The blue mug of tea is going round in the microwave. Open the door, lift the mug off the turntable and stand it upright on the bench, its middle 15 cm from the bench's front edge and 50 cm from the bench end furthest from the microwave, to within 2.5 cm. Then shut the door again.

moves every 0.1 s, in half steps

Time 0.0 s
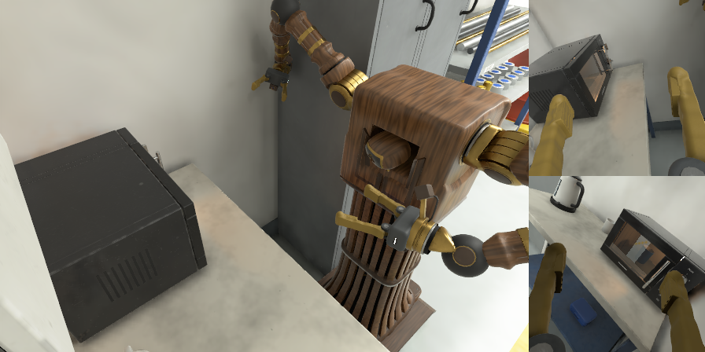C540 R501632523472507404407473525100e520566537 L543624375427507568568505573100e652582333

R504498501 L503498503
hold
hold
hold
hold
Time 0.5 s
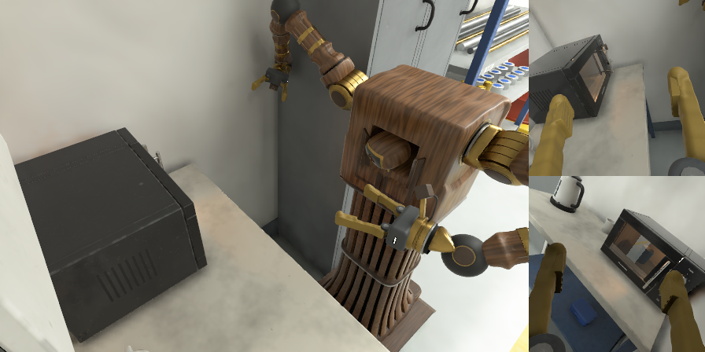C540 R501632523472507404407473525100e520566537 L543624375427507568568504573100e652582333

hold
hold
hold
hold
hold
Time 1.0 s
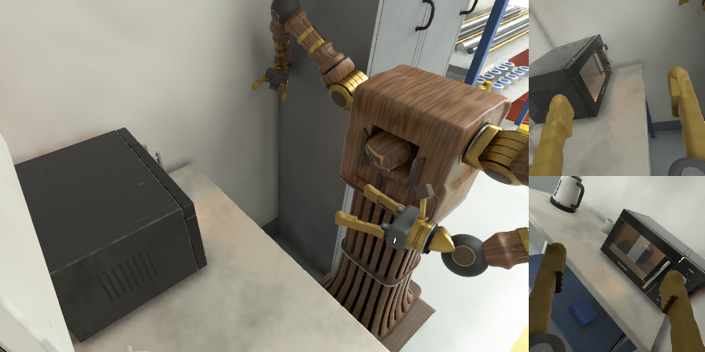C540 R501632523472507404407473525100e520566537 L543624375427507568568505573100e652582333

hold
hold
hold
hold
hold
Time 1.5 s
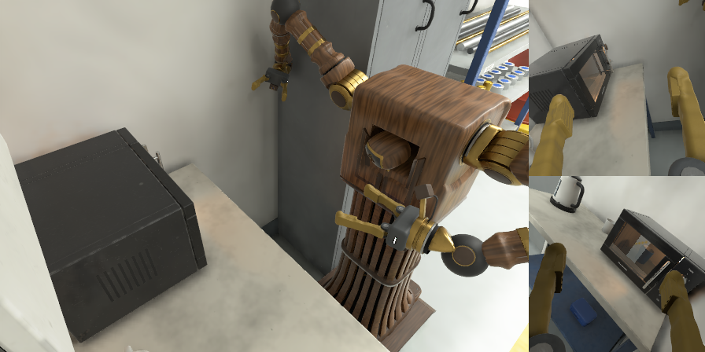C540 R501632523472507404407473525100e520566537 L543624375427507568568504573100e652582333

hold
hold
hold
hold
hold
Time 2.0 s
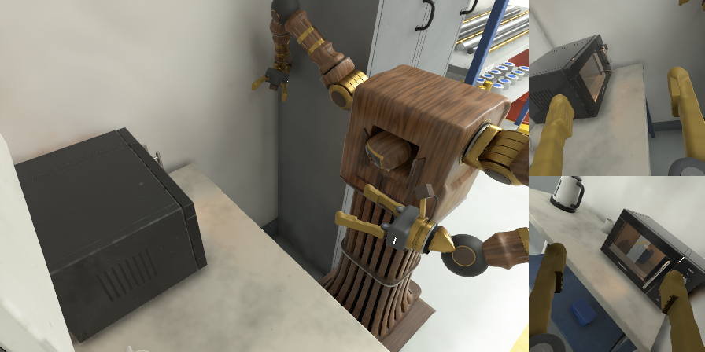C540 R501632523472507404407473525100e520566537 L543624375427507568568504573100e652582333

hold
hold
hold
hold
hold
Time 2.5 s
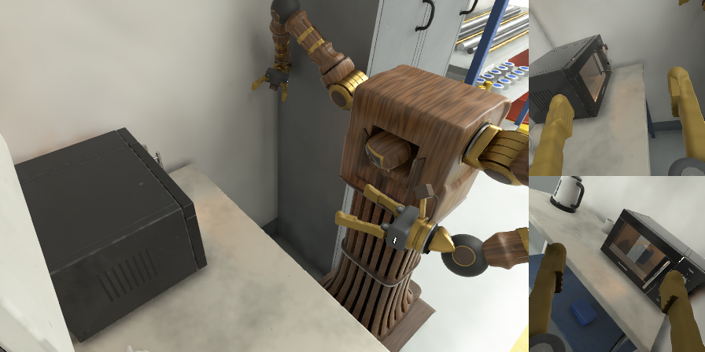C540 R501632523472507404407473525100e520566537 L543624375427507568568504573100e652582333

hold
hold
hold
hold
hold
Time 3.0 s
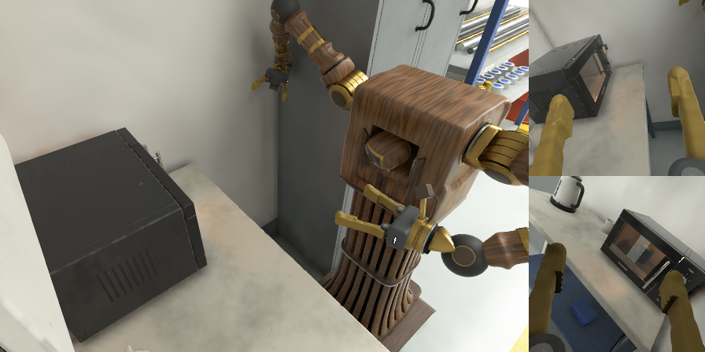C540 R501632523472507404407473525100e520566537 L543624375427507568568504573100e652582333

hold
hold
hold
hold
hold
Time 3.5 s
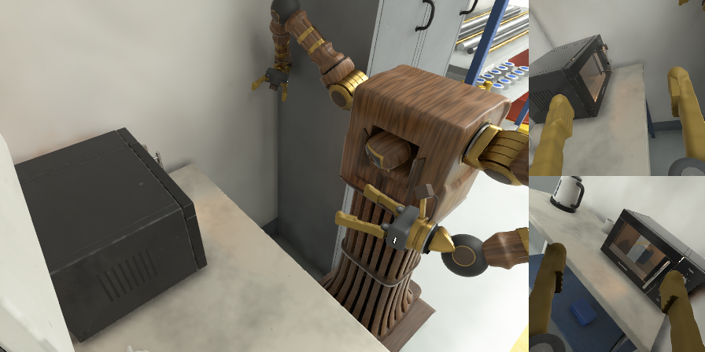C540 R501632523472507404407473525100e520566537 L543624375427507568568504573100e652582333

hold
hold
hold
hold
hold
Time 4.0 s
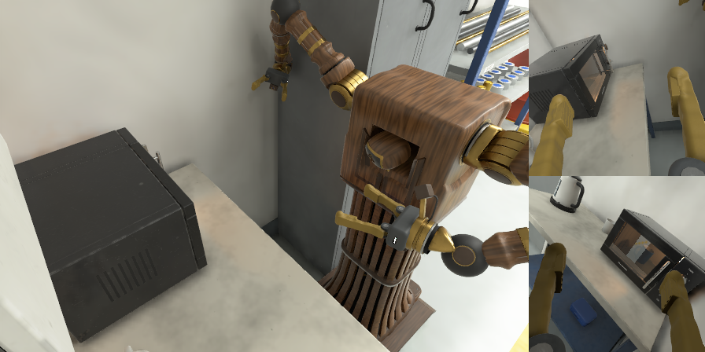C540 R501632523472507404407473525100e520566537 L543624375427507568568504573100e652582333

hold
hold
hold
hold
hold
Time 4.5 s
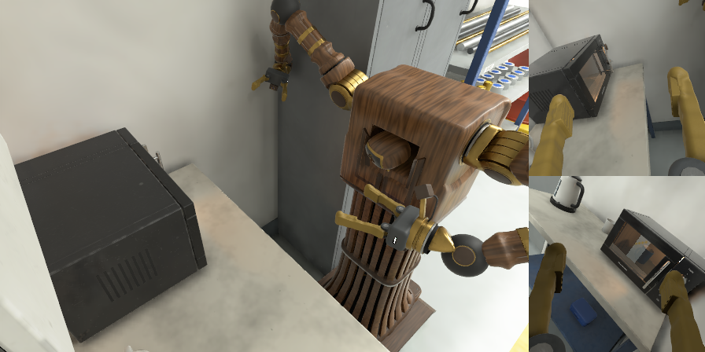C540 R501632523472507404407473525100e520566537 L543624375427507568568504573100e652582333

hold
hold
hold
hold
hold
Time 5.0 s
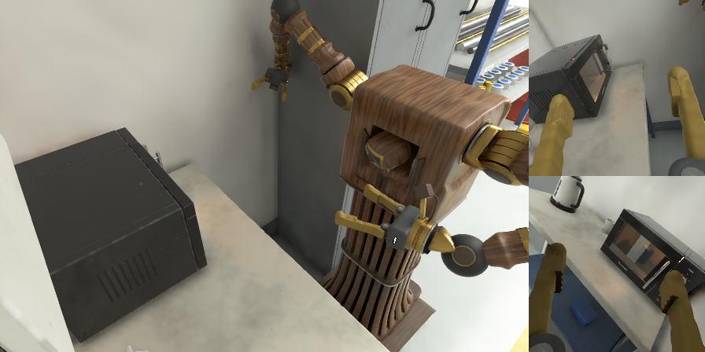C540 R501632523472507404407473525100e520566537 L543624375427507568568504573100e652582333

hold
hold
hold
hold
hold
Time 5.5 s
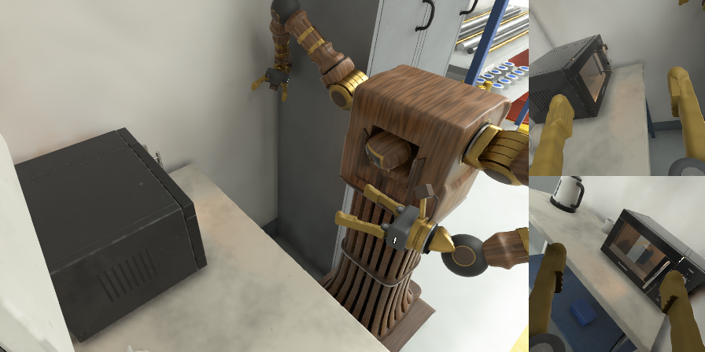C540 R501632523472507404407473525100e520566537 L543624375427507568568504573100e652582333

hold
hold
hold
hold
hold
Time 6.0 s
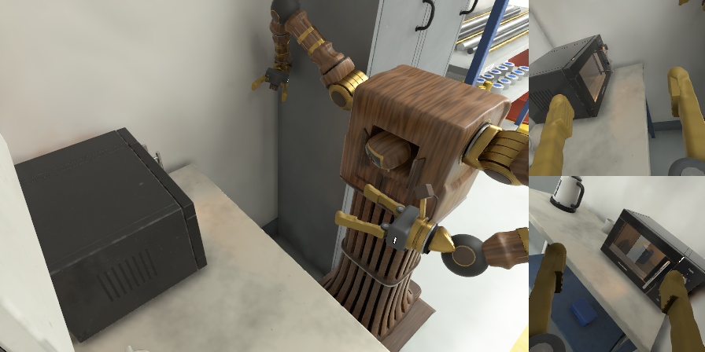C540 R501632523472507404407473525100e520566537 L543624375427507568568504573100e652582333

hold
hold
hold
hold
hold
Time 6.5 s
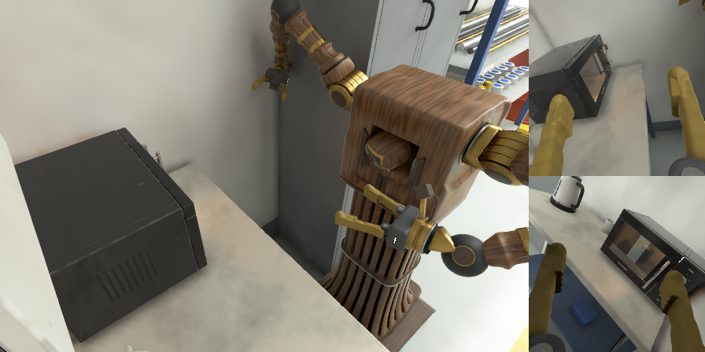C540 R501632523472507404407473525100e520566537 L543624375427507568568504573100e652582333

hold
hold
hold
hold
hold
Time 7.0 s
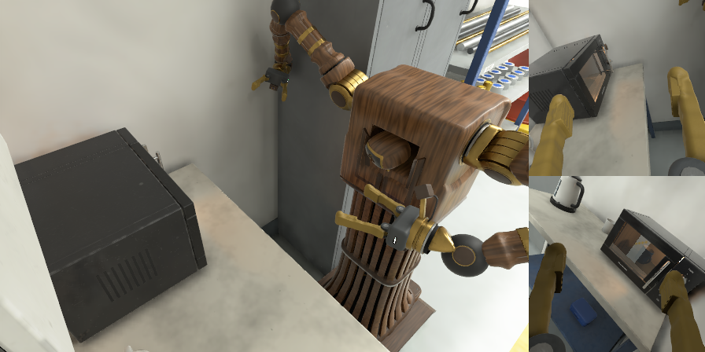C540 R501632523472507404407473525100e520566537 L543624375427507568568504573100e652582333

hold
hold
hold
hold
hold
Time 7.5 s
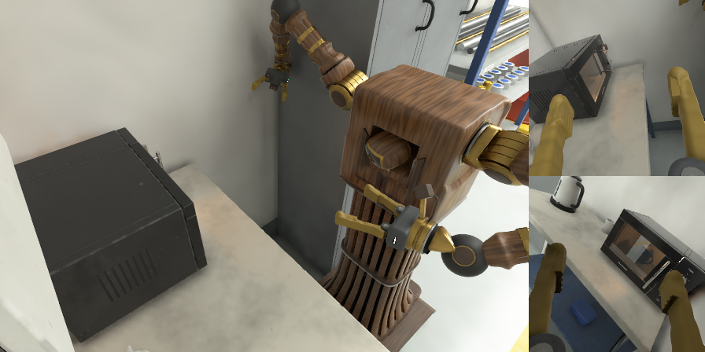C540 R501632523472507404407473525100e520566537 L543624375427507568568504573100e652582333

hold
hold
hold
hold
hold
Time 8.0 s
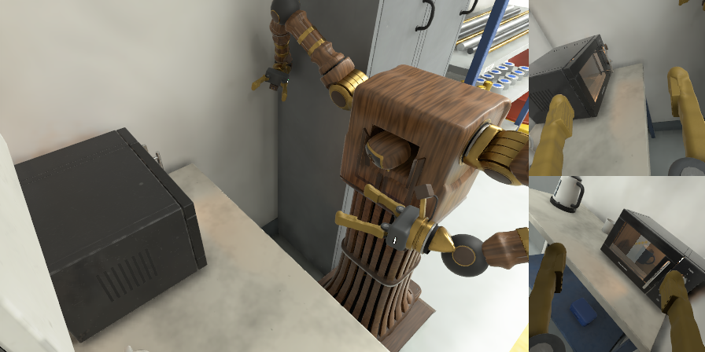C540 R501632523472507404407473525100e520566537 L543624375427507568568504573100e652582333

hold
hold
hold
hold
hold
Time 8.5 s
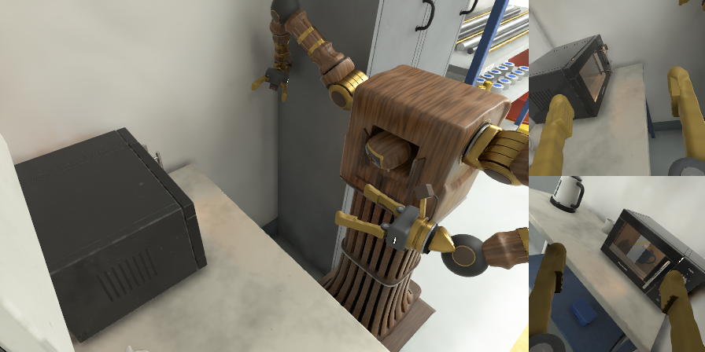C540 R501632523472507404407473525100e520566537 L543624375427507568568504573100e652582333

hold
hold
hold
hold
hold
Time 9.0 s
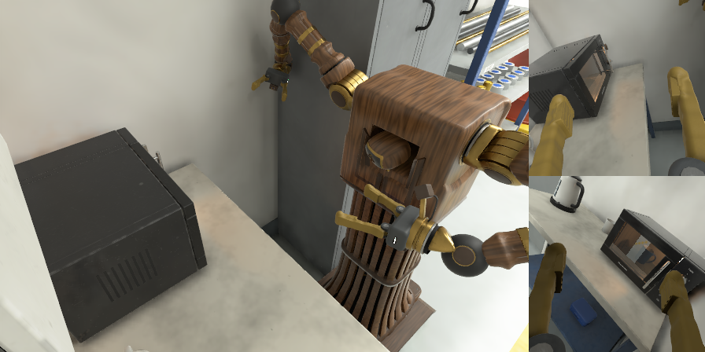C540 R501632523472507404407473525100e520566537 L543624375427507568568504573100e652582333

hold
hold
hold
hold
hold
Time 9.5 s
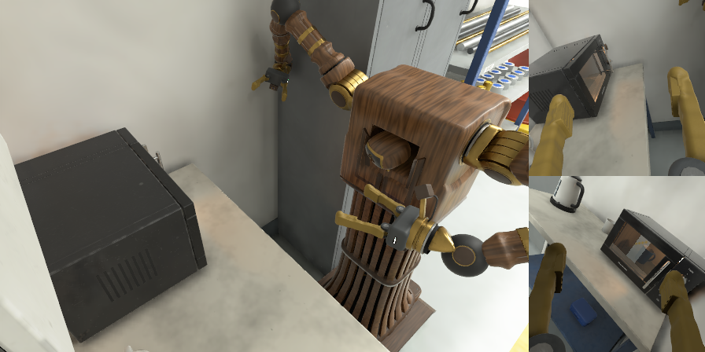C540 R501632523472507404407473525100e520566537 L543624375427507568568504573100e652582333

hold
hold
hold
hold
hold
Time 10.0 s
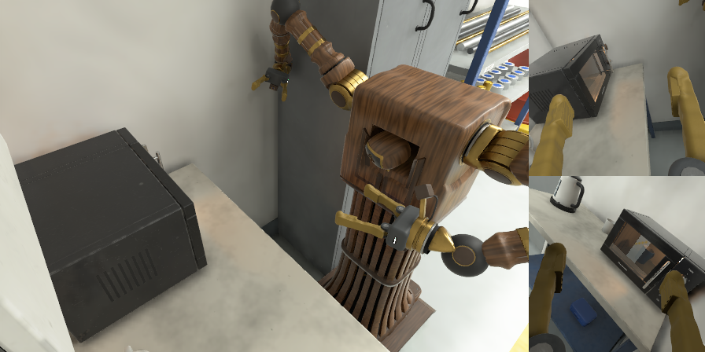C540 R501632523472507404407473525100e520566537 L543624375427507568568504573100e652582333

hold
hold
hold
hold
hold
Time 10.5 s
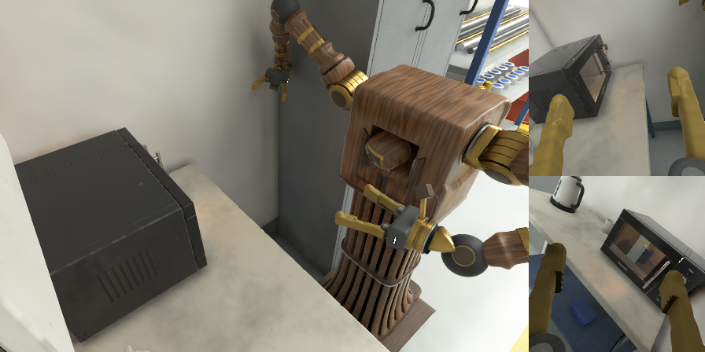C540 R501632523472507404407473525100e520566537 L543624375427507568568504573100e652582333

hold
hold
hold
hold
hold
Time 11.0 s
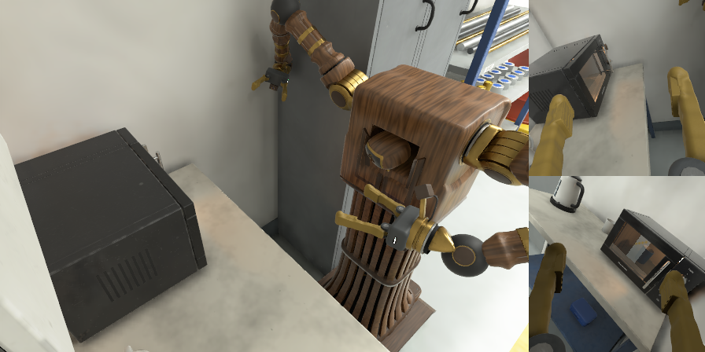C540 R501632523472507404407473525100e520566537 L543624375427507568568504573100e652582333

hold
hold
hold
hold
hold
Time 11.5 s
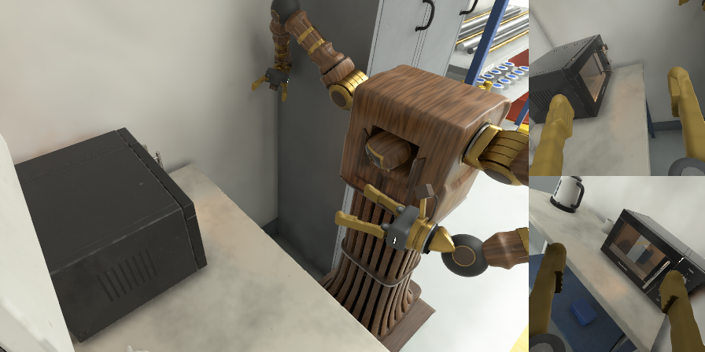C540 R501632523472507404407473525100e520566537 L543624375427507568568504573100e652582333

hold
hold
hold
hold
hold
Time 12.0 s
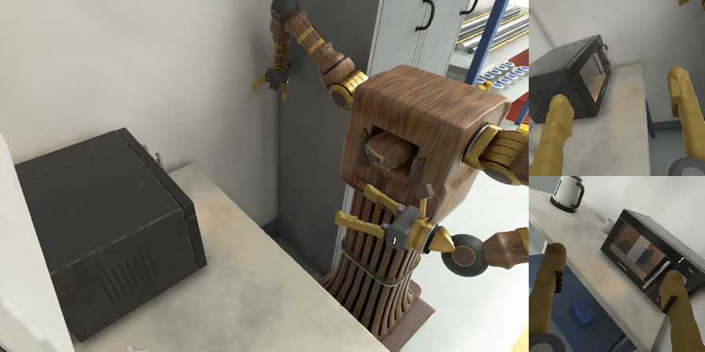C540 R501632523472507404407473525100e520566537 L543624375427507568568504573100e652582333

hold
hold
hold
hold
hold
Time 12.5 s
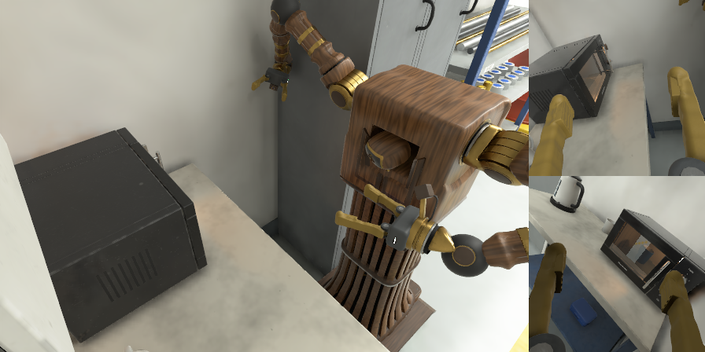C540 R501632523472507404407473525100e520566537 L543624375427507568568504573100e652582333

hold
hold
hold
hold
hold
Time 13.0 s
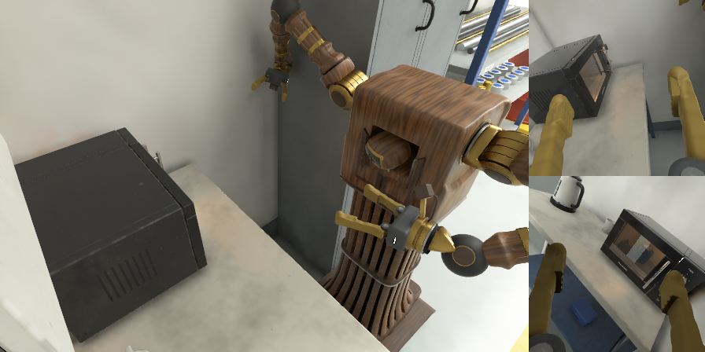C540 R501632523472507404407473525100e520566537 L543624375427507568568504573100e652582333

hold
hold
hold
hold
hold
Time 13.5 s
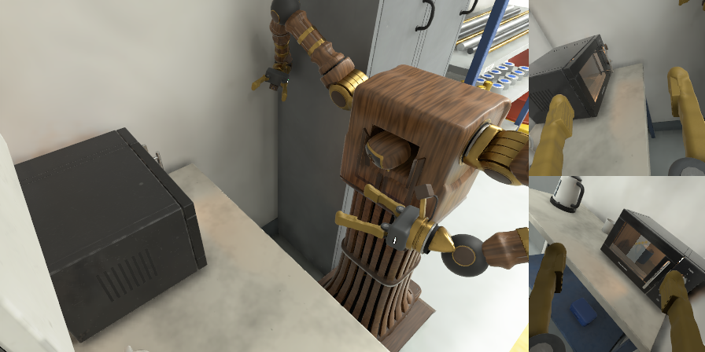C540 R501632523472507404407473525100e520566537 L543624375427507568568504573100e652582333

hold
hold
hold
hold
hold
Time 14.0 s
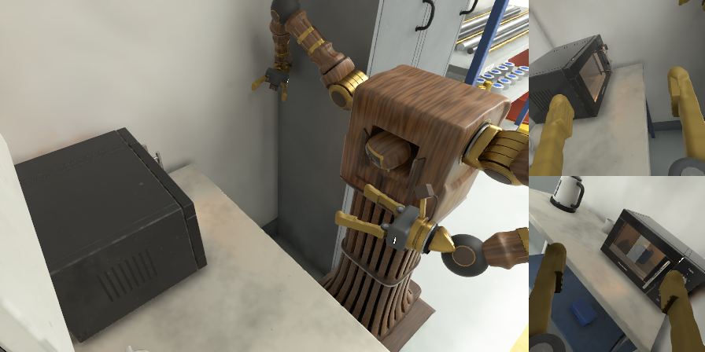C540 R501632523472507404407473525100e520566537 L543624375427507568568504573100e652582333

hold
hold
hold
hold
hold
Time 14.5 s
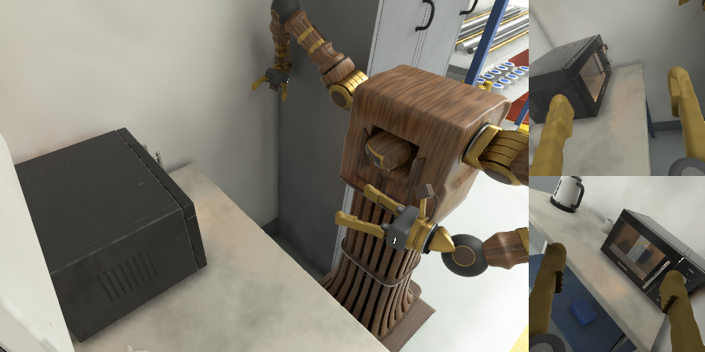C540 R501632523472507404407473525100e520566537 L543624375427507568568504573100e652582333

hold
hold
hold
hold
hold
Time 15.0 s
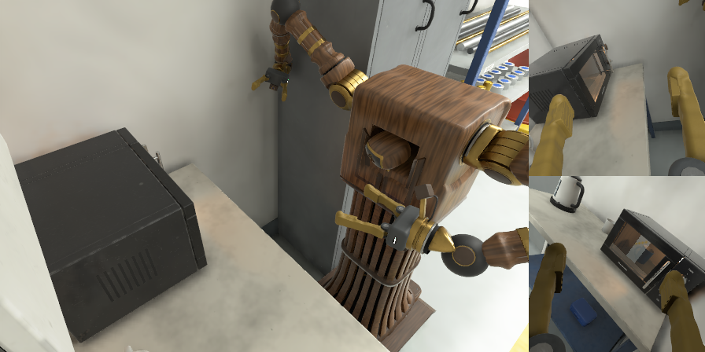C540 R501632523472507404407473525100e520566537 L543624375427507568568504573100e652582333

hold
hold
hold
hold
hold
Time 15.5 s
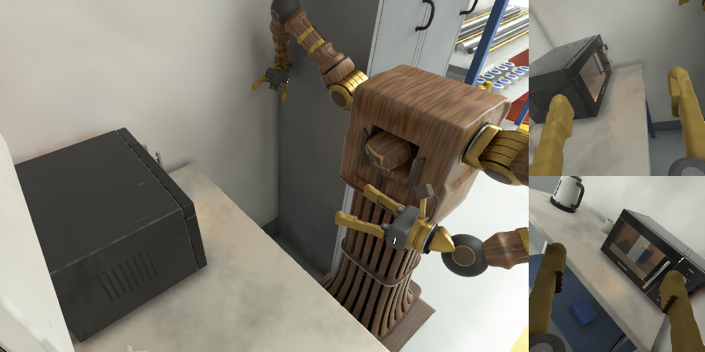C540 R501632523472507404407473525100e520566537 L543624375427507568568504573100e652582333

hold
hold
hold
hold
hold
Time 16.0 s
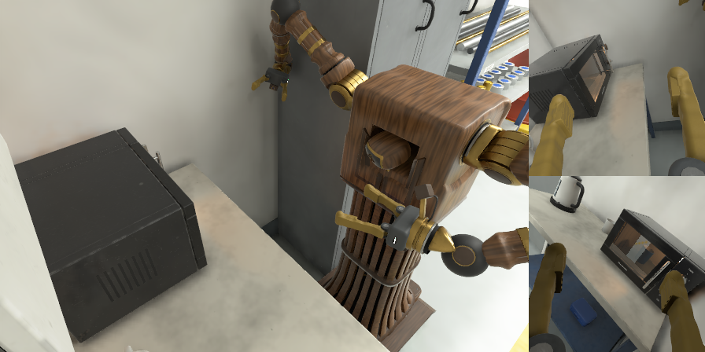C540 R501632523472507404407473525100e520566537 L543624375427507568568504573100e652582333

hold
hold
hold
hold
hold
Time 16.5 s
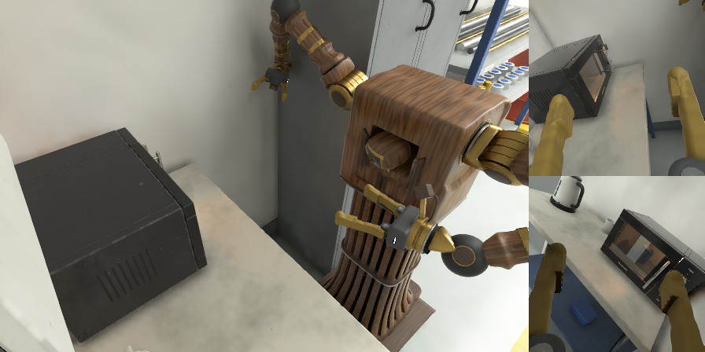C540 R501632523472507404407473525100e520566537 L543624375427507568568504573100e652582333

hold
hold
hold
hold
hold
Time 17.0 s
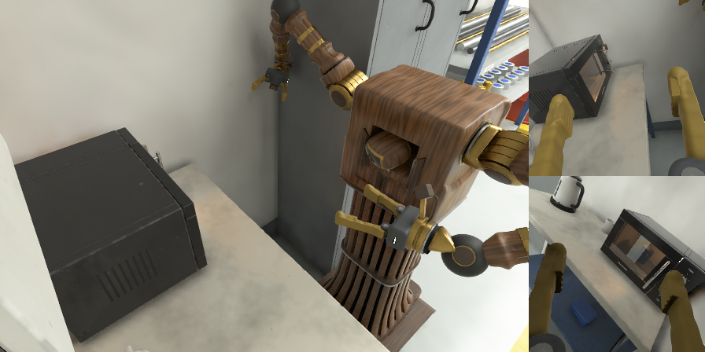C540 R501632523472507404407473525100e520566537 L543624375427507568568504573100e652582333

hold
hold
hold
hold
hold
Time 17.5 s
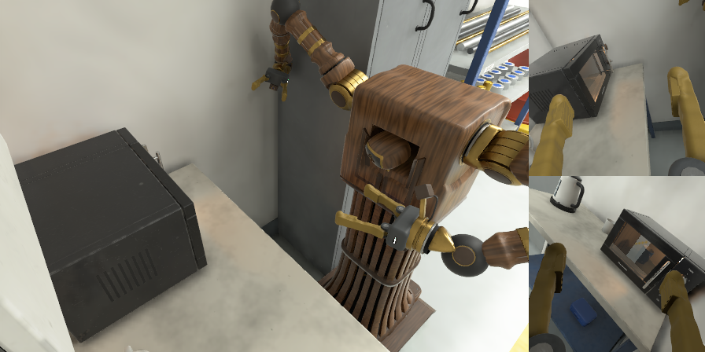C540 R501632523472507404407473525100e520566537 L543624375427507568568504573100e652582333

hold
hold
hold
hold
hold
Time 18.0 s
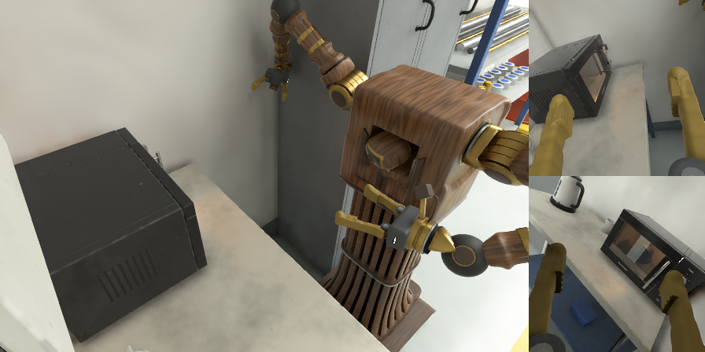C540 R501632523472507404407473525100e520566537 L543624375427507568568504573100e652582333

hold
hold
hold
hold
hold
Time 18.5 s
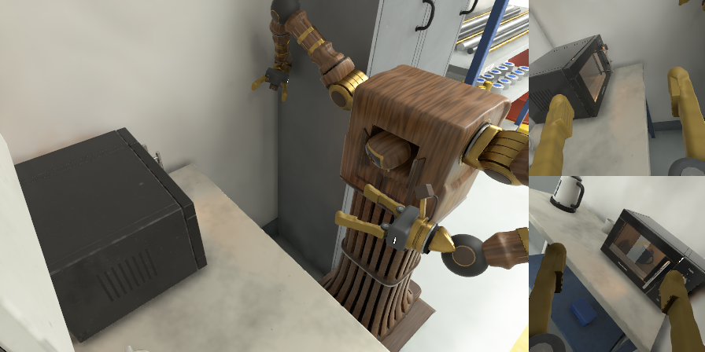C540 R501632523472507404407473525100e520566537 L543624375427507568568504573100e652582333

hold
hold
hold
hold
hold
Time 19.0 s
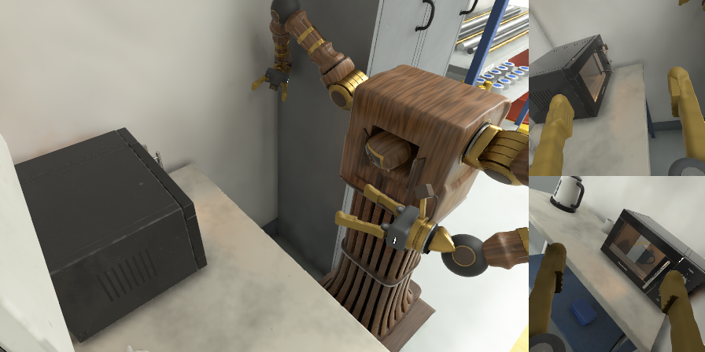C540 R501632523472507404407473525100e520566537 L543624375427507568568504573100e652582333

hold
hold
hold
hold
hold
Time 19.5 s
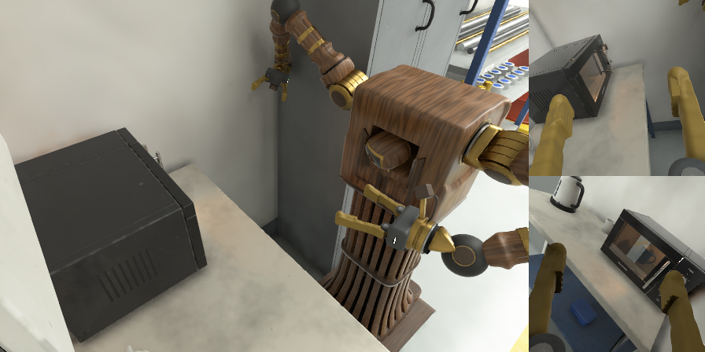C540 R501632523472507404407473525100e520566537 L543624375427507568568504573100e652582333

hold
hold
hold
hold
hold
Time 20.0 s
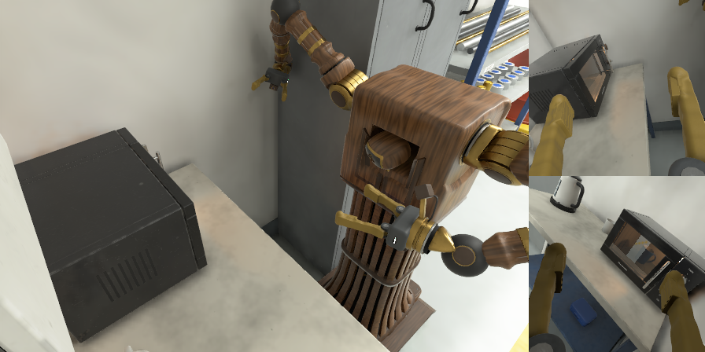C540 R501632523472507404407473525100e520566537 L543624375427507568568504573100e652582333

hold
hold
hold
hold
hold
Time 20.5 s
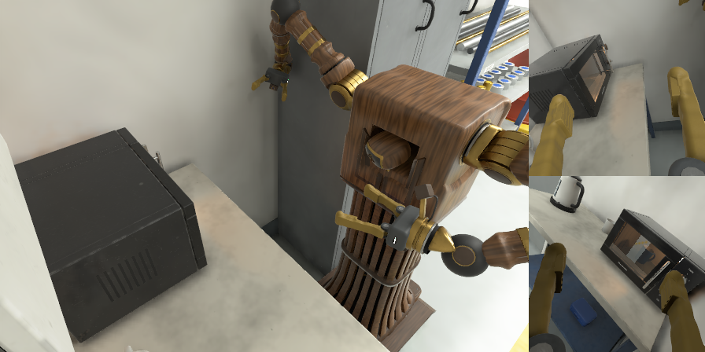C540 R501632523472507404407473525100e520566537 L543624375427507568568504573100e652582333

hold
hold
hold
hold
hold
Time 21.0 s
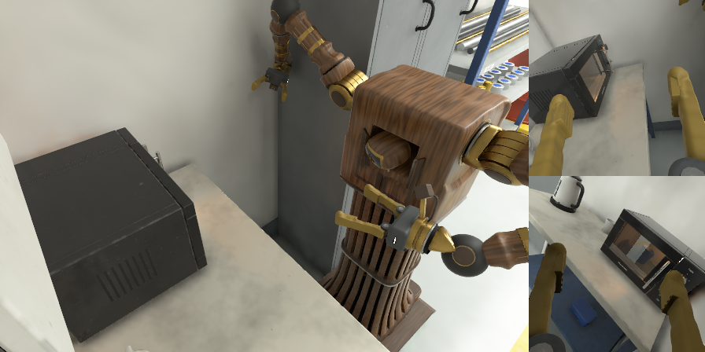C540 R501632523472507404407473525100e520566537 L543624375427507568568504573100e652582333

hold
hold
hold
hold
hold
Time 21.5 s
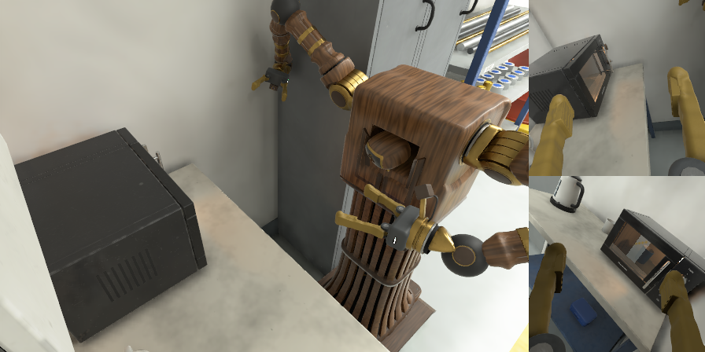C540 R501632523472507404407473525100e520566537 L543624375427507568568504573100e652582333

hold
hold
hold
hold
hold
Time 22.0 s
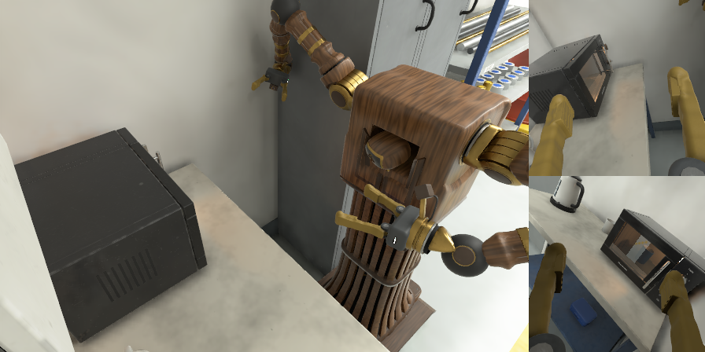C540 R501632523472507404407473525100e520566537 L543624375427507568568504573100e652582333

hold
hold
hold
hold
hold
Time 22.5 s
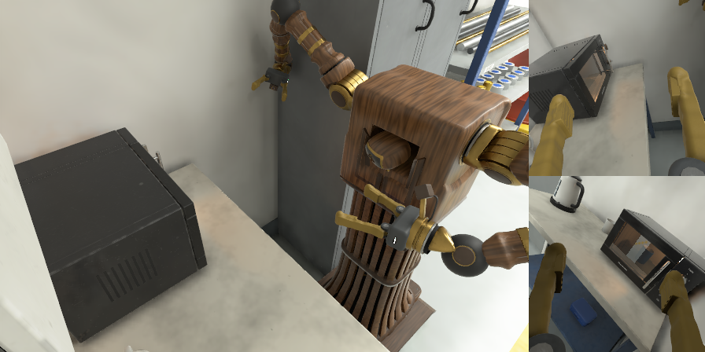C540 R501632523472507404407473525100e520566537 L543624375427507568568504573100e652582333

hold
hold
hold
hold
hold
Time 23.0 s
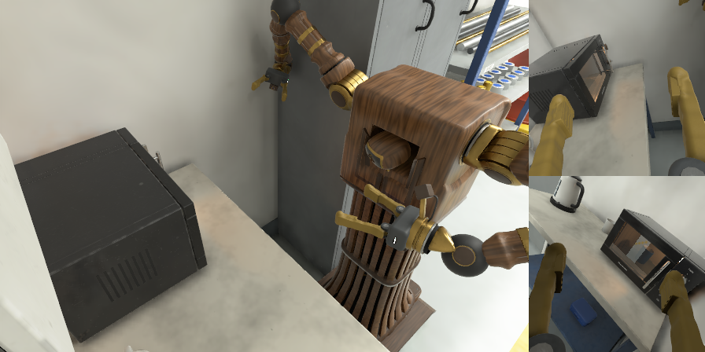C540 R501632523472507404407473525100e520566537 L543624375427507568568504573100e652582333

hold
hold
hold
hold
hold
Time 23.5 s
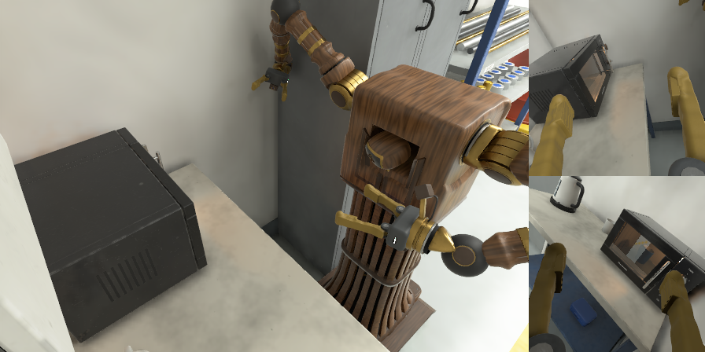C540 R501632523472507404407473525100e520566537 L543624375427507568568504573100e652582333

hold
hold
hold
hold
hold
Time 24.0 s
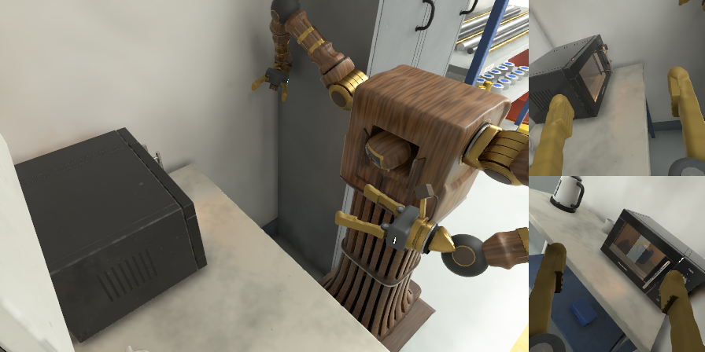C540 R501632523472507404407473525100e520566537 L543624375427507568568504573100e652582333

hold
hold
hold
hold
hold
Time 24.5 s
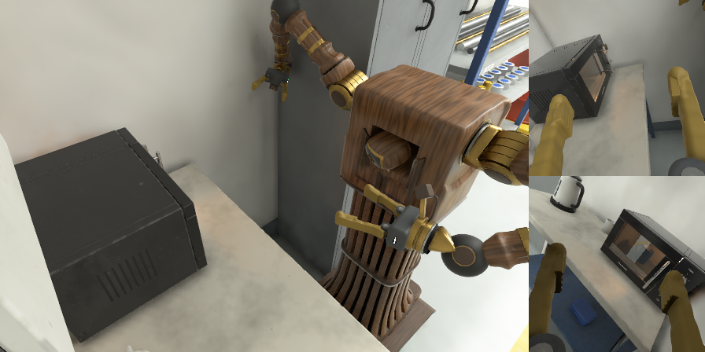C540 R501632523472507404407473525100e520566537 L543624375427507568568504573100e652582333

hold
hold
hold
hold
hold
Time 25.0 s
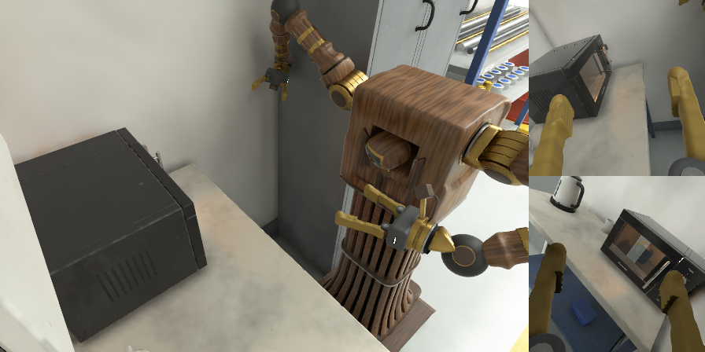C540 R501632523472507404407473525100e520566537 L543624375427507568568504573100e652582333

hold
hold
hold
hold
hold
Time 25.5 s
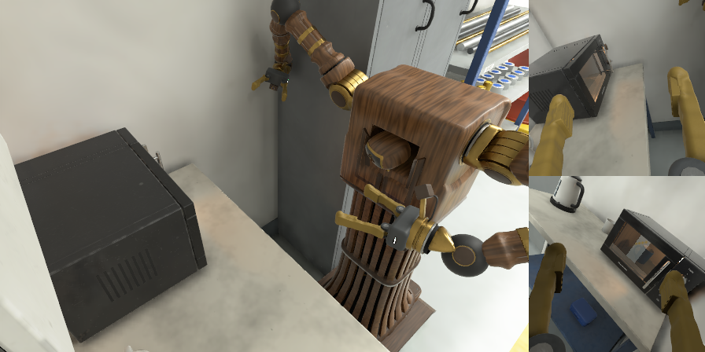C540 R501632523472507404407473525100e520566537 L543624375427507568568504573100e652582333

hold
hold
hold
hold
hold
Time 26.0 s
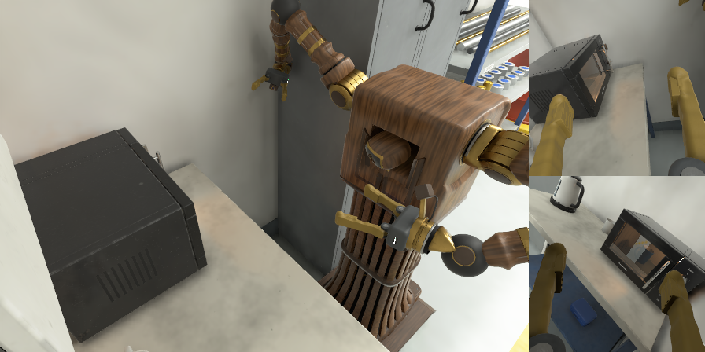C540 R501632523472507404407473525100e520566537 L543624375427507568568504573100e652582333

hold
hold
hold
hold
hold
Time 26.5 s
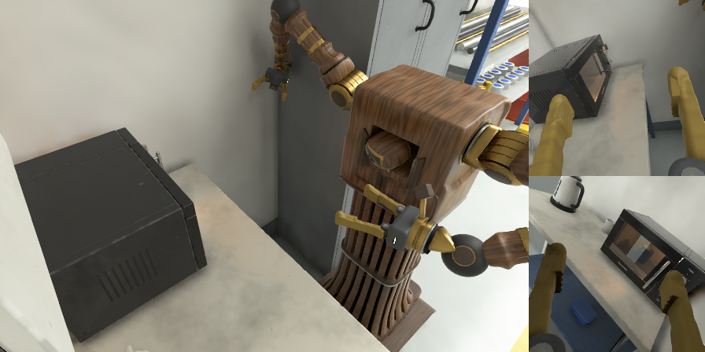C540 R501632523472507404407473525100e520566537 L543624375427507568568504573100e652582333

hold
hold
hold
hold
hold
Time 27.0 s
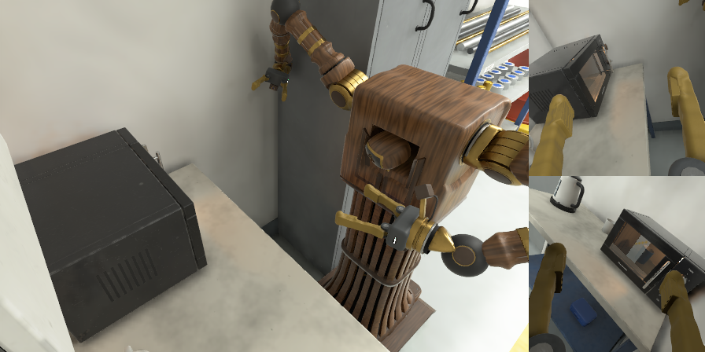C540 R501632523472507404407473525100e520566537 L543624375427507568568504573100e652582333

hold
hold
hold
hold
hold
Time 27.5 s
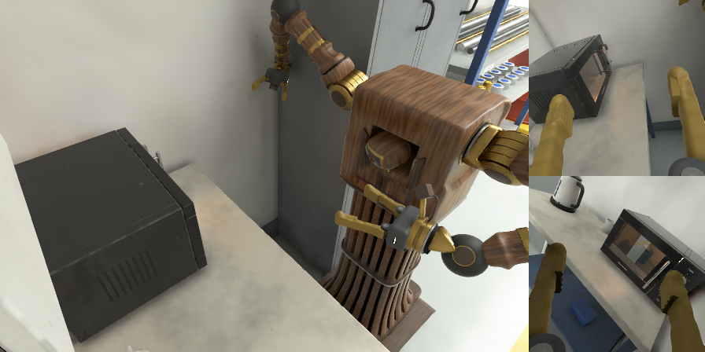C540 R501632523472507404407473525100e520566537 L543624375427507568568504573100e652582333

hold
hold
hold
hold
hold
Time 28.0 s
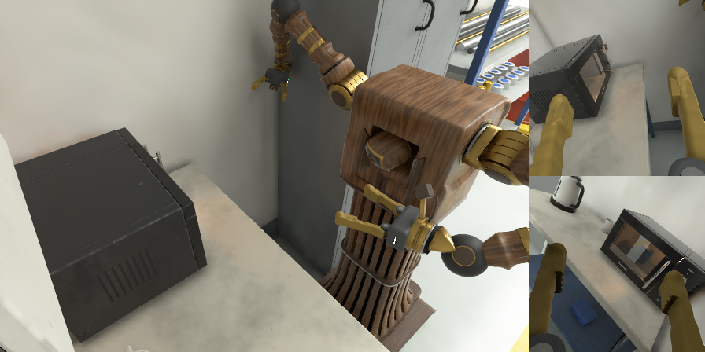C540 R501632523472507404407473525100e520566537 L543624375427507568568504573100e652582333

hold
hold
hold
hold
hold
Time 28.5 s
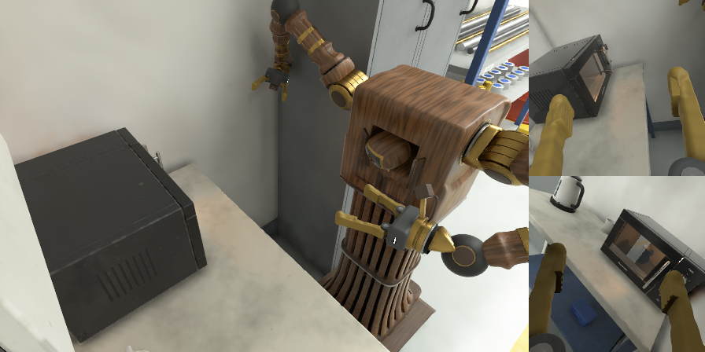C540 R501632523472507404407473525100e520566537 L543624375427507568568504573100e652582333

hold
hold
hold
hold
hold
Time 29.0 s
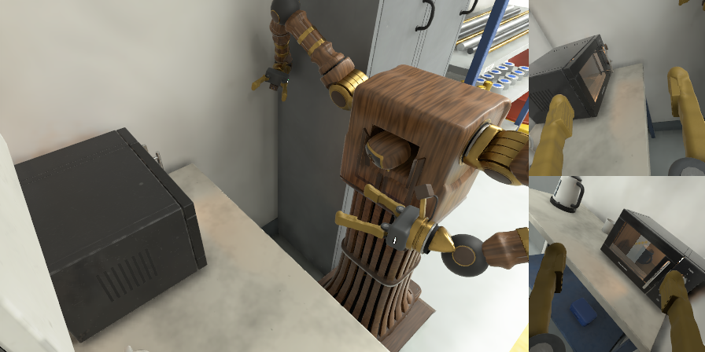C540 R501632523472507404407473525100e520566537 L543624375427507568568504573100e652582333

hold
hold
hold
hold
hold
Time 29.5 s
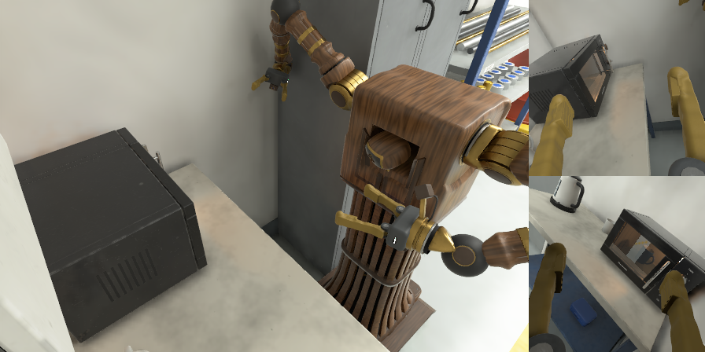C540 R501632523472507404407473525100e520566537 L543624375427507568568504573100e652582333

hold
hold
hold
hold
hold
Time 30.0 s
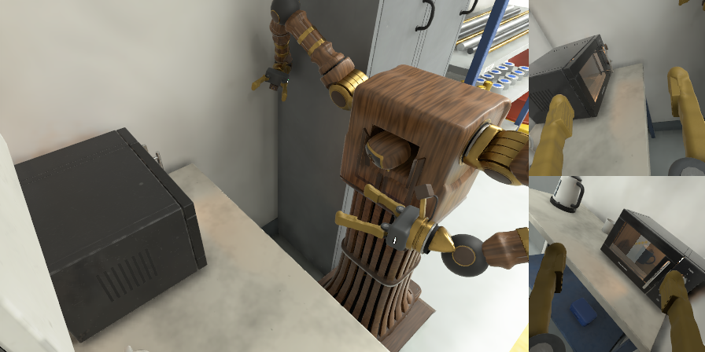C540 R501632523472507404407473525100e520566537 L543624375427507568568504573100e652582333

hold
hold
hold
hold
hold
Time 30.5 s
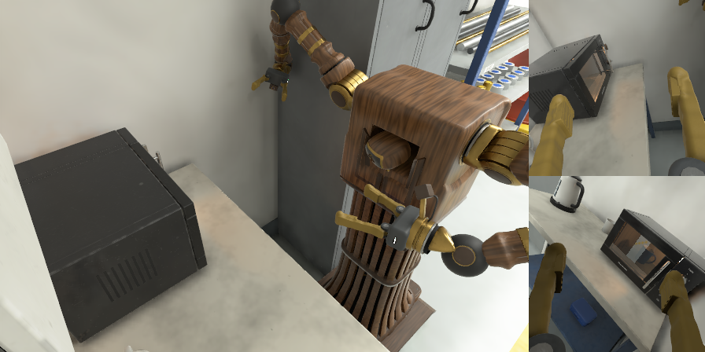C540 R501632523472507404407473525100e520566537 L543624375427507568568504573100e652582333

hold
hold
hold
hold
hold
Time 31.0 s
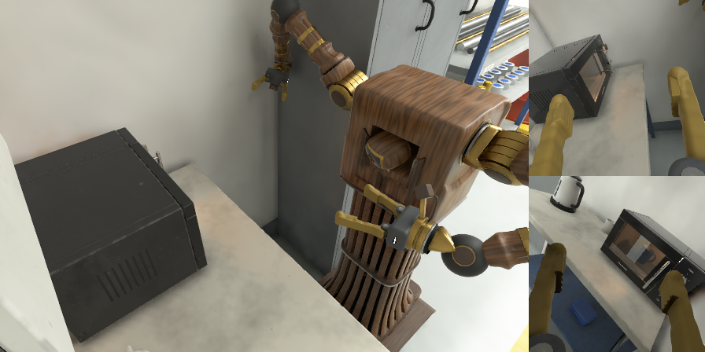C540 R501632523472507404407473525100e520566537 L543624375427507568568504573100e652582333

hold
hold
hold
hold
hold
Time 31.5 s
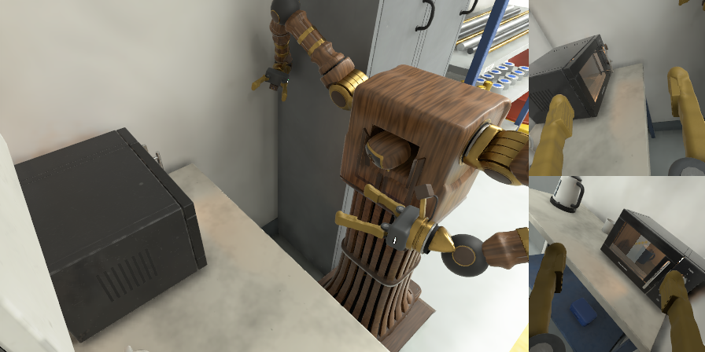C540 R501632523472507404407473525100e520566537 L543624375427507568568504573100e652582333

hold
hold
hold
hold
hold
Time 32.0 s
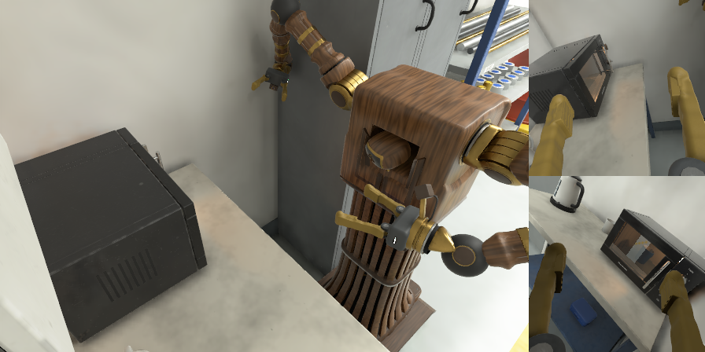C540 R501632523472507404407473525100e520566537 L543624375427507568568504573100e652582333

hold
hold
hold
hold
hold
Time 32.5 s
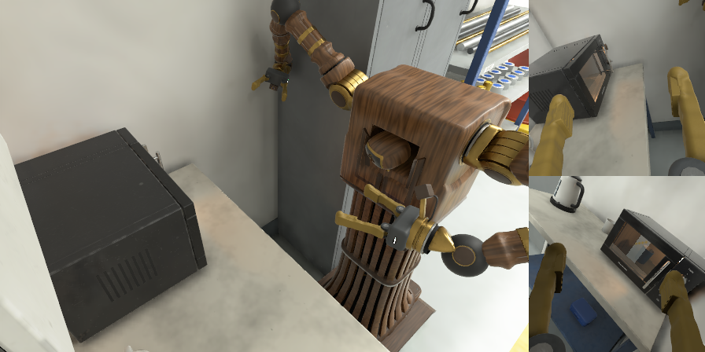C540 R501632523472507404407473525100e520566537 L543624375427507568568504573100e652582333

hold
hold
hold
hold
hold
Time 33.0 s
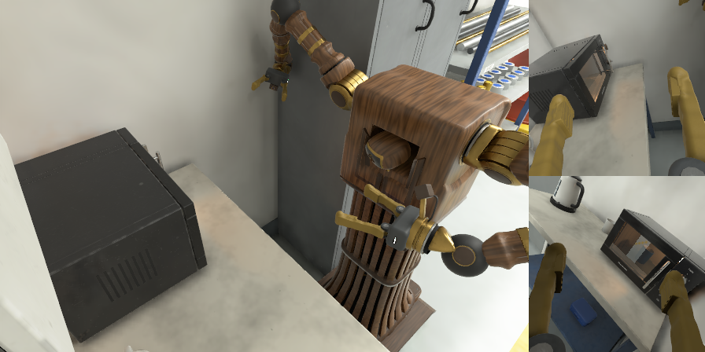C540 R501632523472507404407473525100e520566537 L543624375427507568568504573100e652582333

hold
hold
hold
hold
hold
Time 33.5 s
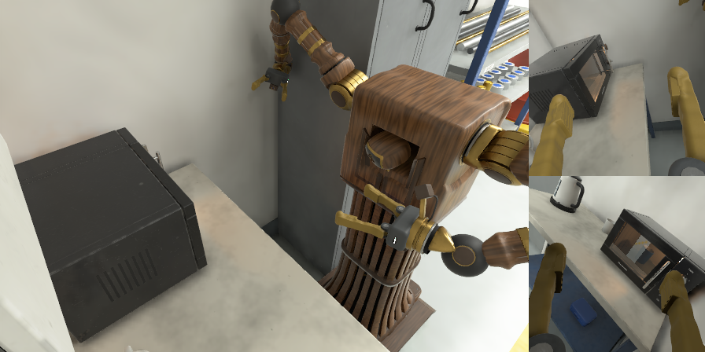C540 R501632523472507404407473525100e520566537 L543624375427507568568504573100e652582333

hold
hold
hold
hold
hold
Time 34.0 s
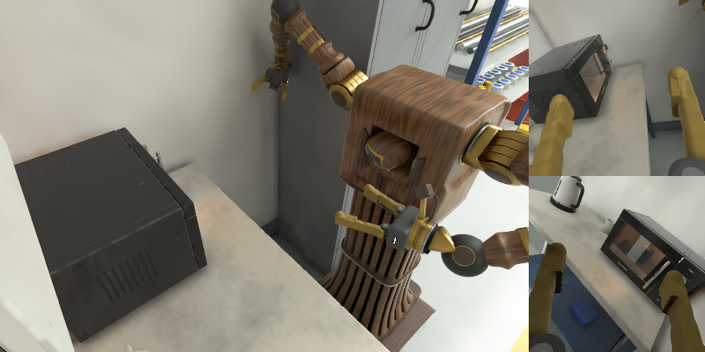C540 R501632523472507404407473525100e520566537 L543624375427507568568504573100e652582333

hold
hold
hold
hold
hold
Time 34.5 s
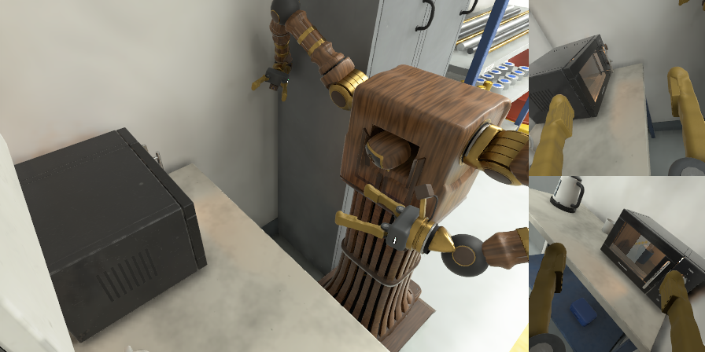C540 R501632523472507404407473525100e520566537 L543624375427507568568504573100e652582333

hold
hold
hold
hold
hold
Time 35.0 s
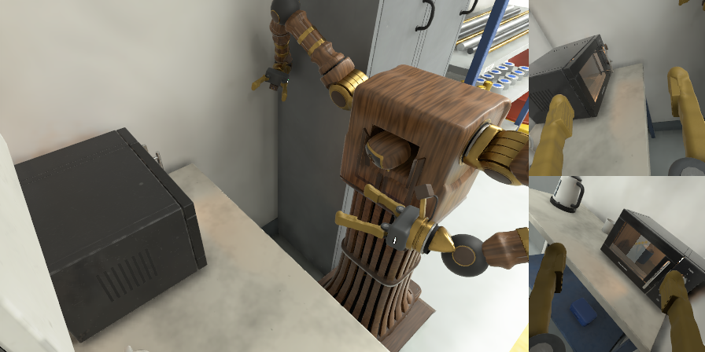C540 R501632523472507404407473525100e520566537 L543624375427507568568504573100e652582333

hold
hold
hold
hold
hold
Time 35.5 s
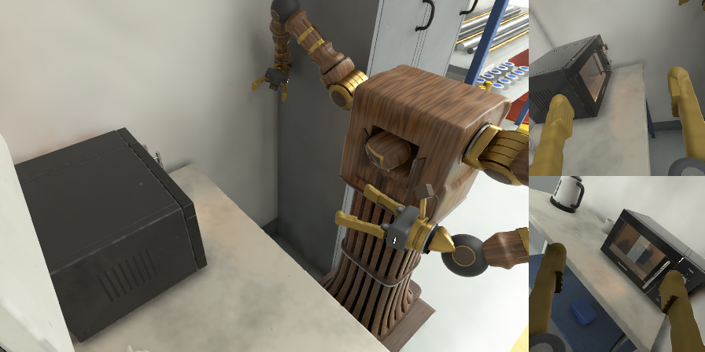C540 R501632523472507404407473525100e520566537 L543624375427507568568504573100e652582333

hold
hold
hold
hold
hold
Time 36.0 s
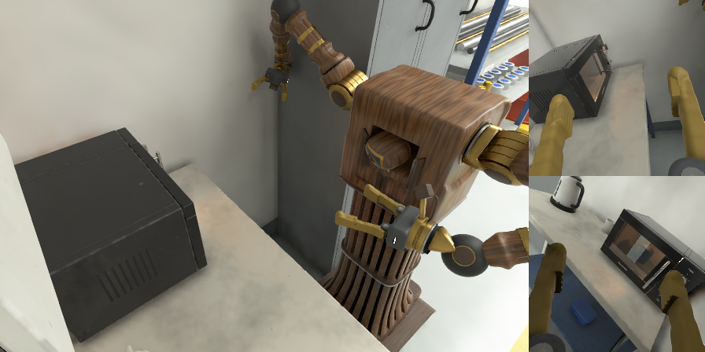C540 R501632523472507404407473525100e520566537 L543624375427507568568504573100e652582333

hold
hold
hold
hold
hold
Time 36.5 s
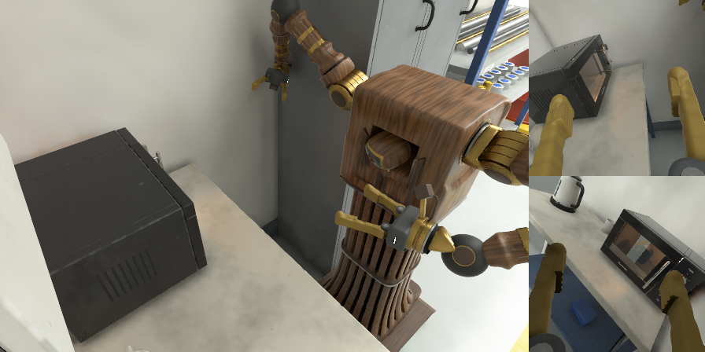C540 R501632523472507404407473525100e520566537 L543624375427507568568504573100e652582333

hold
hold
hold
hold
hold
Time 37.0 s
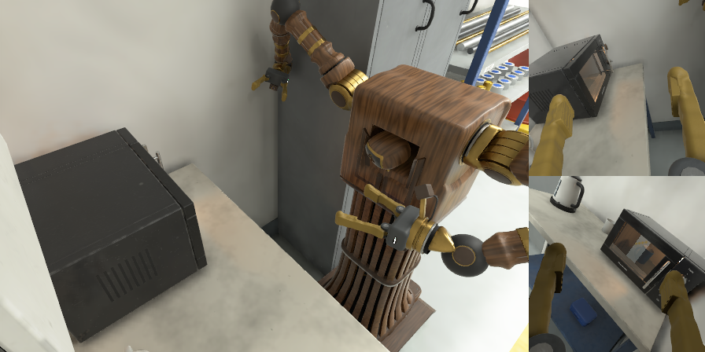C540 R501632523472507404407473525100e520566537 L543624375427507568568504573100e652582333

hold
hold
hold
hold
hold
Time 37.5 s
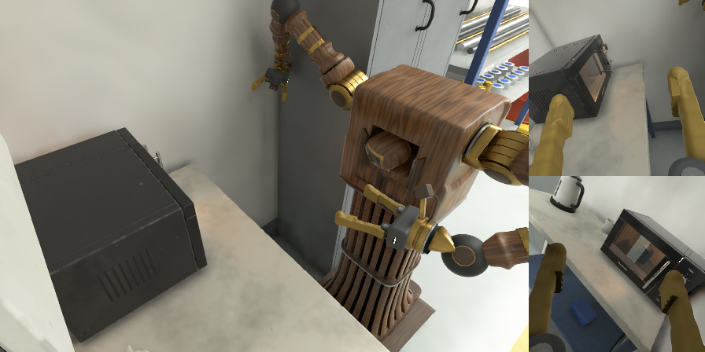C540 R501632523472507404407473525100e520566537 L543624375427507568568504573100e652582333

hold
hold
hold
hold
hold
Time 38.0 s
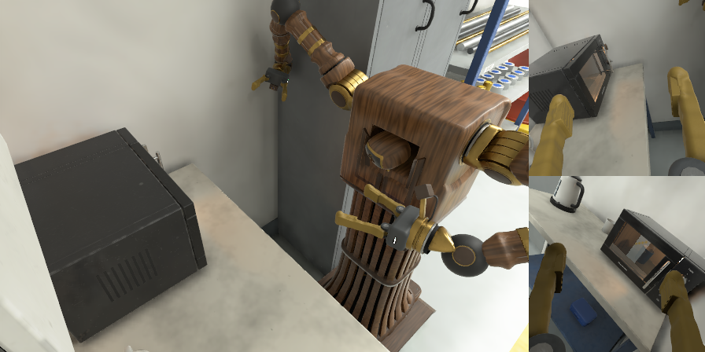C540 R501632523472507404407473525100e520566537 L543624375427507568568504573100e652582333

hold
hold
hold
hold
hold
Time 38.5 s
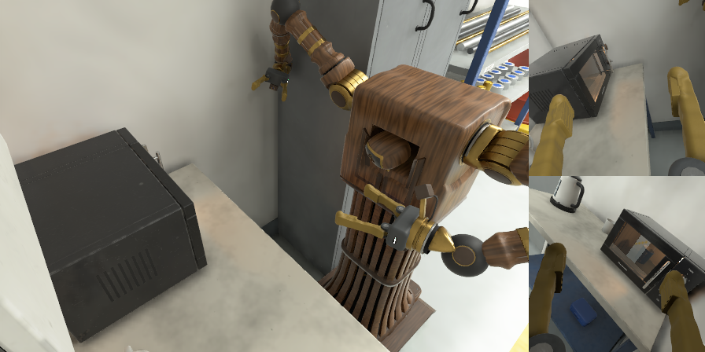C540 R501632523472507404407473525100e520566537 L543624375427507568568504573100e652582333

hold
hold
hold
hold
hold
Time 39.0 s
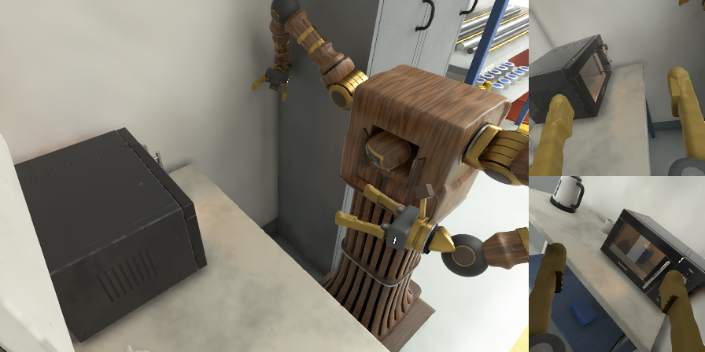C540 R501632523472507404407473525100e520566537 L543624375427507568568504573100e652582333

hold
hold
hold
hold
hold
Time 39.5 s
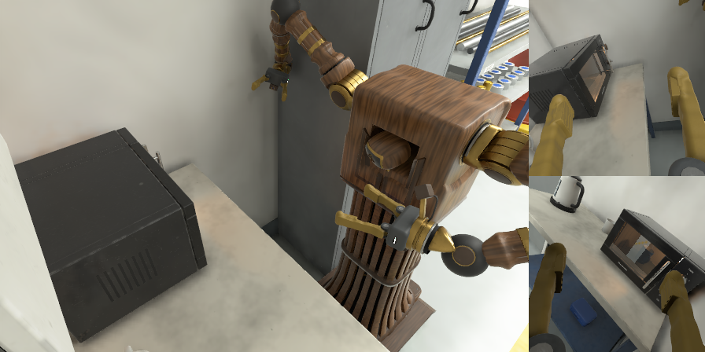C540 R501632523472507404407473525100e520566537 L543624375427507568568504573100e652582333

hold
hold
hold
hold
hold
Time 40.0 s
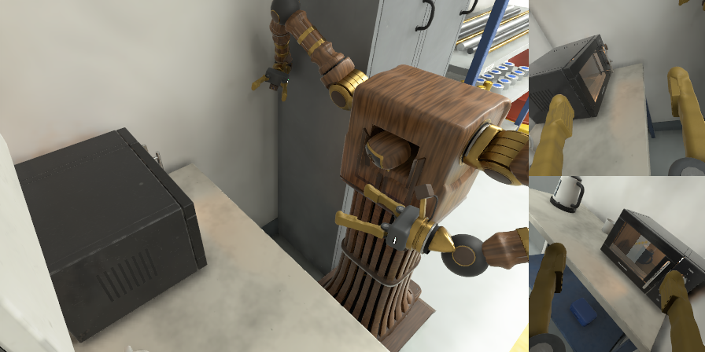C540 R501632523472507404407473525100e520566537 L543624375427507568568504573100e652582333

hold
hold
hold
hold
hold
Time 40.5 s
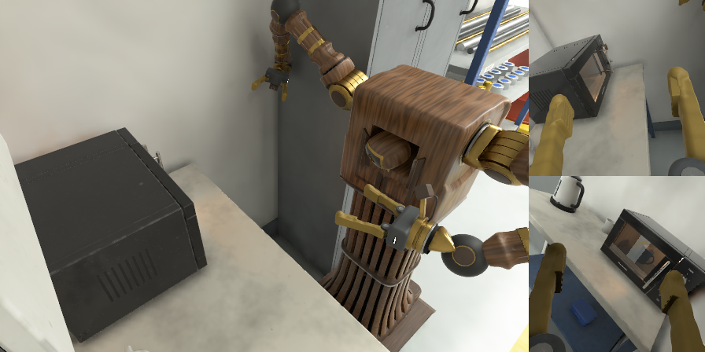C540 R501632523472507404407473525100e520566537 L543624375427507568568504573100e652582333

hold
hold
hold
hold
hold
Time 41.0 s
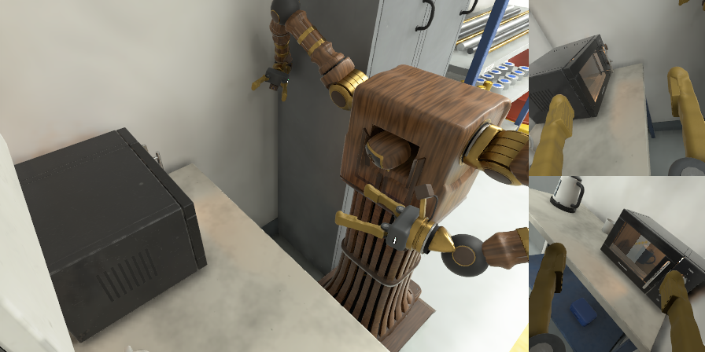C540 R501632523472507404407473525100e520566537 L543624375427507568568504573100e652582333

hold
hold
hold
hold
hold
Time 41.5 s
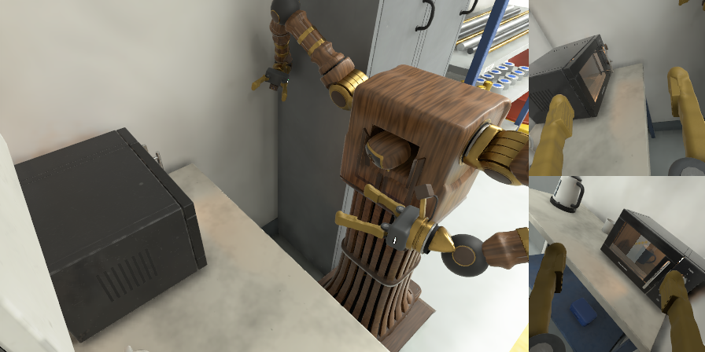C540 R501632523472507404407473525100e520566537 L543624375427507568568504573100e652582333

hold
hold
hold
hold
hold
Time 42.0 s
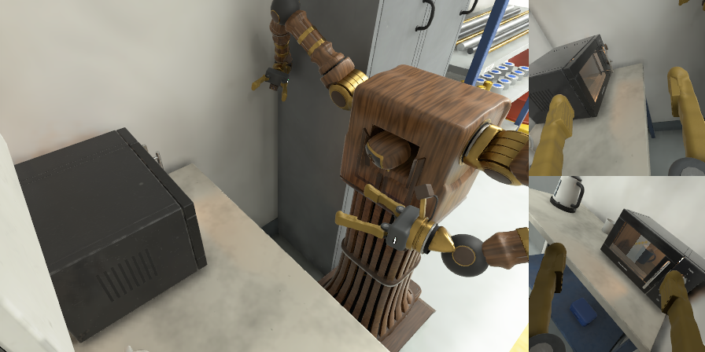C540 R501632523472507404407473525100e520566537 L543624375427507568568504573100e652582333

hold
hold
hold
hold
hold
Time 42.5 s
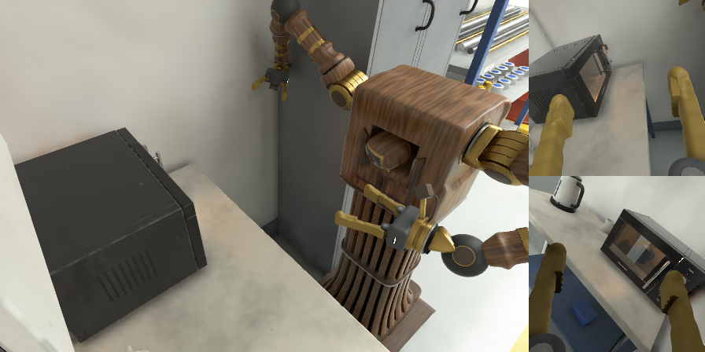C540 R501632523472507404407473525100e520566537 L543624375427507568568504573100e652582333

hold
hold
hold
hold
hold
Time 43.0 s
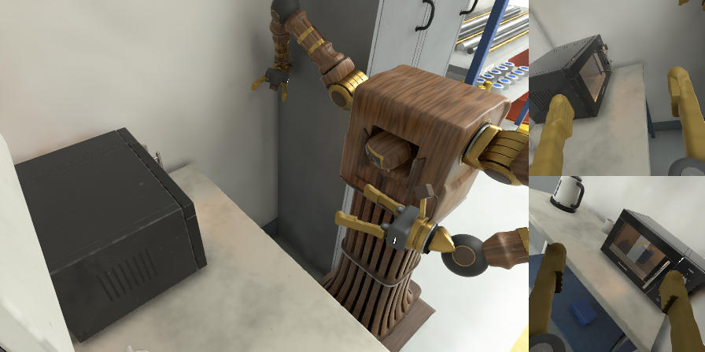C540 R501632523472507404407473525100e520566537 L543624375427507568568504573100e652582333

hold
hold
hold
hold
hold
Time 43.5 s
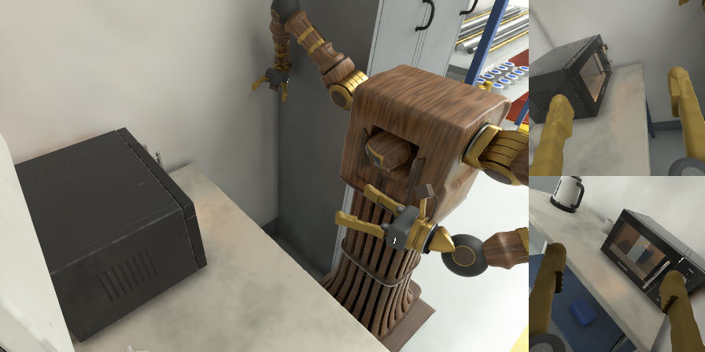C540 R501632523472507404407473525100e520566537 L543624375427507568568504573100e652582333

hold
hold
hold
hold
hold
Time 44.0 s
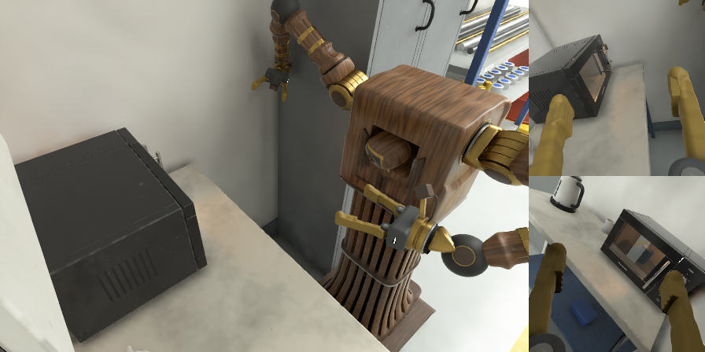C540 R501632523472507404407473525100e520566537 L543624375427507568568504573100e652582333

hold
hold
hold
hold
hold
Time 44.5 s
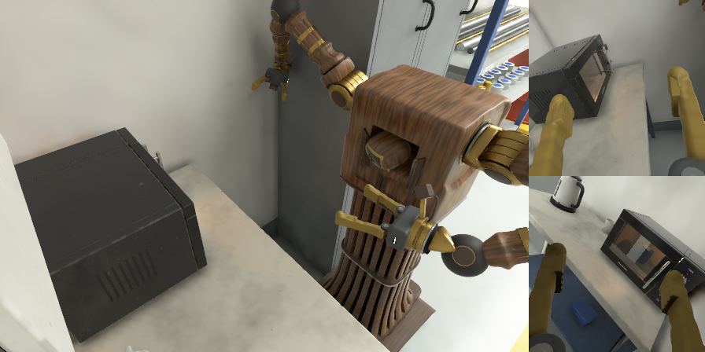C540 R501632523472507404407473525100e520566537 L543624375427507568568504573100e652582333

hold
hold
hold
hold
hold
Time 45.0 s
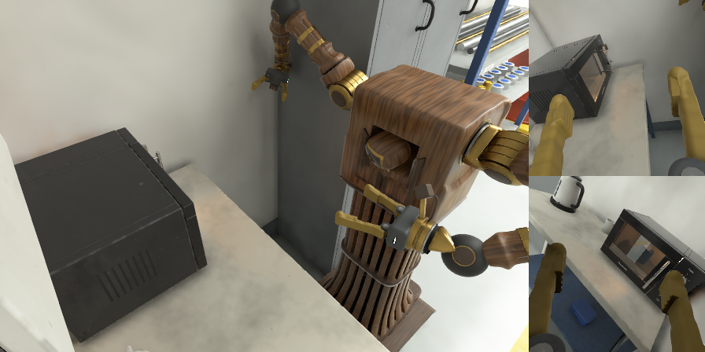C540 R501632523472507404407473525100e520566537 L543624375427507568568504573100e652582333

hold
hold
hold
hold
hold
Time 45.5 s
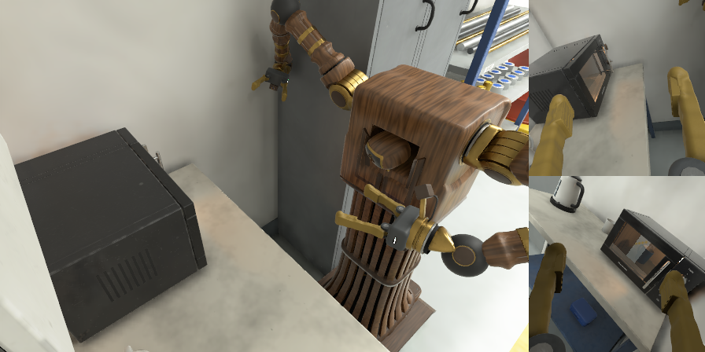C540 R501632523472507404407473525100e520566537 L543624375427507568568504573100e652582333

hold
hold
hold
hold
hold
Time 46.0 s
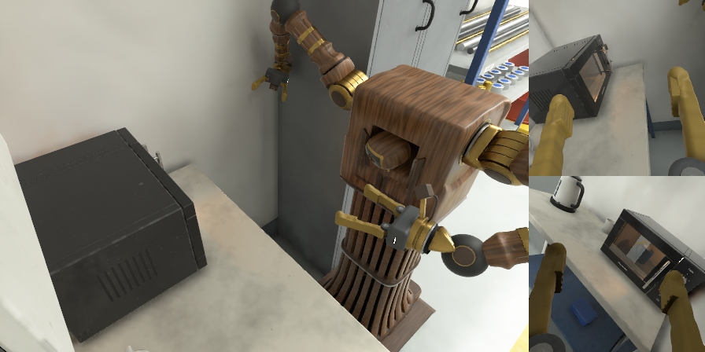C540 R501632523472507404407473525100e520566537 L543624375427507568568504573100e652582333

hold
hold
hold
hold
hold
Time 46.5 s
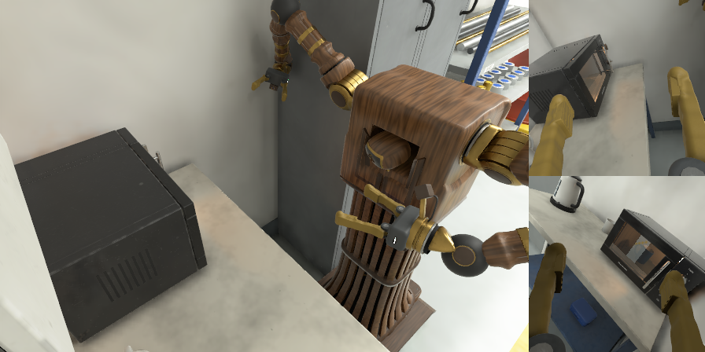C540 R501632523472507404407473525100e520566537 L543624375427507568568504573100e652582333

hold
hold
hold
hold
hold
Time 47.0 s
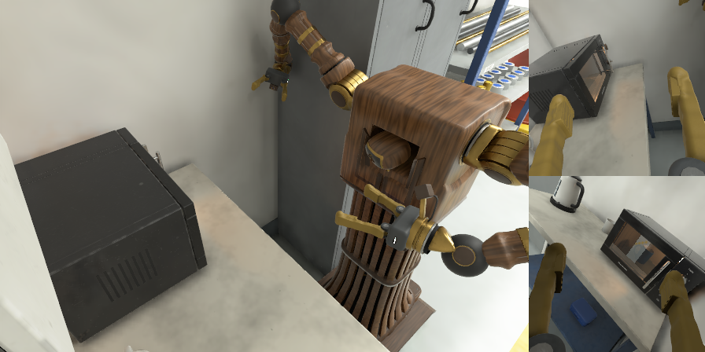C540 R501632523472507404407473525100e520566537 L543624375427507568568504573100e652582333

hold
hold
hold
hold
hold
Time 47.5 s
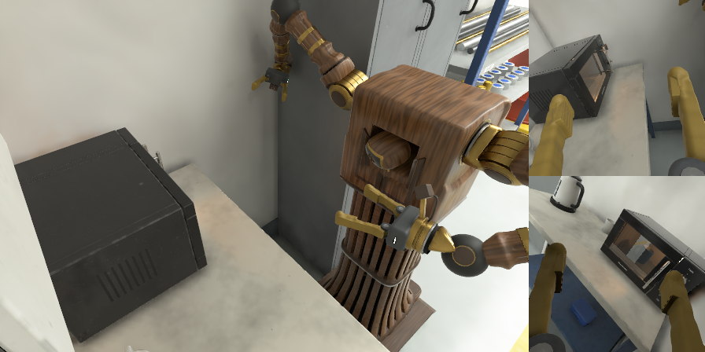C540 R501632523472507404407473525100e520566537 L543624375427507568568504573100e652582333

hold
hold
hold
hold
hold
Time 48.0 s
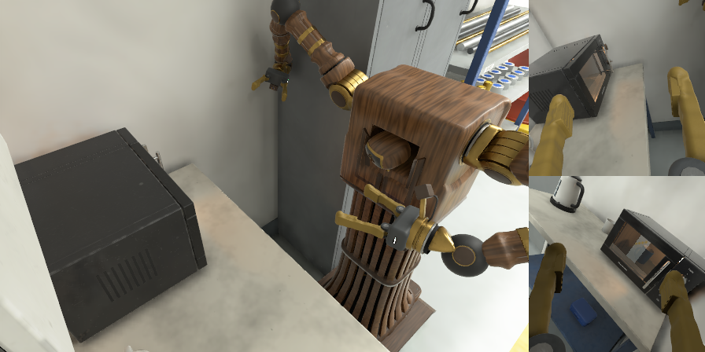C540 R501632523472507404407473525100e520566537 L543624375427507568568504573100e652582333

hold
hold
hold
hold
hold
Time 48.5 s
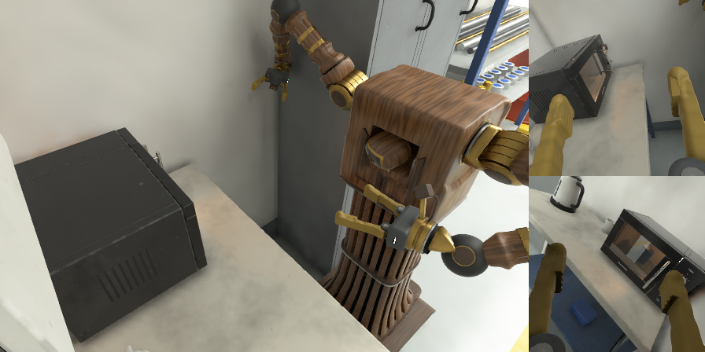C540 R501632523472507404407473525100e520566537 L543624375427507568568504573100e652582333

hold
hold
hold
hold
hold
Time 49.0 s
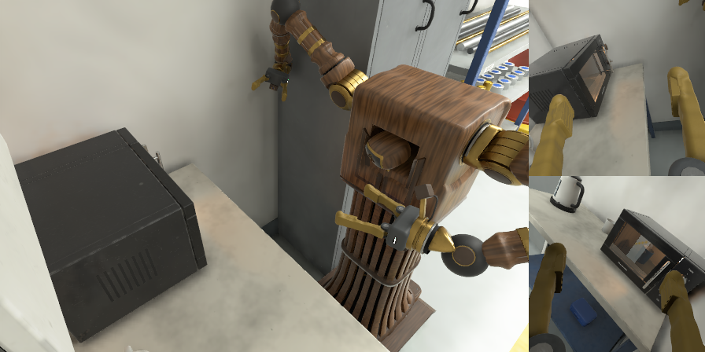C540 R501632523472507404407473525100e520566537 L543624375427507568568504573100e652582333

hold
hold
hold
hold
hold
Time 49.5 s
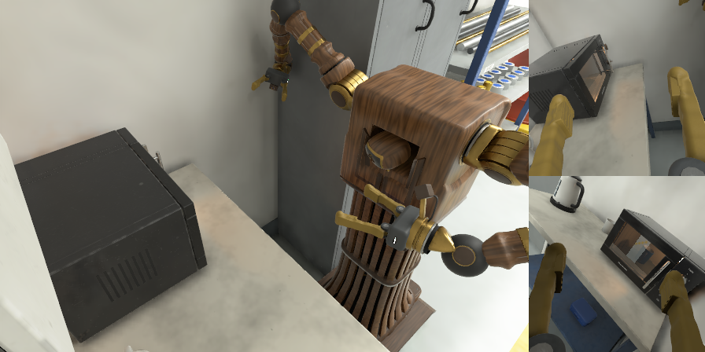C540 R501632523472507404407473525100e520566537 L543624375427507568568504573100e652582333

hold
hold
hold
hold
hold
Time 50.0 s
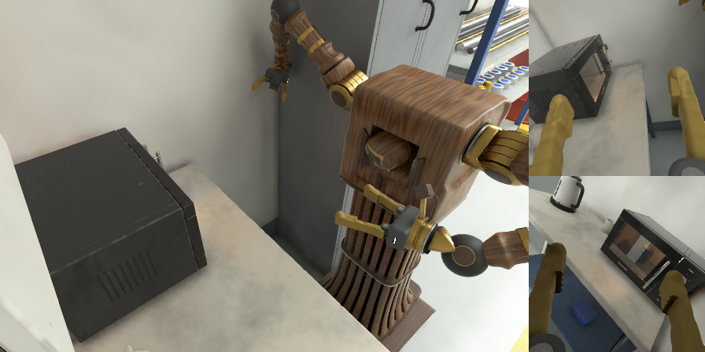C540 R501632523472507404407473525100e520566537 L543624375427507568568504573100e652582333

hold
hold
hold
hold
hold
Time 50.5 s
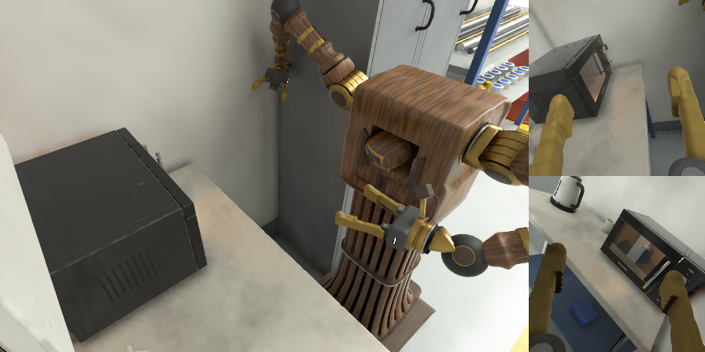C540 R501632523472507404407473525100e520566537 L543624375427507568568504573100e652582333

hold
hold
hold
hold
hold
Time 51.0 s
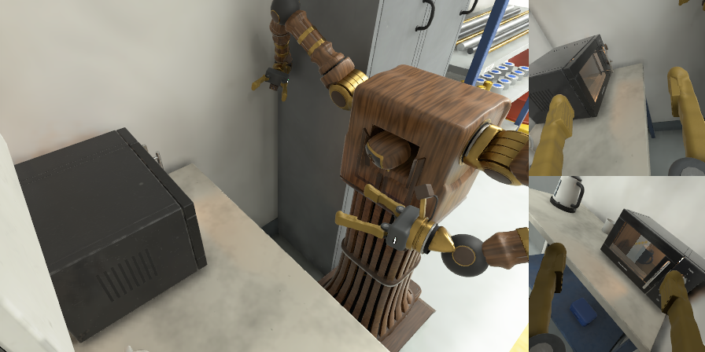C540 R501632523472507404407473525100e520566537 L543624375427507568568504573100e652582333

hold
hold
hold
hold
hold
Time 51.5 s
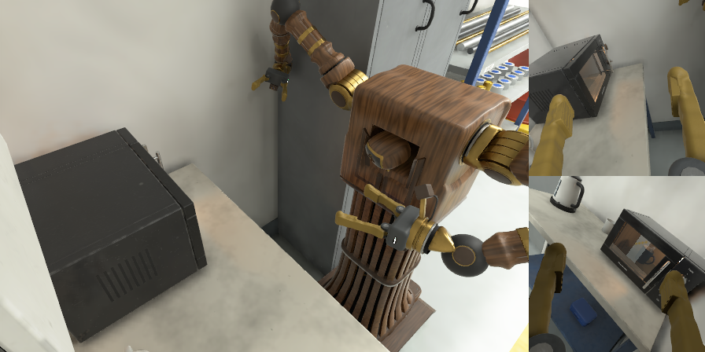C540 R501632523472507404407473525100e520566537 L543624375427507568568504573100e652582333

hold
hold
hold
hold
hold
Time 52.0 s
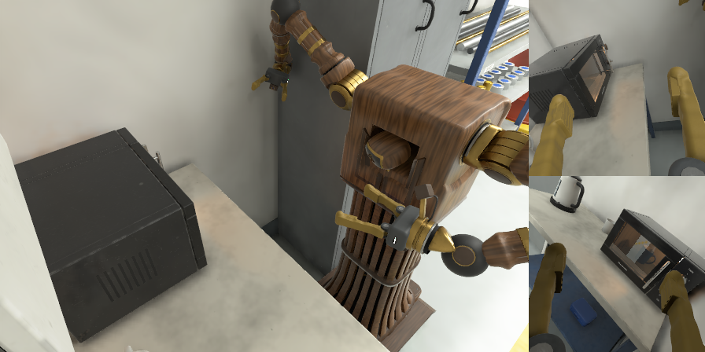C540 R501632523472507404407473525100e520566537 L543624375427507568568504573100e652582333

hold
hold
hold
hold
hold
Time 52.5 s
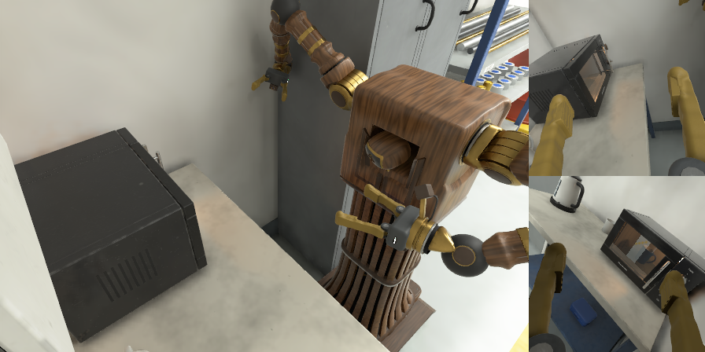C540 R501632523472507404407473525100e520566537 L543624375427507568568504573100e652582333

hold
hold
hold
hold
hold
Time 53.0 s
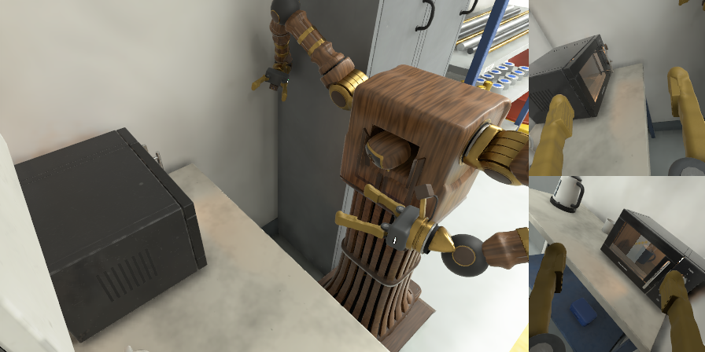C540 R501632523472507404407473525100e520566537 L543624375427507568568504573100e652582333

hold
hold
hold
hold
hold
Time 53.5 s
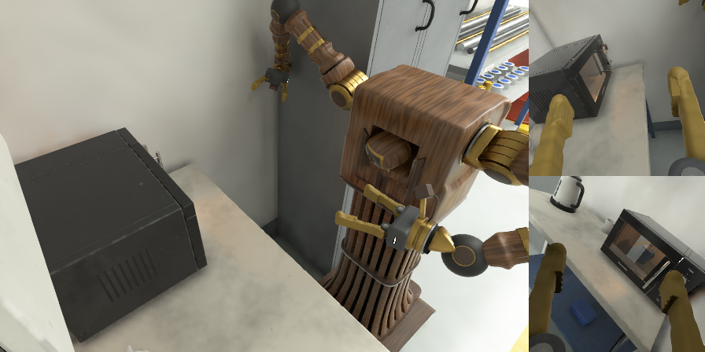C540 R501632523472507404407473525100e520566537 L543624375427507568568504573100e652582333

hold
hold
hold
hold
hold
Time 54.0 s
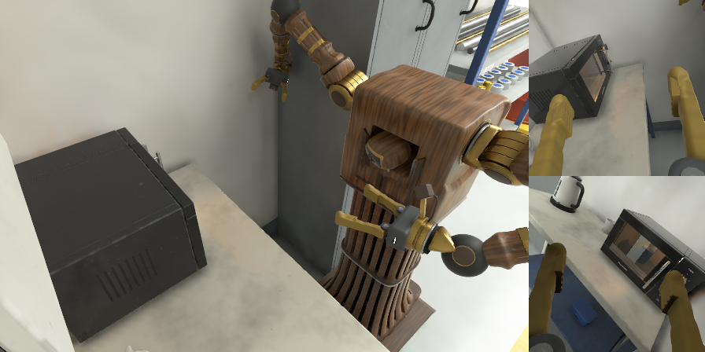C540 R501632523472507404407473525100e520566537 L543624375427507568568504573100e652582333

hold
hold
hold
hold
hold
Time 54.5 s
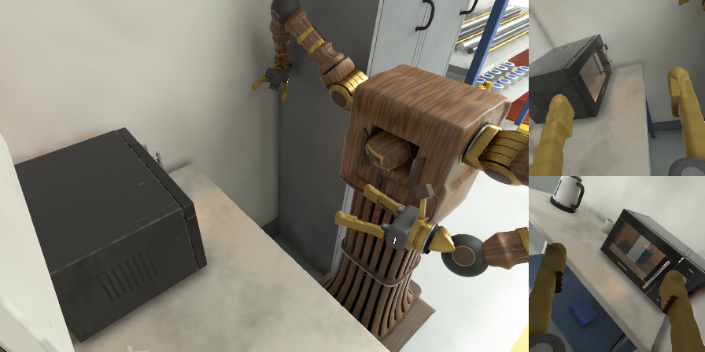C540 R501632523472507404407473525100e520566537 L543624375427507568568504573100e652582333

hold
hold
hold
hold
hold
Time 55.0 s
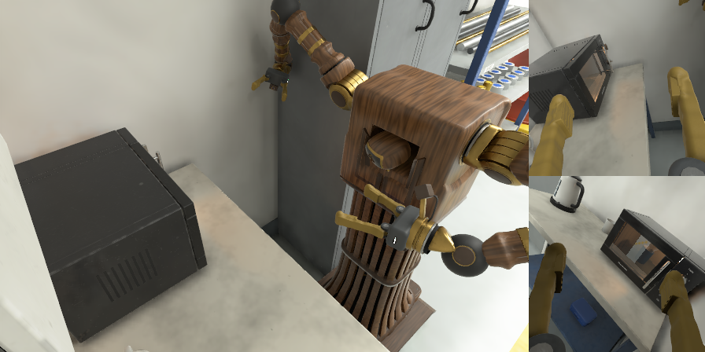C540 R501632523472507404407473525100e520566537 L543624375427507568568504573100e652582333

hold
hold
hold
hold
hold
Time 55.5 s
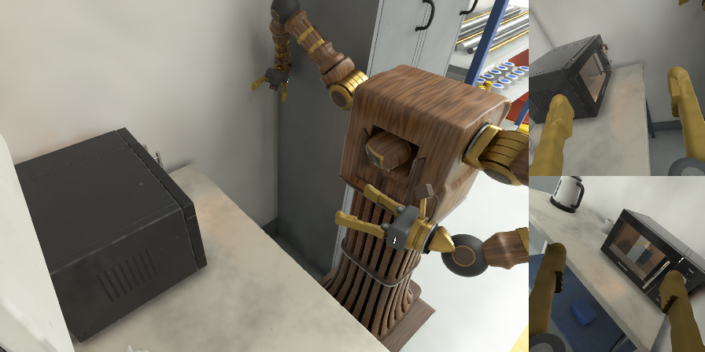C540 R501632523472507404407473525100e520566537 L543624375427507568568504573100e652582333

hold
hold
hold
hold
hold
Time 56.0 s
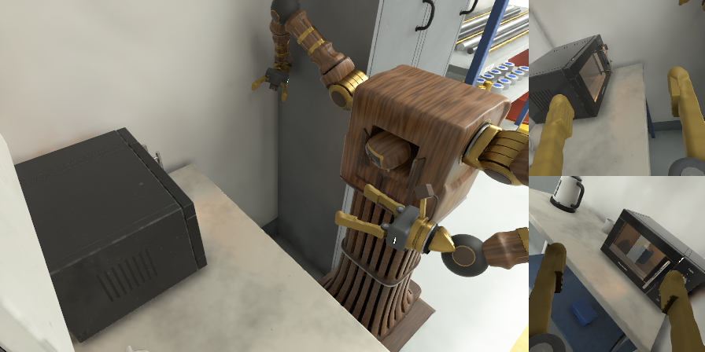C540 R501632523472507404407473525100e520566537 L543624375427507568568504573100e652582333

hold
hold
hold
hold
hold
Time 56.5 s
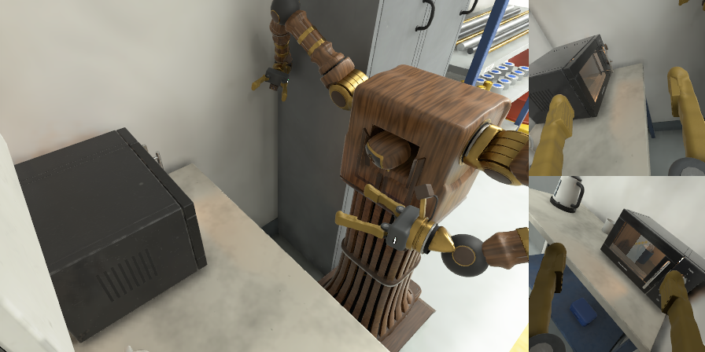C540 R501632523472507404407473525100e520566537 L543624375427507568568504573100e652582333

hold
hold
hold
hold
hold
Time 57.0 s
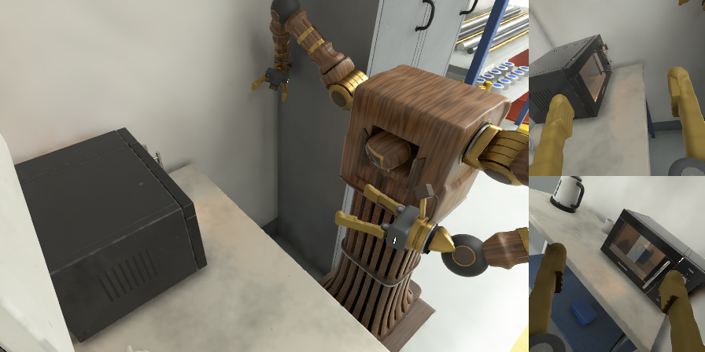C540 R501632523472507404407473525100e520566537 L543624375427507568568504573100e652582333

hold
hold
hold
hold
hold
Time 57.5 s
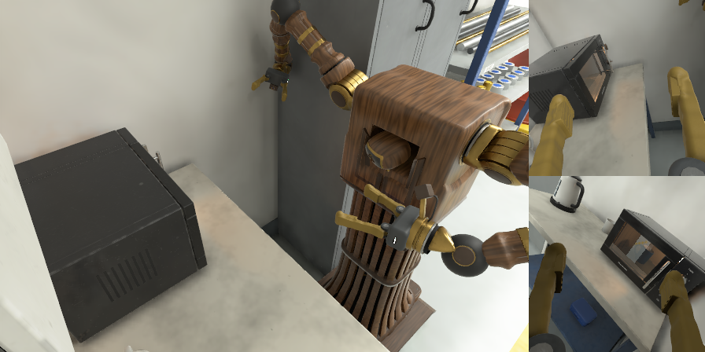C540 R501632523472507404407473525100e520566537 L543624375427507568568504573100e652582333

hold
hold
hold
hold
hold
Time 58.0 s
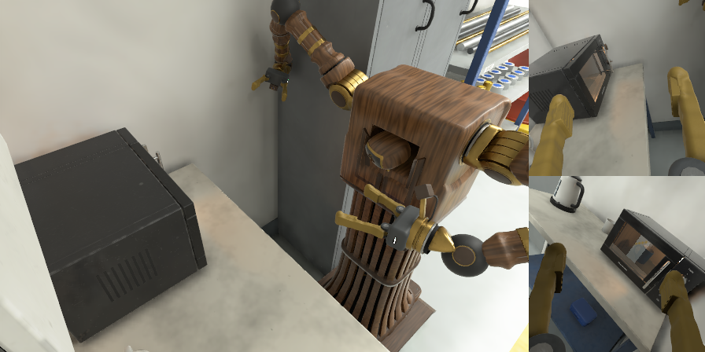C540 R501632523472507404407473525100e520566537 L543624375427507568568504573100e652582333

hold
hold
hold
hold
hold
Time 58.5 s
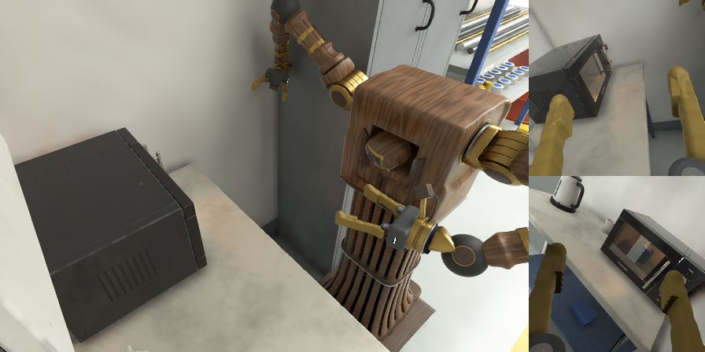C540 R501632523472507404407473525100e520566537 L543624375427507568568504573100e652582333

hold
hold
hold
hold
hold
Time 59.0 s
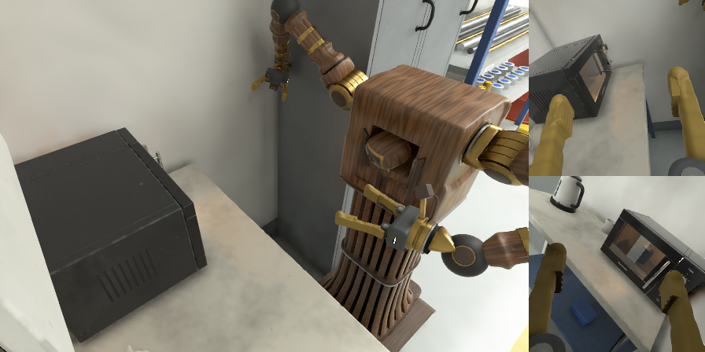C540 R501632523472507404407473525100e520566537 L543624375427507568568504573100e652582333

hold
hold
hold
hold
hold
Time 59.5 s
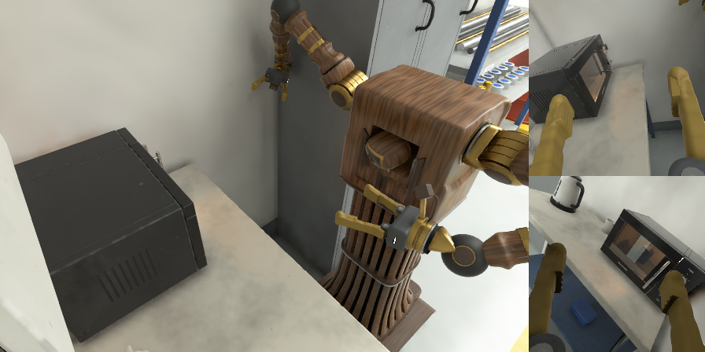C540 R501632523472507404407473525100e520566537 L543624375427507568568504573100e652582333

hold
hold
hold
hold
hold
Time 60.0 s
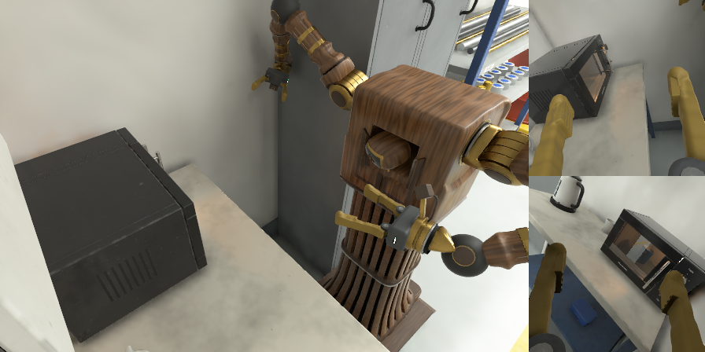C540 R501632523472507404407473525100e520566537 L543624375427507568568504573100e652582333

hold
hold
hold
hold
hold
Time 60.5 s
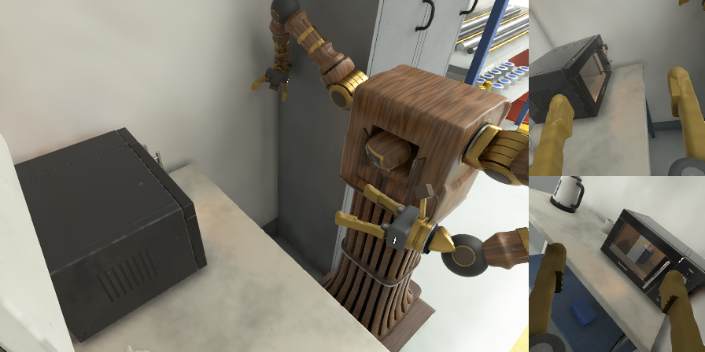C540 R501632523472507404407473525100e520566537 L543624375427507568568504573100e652582333

hold
hold
hold
hold
hold
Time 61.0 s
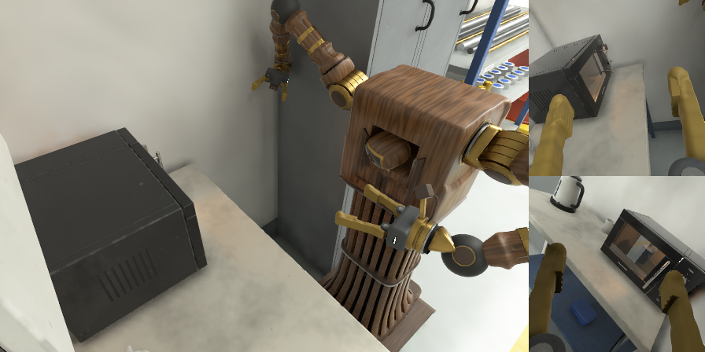C540 R501632523472507404407473525100e520566537 L543624375427507568568504573100e652582333

hold
hold
hold
hold
hold
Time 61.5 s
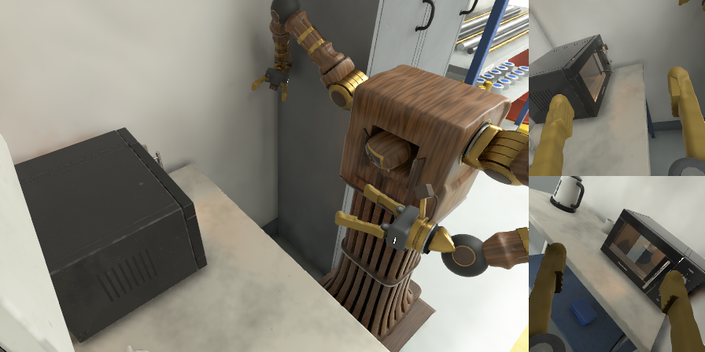C540 R501632523472507404407473525100e520566537 L543624375427507568568504573100e652582333

hold
R501500502500500500497
R489500495501506496500
R474500482504512493494
R454498465507522485500
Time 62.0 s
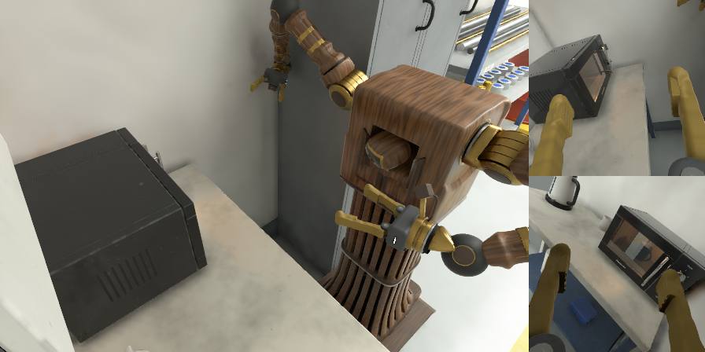C540 R498632521468509406407475529093e520565535 L543624375427507568568505573100e652582333

R439496452508528480494
R428496442509534476500
R422496439511538476494e492458383
R421496436512538474500e497460372
R421494436512538474494e504464363
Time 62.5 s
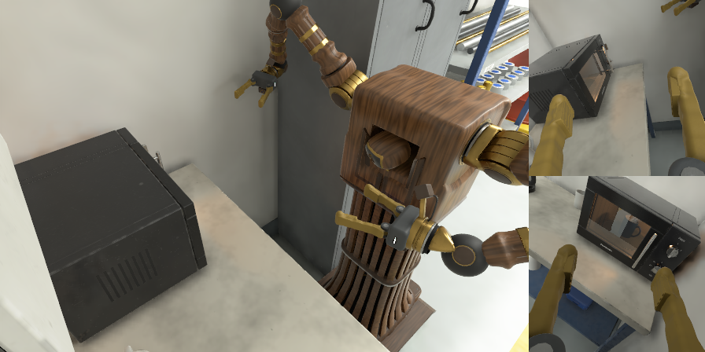C540 R481631508449523417414488550078e519557518 L542624375427507568568505573100e652581333

R421494436512538474500e512470357
R422494439512540474495e518476353
R422494439512540474500e525486349
R422494439512540474494e530496346
R423496437511538476500e534508347
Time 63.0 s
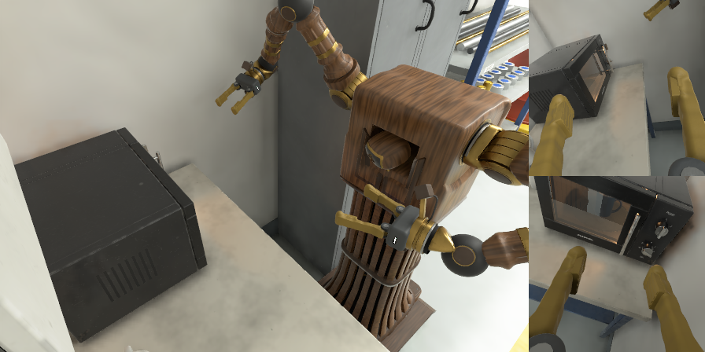C540 R463631494434541437430499572064e524551490 L543624375427507568568504573100e652582333

R423494437511538476495e537518352
R422494439512538474500e536528360
R422492439512540474494
R423492437512540474500
R423494437511540476494
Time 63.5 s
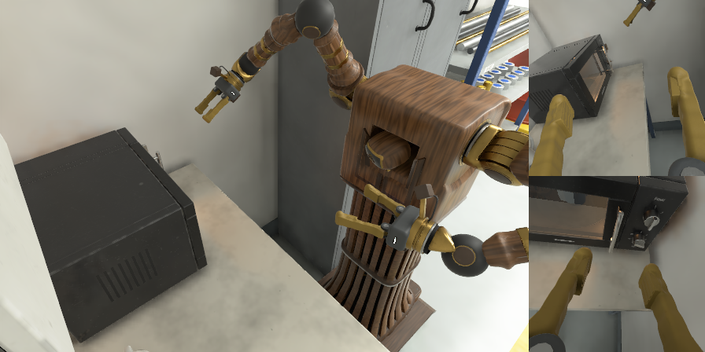C540 R446630480430559461453503588049e533554465 L543624375427507568568504573100e652582333

R423494437511538476500e510536434
R425494437513538477496e495528461
R428490441513536477500e482526478
R435486447512534481500e470542468
R448488459508528486500
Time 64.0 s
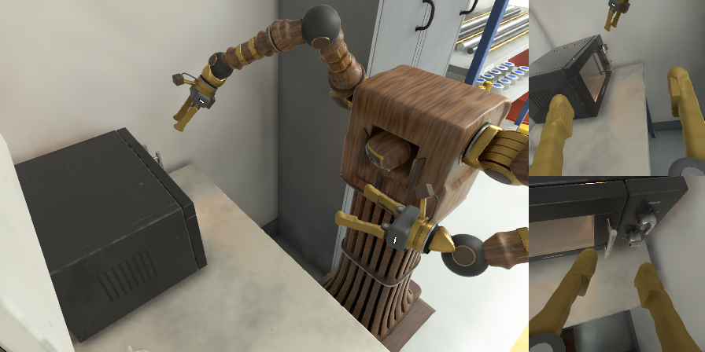C540 R430629467435574485479502598043e536557457 L543624375427507568568505573100e652582333

R463492472507520492500
R481496486504512495500
R495498496501506498497
R501498502500502500500
hold
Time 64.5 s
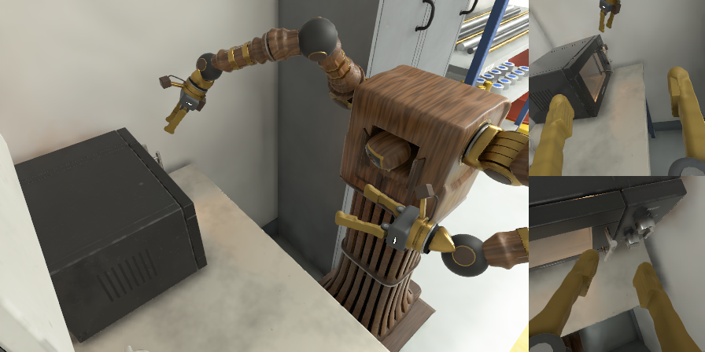C540 R426629464437577491486500599040e534562452 L543624375427507568568505573100e652582333

hold
hold
hold
hold
hold
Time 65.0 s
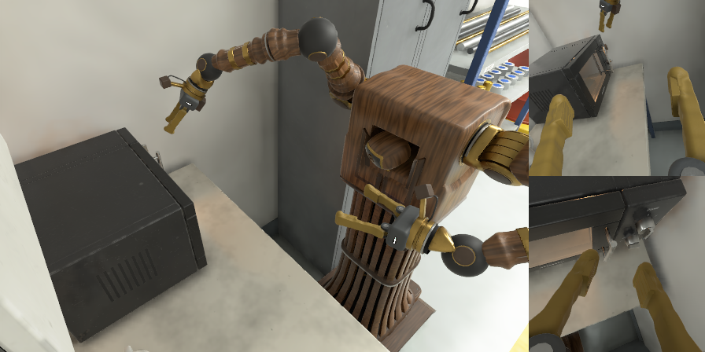C540 R426629464436577491486500599040e534562452 L543624375427507568568505573100e652582333

R505498506
R506496506
hold
hold
hold
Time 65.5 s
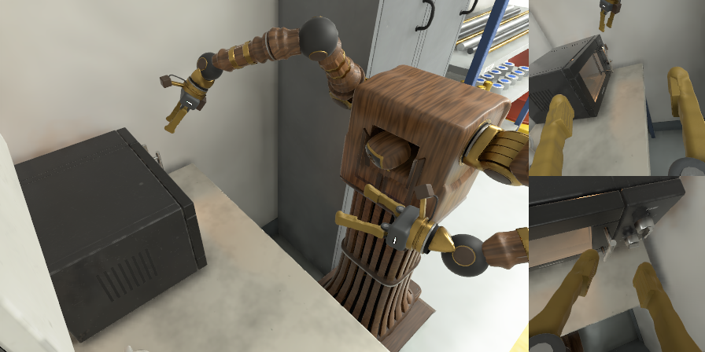C540 R426628464436577491486500599040e534562452 L543624375427507568568504573100e652582333

hold
hold
R501502504
R495512509499498502500
R488526513499498504500e455516518
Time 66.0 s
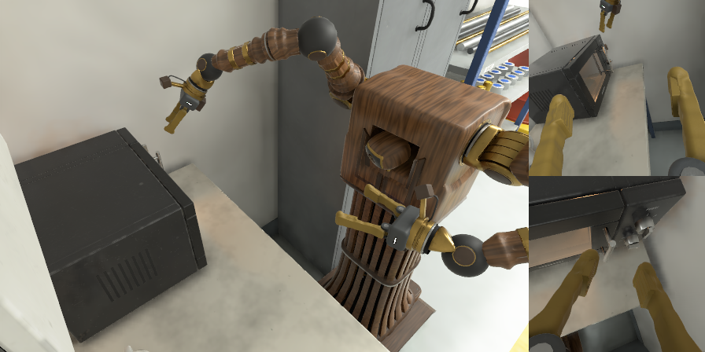C540 R425630464436576491485500599040e534562452 L543624375427507568568504573100e652582333

R480542519498498506500e443510537
R477556522498498506500e433506555
R477566522500498506500e425510567
R480570517500498508500e421512581
R486570510e420516591
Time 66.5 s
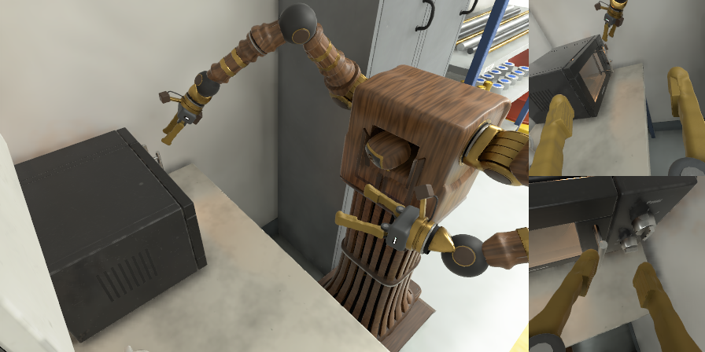C540 R420643467433574490484499599040e524558468 L543624375427507568568504573100e652582333

R496566505498502506500e424522598
R506554495e428532606
R512534489501504502500e435540604
R517514484502504501500e445544592
R526498485501504496500e453546580
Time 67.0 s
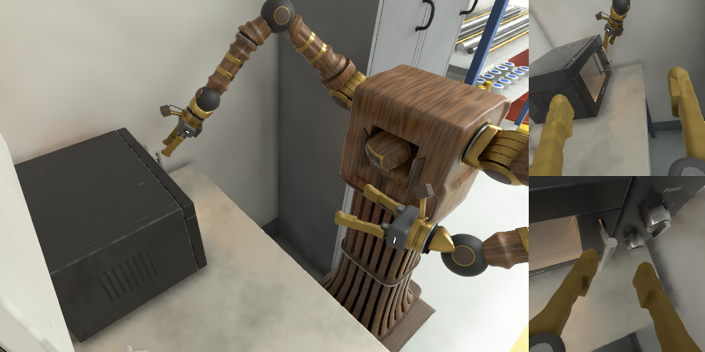C540 R419650464432572491486499599040e512560497 L542624375427507568568505573100e652581333

R527482487500502494500e459548580
R526474491500500492500e462552576
R522468496500500492500e467552561
R519470500500498494500e471546541
R516476503499498496500e473538519
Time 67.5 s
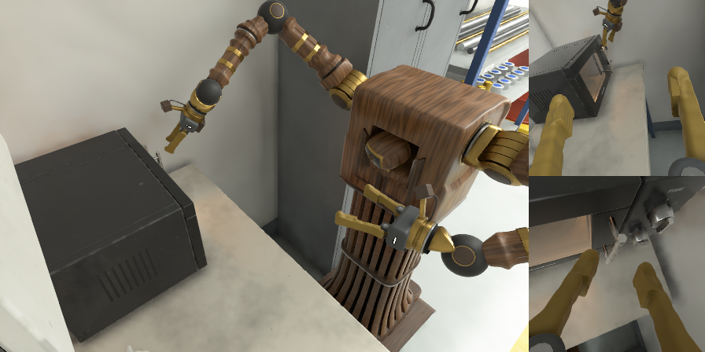C540 R423645462436576491486499599040e509566517 L543624375427507568568504573100e652582333

R511486503
hold
hold
hold
hold
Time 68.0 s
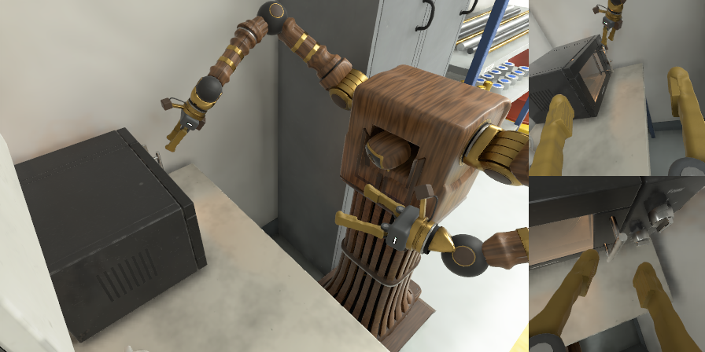C540 R424644462436577491486500599040e509568521 L543624375427507568568504573100e652582333

hold
hold
hold
hold
hold
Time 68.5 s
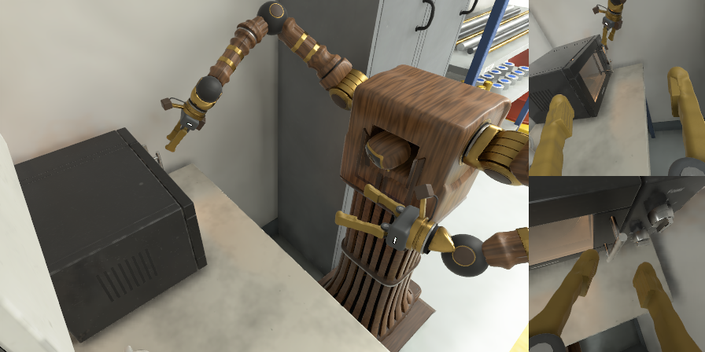C540 R424644462436577491486500599040e509568520 L543624375427507568568504573100e652582333

hold
hold
hold
hold
hold
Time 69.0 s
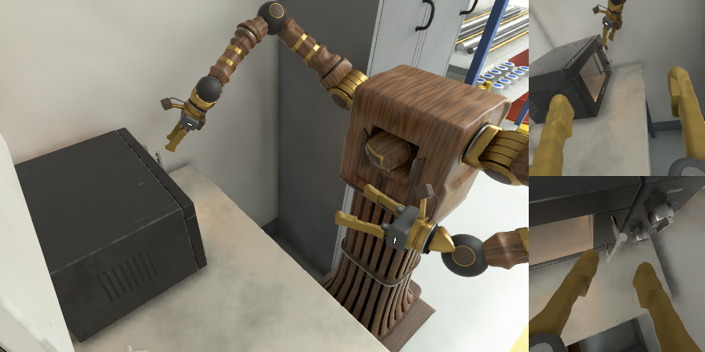C540 R424644462436577491486500599040e509568520 L543624375427507568568504573100e652582333

hold
hold
hold
hold
hold
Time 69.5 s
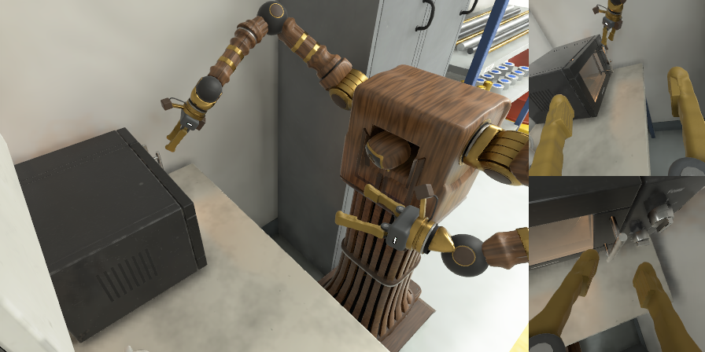C540 R424644462436577491486500599040e509568520 L543624375427507568568504573100e652582333

hold
hold
hold
hold
hold
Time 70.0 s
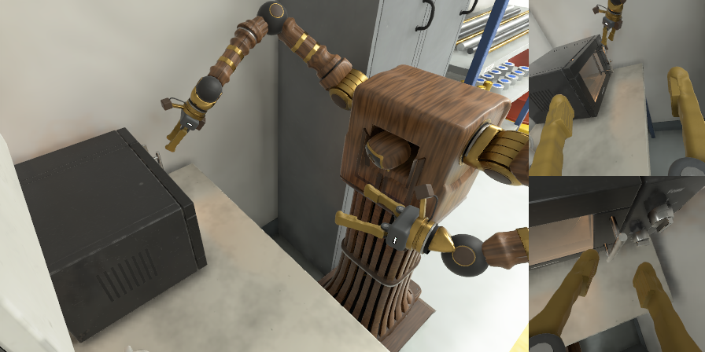C540 R424644462436577491486500599040e509568520 L543624375427507568568504573100e652582333

hold
hold
hold
hold
hold
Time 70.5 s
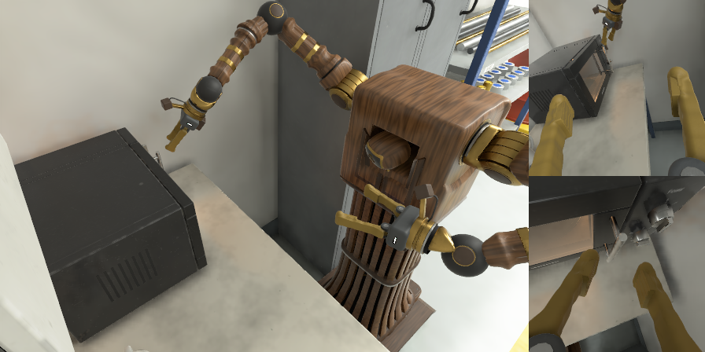C540 R424644462436577491486500599040e509568520 L543624375427507568568504573100e652582333

hold
hold
hold
hold
hold
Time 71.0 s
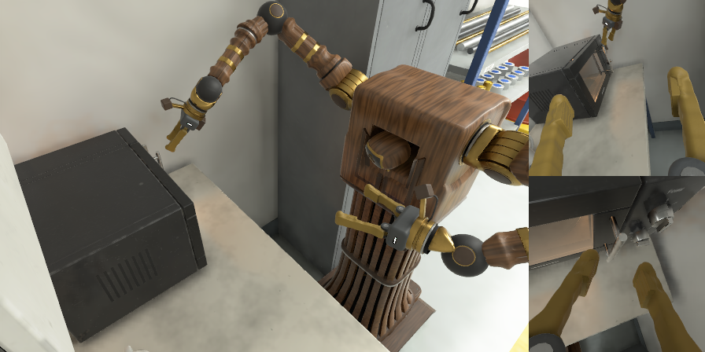C540 R424644462436577491486500599040e509568520 L543624375427507568568504573100e652582333

hold
hold
hold
hold
hold
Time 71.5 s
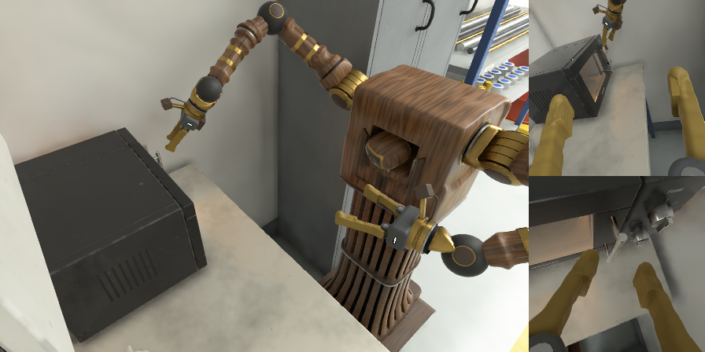C540 R424644462436577491486500599040e509568520 L543624375427507568568504573100e652582333

hold
hold
hold
hold
hold
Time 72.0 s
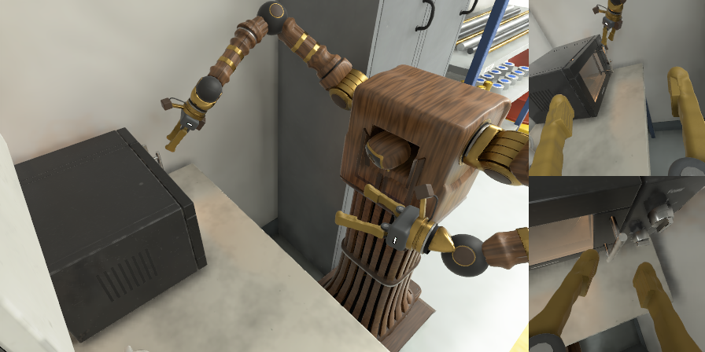C540 R424644462436577491486500599040e509568520 L543624375427507568568504573100e652582333

hold
hold
hold
hold
hold
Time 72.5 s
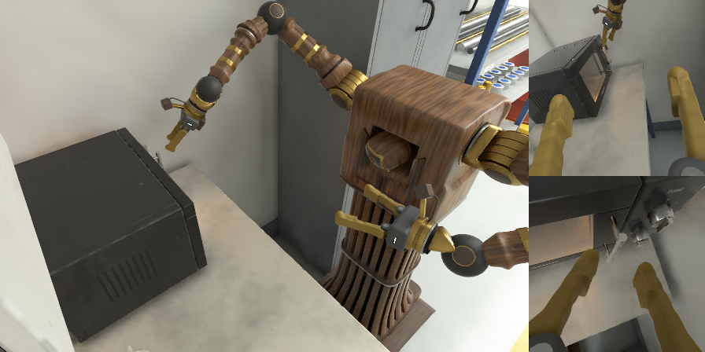C540 R424644462436577491486500599040e509568520 L543624375427507568568504573100e652582333

R496514505
R489532503500502500496
R479552502
R475560501500500500495
R472558502500500500500
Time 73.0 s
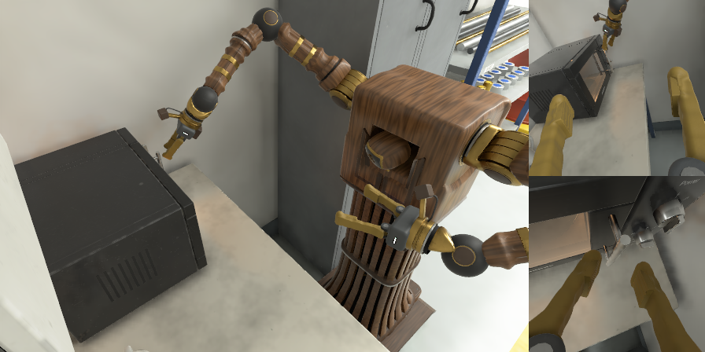C540 R419653462437577491486500599035e505572517 L542624375427507568568504573100e652582333

R472554502
R473546500
R473540500
R475534499
R481528500
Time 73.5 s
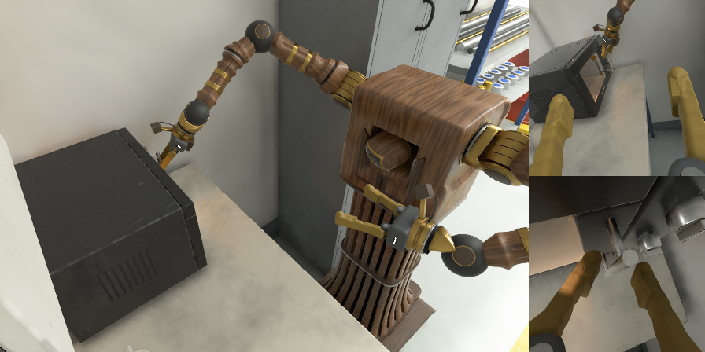C540 R412663461437577491486500599035e500578512 L543624375427507568568504573100e652582333

R489518501
hold
hold
R507496504500500500466
hold
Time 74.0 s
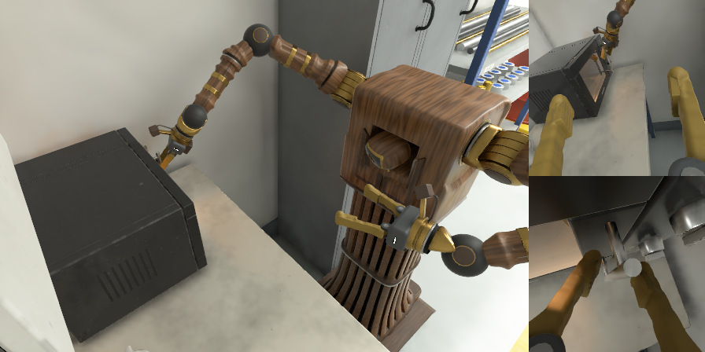C540 R411664461437577491486500599030e498581510 L543624375427507568568505573100e652582333

hold
hold
R506498502499500502500
hold
hold
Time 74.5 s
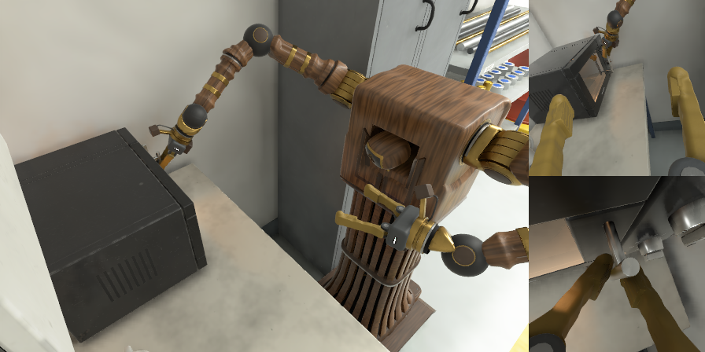C540 R411664461437577491486500599011e498581510 L543624375427507568568505573100e652582333

hold
hold
hold
hold
hold
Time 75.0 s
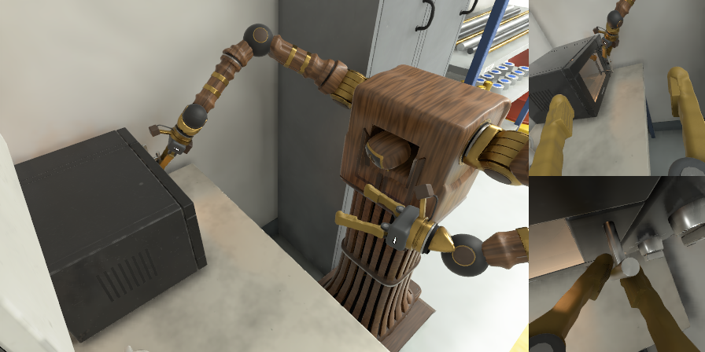C540 R411664461437577491486500599011e498581510 L543624375427507568568505573100e652582333

hold
hold
hold
hold
hold
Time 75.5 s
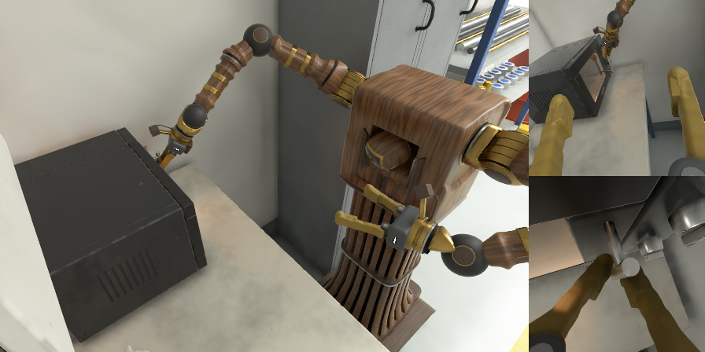C540 R411664461437577491486500599011e498581510 L543624375427507568568505573100e652582333

hold
hold
hold
R510498503499504502500
R513498504499508502500
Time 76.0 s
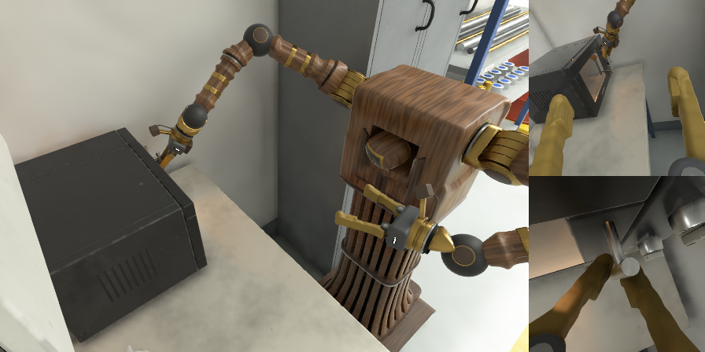C540 R411664461436577491487500599011e498580510 L542624375427507568568505573100e652582333

R520498508499514502500
R526498512500518500500
R540498519500524500500
R554498527500532500500
R572498532500538500500
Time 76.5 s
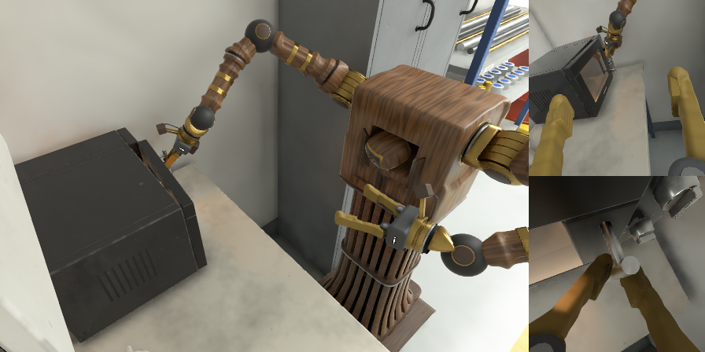C540 R417664465435576502503500600011e500577509 L542624375427507568568505573100e652582333

R585498536500544500500
R600500535501544498500
R613500532499544498500
R625500528499542498500
R630500521499540498500e511478455
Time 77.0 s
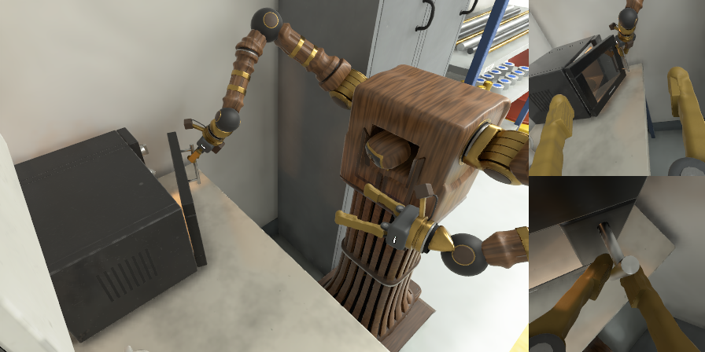C540 R439664472439576522534501594011e505570509 L542624375427507568568505573100e652582333

R633500511499536498500
R634500501499534498500
R632500492499530498500
R631502483499528498500
R630502473498526499500
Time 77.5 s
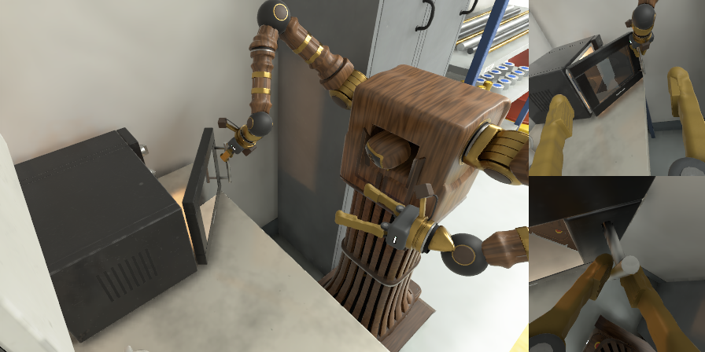C540 R467664472446576537557500582011e510563502 L543624375427507568568505573100e651582333

R628502464498526499500
R624502456498524499500
R621502447499524498500
R615502439498522499500
R611502431498520499500
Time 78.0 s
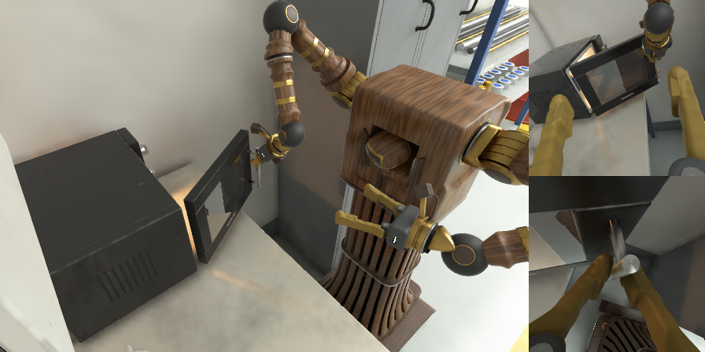C540 R493664463455576547572500569011e514560485 L543624375427507568568505573100e652582333

R607502424498520499500
R601502416496520499500
R591502413496518499500
R581502414496516501500e542520402
R562502427496512501500e542518417
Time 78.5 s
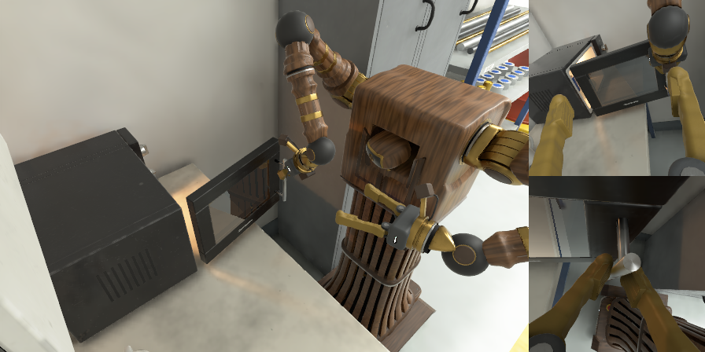C540 R513664447463576553581499558011e521562465 L543624375427507568568505573100e652582333

R543502442496508501500e534516435
R523502465496504501500e512518462
R508502481e498518479
hold
hold
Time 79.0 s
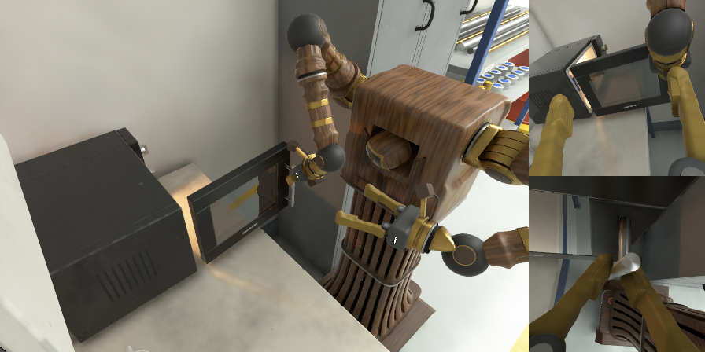C540 R518664441464576554583499555011e528561458 L543624375427507568568505573100e651582333

hold
R499500502500500500500
hold
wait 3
R501498502
hold
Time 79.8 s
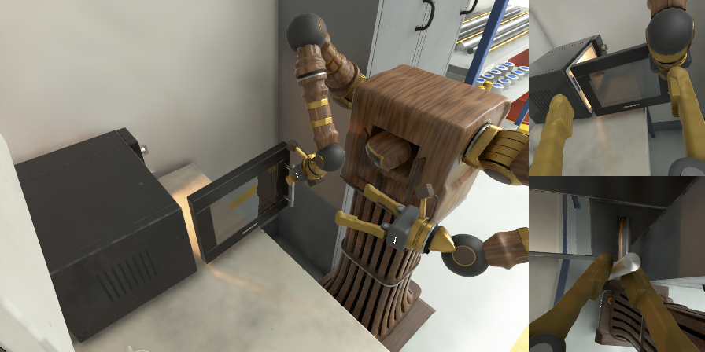C540 R517664442464576554583499556011e528561458 L543624375427507568568505573100e652581333

hold
hold
hold
R501498502500500500529
hold
hold
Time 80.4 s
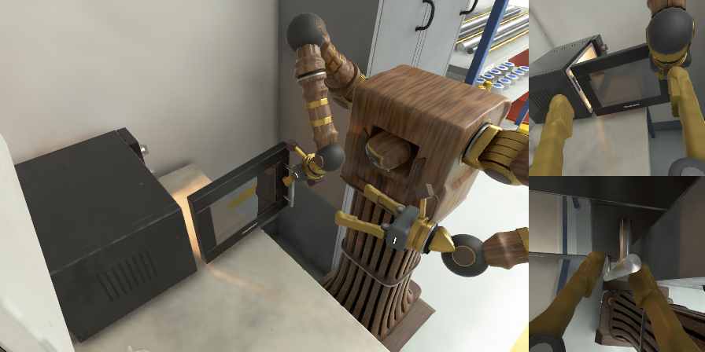C540 R517664442464576554583499556038e528561458 L542624375427507568568504573100e652581333

R504500501
hold
hold
R506492495
R512478481498500501500e517500484
R521454465e534488483
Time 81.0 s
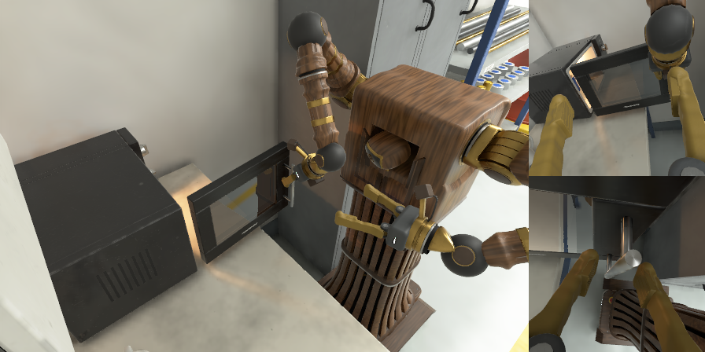C540 R518662440464576554583500556040e529560458 L542624375427507568568504573100e652582333

R531428453499496502500
R533404454503492503500 L506498502
R527386466508484507500
R514374481511476512500
R502370492514468515500
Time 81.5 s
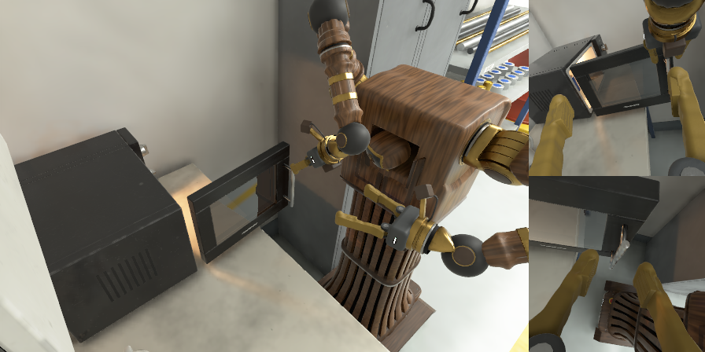C540 R522640432455572552577502564040e541552461 L543624375427507568568504573100e652581333

R485380500515464519504
R466402500513462521500
R446430500511460520508e493494523
R428458497506458521500e476502518
R415480497504458520506
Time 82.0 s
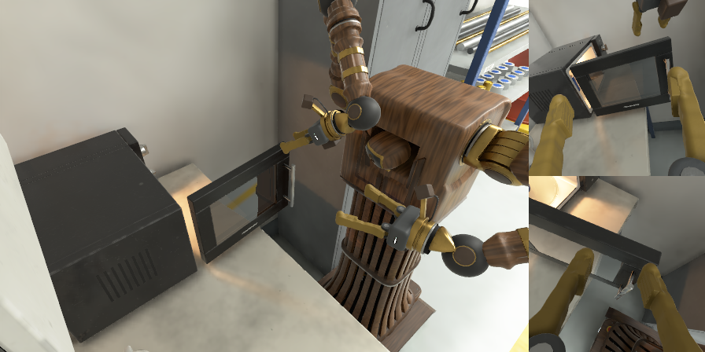C540 R514624431434562543557505582049e547545471 L543624375427507568568504573100e652582333

R409492495502458521500
R407498495500458521505
R407498495500456521500
R407498495500456521506
R407498495500456521500
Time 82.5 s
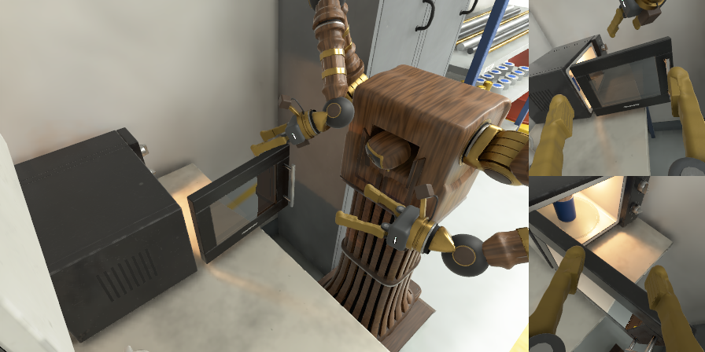C540 R491623430414548516524511596066e542544478 L543624375427507568568504573100e652582333

R407500495500456521505
R409500495498456520500
R409500495498456520506
R411500496498456520500
R411500496500458521505
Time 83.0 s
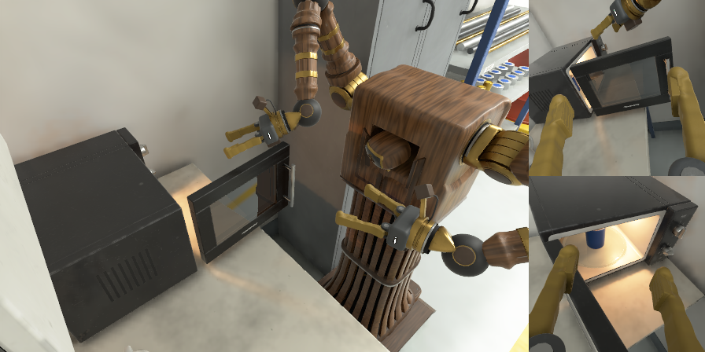C540 R471623428407534487491512599081e533546487 L543624375427507568568505573100e652582333

R411500496500458521500
R411500496500458521505
R411500496500456521500
R411500496500456521506
R411500496500456521500
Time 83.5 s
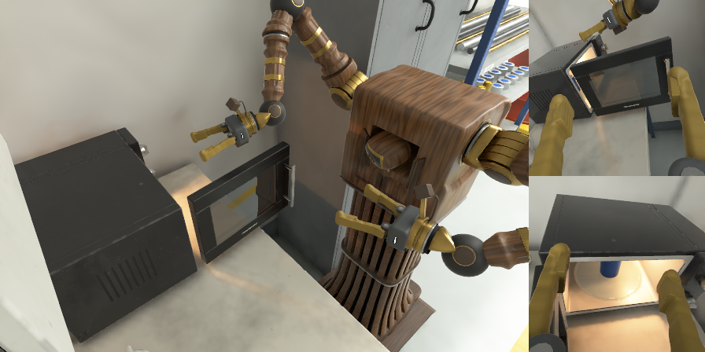C540 R451623426411520458459508591094e519554500 L543624375427507568568505573100e652582333

R411506498500456521505
R408516499500458519500
R413538503501462517500
R429566506500472513500
R450580506501482509500e425618506
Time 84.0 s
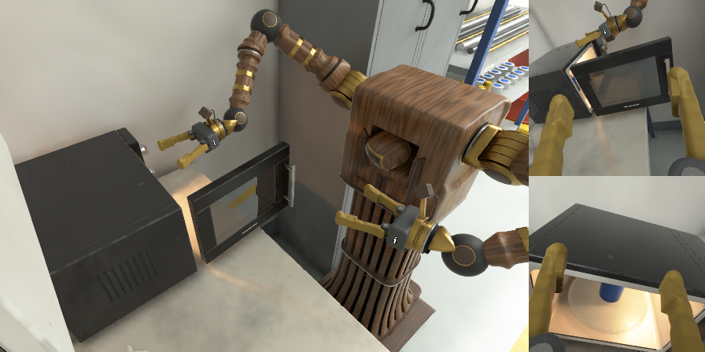C540 R433630425424510436436501577099e504572515 L543624375427507568568505573100e652582333

R471574506e441600495
R486550506
R496526507
R501508504
hold
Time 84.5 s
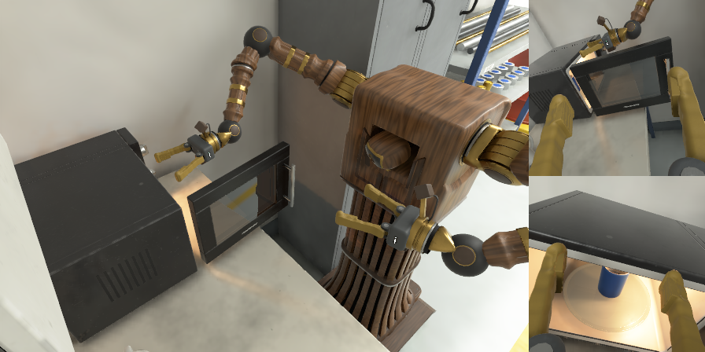C540 R430639425425510434434500575099e498584518 L543624375427507568568505573100e652582333

hold
hold
R503500503 L504502501
R503508503e488522469 L504510501e468512496
R503524503e488536469 L504524501e468526496
R503540505e488552469 L504540501e468542496
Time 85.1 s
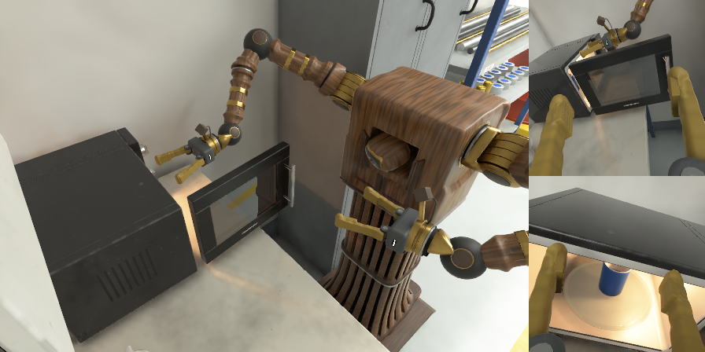C540 R430641425425510434434500575099e498586518 L543627375427507568568505573100e652583333

R503554505e487564469 L504554501e466554494
R501560504e485568468 L504560501e464558493
R501554502e487564469 L502554501e466554496
R501550502e488564469 L502552501e468552496
R503546503e490562472 L504550501e468552496
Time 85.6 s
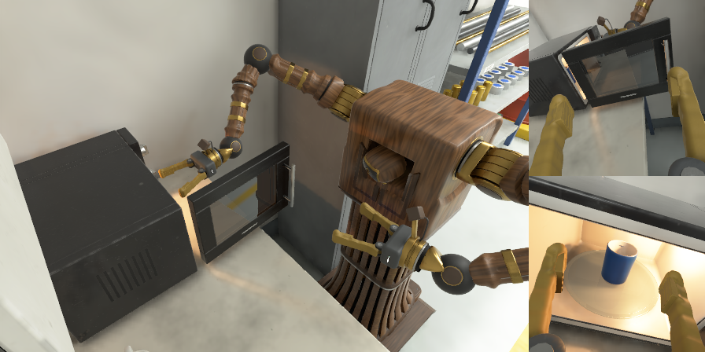C540 R429654425425510434434500575099e497598517 L543639375427507568568505573100e651595332

R503544503e490560472 L504548501e470550497
R503544503e490558472 L504546501e470548497
R503544503e490556472 L504544501e470548497
R503544503e490556472 L504544501e470546497
R503544503e490556472 L504544501e470546497
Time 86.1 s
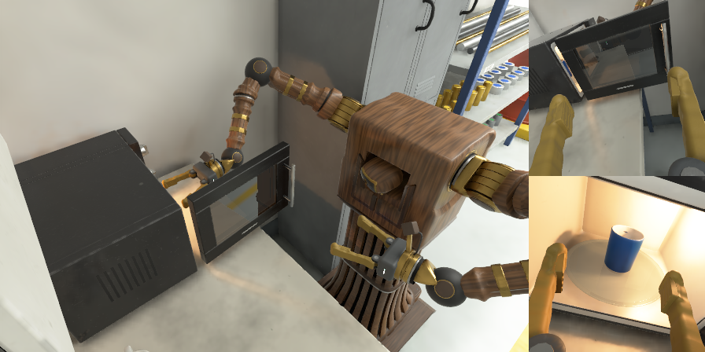C540 R430664425425510434434500575099e497608517 L543649375427507568568504573100e651605332

R503544503e490556472 L502544501e470546497
R503542505e492556472 L503544503e470546497
R503536505e493552475 L503538503e473544500
R503522503e495540475 L504524501e475532501
Re494526473
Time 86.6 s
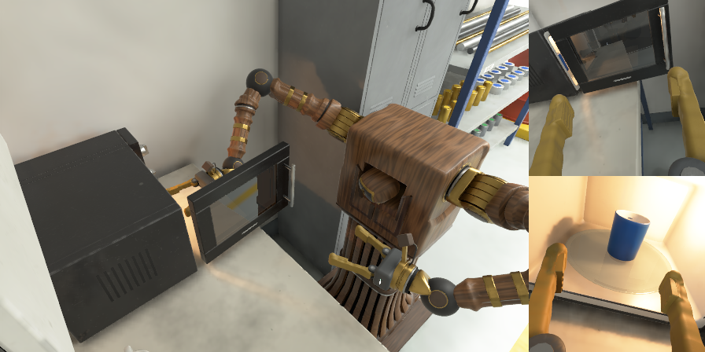C540 R430672425425510434434500575099e498618517 L543657375427507568568504573100e651615333

hold
hold
hold
R483504493500502500500
R463508483
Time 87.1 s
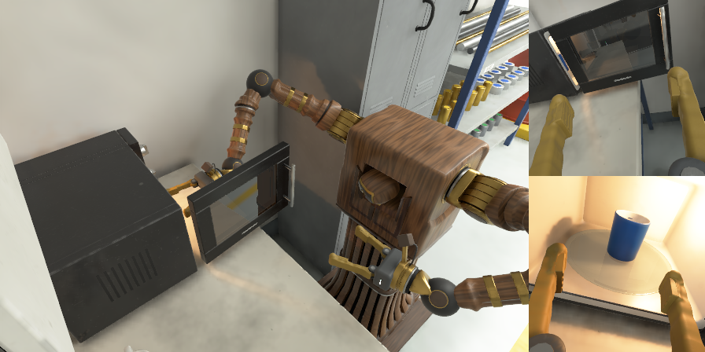C540 R428673424425509435434500575099e498618517 L543657375427507568568505573100e651615333

R441514467501504498500
R430518462503504497500e469548422
R425518458503506497500e470554413
R424518456503506497500e471564416
R424518456503506497500e474570413
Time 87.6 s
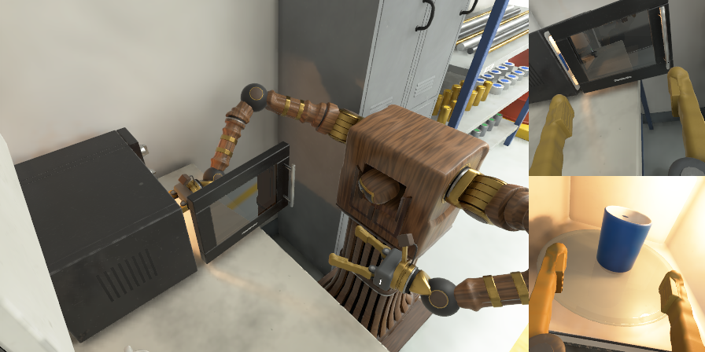C540 R412677415423512437437501578099e493625505 L543657375427507568568504573100e651615333

R426516454e478580414
R431512458502504499500e482584415
R439508459e488586417
R448502459e492590418
R455500461e498590418
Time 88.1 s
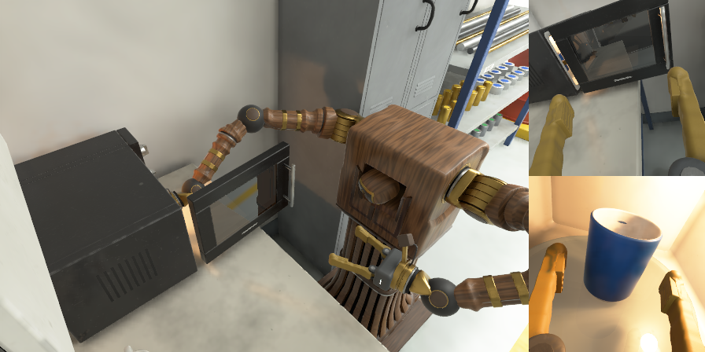C540 R397679405422514439438500579099e490638493 L543657375427507568568505573100e651615333

R462496466499498502500e503594421
R474494469e507592423 Le472502496
R484492476499498502500
R493494488
R502496499
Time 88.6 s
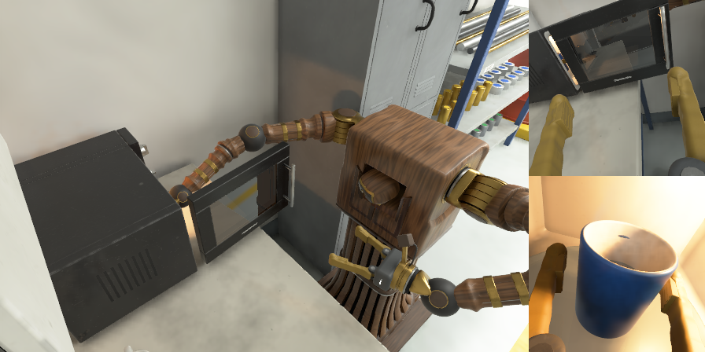C540 R389679399423513438437500578099e490650483 L543658375427507568568504573100e652616333

hold
hold
hold
hold
hold
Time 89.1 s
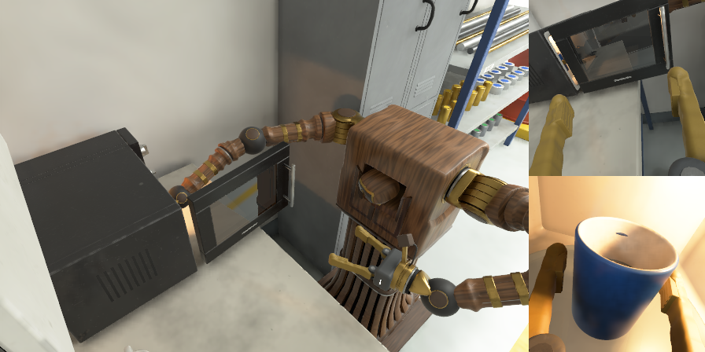C540 R388680399423513438438500578099e490652482 L543657375427507568568504573100e652616333

hold
R520486502
hold
hold
R520488502
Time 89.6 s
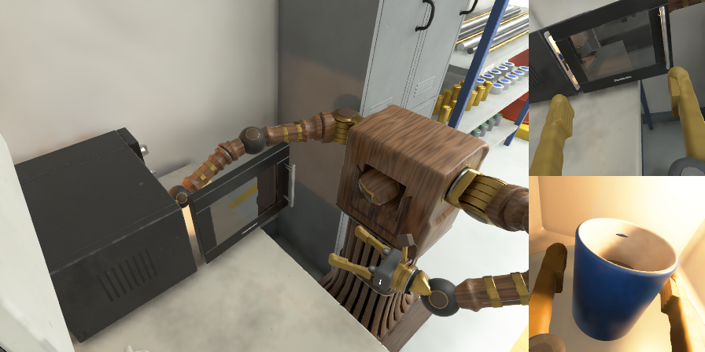C540 R388680399423513438438500578099e490652482 L543658375427507568568504573100e652616333

hold
hold
R520490502500500500460
R520490502500500500460
R520488502499500502460
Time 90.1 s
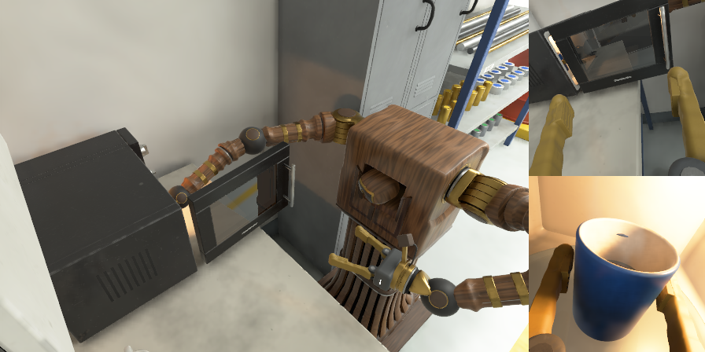C540 R388680399422513438438500578080e490652482 L543658375427507568568504573100e652616333

R522488504499498502460
R522488504499498502490
R522488504499500502490
R520488504499500502490
hold
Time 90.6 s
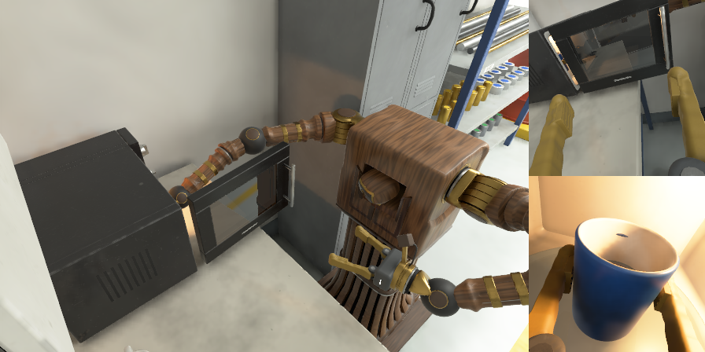C540 R388680399423513438437500578079e490652482 L543657375427507568568505573100e652616333

R520482502
R520474502
R524462505
R529458513499502502500
R541460525
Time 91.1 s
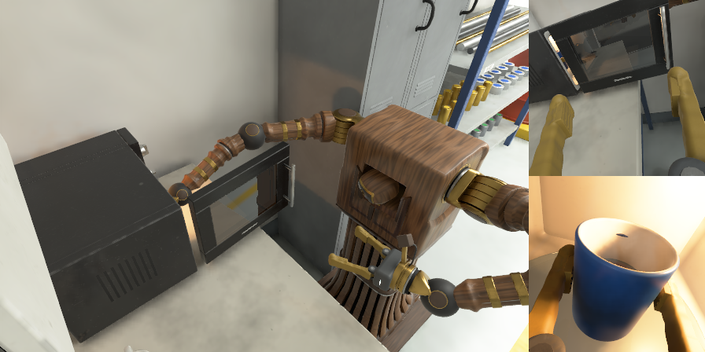C540 R390677400422513439438500579079e490648484 L543658375427507568568504573100e652616333

R553470537500502500500
R565476547
R572480553
R577484555500500500500
R583486557
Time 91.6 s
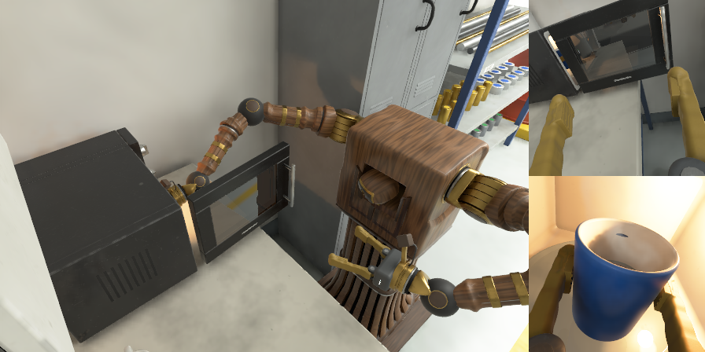C540 R403674410422514439439500579079e490635500 L543658375427507568568504573100e651616333

R589488558
R592490561
R592490561
R595492560e513490552
R595490560
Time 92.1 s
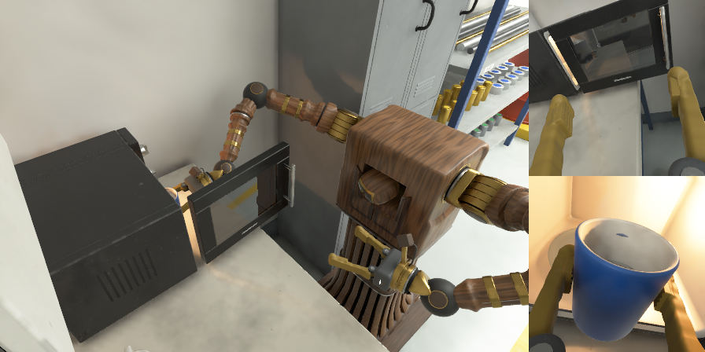C540 R421673421422514439439500579079e494630519 L543658375427507568568504573100e651616333

R595490560
R590490561500502500500
R582492554
R568492546
R552492535499500502500
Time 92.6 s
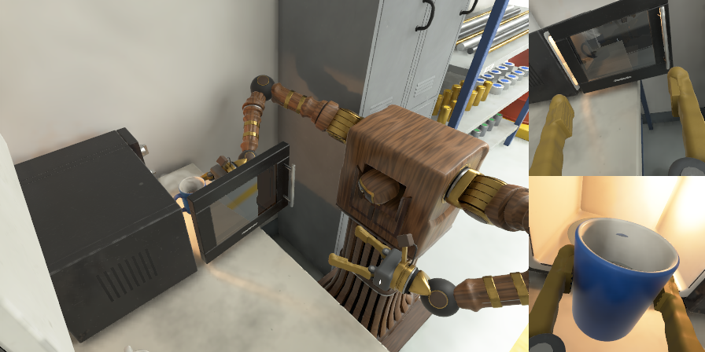C540 R441672434421514440439500580079e500631535 L543658375427507568568504573100e651616333

R534494525
hold
hold
hold
hold
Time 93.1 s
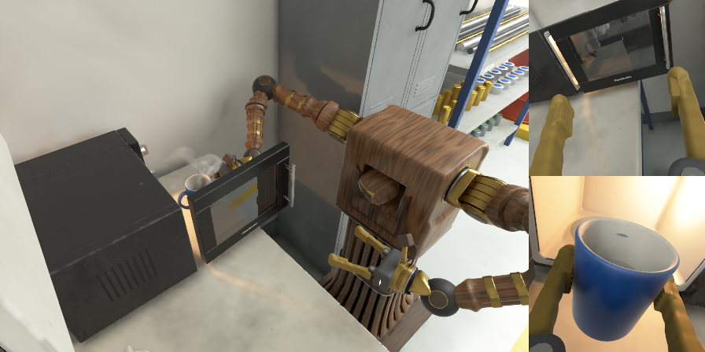C540 R444672435421514440439500580079e501633539 L543658375427507568568504573100e652616333

hold
R503494505
R502494507
hold
hold
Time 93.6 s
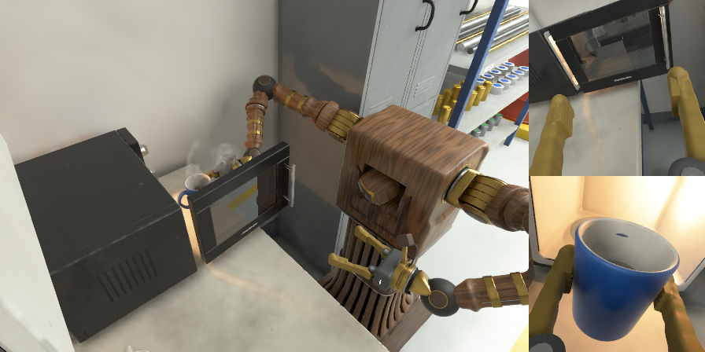C540 R444672436421514440439500579079e502633539 L543658375427507568568504573100e652616333

hold
hold
R501490504 L503494503
R503482505e488474471 L503486503e470486497
R503470505e486462471 L504474501e470472497
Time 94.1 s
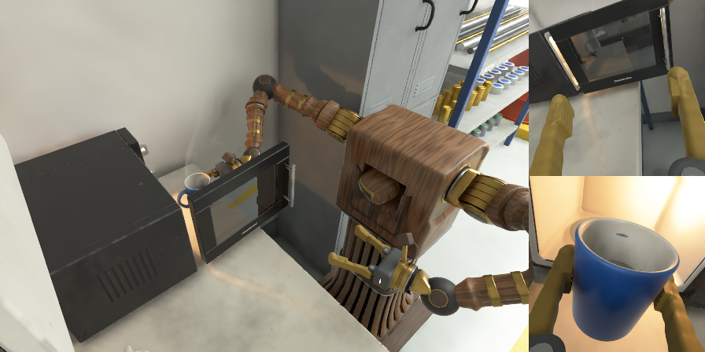C540 R444671436421514440439500579079e502632539 L542656375427507568568504573100e652615333

R503458503e486450471 L504462501e468460496
R503450503e486444471 L504452501e470454497
R503440505e489440474 L504442501e471448498
R503430505e491434476 L504432501e475442501
R503434505e489436474 L506436502e473444500
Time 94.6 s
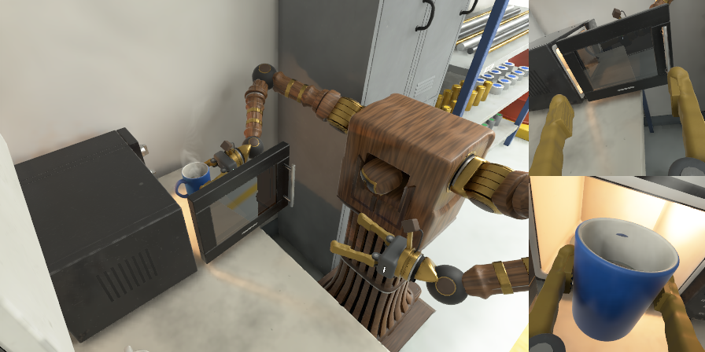C540 R444659436421514440439500579079e502622540 L542645375427507568568504573100e652605333

R503440505e488438471 L506444502e471446498
R503442505e488436471 L504446501e470448497
R503444505e486438471 L504448501e468450496
R503442505e486438471 L504446501e470448497
R503446505e486440471 L504448501e468450496
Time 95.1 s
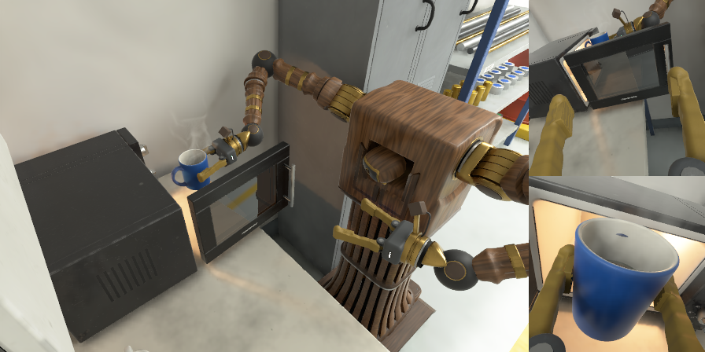C540 R444648436421514440439500579079e502611540 L543633375427507568568504573100e652593334

R503446505e486440471 L504450501e468452496
R503444505e486440471 L504448501e470450497
R505444506e486440471 L506448502e468450496
R503442505e486438471 L506444502e470448497
R503444505e485438468 L506448502e468450496
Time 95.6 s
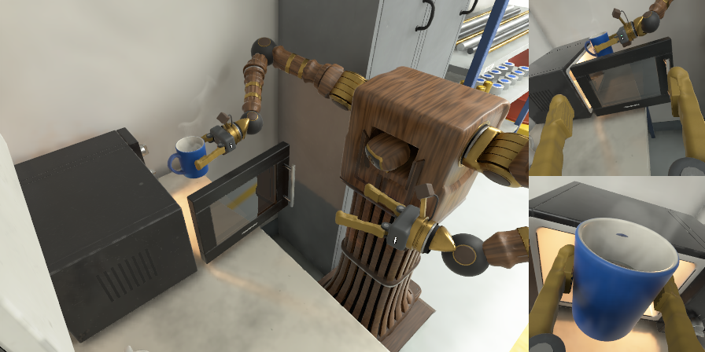C540 R444637436421514440439500579079e502600540 L543622375427507568568504573100e652582334

R503444505e487436469 L504446501e468450496
R503446505e485438468 L504450501e466452496
R505444506e487438469 L504448501e466450496
R505444506e485438468 L504448501e466450496
R503444505e485438468 L504448501e466450496
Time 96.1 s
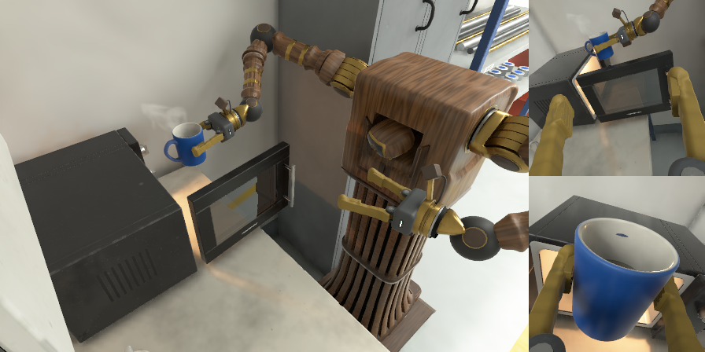C540 R444626436421514440439500579079e502589540 L542611375427507568568504573100e652571334

R503444505e485438468 L506446502e466448496
R503442505e485436468 L506444502e468446496
R503442505e485434468 L506444502e466446496
R504440507e485432468 L504444501e466446496
R502444507e485434466 L504448501e464448495
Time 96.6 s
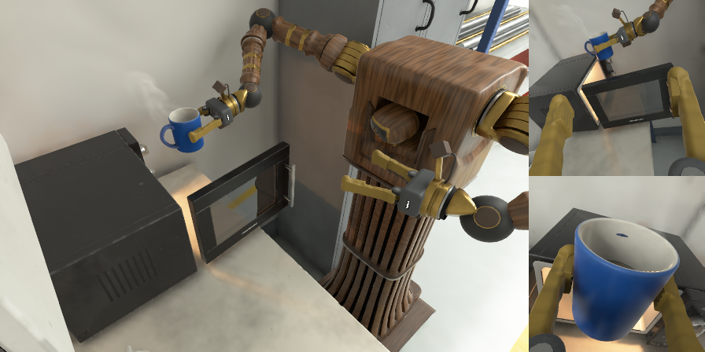C540 R444614436421514440439500579079e502577540 L543600375427507568568504573100e652559333

R502450507e483438466 L504454501e462452495
R503462505e482446463 L506464502e462460493
R505472506e482460463 L506474502e462472495
hold
hold
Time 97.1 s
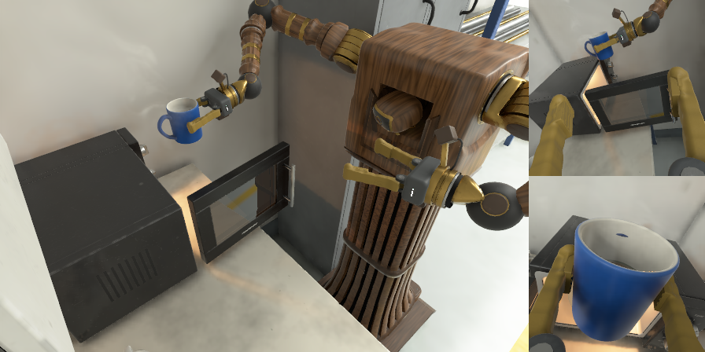C540 R444608436421514440439500580079e502569540 L543594375427507568568504573100e652552333

hold
hold
hold
R503494505e484498470
Re484514478
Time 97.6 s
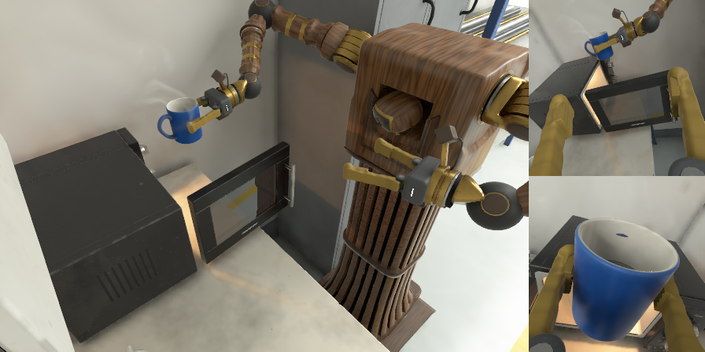C540 R444608435421514440439500579079e502570540 L543594375427507568568504573100e652552333

Re483528480
Re485532487 L503498503
Re484532483
Re485526481
R509496497e480514471 L505506491497498497500
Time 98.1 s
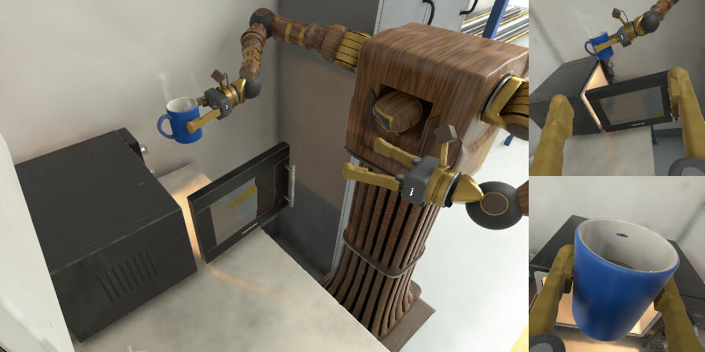C540 R443608436421514440440500580079e502578543 L542594375427507568568504573100e652552333

R517498486500502500500e474500456 L505518476495494490500
R531500468500504500500 L505534456491488483500
R542504452500506500500 L507550437489482476500
R554504433499508502500 L509560421484478470500
R562506421499510502500 L514564414483478468500
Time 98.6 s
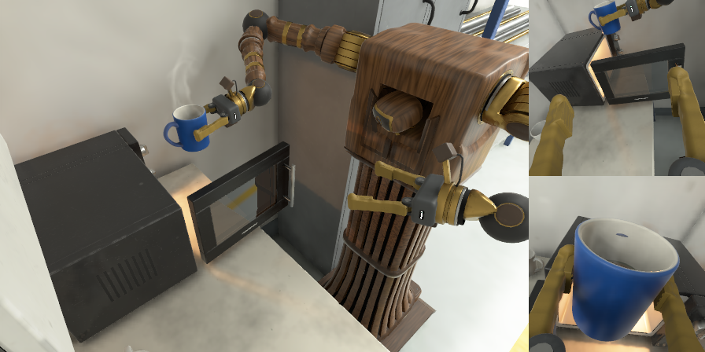C540 R450609426419514443443500582079e497577534 L543603363422523559560501580100e652548335

R569508412499510502500 L518562413483478468500
R572510407500510500500 L523562411483476468500
R575510406500510500500 L527562410483476468500
R577508406500512500500 L532560409481476465500
R576510408500512500500 L536558409481478465500
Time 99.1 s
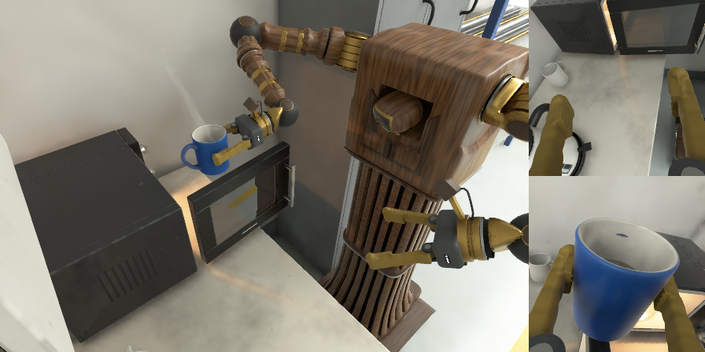C540 R465612406414514450450500587079e490573503 L547617343423549541546498589100e649541339

R574510408500512500500 L541556408481478467500
R575510406500510500500 L543550415484480470500
R577508406500510500500 L539540428487482475500
R577512406500510500500 L529524452491488483500
R574520409500510500500 L517512478
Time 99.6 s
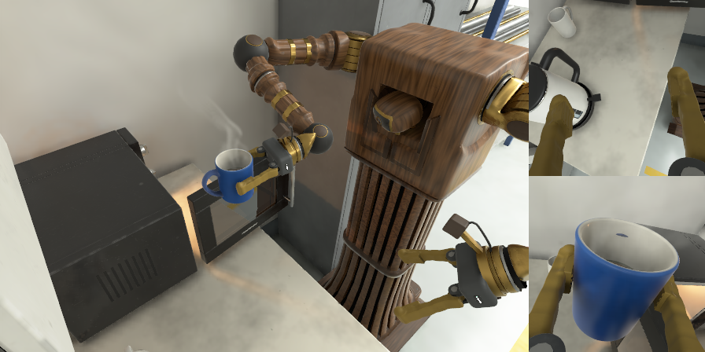C540 R480615385410514458458500591079e494576471 L554627327429566526534500594100e643536343

R569536417499512502500
R561556429499512502500
R547582448500512500500
R531600468500512500500
R517612486500510500500
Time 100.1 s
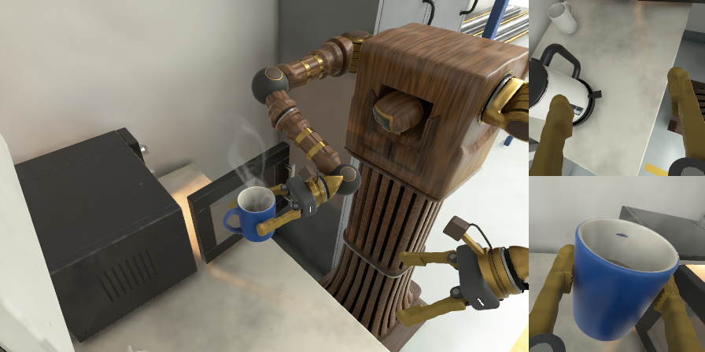C540 R490631371406514468467500594079e506589449 L554627327430567525534500594100e642535343

R509616499500510500500
R503618505500510500500
R502618507500510500500
R500620508500510500500
R501618509500508500500
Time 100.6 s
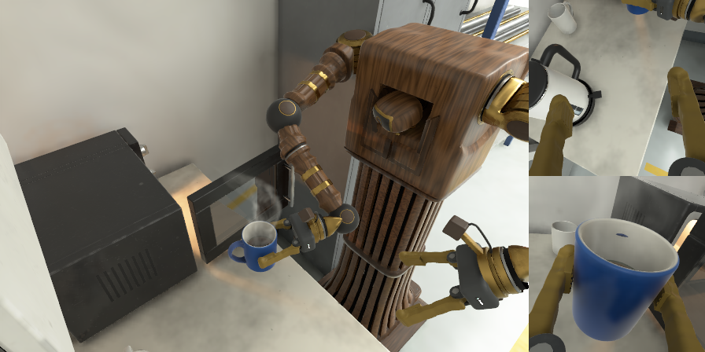C540 R491657371404513475475500597079e514607443 L554627327430567525534500594100e642535343

R501618509500508500500
R501616509500508500500
R501610509502508501500
R503602509
R503584509
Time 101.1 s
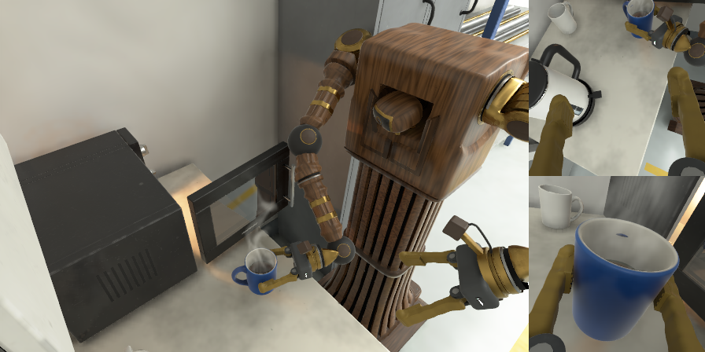C540 R491682371403513481481500598079e528626440 L554627327430567525534500594100e642535343

R501566511
R501544511
R501526509
R501514509
R501508509500500500500
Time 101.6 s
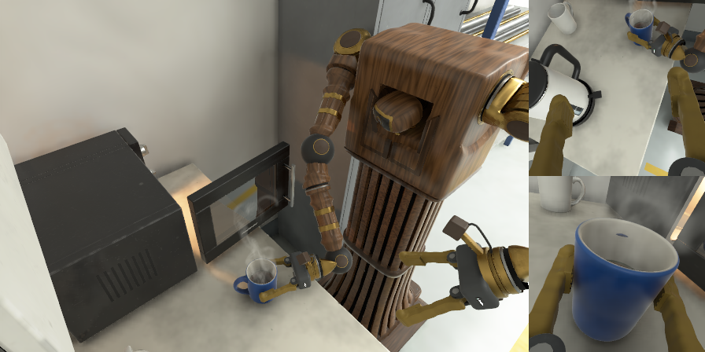C540 R491692371403513481481500598079e537633440 L554627327430567525534500594100e642535343

R501504509
hold
hold
hold
hold
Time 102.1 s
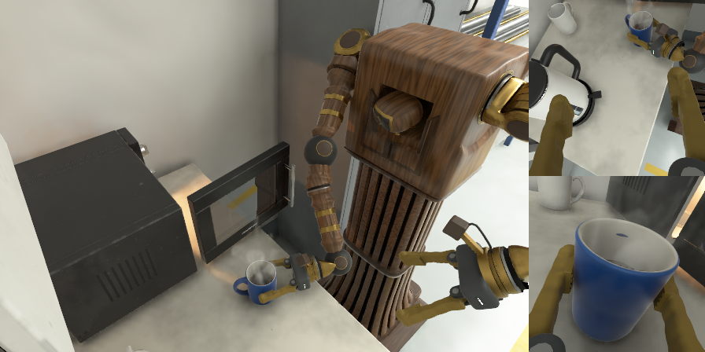C540 R490693371403513481481500598079e539635440 L554627327430567525534500594100e642535343

hold
L508496502
hold
L508496502
hold
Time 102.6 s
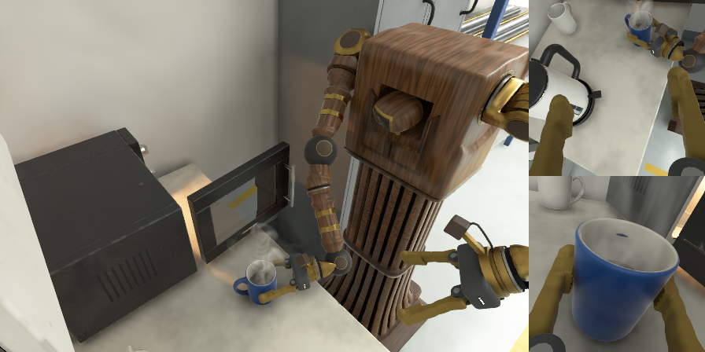C540 R490693371403513481481500598079e539635440 L554627327430567525534500594100e643535343

hold
R503492509500500500521
hold
hold
hold
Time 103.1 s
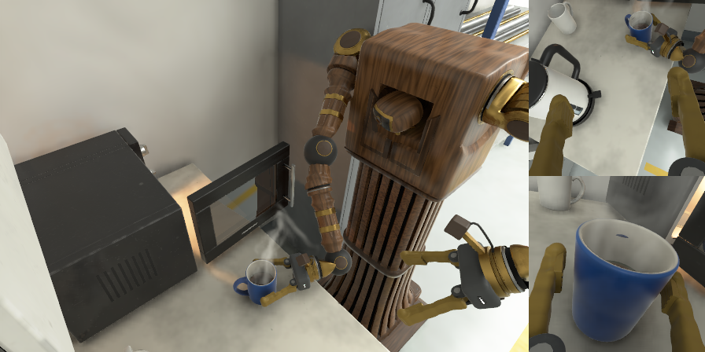C540 R490693371403513481481500598100e539635440 L554627327430567525534500594100e643535343

hold
hold
R510486509500502500500
R520472510500506500500e511502497
R531454514500510500500e502492494
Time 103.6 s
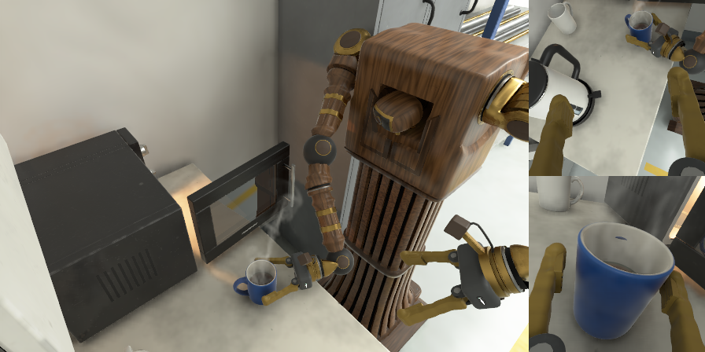C540 R492691372402514483483500599100e539634440 L554627327430567525534500594100e643535343

R539442516500514500500
R544432520500516500500
R548430521501518498500
R545430530500518494484
R537432551498520485500
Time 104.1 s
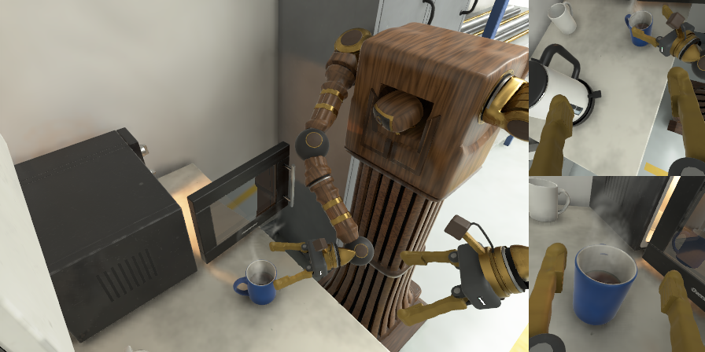C540 R501677376402516494494500600093e533628439 L554627327430567525534500594100e643535343

R526438566498520479468
R519448567497516476500e441436503
R514458565496514478500e449410489
R510462562498514479483e457398485
R510458576499518475500e454400499
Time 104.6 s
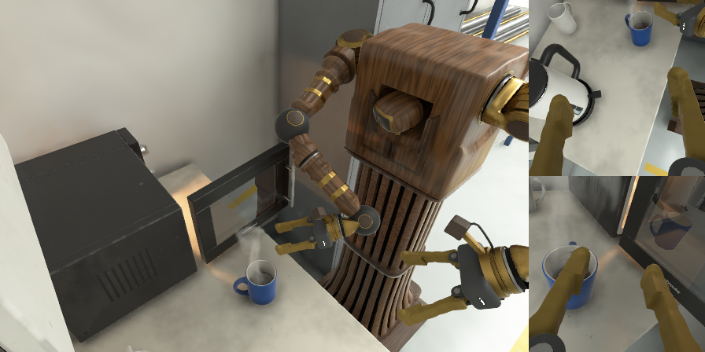C540 R505668387405532502503503600057e519613440 L554627327430567525534500594100e643535343

R511448593499520470477e444402519
R514442607498522466500e436406537
R514438611499524462477e435402549
R516440605498524464500e442402553
R516446597498522464477e455402553
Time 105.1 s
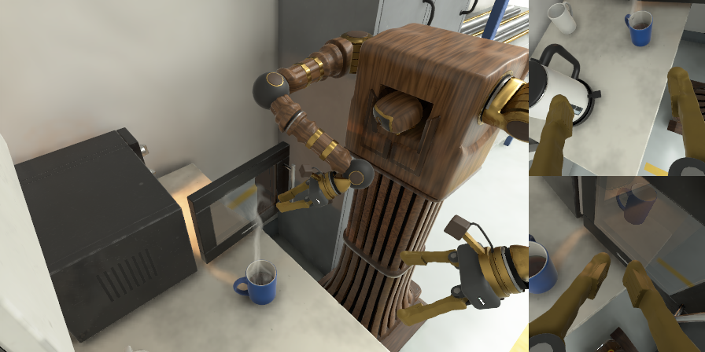C540 R507656410419557513518502598014e506592448 L554627327430567525534500594100e643535343

R515456580499518470500e470414543
R513468560501514477500e481428534
R509480538500510487500e492452520
Re494480513
hold
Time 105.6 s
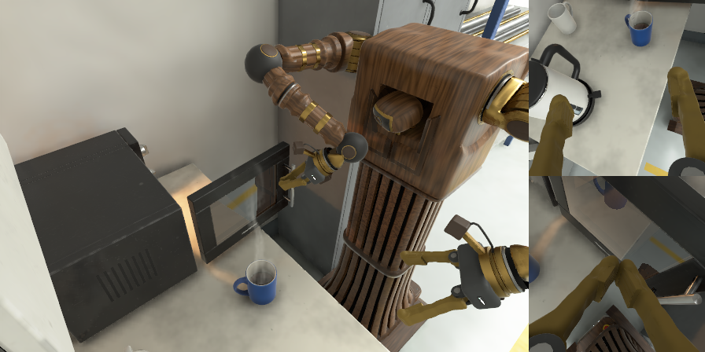C540 R509650419428567518525501597000e502577455 L554627327430567525534500594100e643535343

R505500504501502498500
hold
hold
hold
hold
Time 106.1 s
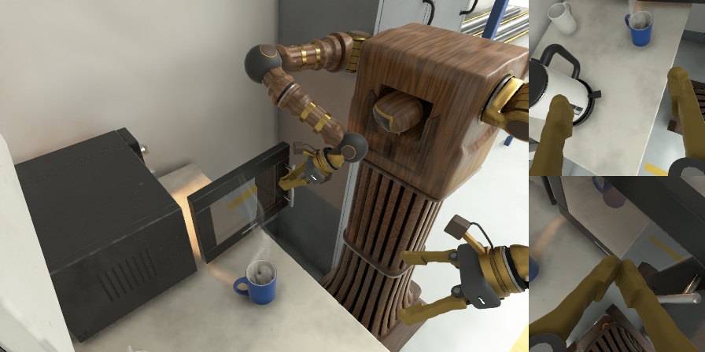C540 R509650419428567519526500597000e502577455 L554627327430567525534500594100e643535343

R504502501
hold
hold
hold
R492496519501502498500e494484513
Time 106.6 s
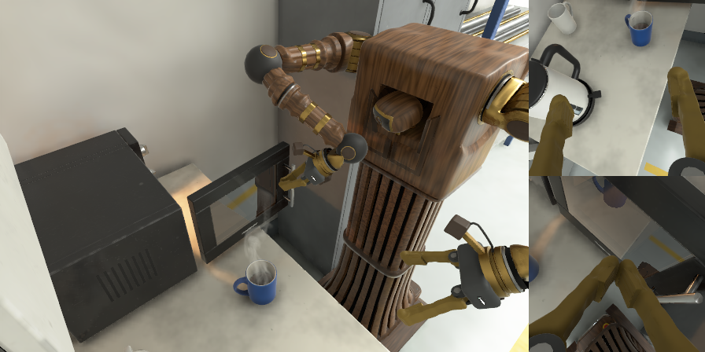C540 R509651419428567519526500597000e502577455 L554627327430567525534500594100e643535343

R477492533499504496500e489466528
R465488546499506496500
R461488551497506495500
R458490554499506496500
R453490557499502496500
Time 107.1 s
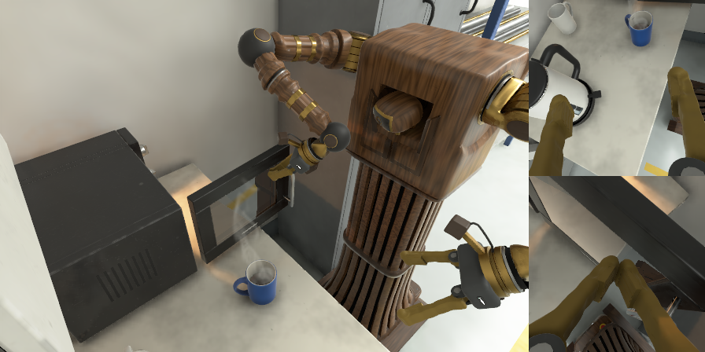C540 R500649429431570521529500596000e498570465 L554627327430567525534500594100e643535343

R440492565499494496500
R429494575501486498500
R411496580500478500500
R401498577500474500500
R394498568500472500500
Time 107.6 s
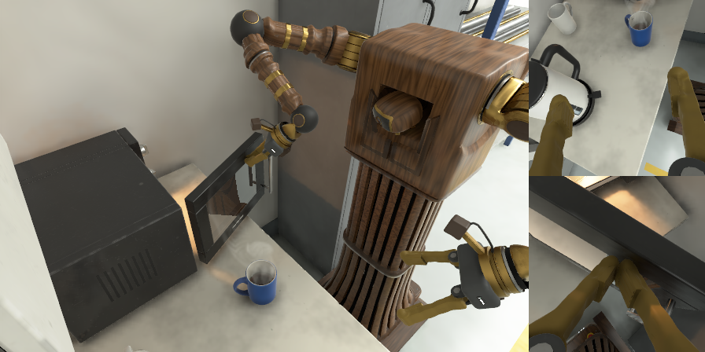C540 R482648444430571511516500599000e492566490 L554627327430567525534500594100e643535343

R388498558500472500500
R381498547500472500500
R376498536500472500500
R372498524499470502500
R371498511499470502500
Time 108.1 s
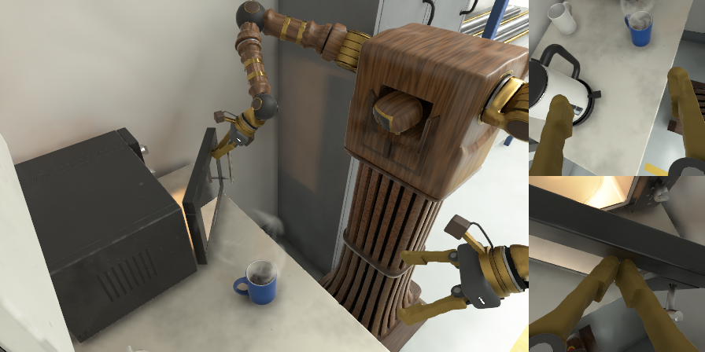C540 R456648452430571496495500600000e494567519 L554627327430567525534500594100e643535343

R373496499499472502500
R378496488499474502500
R397494481499476502500
R418494479499480502500
R443494483500486500500
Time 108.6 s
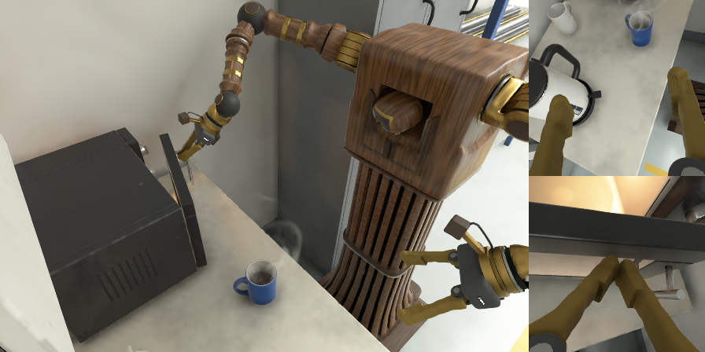C540 R434648450431571485478499598000e494568523 L554627327430567525534500594100e643535343

R457496483500490500500
R465498483500490500500
R467498484499490502500
R469498486498492499500
R471498487498492499500
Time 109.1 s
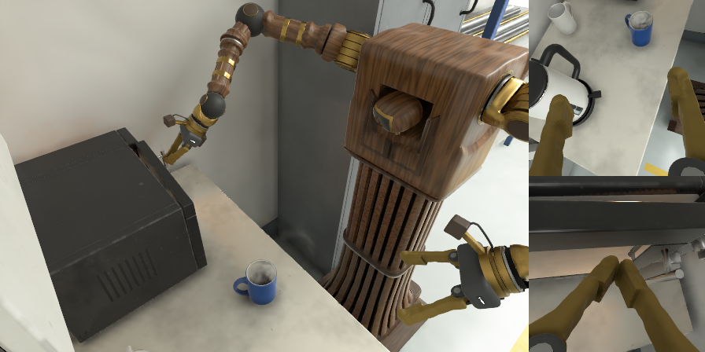C540 R424648445433571479470500595000e493568518 L554627327430567525534500594100e643535343

R473498486500492500500
R476498489500492500500
R485498493
hold
hold
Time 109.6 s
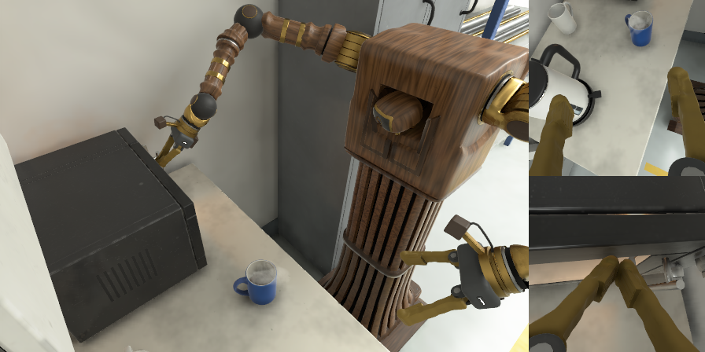C540 R419648443434571476466500594000e492568515 L554627327430567525534500594100e643535343

hold
hold
hold
R519492512502500501510
R533486521502500501528
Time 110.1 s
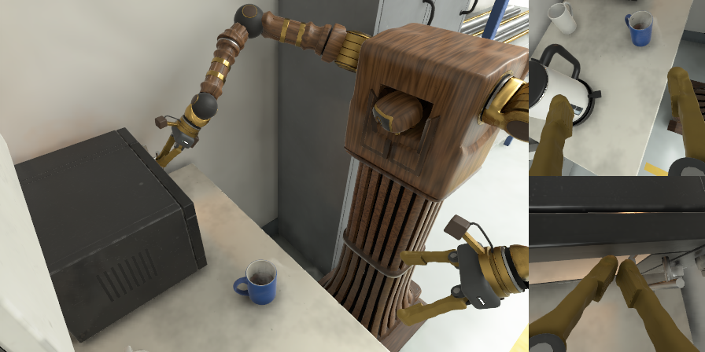C540 R420647443434571476466500594008e492568515 L554627327430567525534500594100e643535343

R552476528
R565472528500500500540
R578464519500500500532
R585458509500502500540
R586454499500502500531
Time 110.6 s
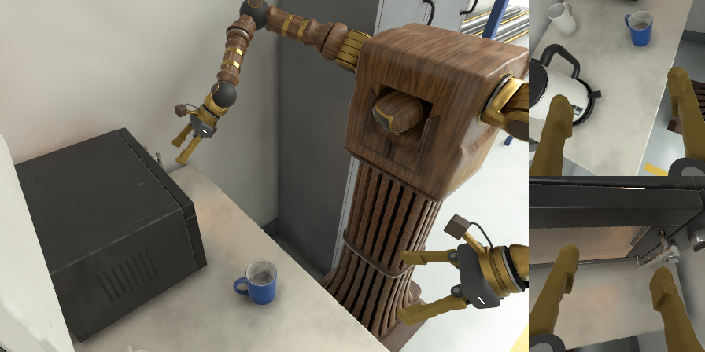C540 R435640446433570476466500594087e496565525 L554627327430567525534500594100e643535343

R581456495500502500523
R566466495
R549474496
R530484499
hold
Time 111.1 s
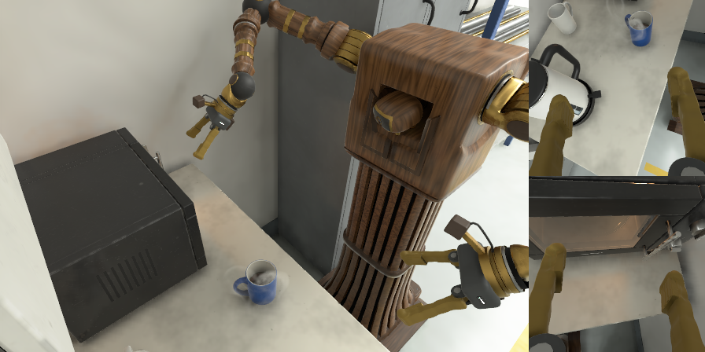C540 R446634444433570476467500594100e498562528 L554627327430567525534500594100e643535343

hold
hold
hold
hold
hold
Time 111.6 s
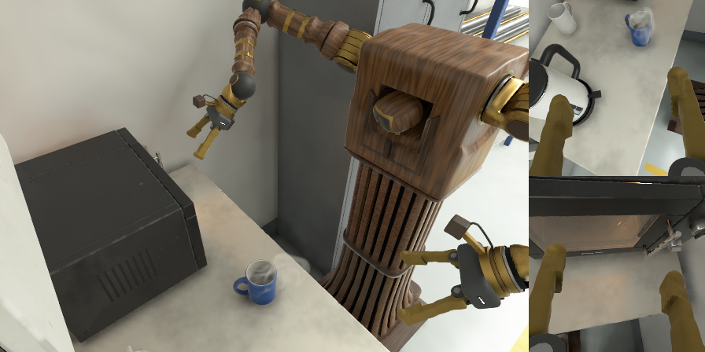C540 R446634444433571476467500594100e498562528 L554627327430567525534500594100e643535343

R500498506
hold
hold
hold
hold
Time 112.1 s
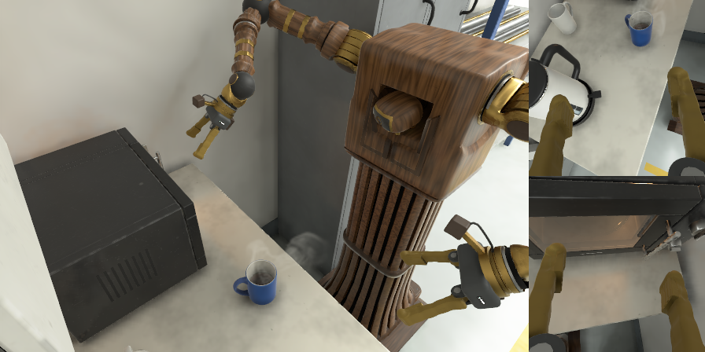C540 R446634445433571476467500594100e498562528 L554627327430567525534500594100e643535343

hold
hold
hold
hold
hold
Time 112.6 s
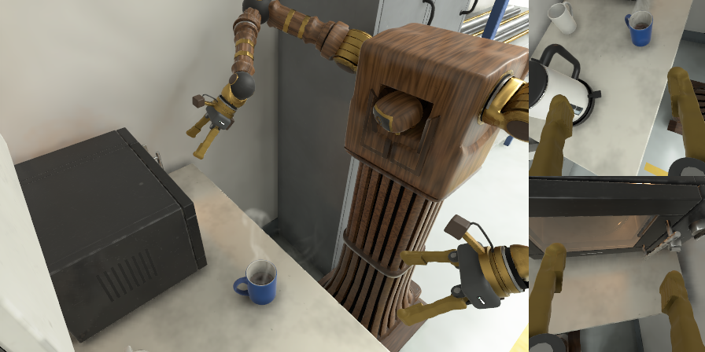C540 R446634445433571476467500594100e498562528 L554627327430567525534500594100e643535343

hold
hold
hold
hold
hold
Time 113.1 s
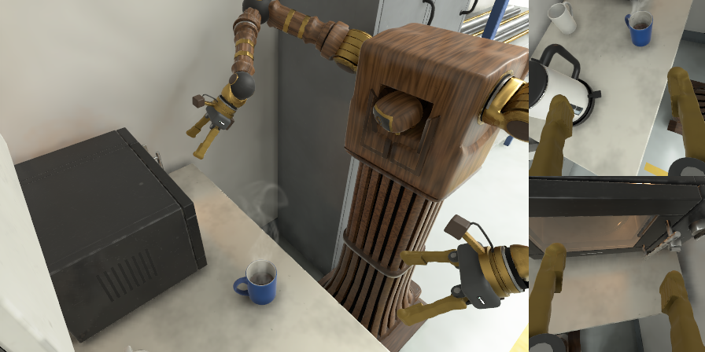C540 R446634445433571476467500594100e498562528 L554627327430567525534500594100e643535343

hold
hold
hold
hold
hold
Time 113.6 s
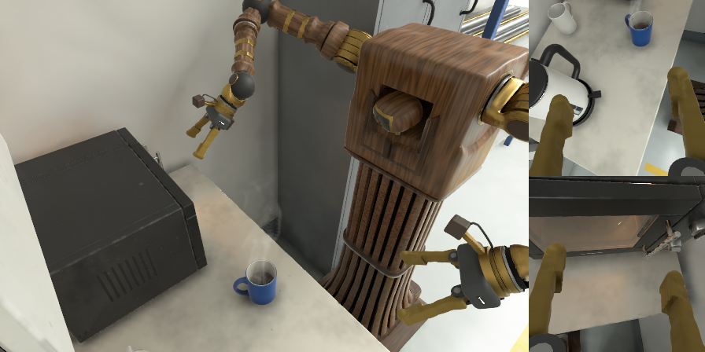C540 R446634445433571476467500594100e498562528 L554627327430567525534500594100e643535343

done
